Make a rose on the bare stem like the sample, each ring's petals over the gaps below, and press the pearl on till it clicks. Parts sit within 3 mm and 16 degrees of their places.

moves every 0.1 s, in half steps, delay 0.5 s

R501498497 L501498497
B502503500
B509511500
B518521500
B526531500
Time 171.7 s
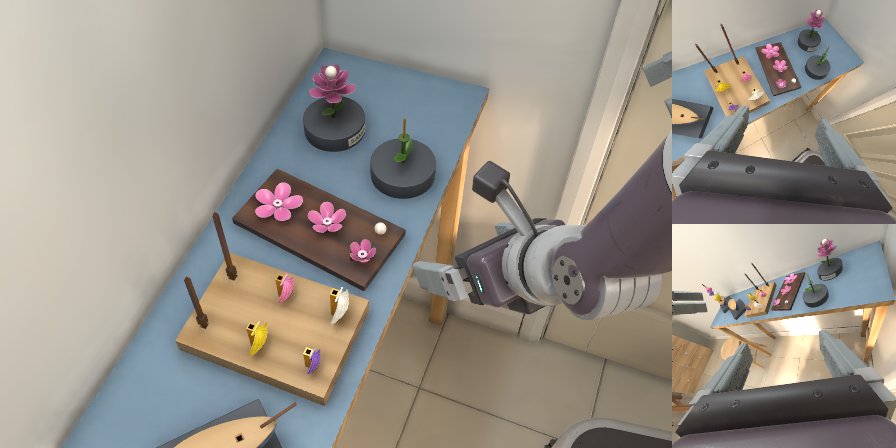C552 R597667429414549488506533594094e647569435 L529664367466574559588503547094e572557324

B533539500
R492500495 B538545500
B541548499
L501500502 B541549499
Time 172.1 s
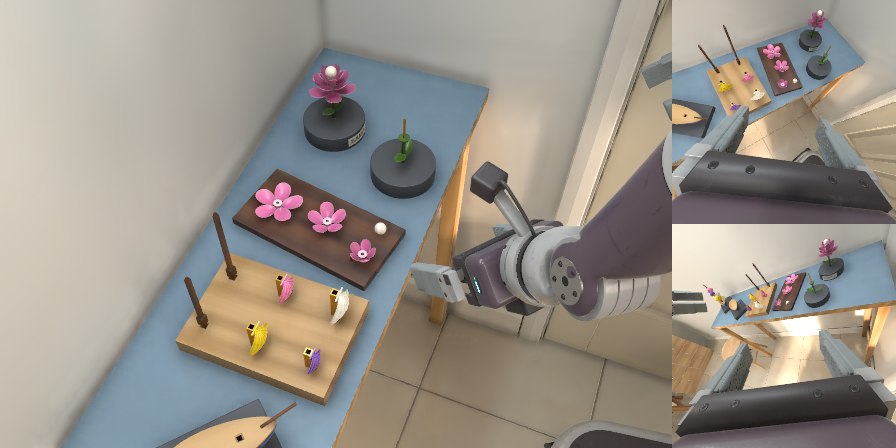C552 R594667426414549488506534594094e642569431 L526663365466574558588503547094e568557320

B539548500
B535543500
B530536500
B523527500
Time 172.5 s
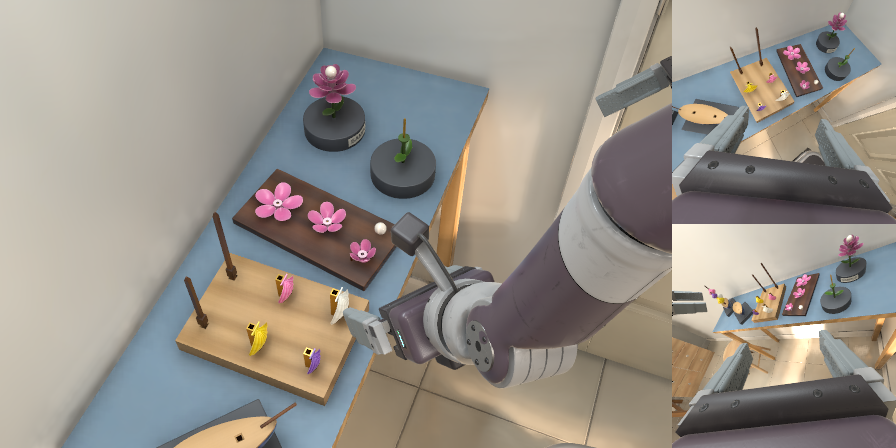C552 R573667412414549488506533594094e623569418 L506664350466574559588502547094e548557306

B514516500
hold
hold
hold
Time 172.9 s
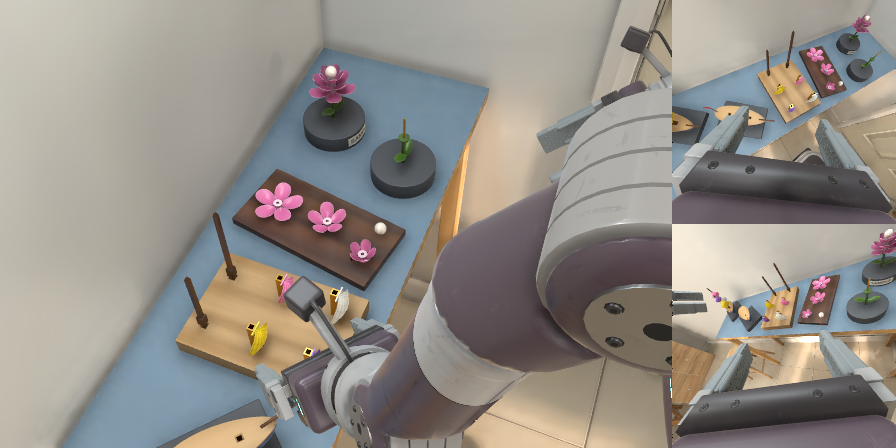C552 R552667396414550488506533594094e604569404 L484665334467574559588502547094e529557293

hold
hold
hold
hold
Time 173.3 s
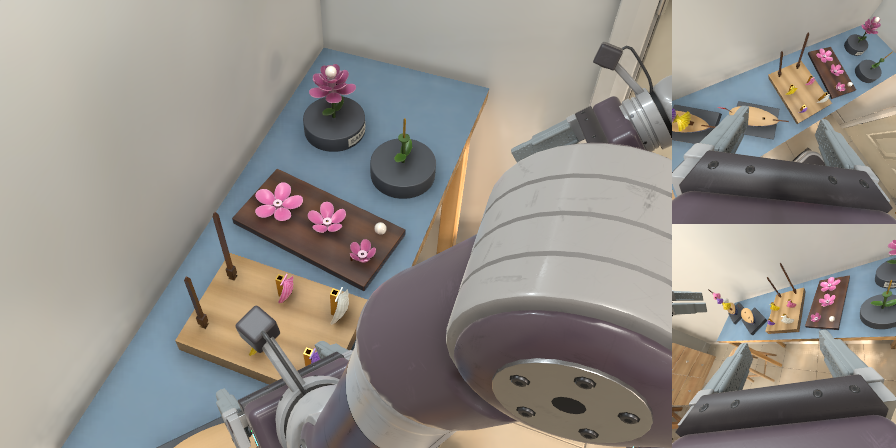C552 R549667395414549488506533594094e600569401 L482664333466574559588502547094e525557290

hold
hold
hold
R487500505e486500509
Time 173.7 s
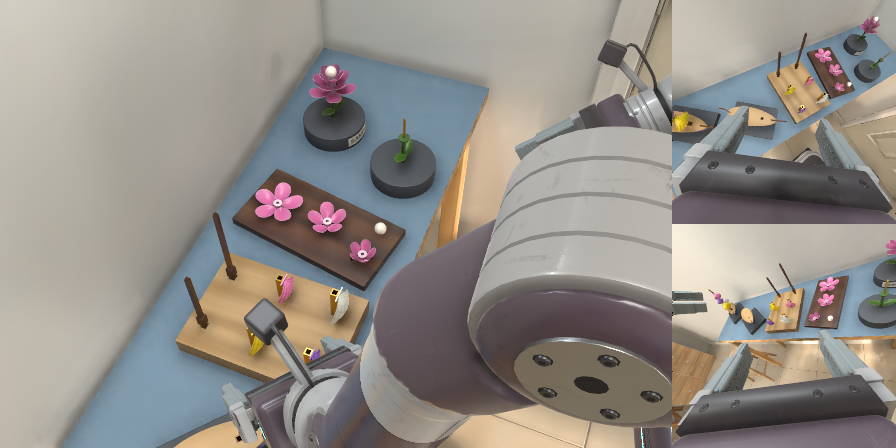C552 R549667395414549488506533594094e600569401 L482664333466574559588502547094e525557290

R470502511502500499500e469500520
R446508522505498496500e447502529
R431516532507496495500e427506523
R417526540511496494500e416514515
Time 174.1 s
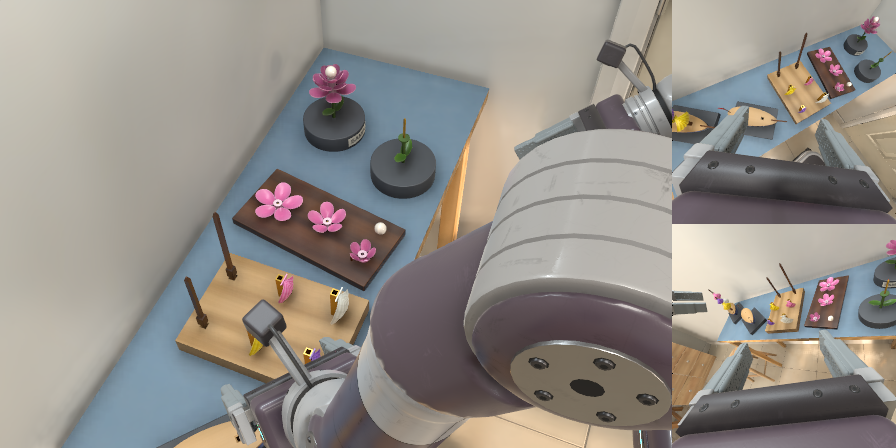C552 R550667395414549488506533594094e600569401 L482664333466574559588503547094e525557290

R411534542512496491500
R409540543514496491500
R411546542514496491491
R415550541515494490500
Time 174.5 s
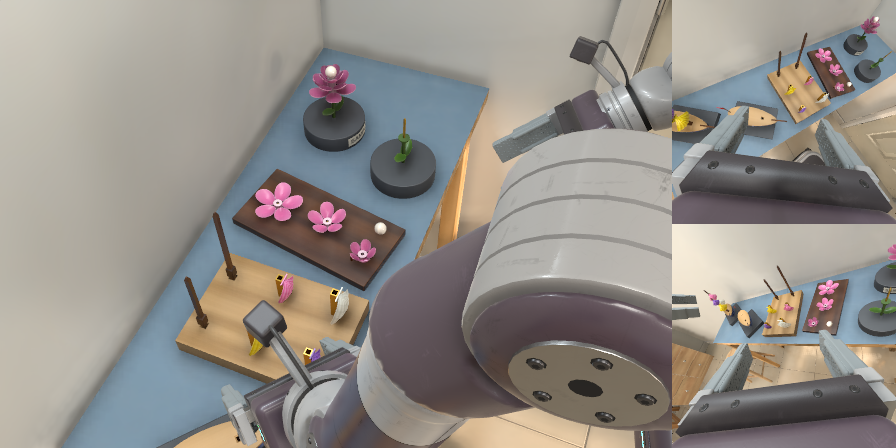C552 R540669400415552487505531595094e589570406 L482664333466574559588503547094e525557290

R417552540515494490500
R417556540515494490500
R417556542515496488500
R417556542517496487500
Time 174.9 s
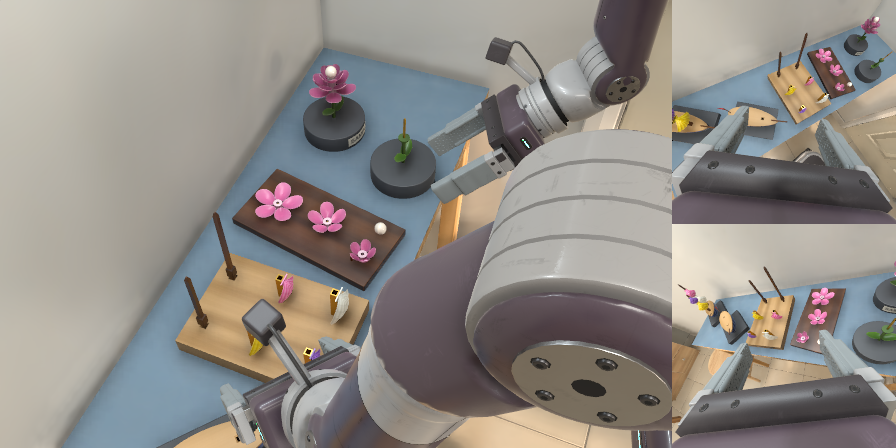C552 R521678409420558489503523597085e572576407 L482664333466574559588503547094e525557290

R417556542515496490500
R417554540514496491500
R417552540514496491500
R422546538512496493500
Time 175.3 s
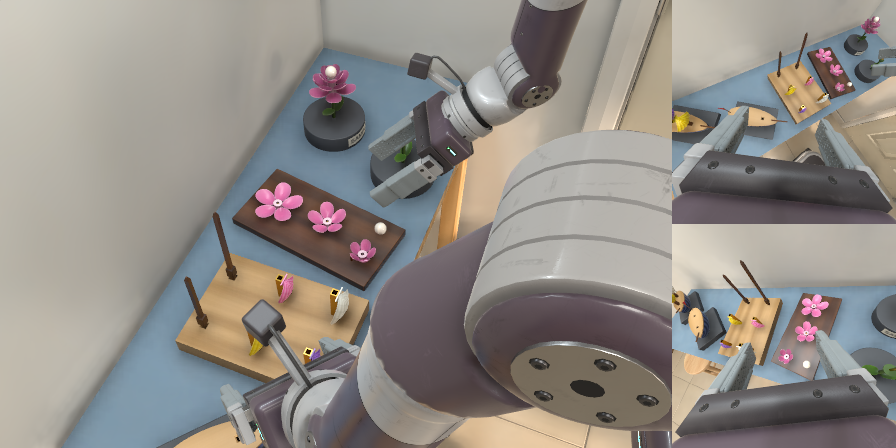C552 R503690418425566491499513599085e559586407 L482664333466574559588503547094e525557290

R430540535509498495500
R446528527
R464516518
R484504508
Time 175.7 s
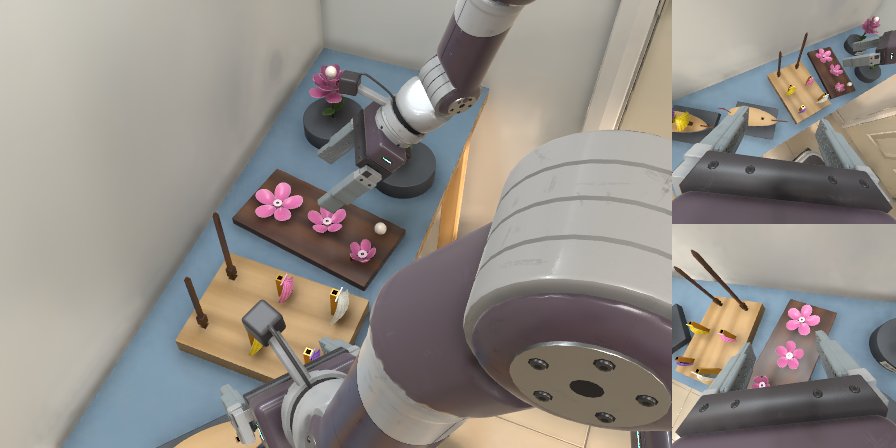C552 R485703426430572494496504600085e547599409 L482664333466574559588503547094e525557290

hold
R500496500
hold
R499500498502500499500
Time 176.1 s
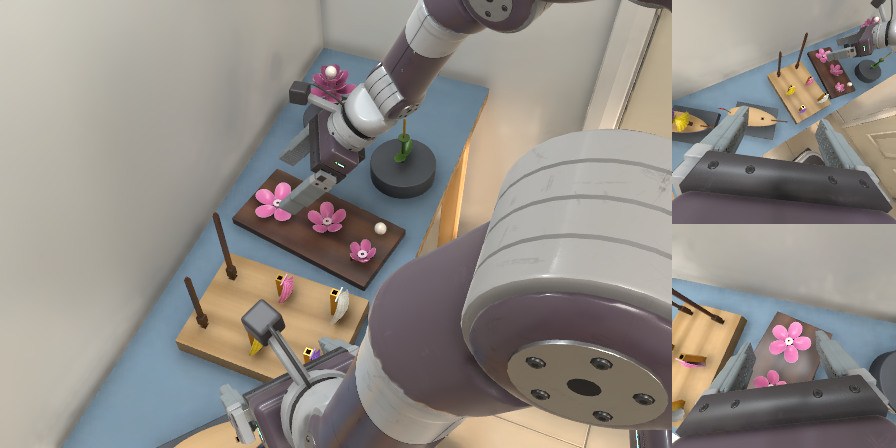C552 R473710432433574495494501600085e541609410 L482664333466574559588503547094e525557290

R493506498
R487514499
R489530498
R490540497
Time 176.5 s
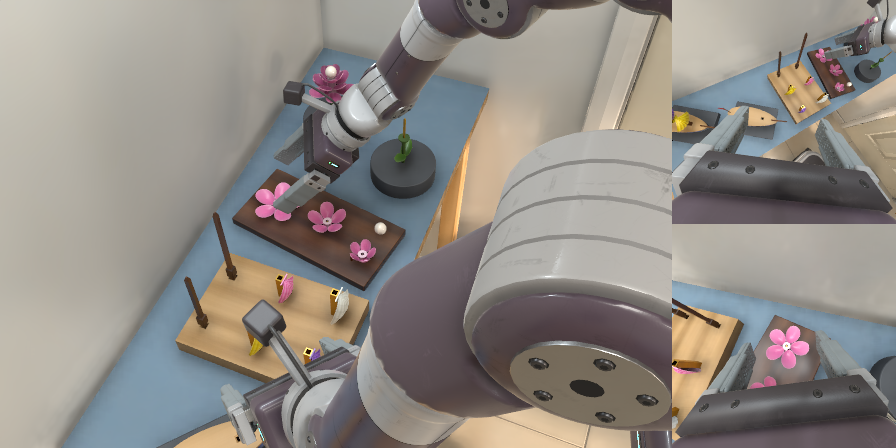C552 R472710433432574496495501600085e540609410 L482664333466574559588502547094e525557290

R495536498
R499526498
R503516497
R503510497
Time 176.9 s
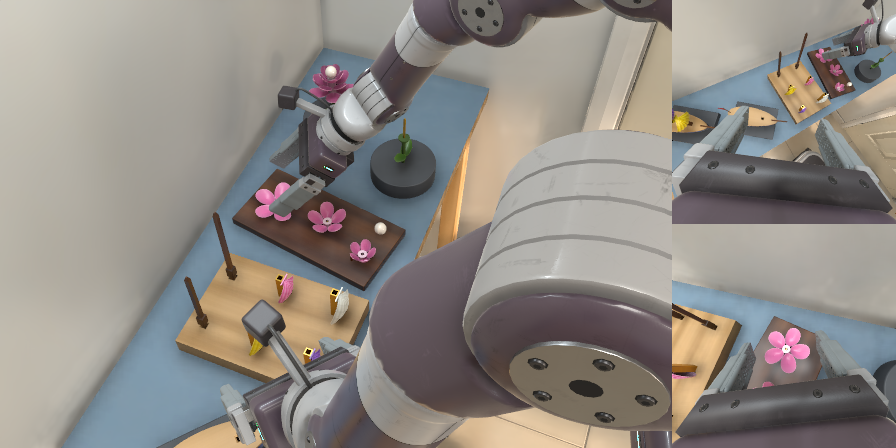C552 R470714433433574496495500600085e539614410 L482664333466574559588502547094e525557290

hold
hold
hold
R502496499502500499493
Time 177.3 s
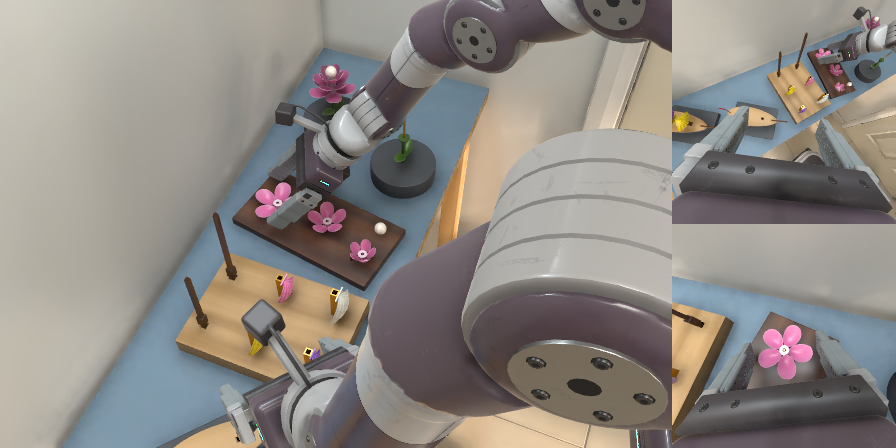C552 R469720433433574496495500600085e539621410 L482664333466574559588502547094e525557290

hold
R501498497
R501500497500500500493
hold
R502498499500500500493
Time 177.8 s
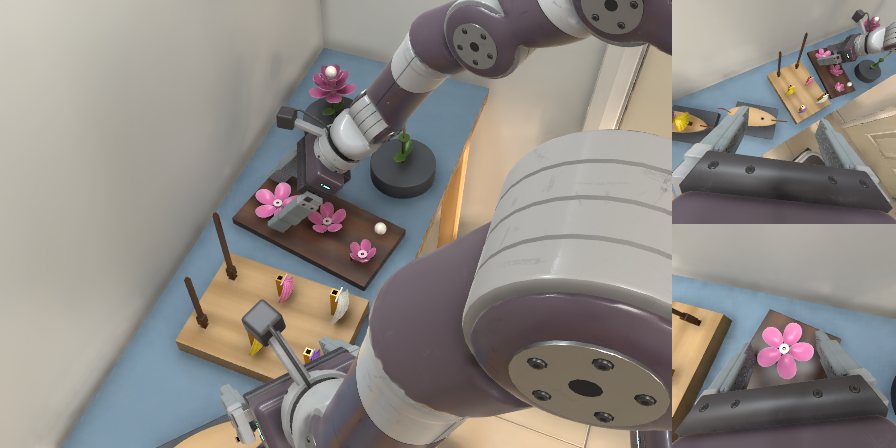C552 R469721433433574496495500600085e539621409 L482664333466574559588502547094e525557290

hold
R502498499500500500493
hold
hold
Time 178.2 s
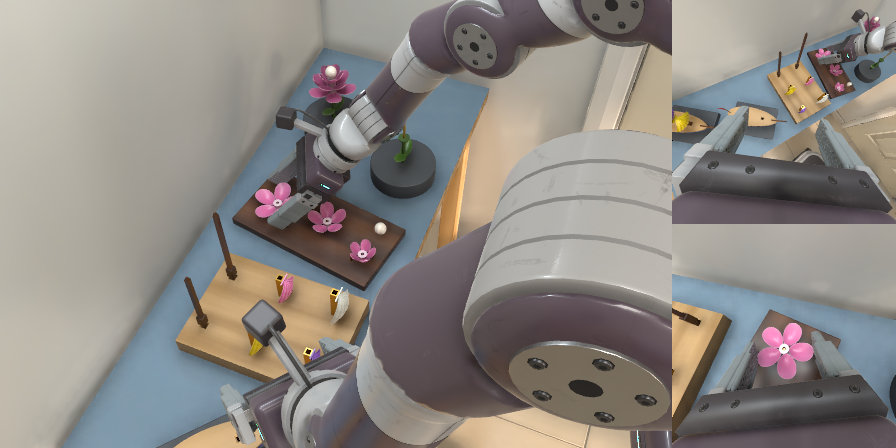C552 R469721433433574497495500600073e539621409 L482664333466574559588502547094e525557290

hold
R501492497
R501486497
R501480497
R504472499
R508456499
R518438502500502500500
R538426509500502500500
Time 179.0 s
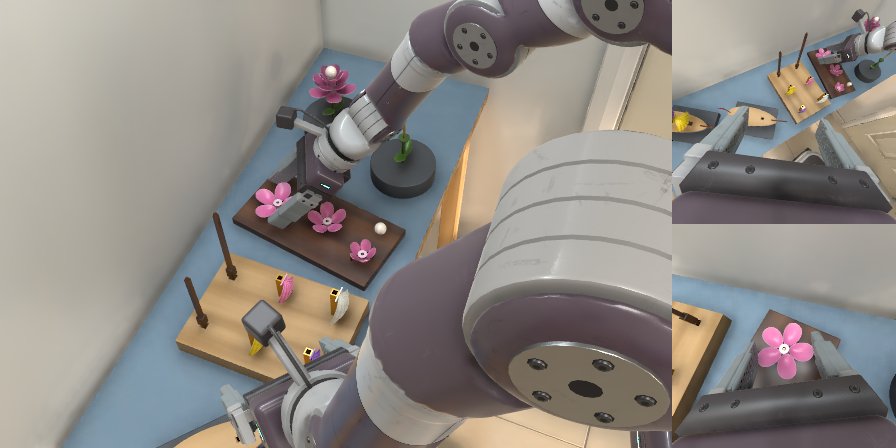C552 R469720433433574497495500600073e539620409 L482664333466574559588502547094e525557290

R559420514500504500500
R576426521500504500500
R586434523498504501500
R591444526498504501500
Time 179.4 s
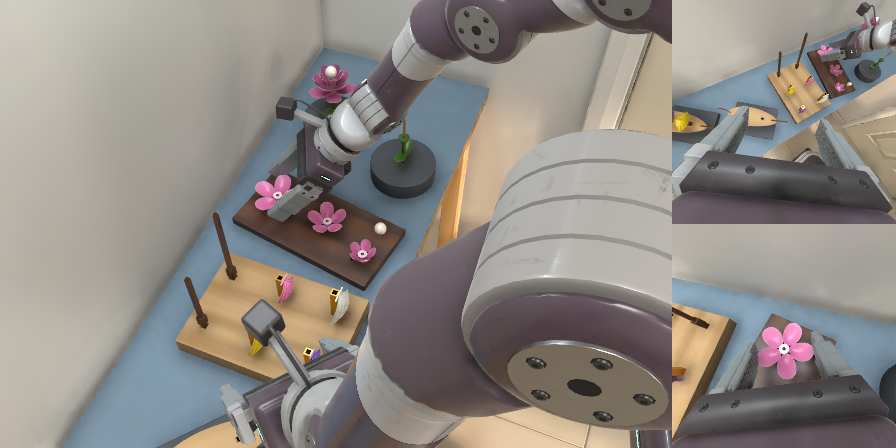C552 R470713433433574497495499600073e540611410 L482664333466574559588502547094e525557290

R593452527499506498500
R598460527499506498500
R600468528499506498500
R604478527
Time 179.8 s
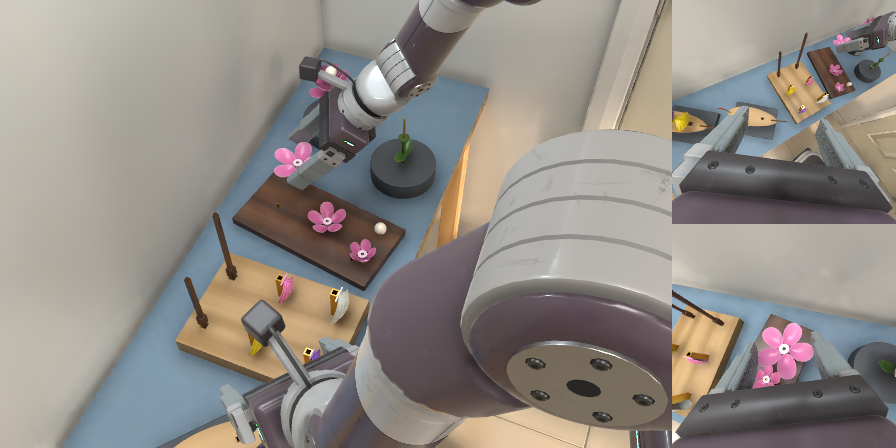C552 R483698437432574500498499600073e549594412 L482664333467574559588502547094e525557290

R605488529500504500500
R596502528500504500500
R581516523499504498500
R558524517
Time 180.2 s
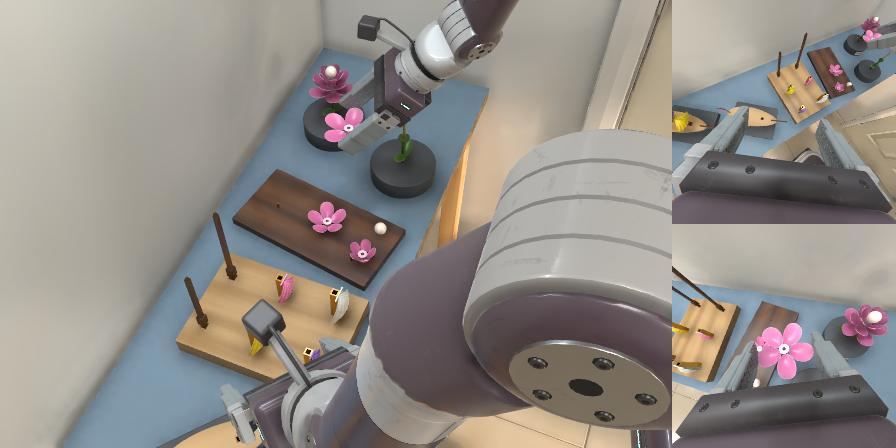C552 R503688443432574503503499600073e562584415 L482664333467574559588502547094e525557290

R536524510
R516512503
R507502497
R503498497
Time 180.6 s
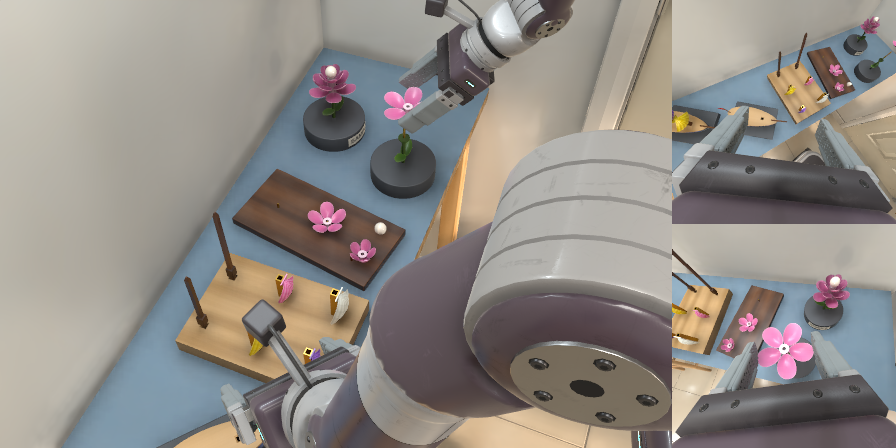C552 R523687449432573504506499600073e574582420 L482664333466574559588502547094e525557290

hold
R499496498
R489496498
R478498498
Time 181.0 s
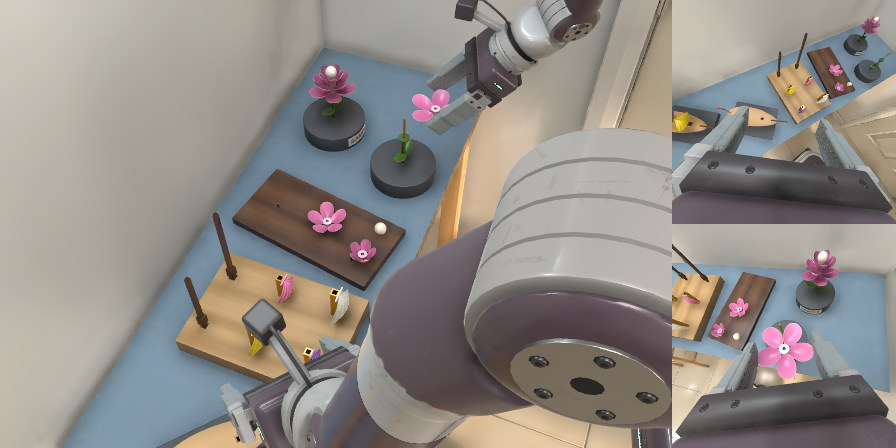C552 R529691451433574505506500600073e576585421 L482664334466574559588502547094e525557290

R463498499
R454498498501500502500
R460500496
R471502496
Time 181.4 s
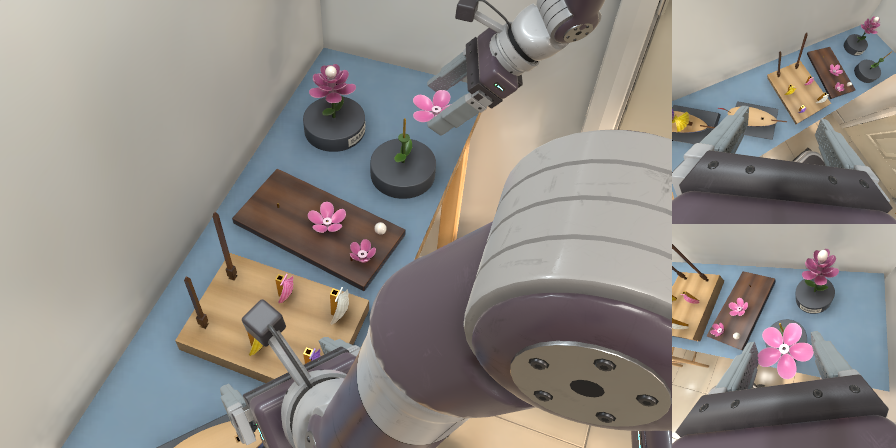C552 R529691451433574505506500600073e576585421 L482664333466574559588503547094e525557290

R486502497
R497502499
R502504499
R502504499
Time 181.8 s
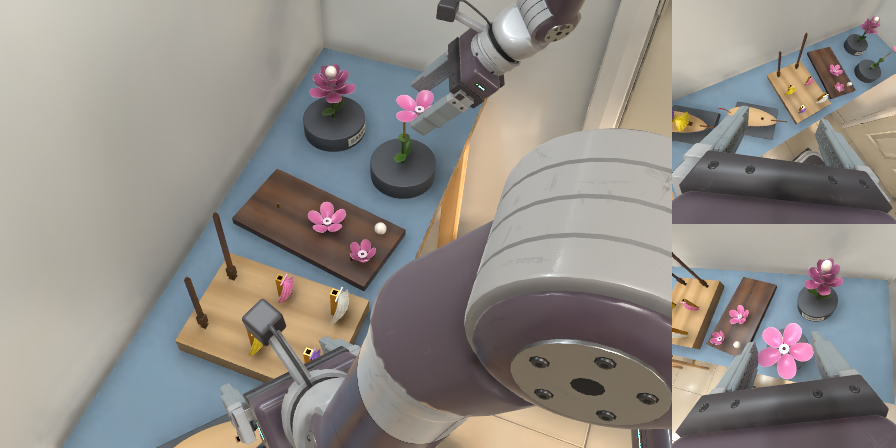C552 R521692451433574504506500600073e570586421 L482664333466574559588503547094e525557290

R501504497
R501504497
hold
hold
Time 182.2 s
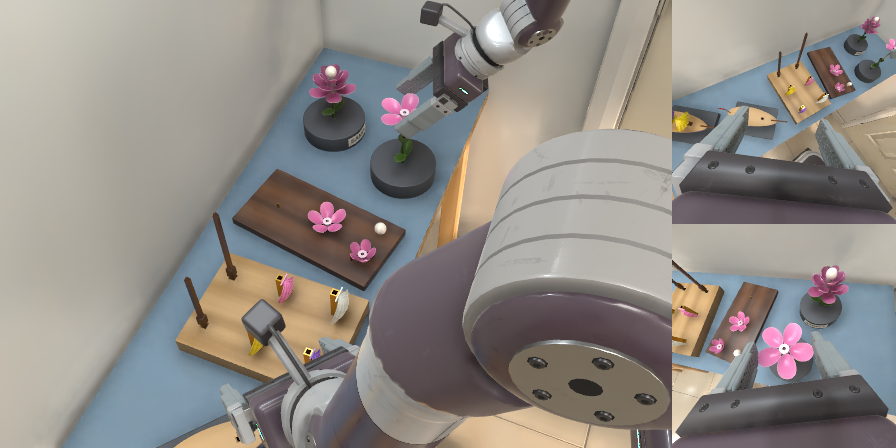C552 R518693451433574505506500600073e569588421 L482664333466574559588503547094e525557290

hold
R501498497
hold
R502496495
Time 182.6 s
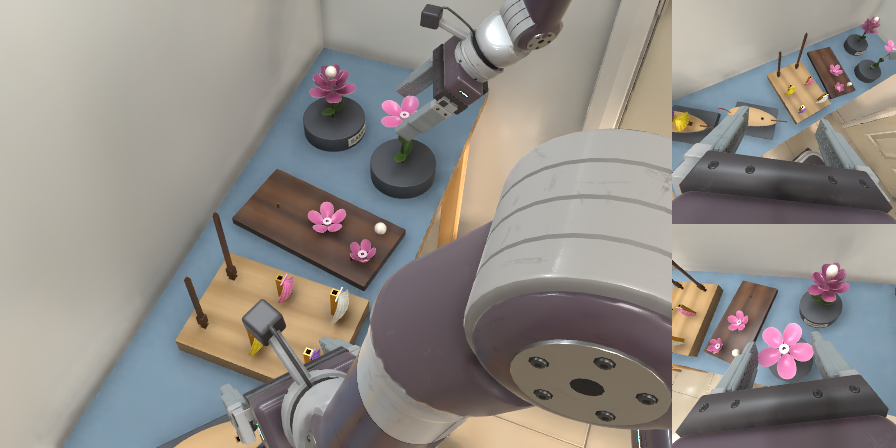C552 R518694451433574505506500600073e569589421 L482664333466574559588502547094e525557290

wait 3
R500504496
R500514496
R501522497
R501526497
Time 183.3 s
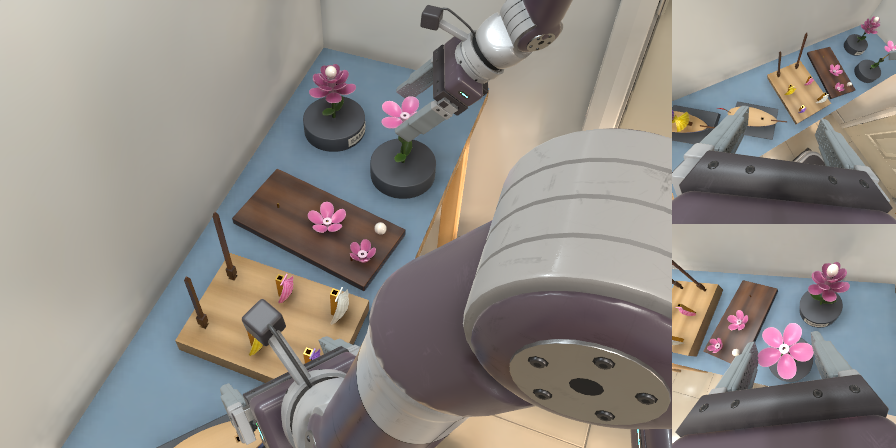C552 R518694451433574505506499600073e569589421 L482664333466574559588502547094e525557290

R501524497
R503518497
R502512495
R501508497
R501506497
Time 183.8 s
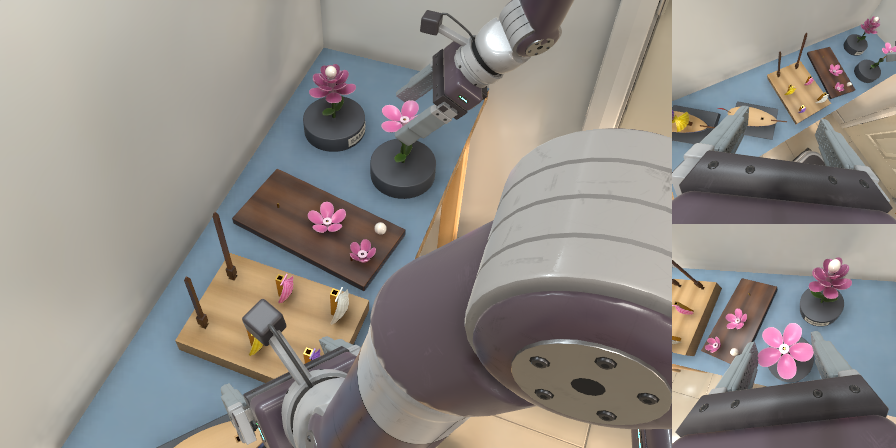C552 R518698451433574505506500600073e569593422 L482664334466574559588503547094e525557290

R501504497500500500510
R501502497500500500509
hold
hold
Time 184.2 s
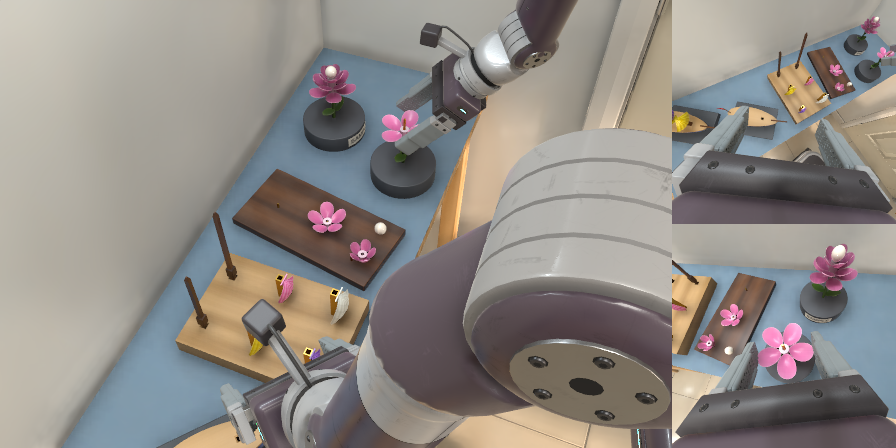C552 R518702451432574505507499600073e568596422 L482664333466574559588503547094e525557290

R501496497
hold
hold
R501486497
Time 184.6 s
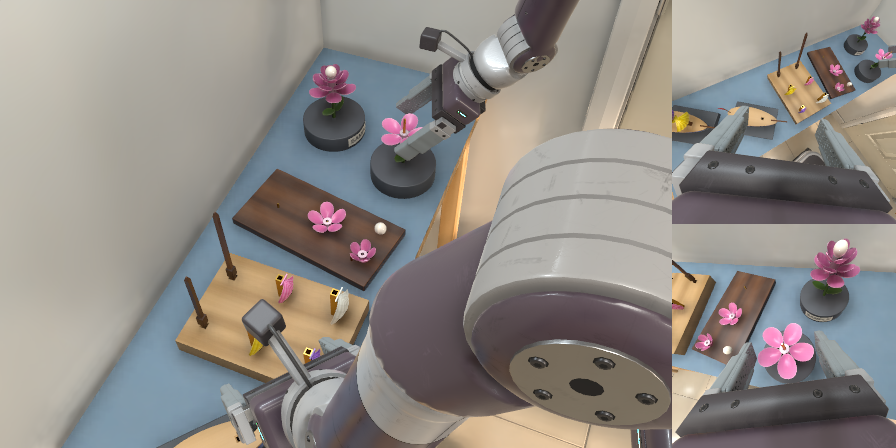C552 R518703450432574505506500600082e568597422 L482664333466574559588502547094e525557290

R500472496
R493466488500502500500
R481466477
R461470459499504498500
R445478444499508498493
R435490435499510498500
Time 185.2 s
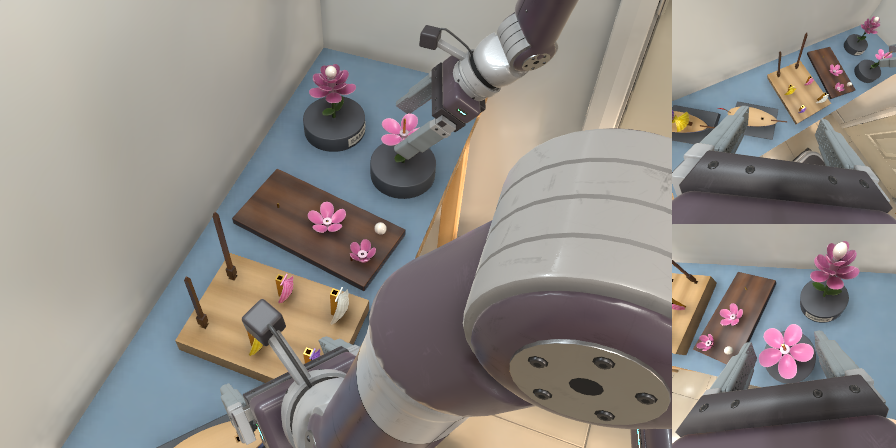C552 R518700450433574505507499600082e568594421 L482664334466574559588503547094e525557290

R433502429499512498493
R433516431499514498493
R439530435499512498500
R450542446499510498500
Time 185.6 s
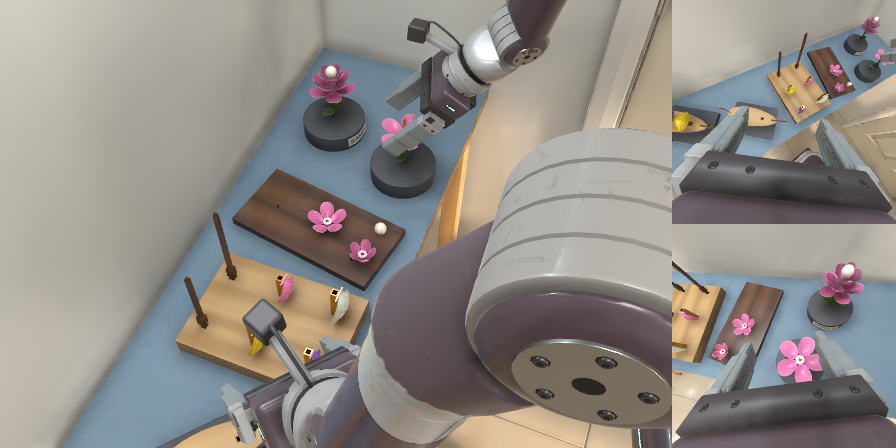C552 R510695443434574507510500599077e563588415 L482664333466574559588503547094e525557290

R463548458500508500500
R477542474500504500500
R490530485500502500500
R498516494
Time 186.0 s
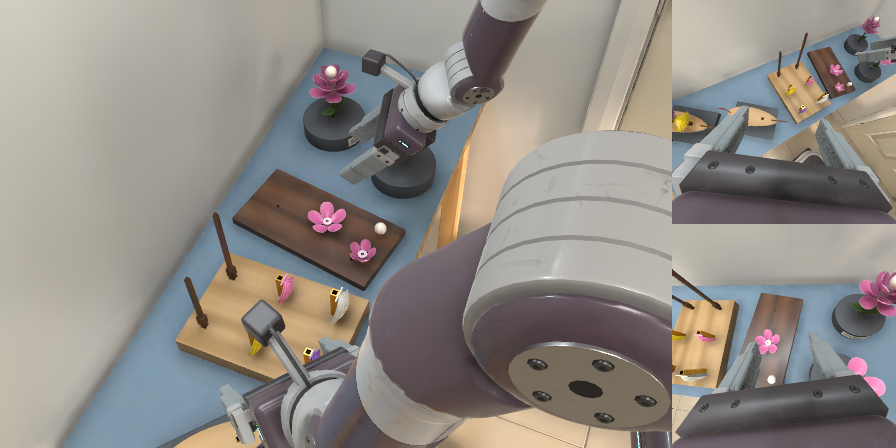C552 R496698429436576513519500598068e554591402 L482664333466574559588503547094e525557290

R501504497
hold
hold
R492506501500502500500
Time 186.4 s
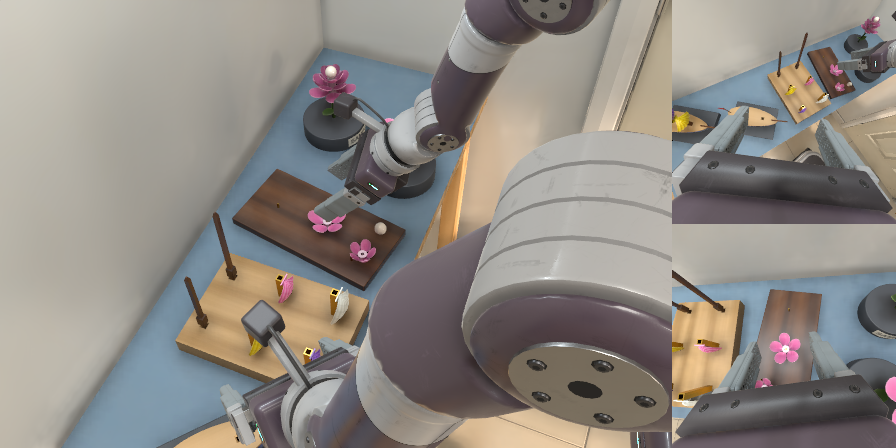C552 R490708423438577515523500597068e549600397 L482664333466574559588502547094e525557290

R484516504500504500500
R482532504500504500500
R486542503500506500500
R494540500
R502530499
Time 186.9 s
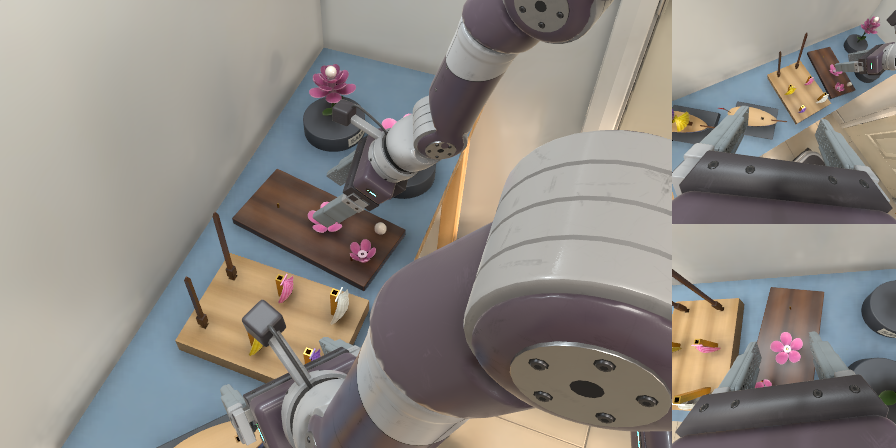C552 R490708423437576515524500597068e549601397 L482664333466574559588502547094e525557290

R504518499
R502510499
hold
hold
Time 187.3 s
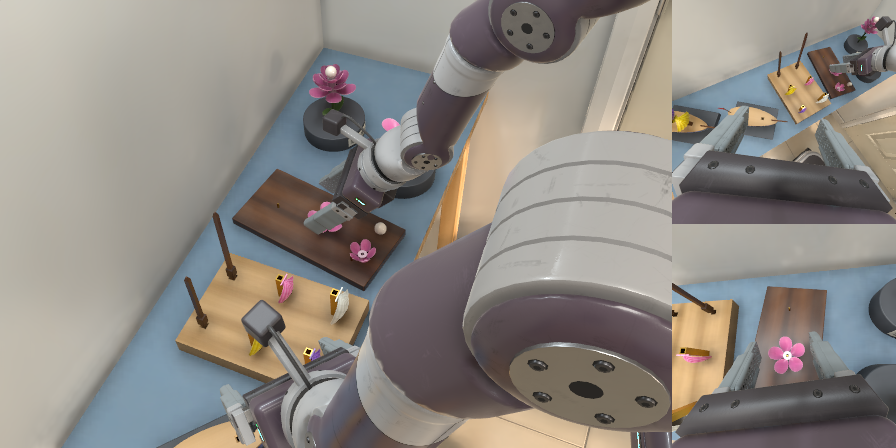C552 R486716424438577517527500596068e546610397 L482664333466574559588502547094e525557290

hold
R502498499501500502493
hold
R501498497500500500493
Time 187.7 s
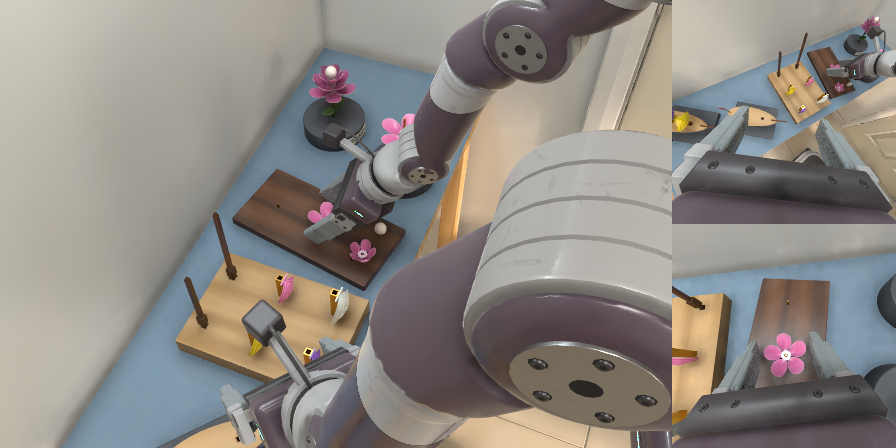C552 R486720424438577517527500596068e546613397 L482664333466574559588502547094e525557290

hold
R502498499500500500493
R502498499
R502498499500500500493
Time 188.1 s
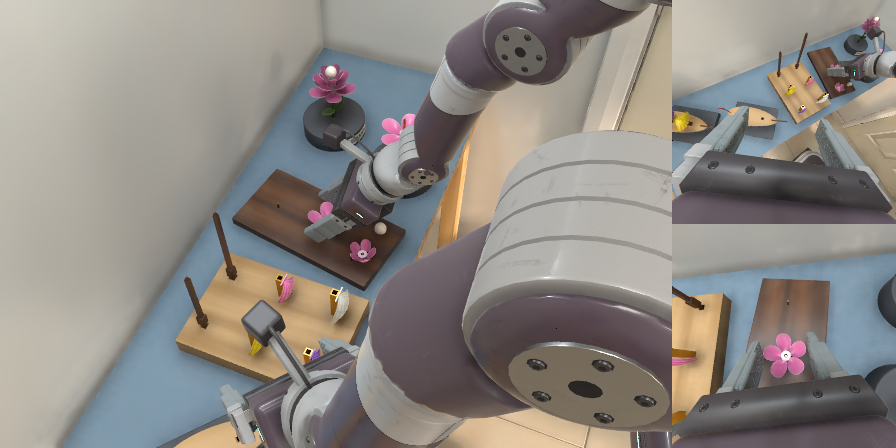C552 R486720424438576518527500596061e546613397 L482664333466574559588502547094e525557290

hold
hold
R501492497
R501486497
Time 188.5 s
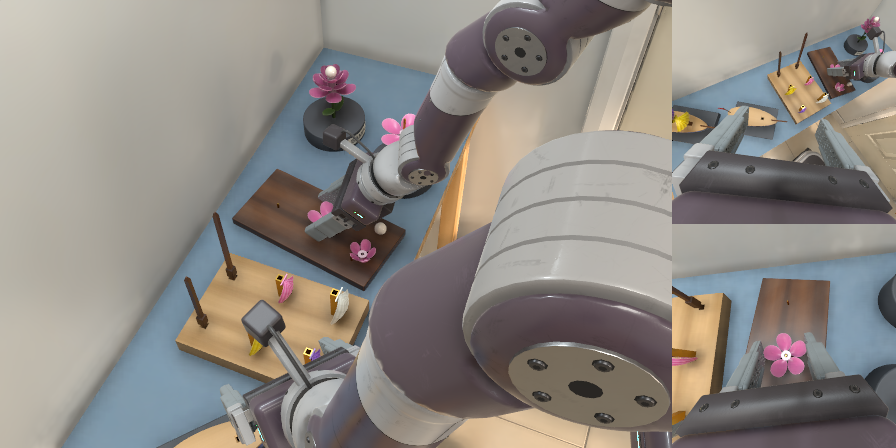C552 R486720424438576518527500596056e546613397 L482664333466574559588502547094e525557290

R501480497
R504474499
R510460503
R516444509500498500500
R533432520500494500500
R552426530500492500500
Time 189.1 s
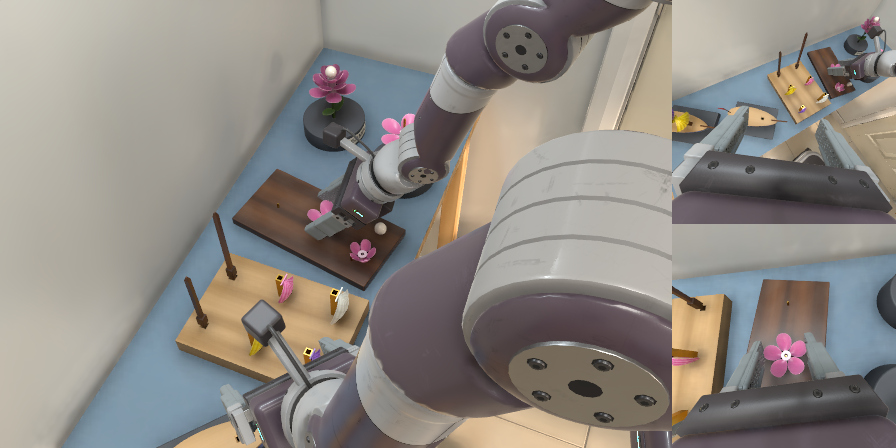C552 R486718424438576518527500596056e547611397 L482664333466574559588502547094e525557290

R565428537500490500500
R571432542500486500500
R575440546500486500500
R578446550499486498500
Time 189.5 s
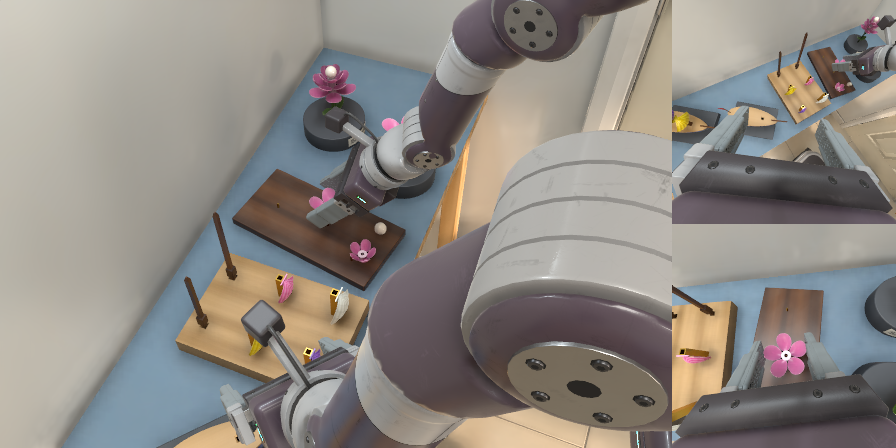C552 R488709425438576517526500596056e550600398 L482664333467574559588502547094e525557290

R583456550499486498500
R585468549499488498500
R580486547500490500500
R571504542500492500500
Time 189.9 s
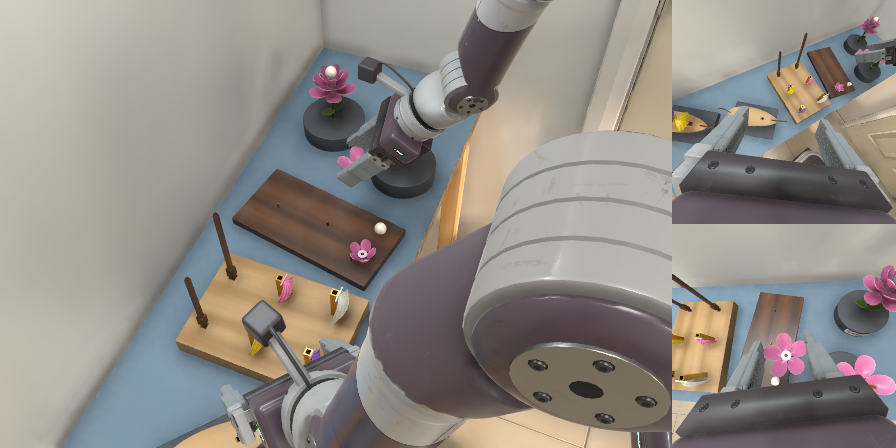C552 R502694433436576512518499598056e559586406 L482664333467574559588502547094e525557290

R550518530
R528520517501498497500
R513514506
hold
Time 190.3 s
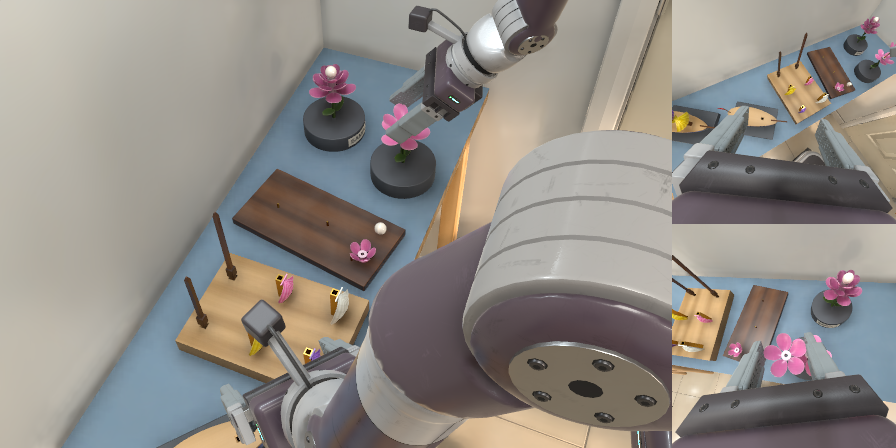C552 R521686445435576506509500600056e570579415 L482664333466574559588502547094e525557290

hold
hold
R490496497
R476496498
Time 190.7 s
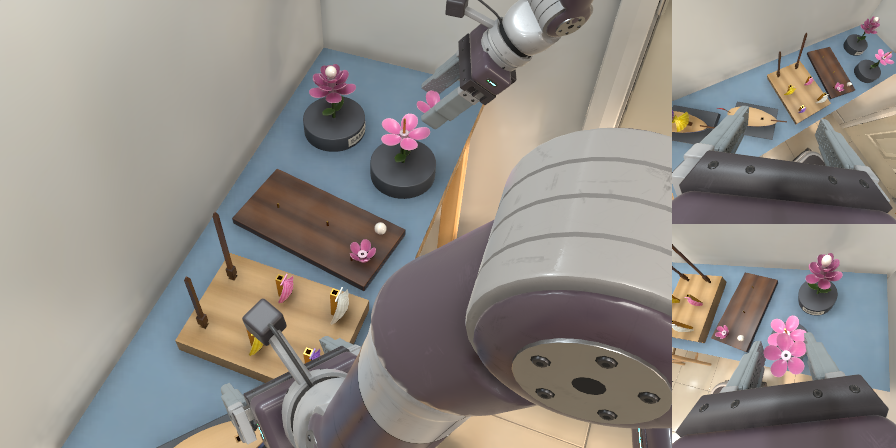C552 R528690450436577504506500600056e574583420 L482664334466574559588503547094e525557290

R460498500
R449498502501500502500
R455500500
R468500499
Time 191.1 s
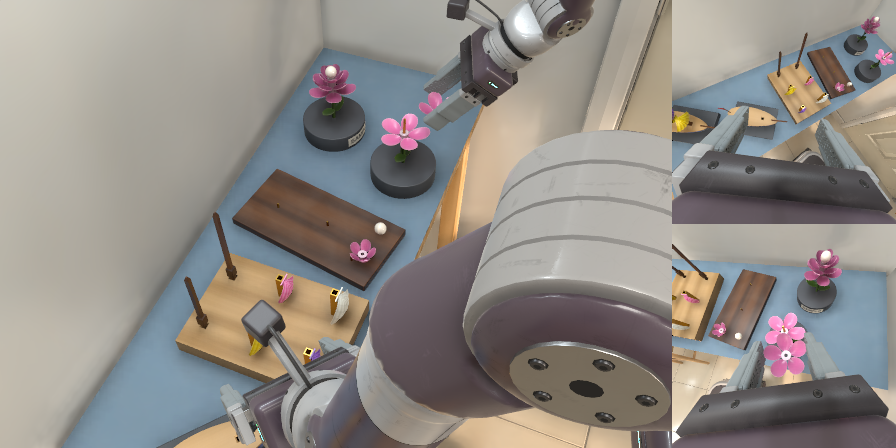C552 R528690450436577505506500600056e574583420 L482664333466574559588502547094e525557290

R486502497
R497502499
R503504497
R503506497
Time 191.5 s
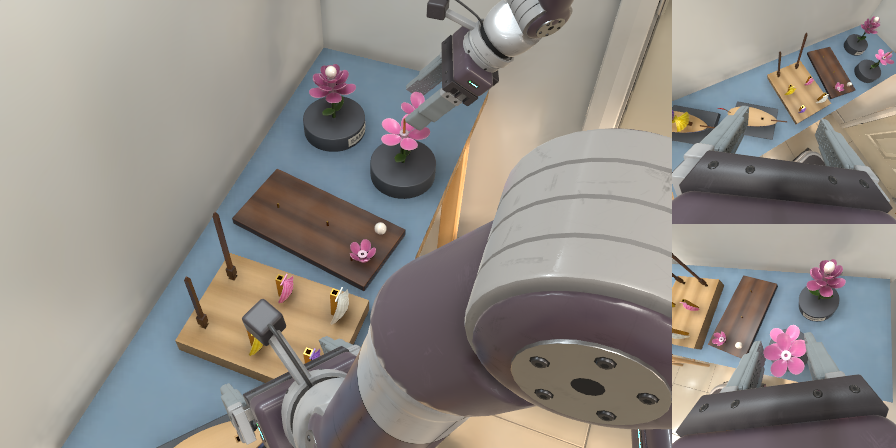C552 R519690450436577504506500600056e568584419 L482664333466574559588503547094e525557290

R501506497
R501504497
R501502497
hold
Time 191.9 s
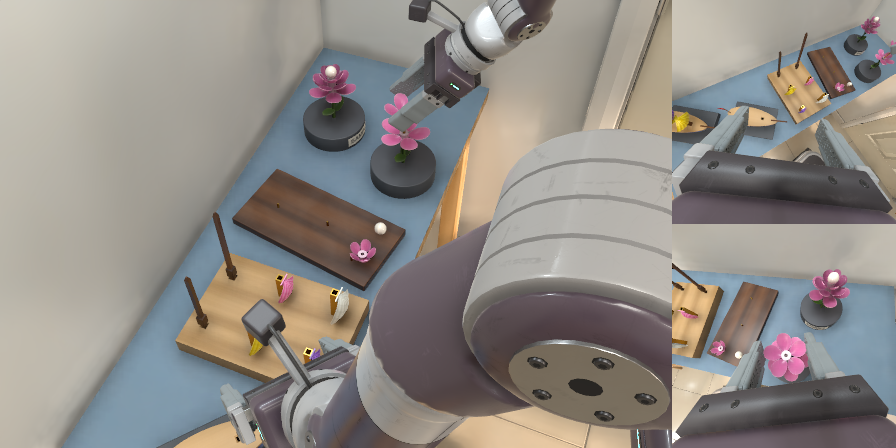C552 R516691451436576505506499600056e567586419 L482664333466574559588503547094e525557290

hold
hold
R501504497
R501512497
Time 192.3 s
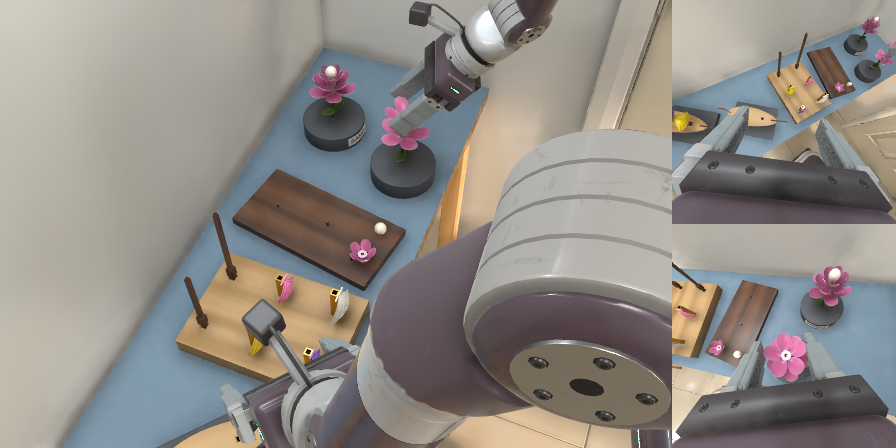C552 R516693450436576505506499600056e567587420 L482664333466574559588502547094e525557290

R501518497
R501520497
R501516497
R501510497500500500500
R501506497
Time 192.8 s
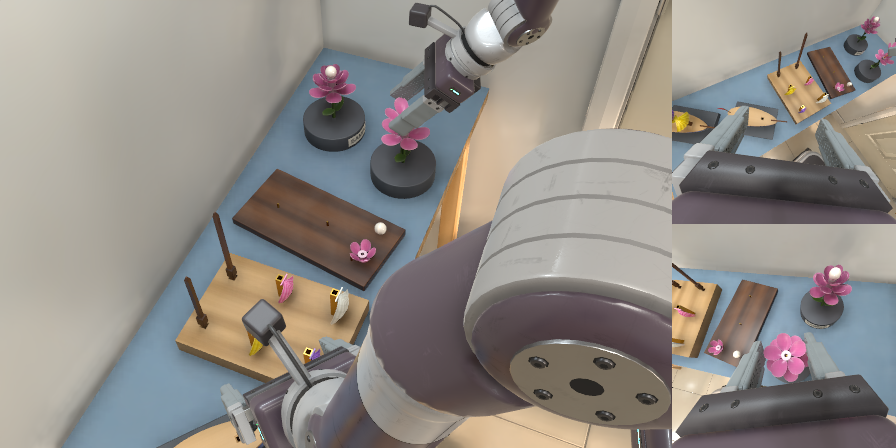C552 R516694450436576505506499600056e567588420 L482664333466574559588502547094e525557290

R501502497500500500510
R501500497500500500509
hold
hold
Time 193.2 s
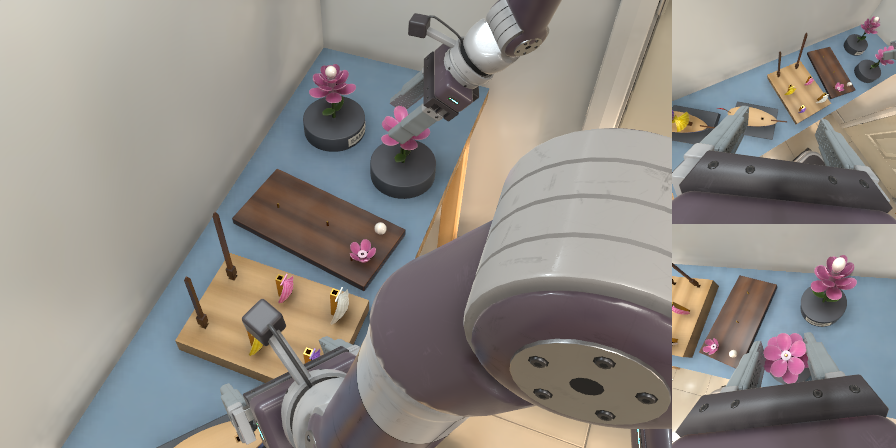C552 R516698451436576504506500600056e566592421 L482664333466574559588502547094e525557290

hold
hold
hold
hold
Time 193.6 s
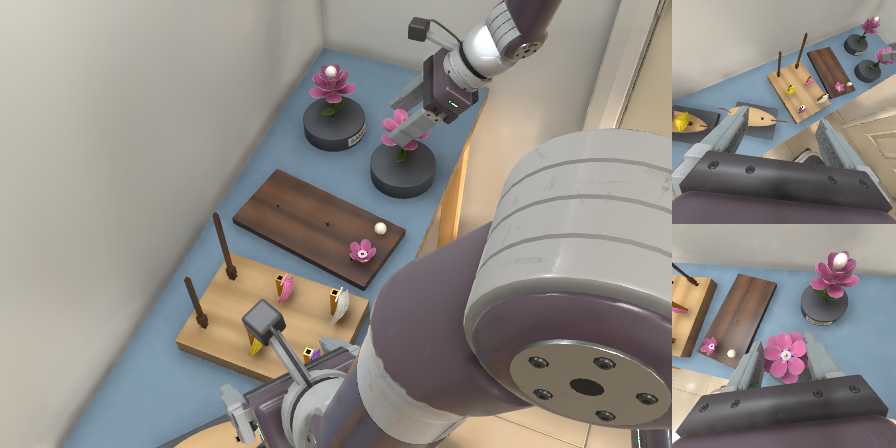C552 R516699451436576504506500600056e566592421 L482664333466574559588503547094e525557290

R501484497
R502472495
R497466482
R492470462
R485478437
R478488414499498498493
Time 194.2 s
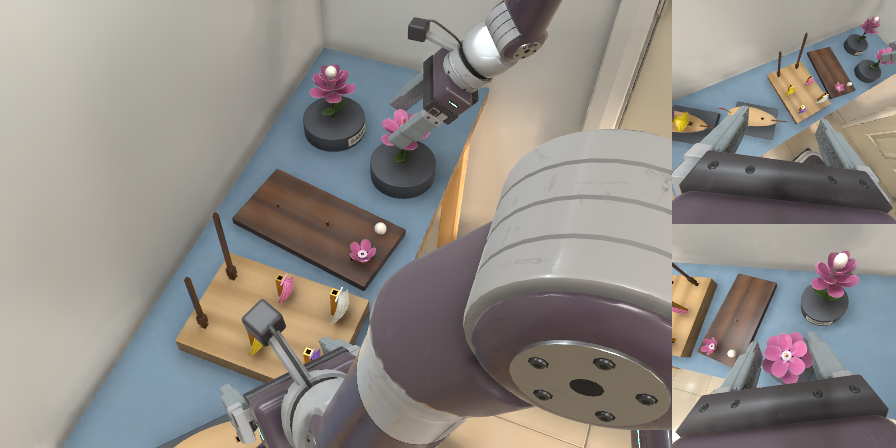C552 R516699450436577504506500600065e566592421 L482664333466574559588502547094e525557290

R475500400e472486449
R473512395499496498493
R475528398499496498500
R477540404499498498496
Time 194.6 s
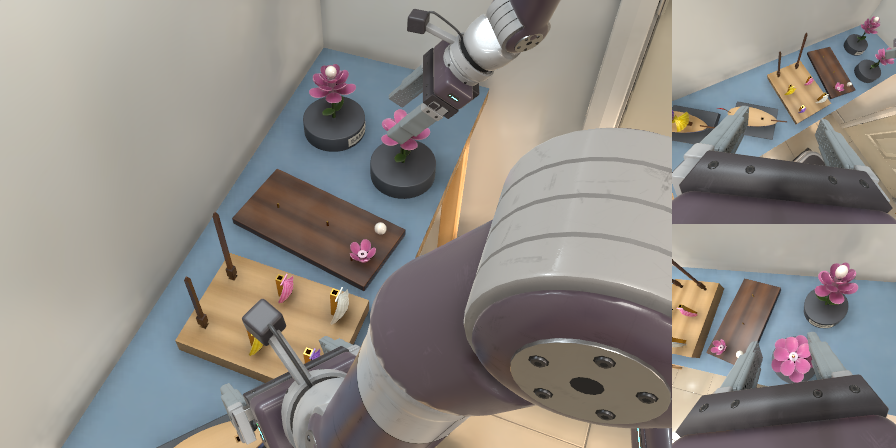C552 R514693446436577505507499600065e565585415 L482664333466574559588503547094e525557290

R480548418499498498500
R486552435
R492544456
R495532476
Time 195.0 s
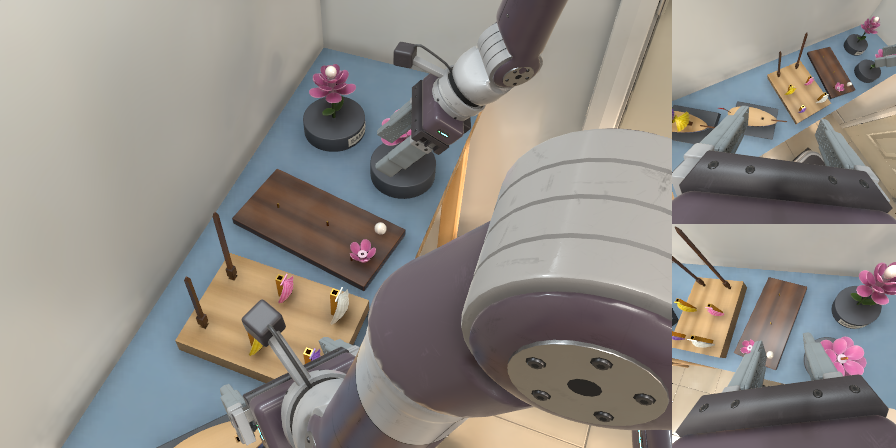C552 R509694425437578504505499600053e559585404 L482664333466574559588502547094e525557290

R498516490
hold
hold
hold
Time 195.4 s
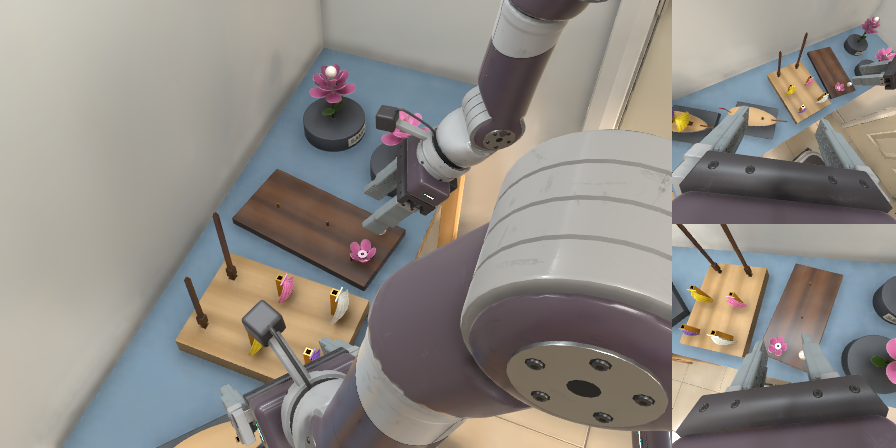C552 R505706409439579503504499600049e555593396 L482664333466574559588502547094e525557290

hold
R503500501
hold
R500498500
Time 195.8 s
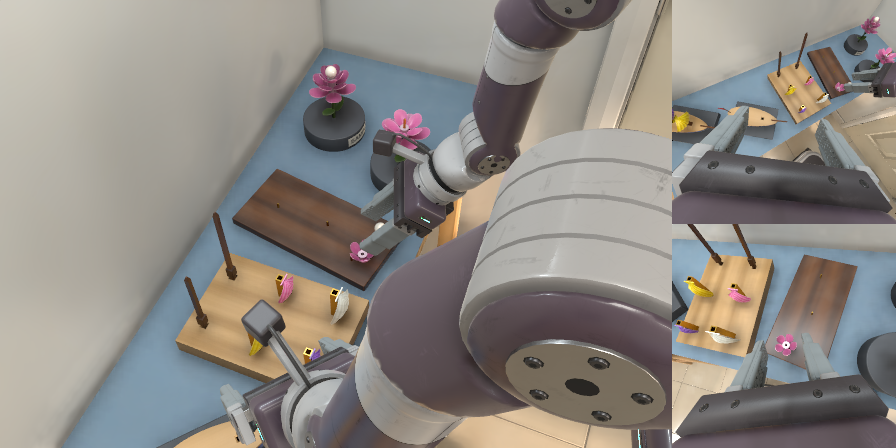C552 R504708408438579503504500600049e554596395 L482664333466574559588502547094e525557290

hold
hold
R502498499
R497502499
R489508498
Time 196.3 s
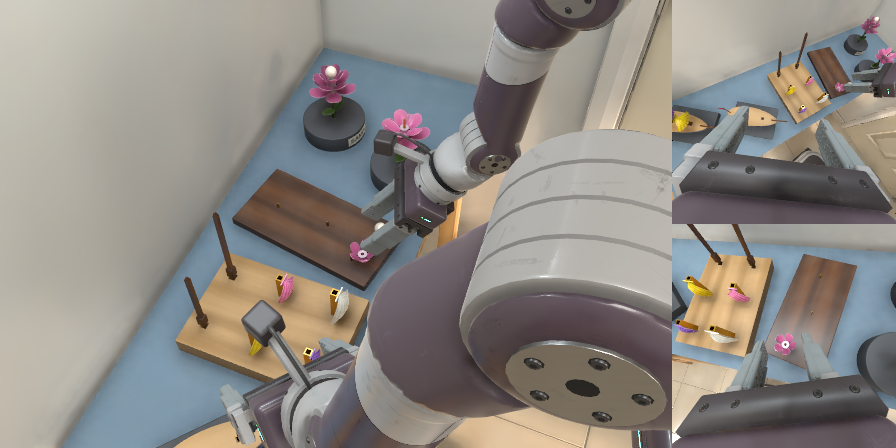C552 R504708408438579503504500600049e554596396 L482664333466574559588502547094e525557290

R483520496500502500500
R484534497500504500500
R490538497
R497532499500502500500
R502522499
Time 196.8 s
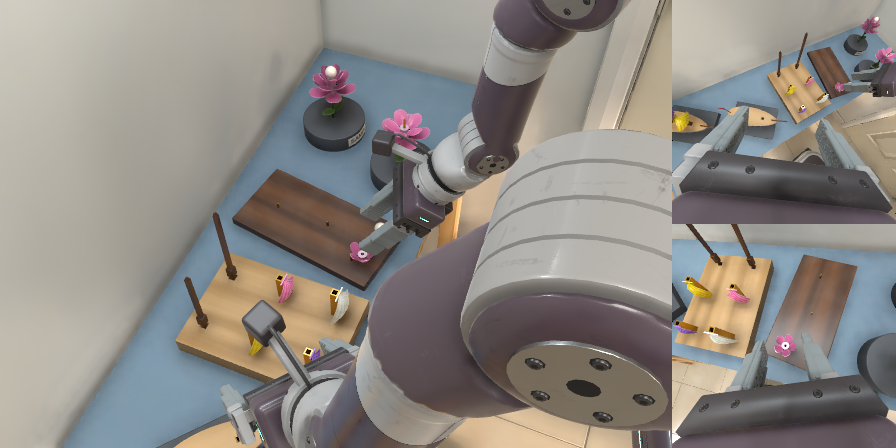C552 R503709408438579503504500600049e553597395 L482664333466574559588502547094e525557290

R502512499
R502504499
R501500497
hold
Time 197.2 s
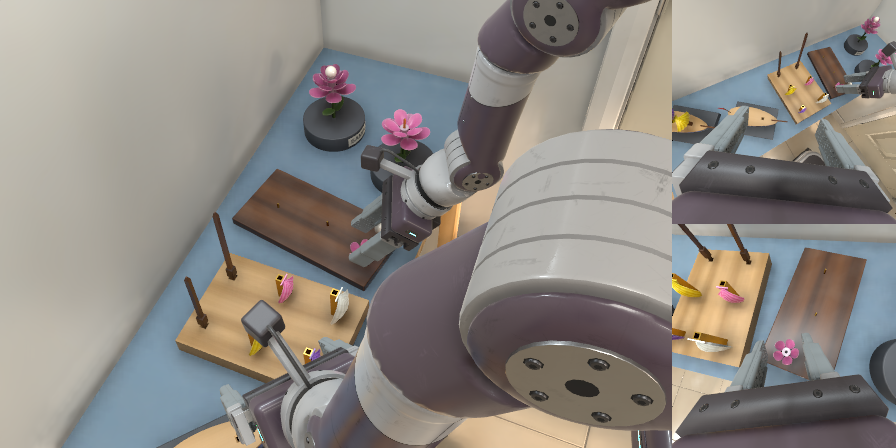C552 R500717408439579504506500600049e551604395 L482664333466574559588502547094e525557290

hold
R502498499500500500493
hold
R502498499500500500493
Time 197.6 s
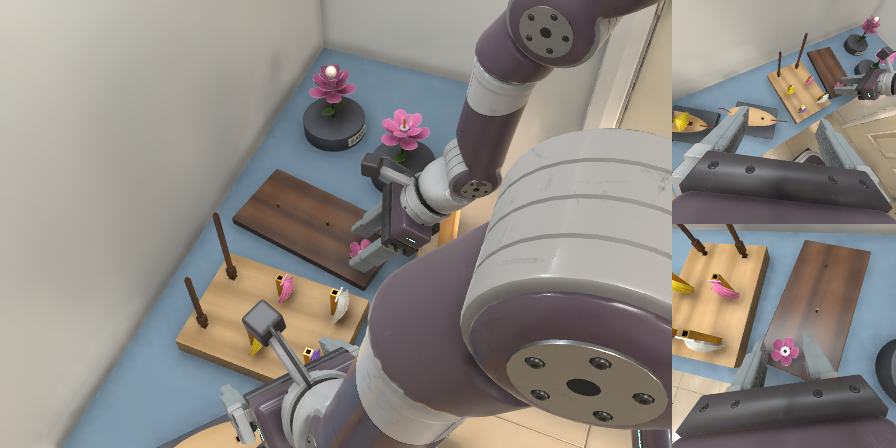C552 R500719408438579504506500600049e551606395 L482664333466574559588502547094e525557290

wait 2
R502498499500500500493
hold
R502498499500500500493
hold
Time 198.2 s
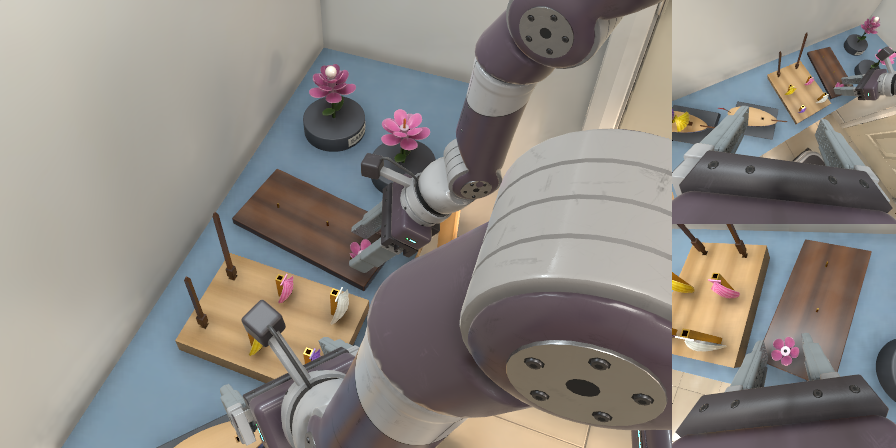C552 R501719408439579504506500600042e551606395 L482664333466574559588502547094e525557290

R501498497500500500493
hold
hold
hold
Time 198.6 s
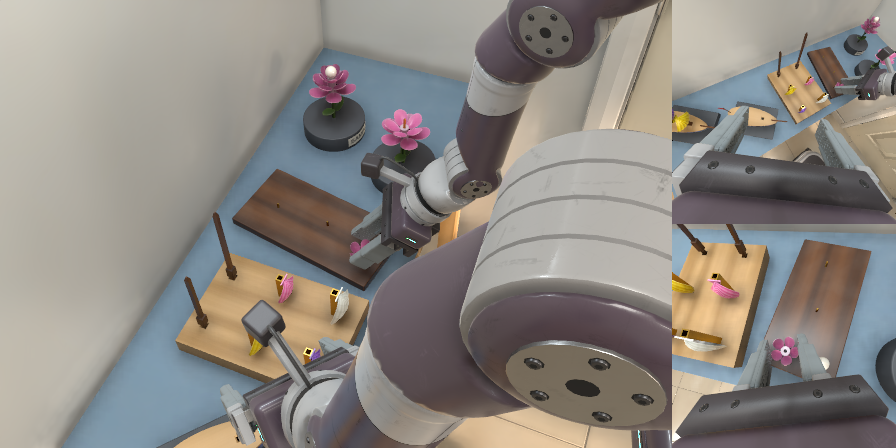C552 R501719408439579504506500600037e551606395 L482664333466574559588502547094e525557290

R502494499
R502488499
R502482499
R500474500
R503458501
R507444508
R515430524
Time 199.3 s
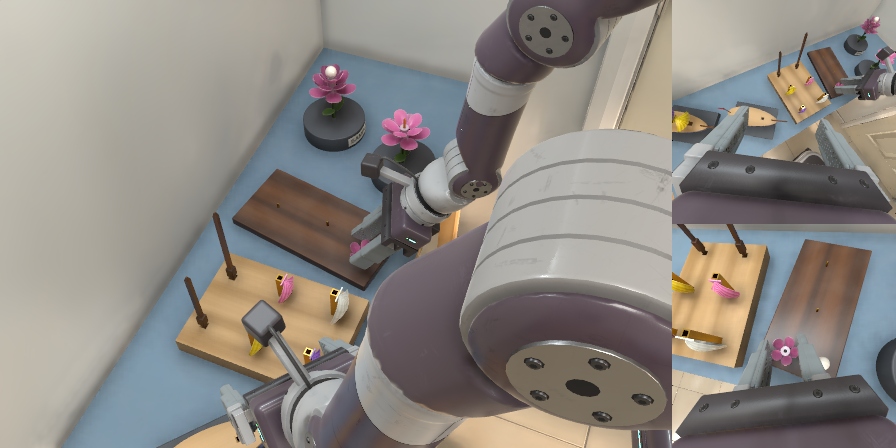C552 R501718408439579504506500600037e551605395 L482664333466574559588502547094e525557290

R526422541
R537426559
R544436571500500500500
R547448580
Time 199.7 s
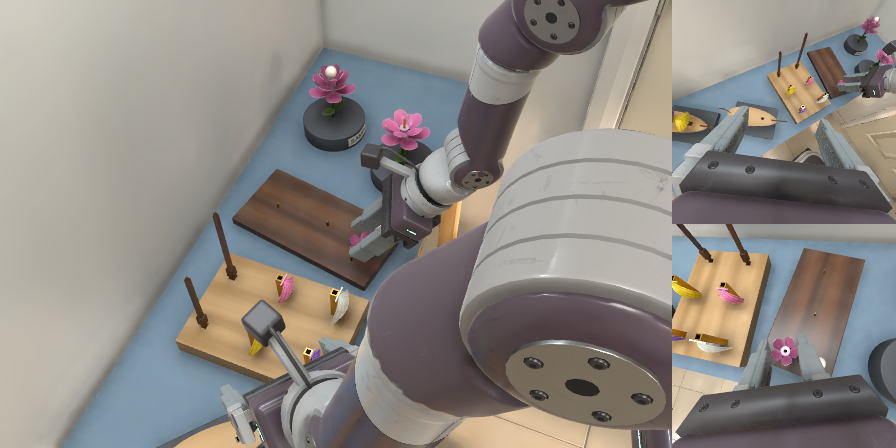C552 R501711408439579504506500600037e552597395 L482664333466574559588502547094e525557290

R551458584
R552468587
R554478587
R550490582
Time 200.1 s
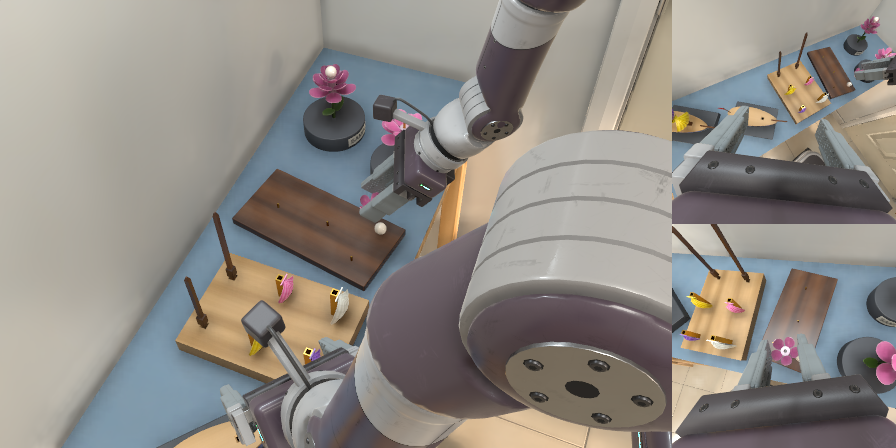C552 R507696418438579504506500600037e559584401 L482664333467574559588502547094e525557290

R546498572
R535504553
R521506533502502499500
R510504515
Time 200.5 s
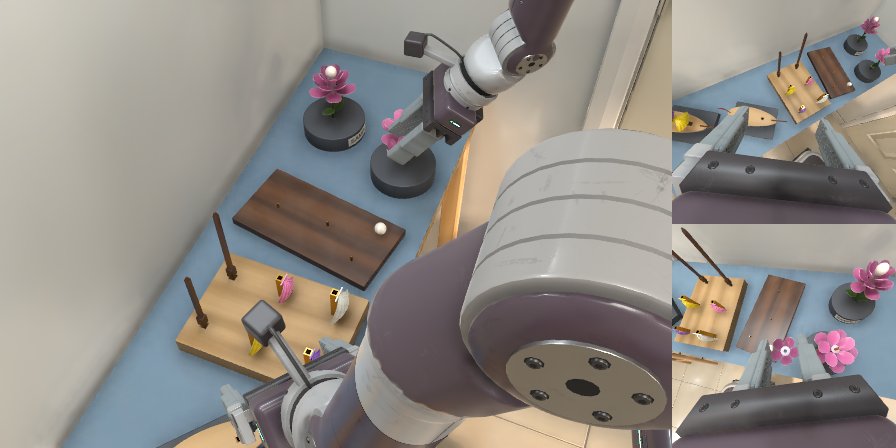C552 R517688435438579503506500600037e567578413 L482664333466574559588502547094e525557290

hold
hold
hold
R493498498
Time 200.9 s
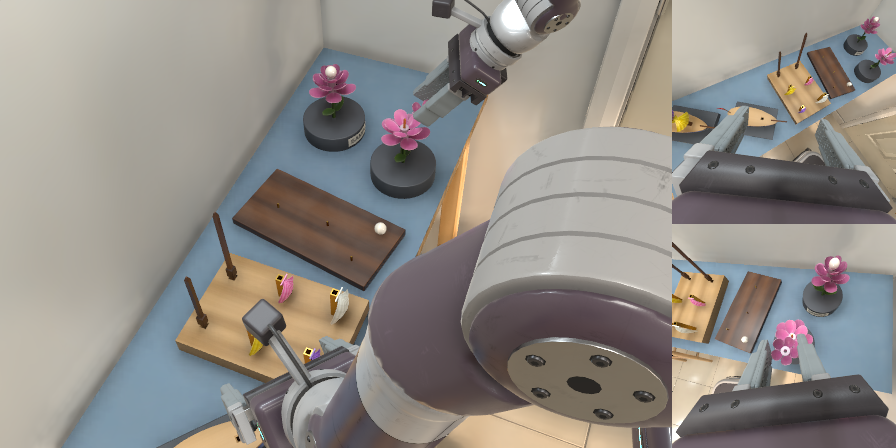C552 R525689450438579503506500600037e572580420 L482664334466574559588503547094e525557290

R482498498
R471498498
R467498497
R471500498
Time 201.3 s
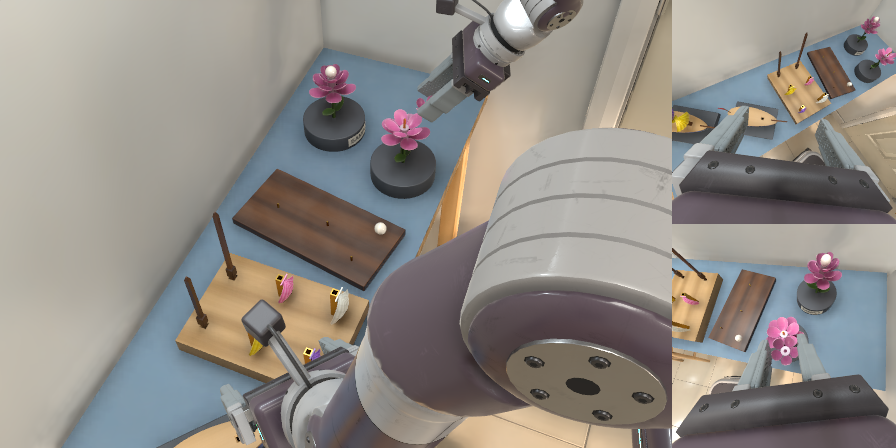C552 R526689450439579504506500600037e572581420 L482664333466574559588502547094e525557290

R480502497
R490502497
R497502499
R501504497
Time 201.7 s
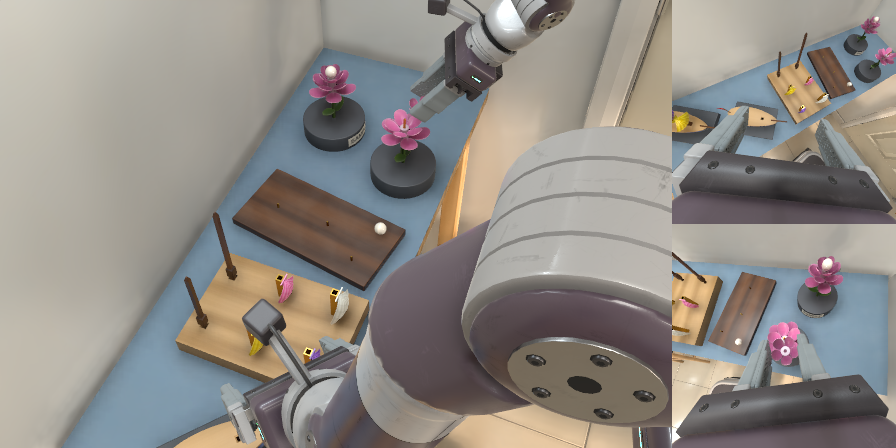C552 R521689450439579504506500600037e568581420 L482664334466574559588503547094e525557290

R501504497
R501504497
R501504497
hold
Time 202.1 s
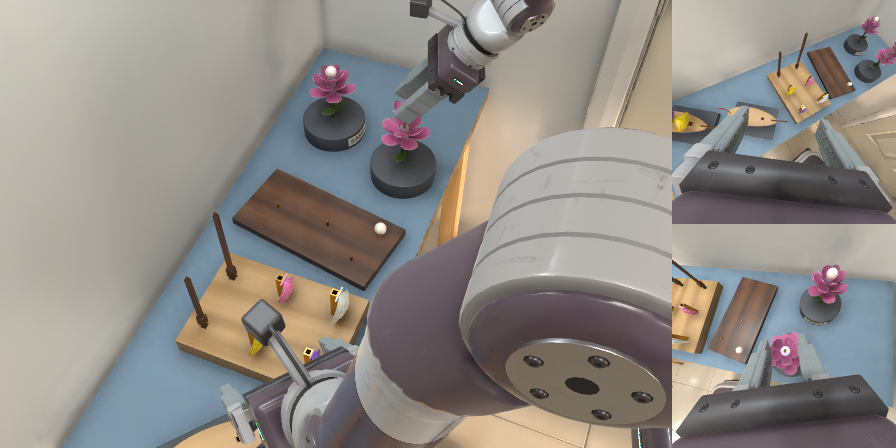C552 R517690450439579504507500600037e567583420 L482664333466574559588502547094e525557290

R501500497
hold
hold
hold
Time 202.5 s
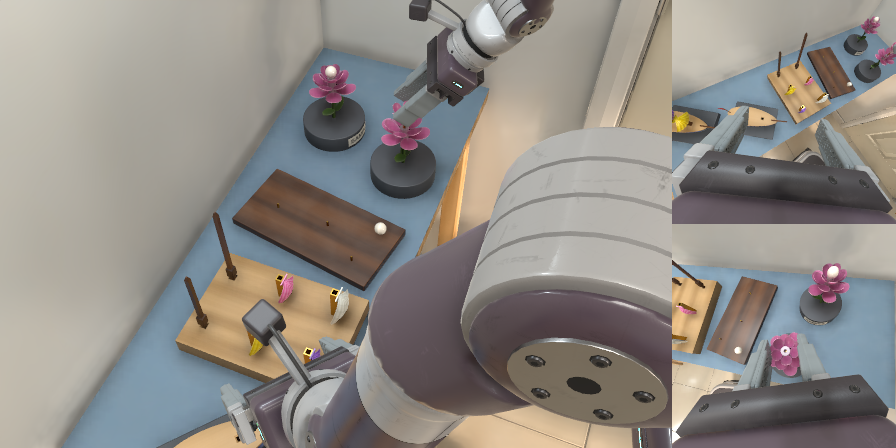C552 R517692451439579504506500600037e566584420 L482664333466574559588502547094e525557290

hold
hold
R502496495
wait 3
R500504496
R500510496
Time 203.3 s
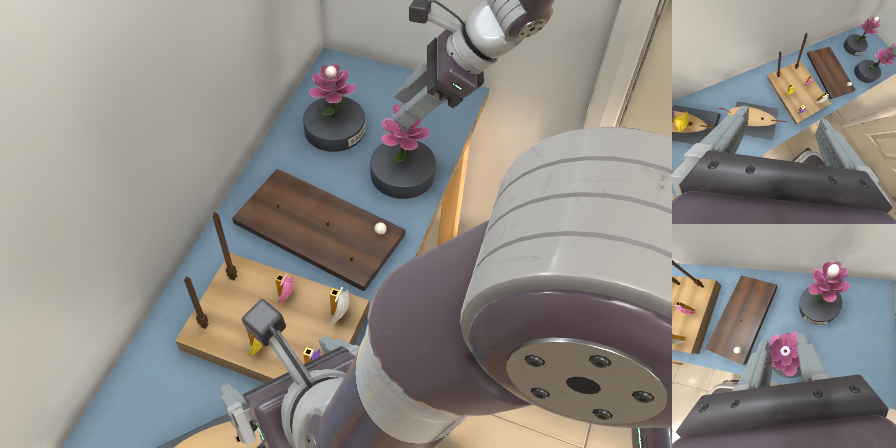C552 R517692451439579504507500600037e566584420 L482664333466574559588502547094e525557290

R500512496
R500512496
R502508495
R502504495500500500510
R500502496500500500509
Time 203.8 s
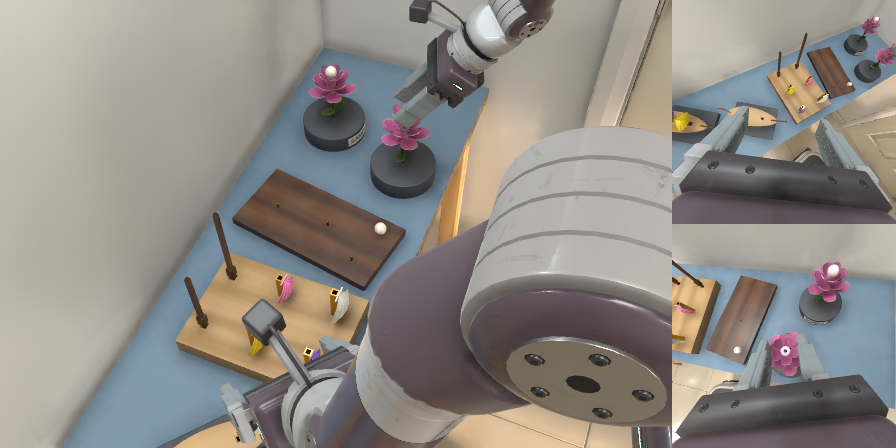C552 R517693451439579504507499600037e566585420 L482664333466574559588503547094e525557290

R500500496
hold
hold
hold
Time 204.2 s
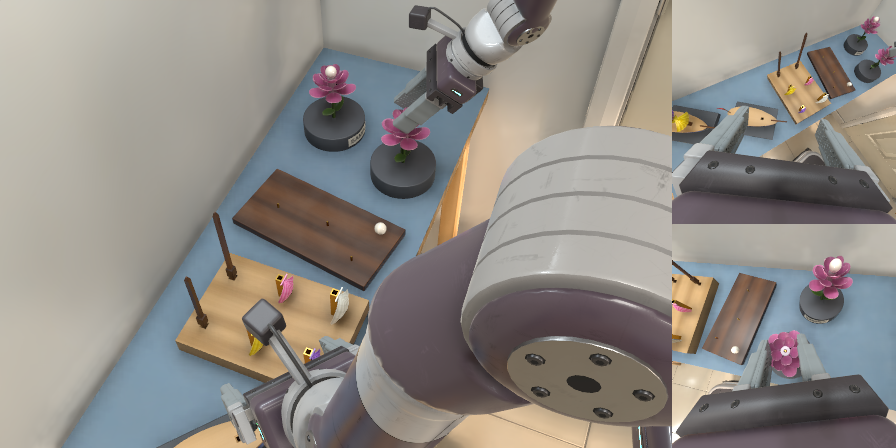C552 R517695451439579504507500600037e566587421 L482664334466574559588502547094e525557290

R502486499
R503472497
R500458487
R496456474500502500500
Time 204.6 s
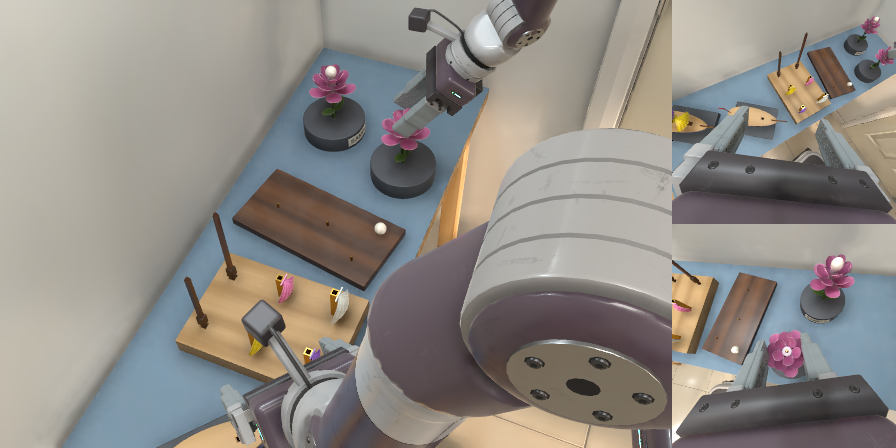C552 R517695450439579504507500600046e566587421 L482664333466574559588502547094e525557290

R489468453500506500500
R483488432498508501493
R482512417498510501500
R483534415500512500493
R482550419501514502500
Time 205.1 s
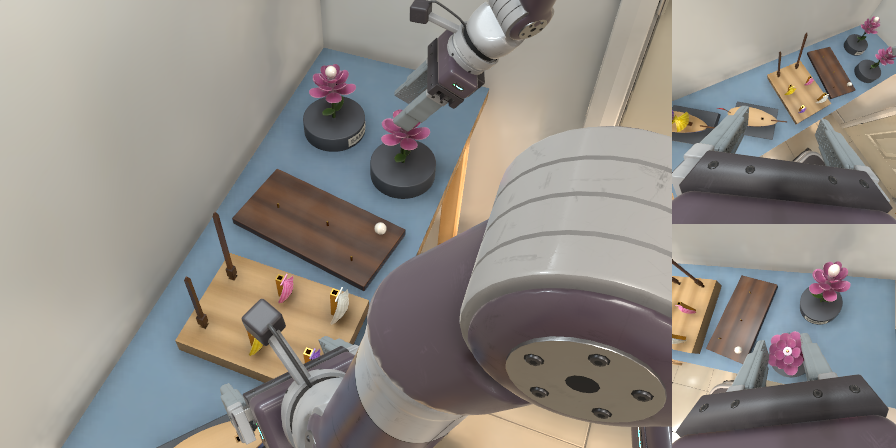C552 R517689449439579505507499600046e566580418 L482664334466574559588503547094e525557290

R486560428501514502500e469548463
R492564443500512500500
R493560460500508500500e483556477 Le498500501
R495548474
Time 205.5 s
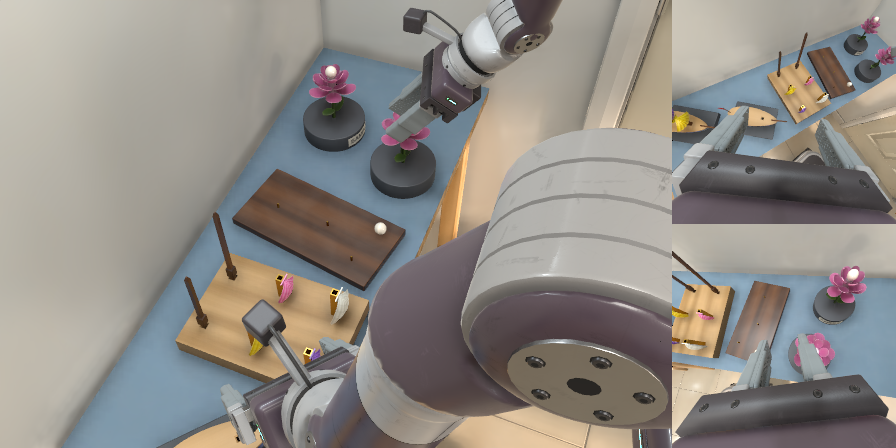C552 R514689435439579508514500599032e563580406 L482664333466574559588502547094e525557290

R499532485501502502500
R502514493
hold
hold
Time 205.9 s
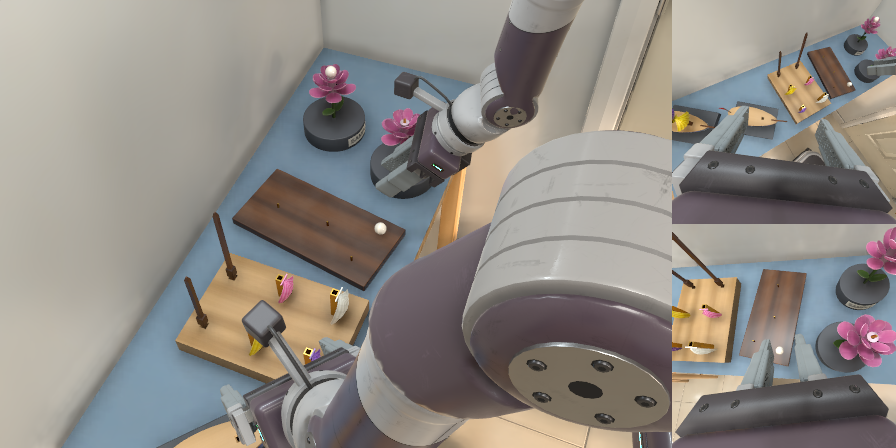C552 R510702422440579514523500597032e558591399 L482664333466574559588503547094e525557290

hold
R500498500
hold
R496502500
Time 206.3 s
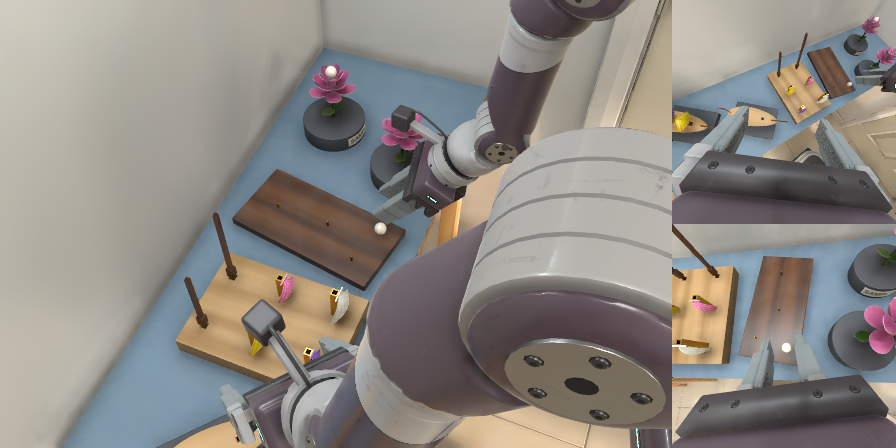C552 R510708419440579515524500597032e558596398 L482664333466574559588502547094e525557290

R490510502
R485526501
R485542501500502500500
R492546501
R500536500
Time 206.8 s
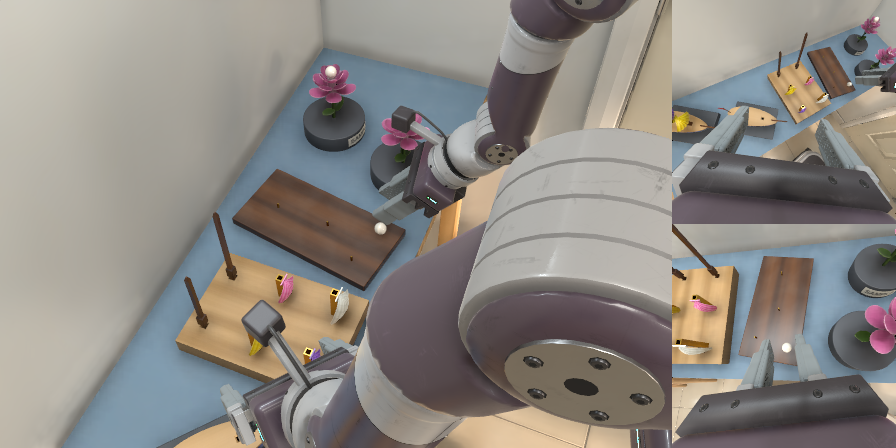C552 R510708419440579515524500597032e558596398 L482664333466574559588502547094e525557290

R502524499500500500500
R503514497e503518497 Le498500501
R501506497e505510496 Le496500501
hold
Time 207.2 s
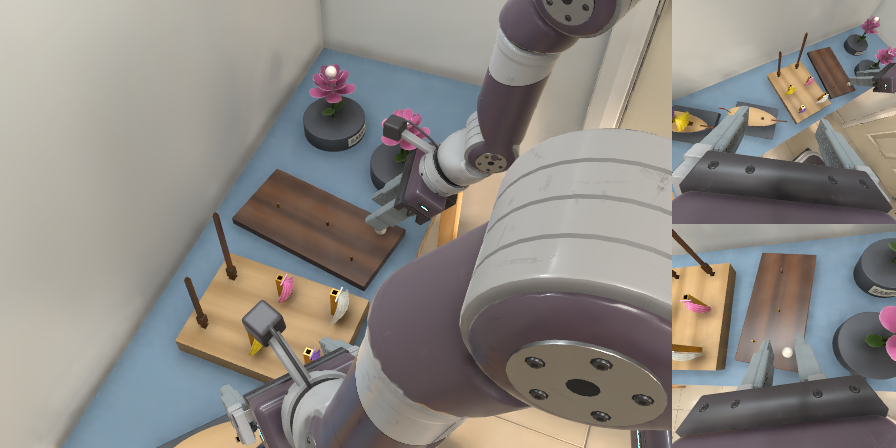C552 R506715420440579515525500597032e555604399 L482664333466574559588502547094e525557290

R502500499
hold
R502498499500500500493
hold
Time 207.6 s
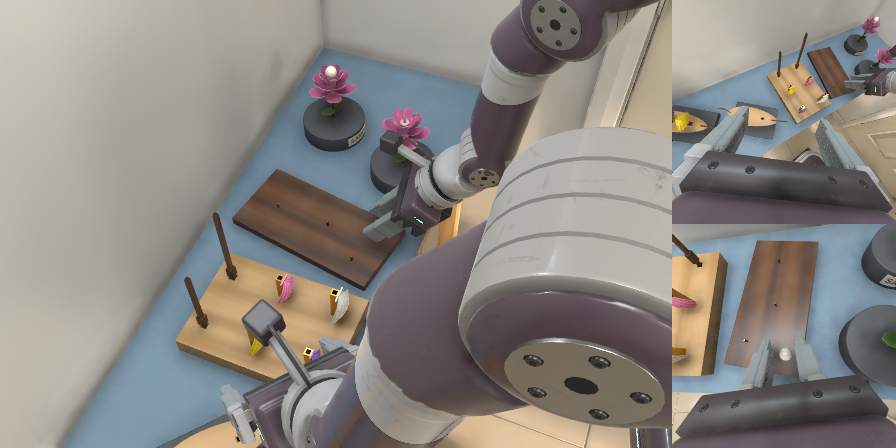C552 R506720420440579515525500597032e555608398 L482664333466574559588502547094e525557290

R501498497500500500493
hold
R502498499500500500493
R502498499
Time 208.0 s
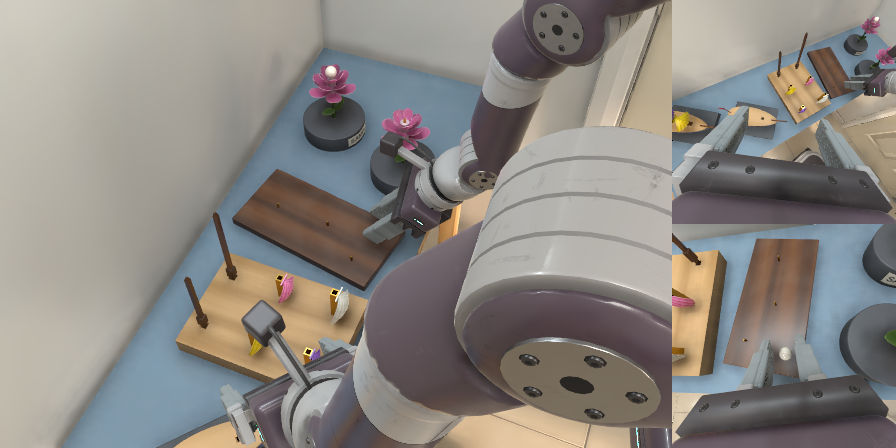C552 R506721420440579515525500597029e555608398 L482664333466574559588502547094e524557290

hold
hold
R501498497500500500493
hold
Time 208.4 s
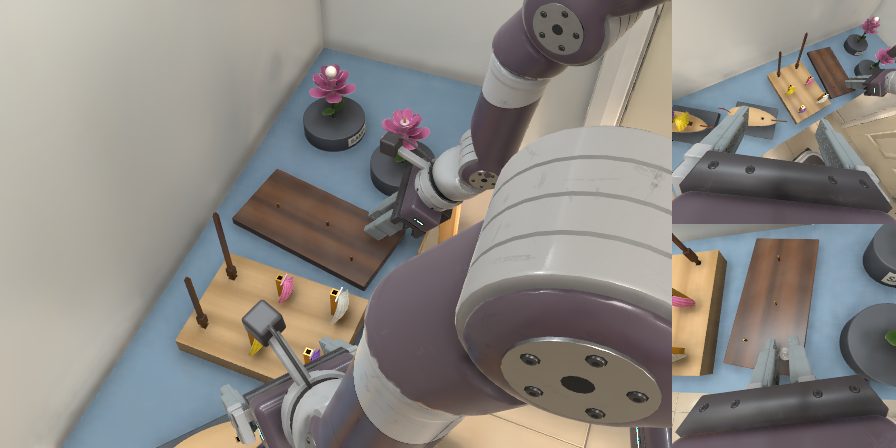C552 R506721420440579515525500597017e555608398 L482664333466574559588502547094e524557290

hold
R502492499
R502486499
R502478499
R502470499
R503450503500504500500e501452497 Le502500499
R509430512500512500500
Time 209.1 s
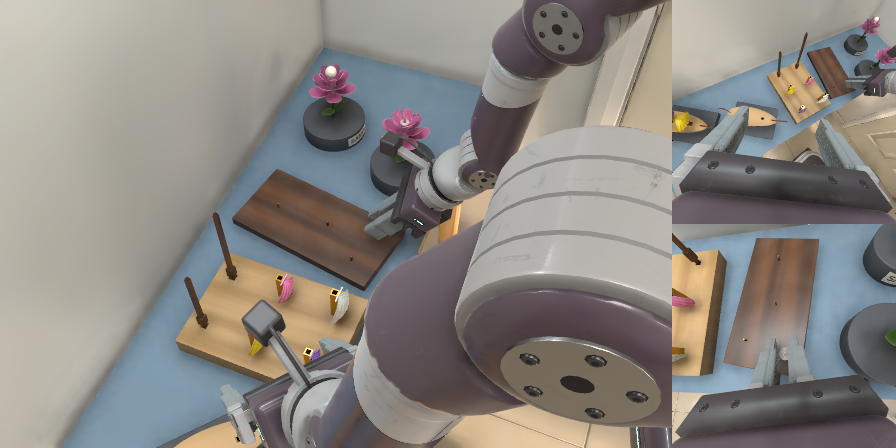C552 R506720420440579515525500597016e555608398 L482664333466574559588502547094e524557290

R518418530500522500500
R528418547500532500500
R538428562500538500500
R543442574500540500500e519450512 Le502500499
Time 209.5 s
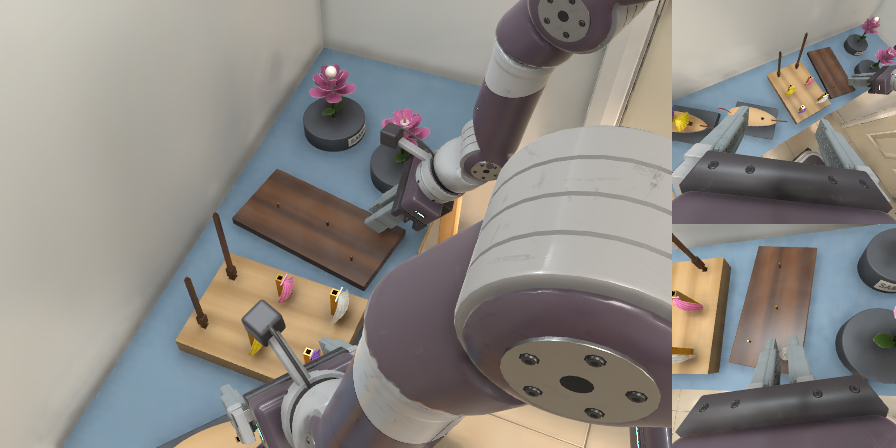C552 R507714420441579516526500597016e556601398 L482664333467574559588502547094e525557290

R547460580500536500500
R547472580502530499500
R538484562502520499500
R526490541502512499500
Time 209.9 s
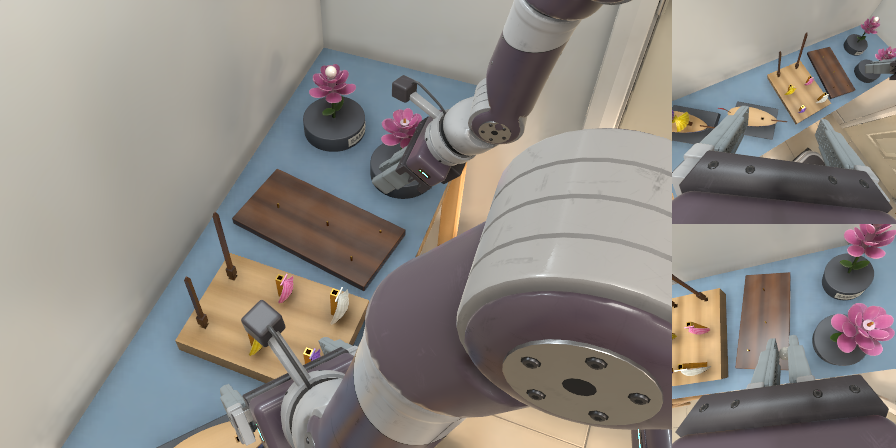C552 R512697429445579528545500589016e561587396 L482664333466574559588502547094e525557290

R516496520
hold
hold
hold
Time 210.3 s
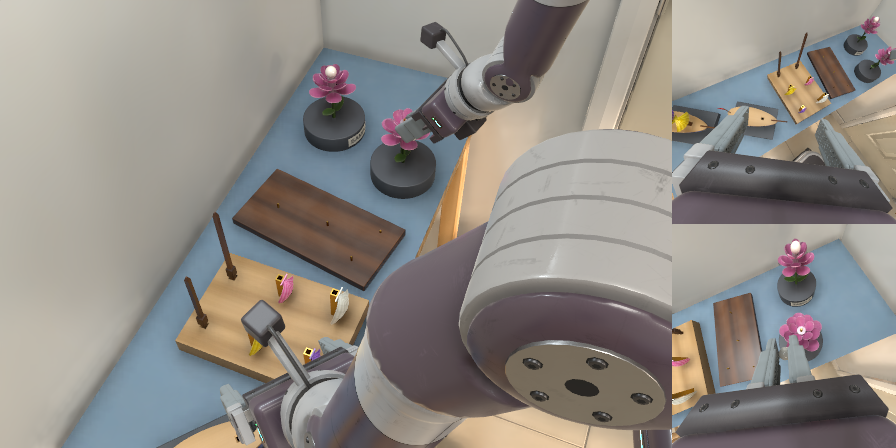C552 R521691445452579539563500578016e565582401 L482664333466574559588502547094e525557290

R495498504
R489498511
R482498515
R478500517
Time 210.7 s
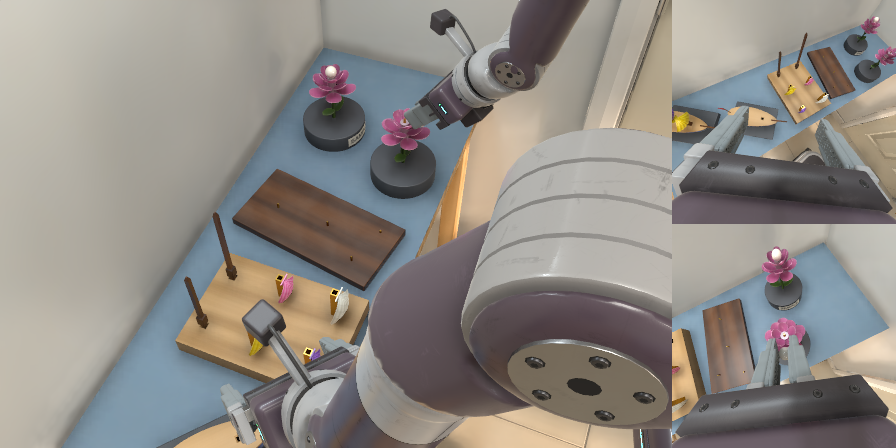C552 R523691447453579540564500577016e566582402 L482664333466574559588502547094e525557290

R480500516
R487500511
R494502507
R500504500
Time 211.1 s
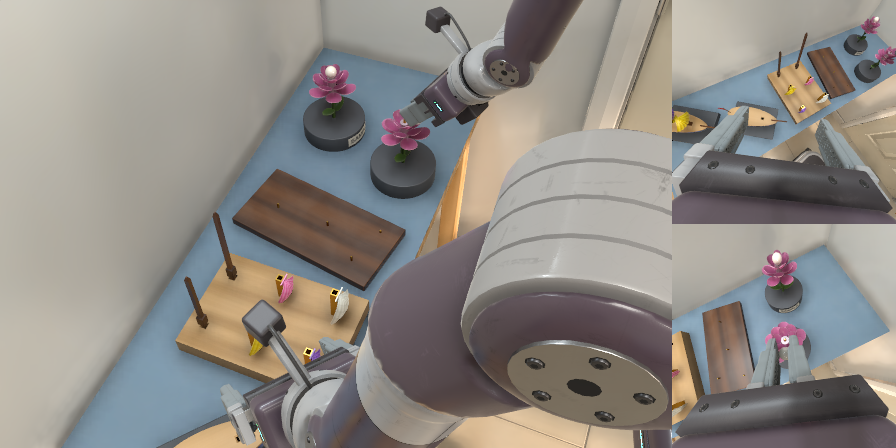C552 R520691449453579540564500577016e565583403 L482664333466574559588502547094e525557290

R501504497
R502504499
R502504499
R501502497
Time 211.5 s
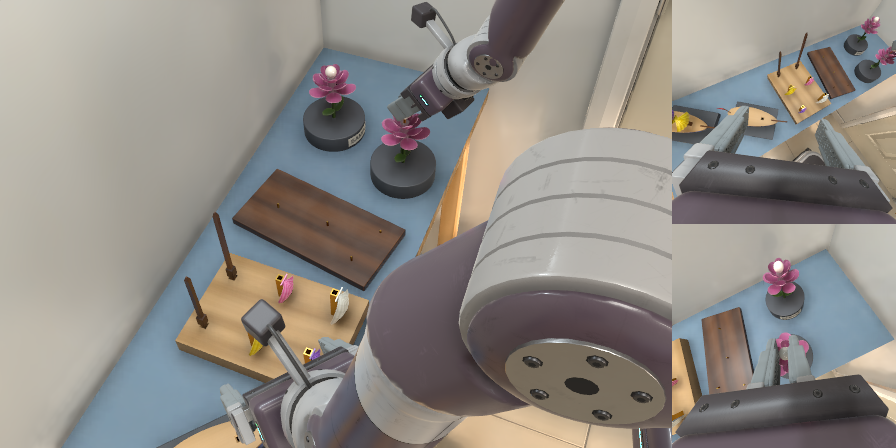C552 R517692452453579540564500577016e563584405 L482664333466574559588502547094e525557290

R501500497
hold
hold
hold
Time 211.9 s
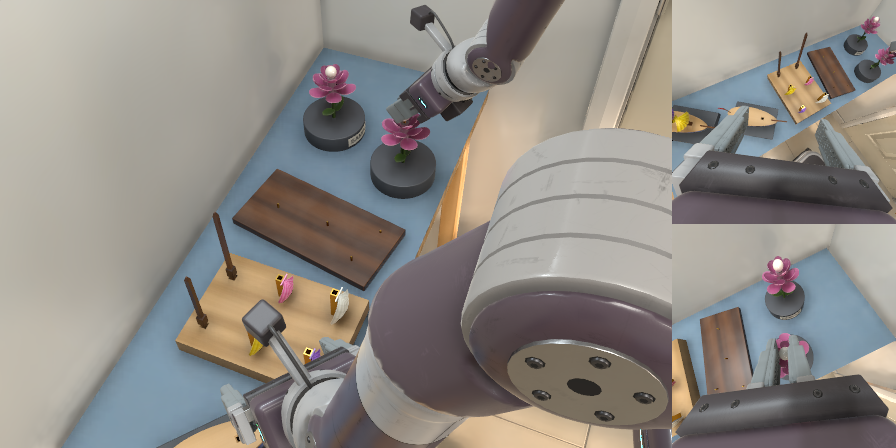C552 R517693453453579540564500577016e563586405 L482664333466574559588502547094e525557290

R501498497500500500510
R501498497500500500506
hold
hold
R502494499
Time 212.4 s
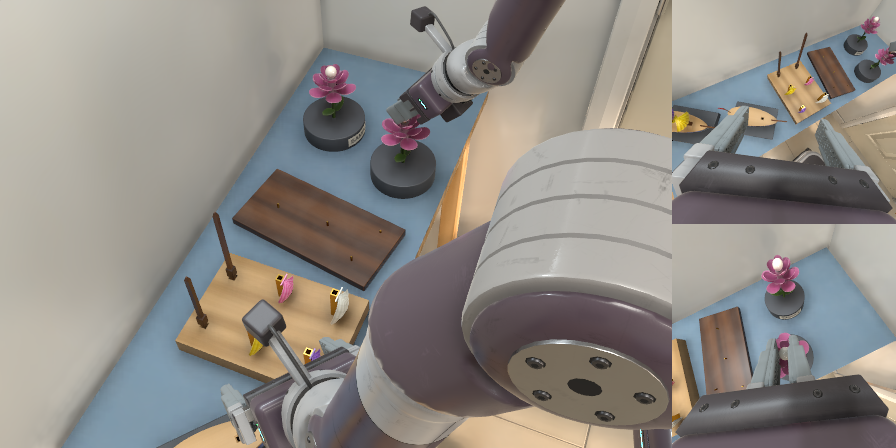C552 R517694452453579540564500577016e563586405 L482664333466574559588502547094e525557290

R502484499
R502478499
R501478497
R501484497
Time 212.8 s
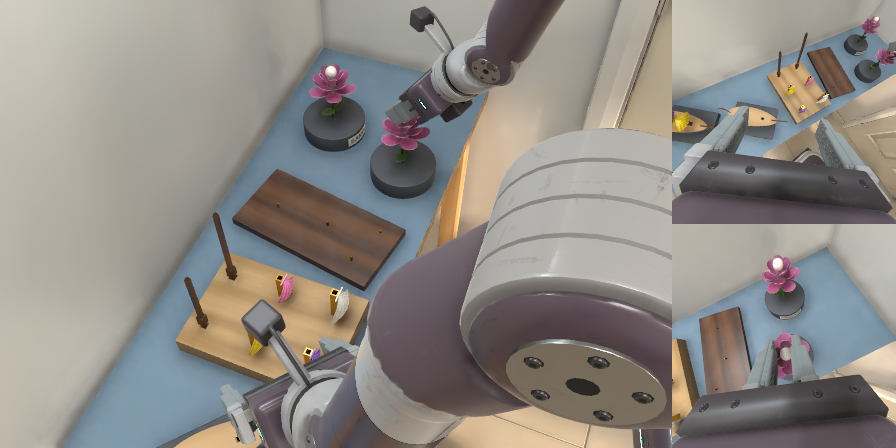C552 R517694452453579540564500577022e563586405 L482664333466574559588502547094e525557290

hold
hold
R502498499500500500478
hold
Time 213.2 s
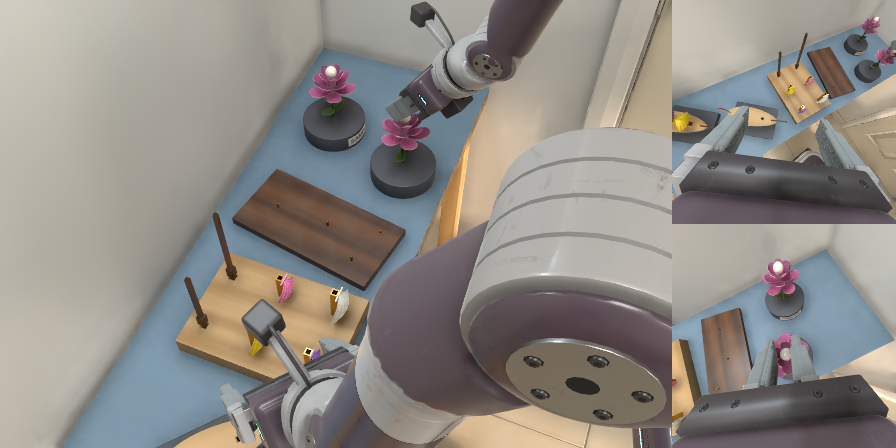C552 R517691452453579540564500577022e563583404 L482664333466574559588502547094e525557290

hold
hold
hold
R501502497
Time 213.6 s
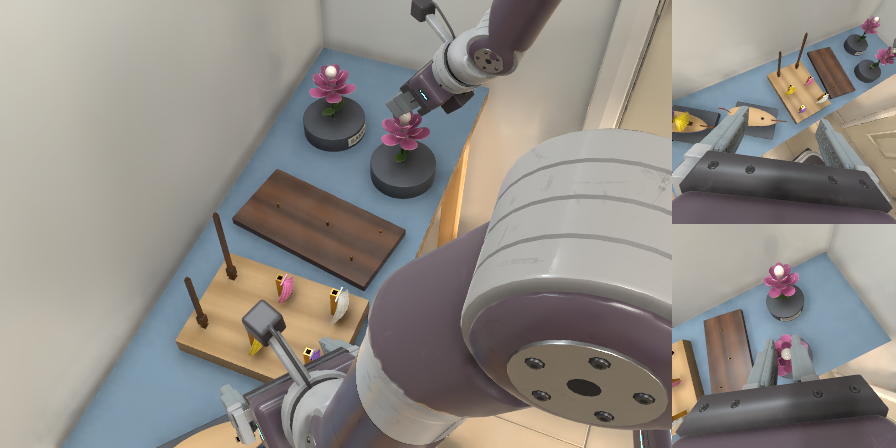C552 R517690452453579540564500577017e563582404 L482664333466574559588502547094e525557290

R501506497
R501508497
R501508497
R501510497
R501512497
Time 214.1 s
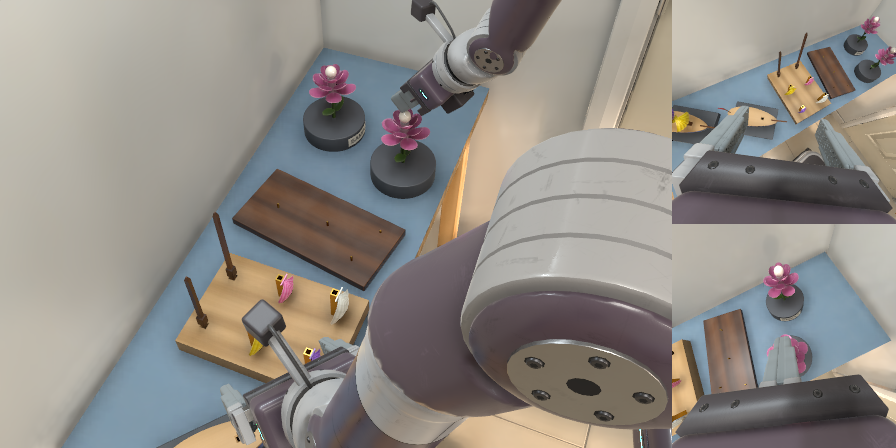C552 R517690452453579540564500577000e563582404 L482664333466574559588502547094e525557290

R503516497
R503518497
R504518499497500499500
R504520499
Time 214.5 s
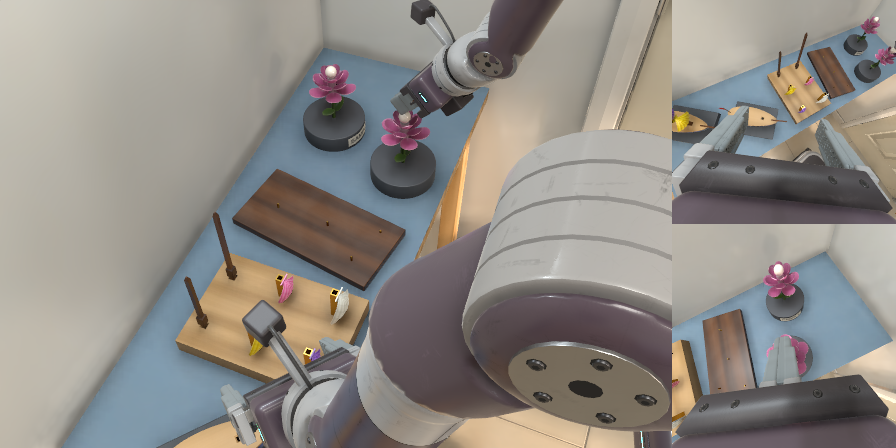C552 R517691452453578540564500577000e563584404 L482664333466574559588502547094e525557290

hold
R502518499
R502512499
R501506497
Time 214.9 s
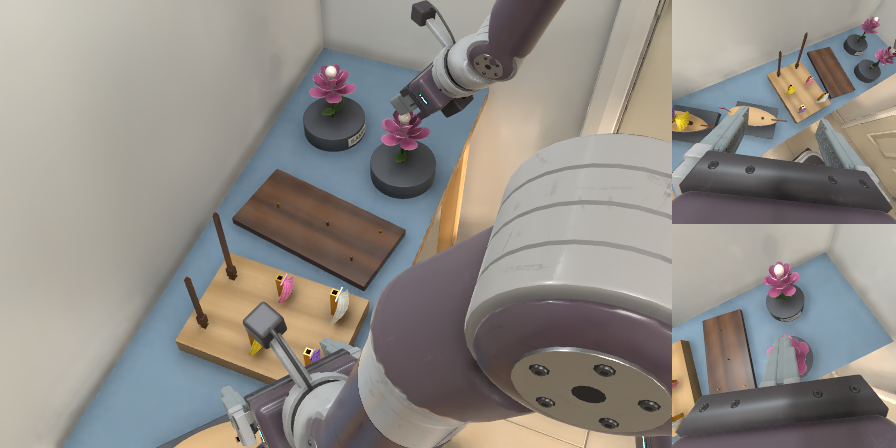C552 R517691452452578540564500577000e563584405 L483664333466573559588502547094e525557290

R501498497
R501492497499500498521
R501490497
hold
R503494497
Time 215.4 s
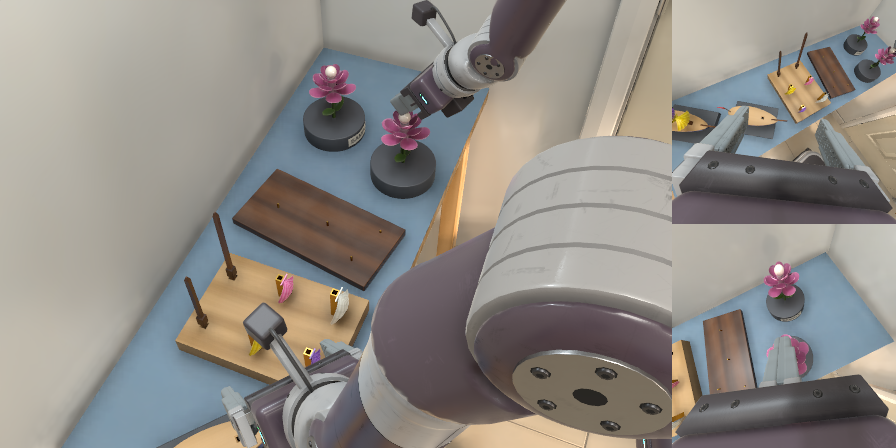C552 R517691452452578540564500577000e563584404 L482664333466574559588502547094e525557290

hold
hold
hold
hold
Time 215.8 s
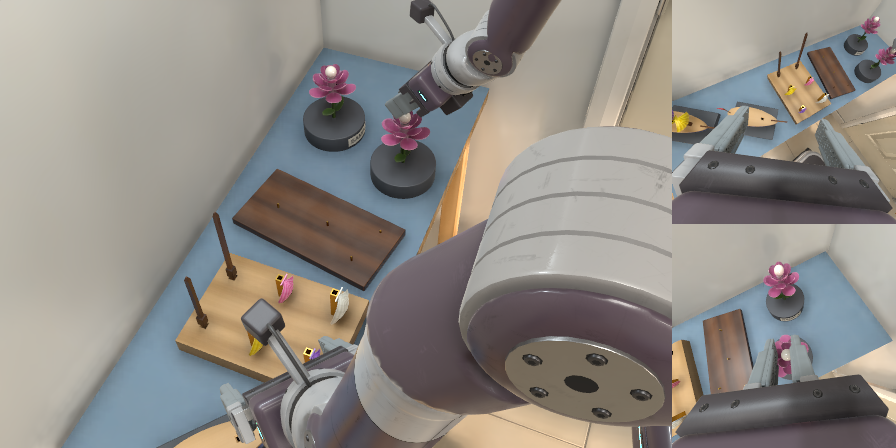C552 R517690452453579540564500577021e563583404 L482664334466574559588502547094e525557290

R502506499
R502514499
R502518499
R502514499
R501508497
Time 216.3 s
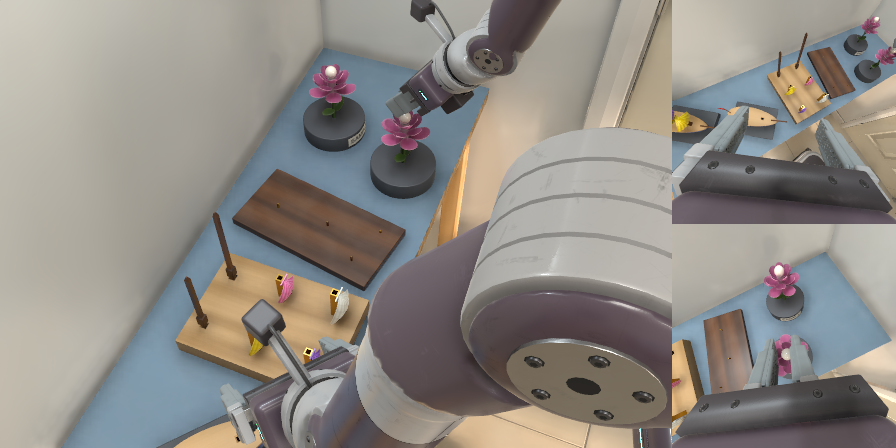C552 R517690452453579540564500577021e563582404 L482664333466574559588502547094e525557290

R503502497
R503500497
hold
hold
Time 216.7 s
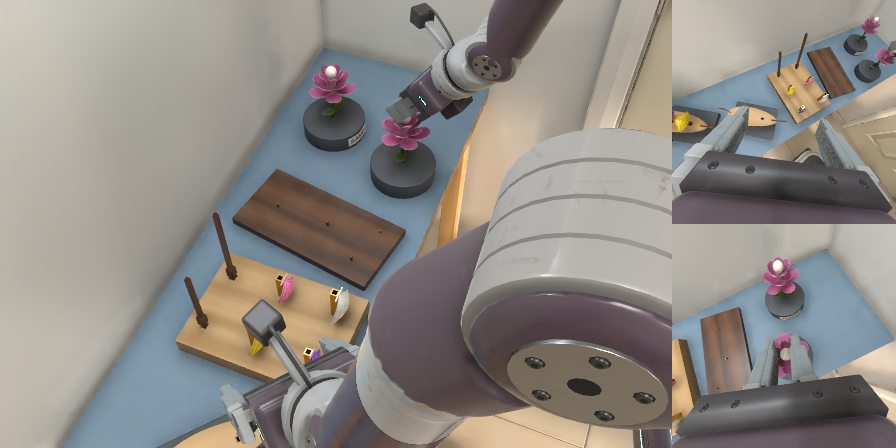C552 R517693453453579540564500577021e563585405 L482664333466574559588502547094e525557290

R501500497500500500497
R501500497500500500496
hold
hold
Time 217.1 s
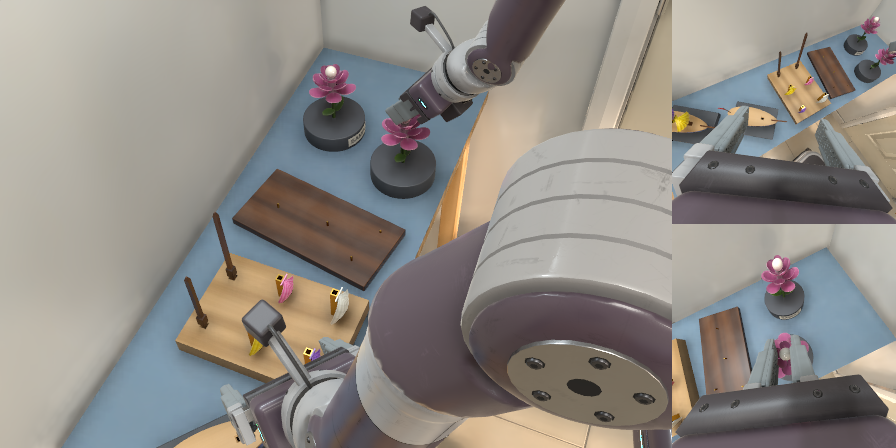C552 R517694453453579540564500577021e563586405 L482664333466574559588502547094e525557290

hold
R501498497
R501496497
R501492497
R501488497
R501484497
R501484497500500500497
R501486497500500500496
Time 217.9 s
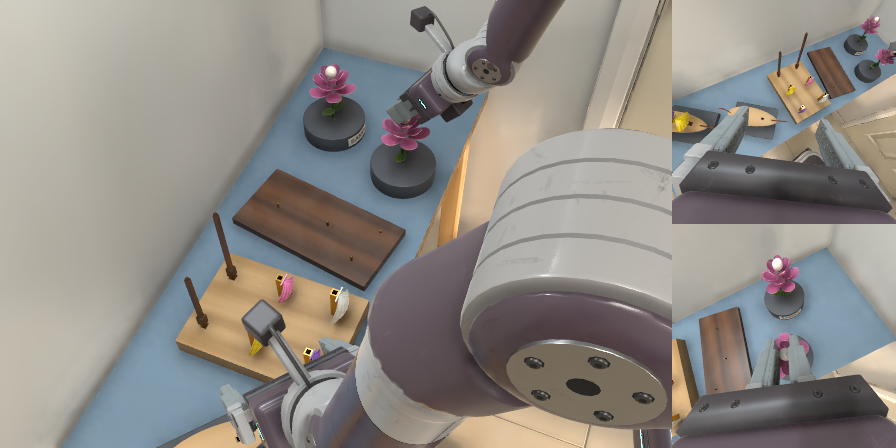C552 R517694453453579540564500577017e563586405 L482664333466574559588502547094e525557290

R502488499
R502492499
hold
hold
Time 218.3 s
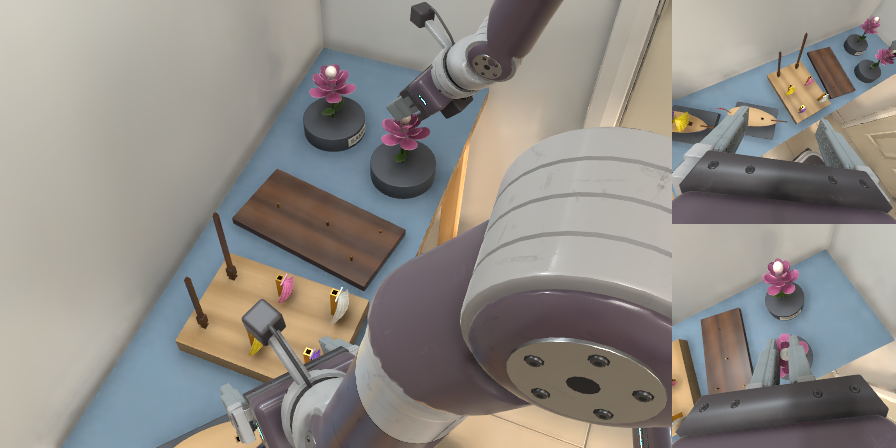C552 R517691452453579540564500577014e563584404 L482664333466574559588502547094e525557290

R503486497500500500540
R505472496500500500540
R511456489500500500538
R521444481
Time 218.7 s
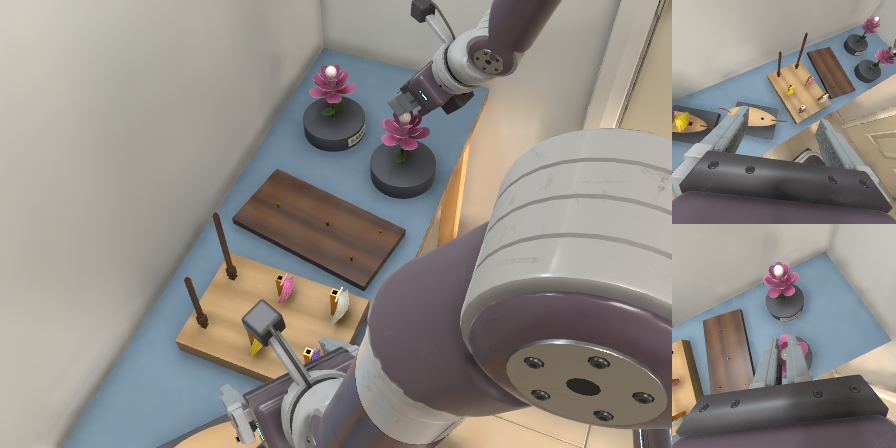C552 R517690453453579540564500577013e563583404 L482664333466574559588502547094e525557290

R534436470
R543434462
R547444459
R545460462
R536476470
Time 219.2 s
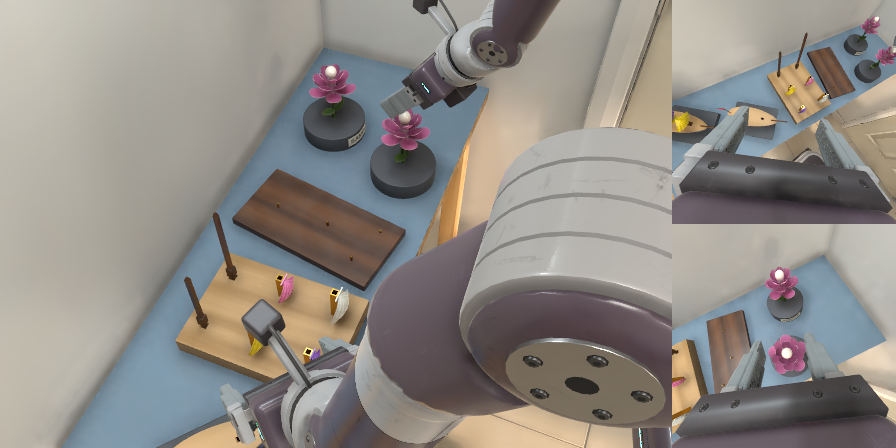C552 R518684451453579540564500577060e566575401 L482664333466574559588502547094e525557290

R524486478
R513494489
hold
hold
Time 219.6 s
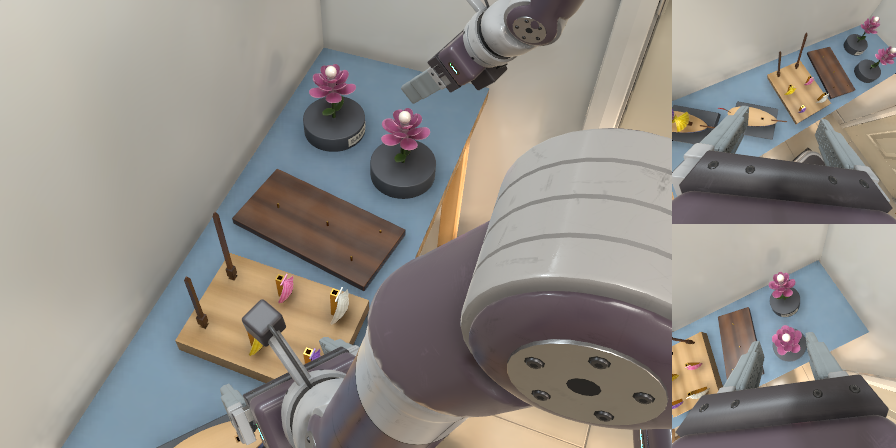C552 R528670443453579540564500577060e573563393 L482664333466574559588502547094e525557290

hold
hold
hold
hold
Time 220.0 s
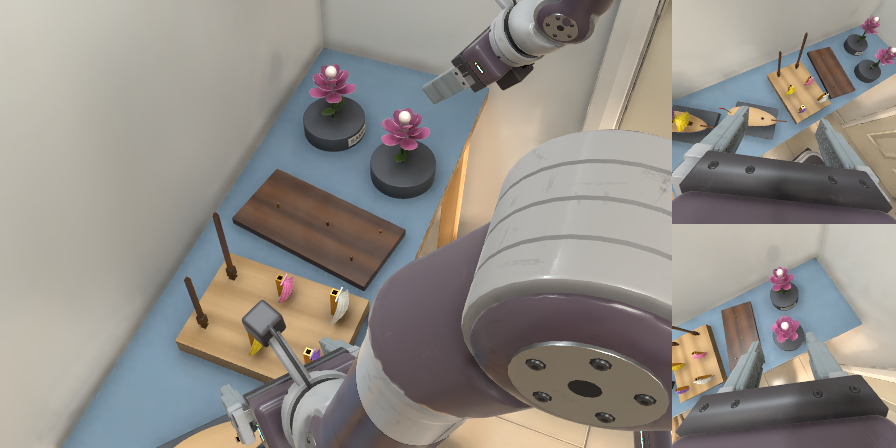C552 R531669440453579540564500577060e576561391 L482664333466574559588502547094e525557290

hold
hold
hold
hold
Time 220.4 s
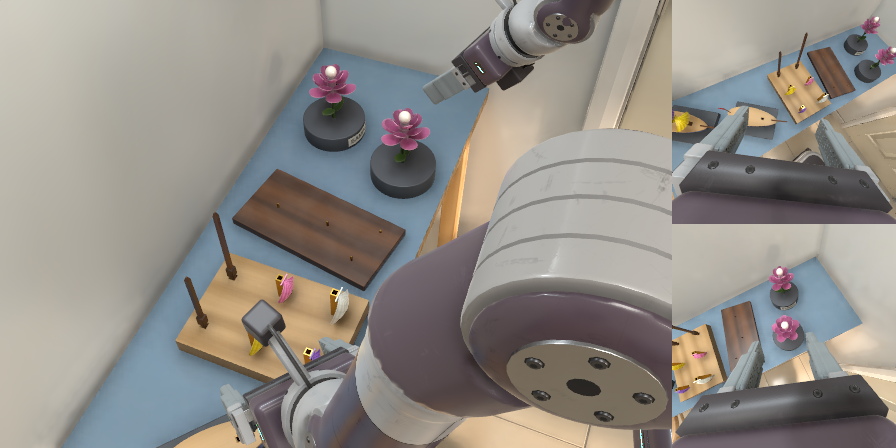C552 R531669440453579540564500577060e575561391 L482664333466574559588502547094e525557290

hold
hold
hold
hold
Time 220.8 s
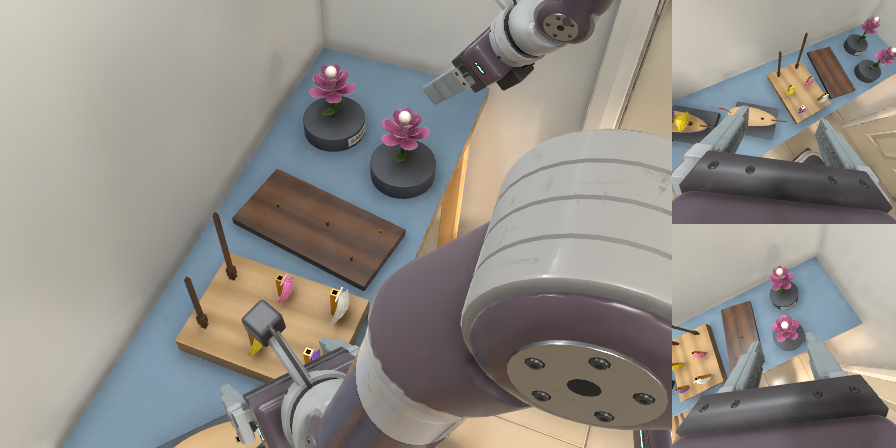C552 R531669440453579540564500577060e575561391 L482664333466574559588502547094e525557290

done
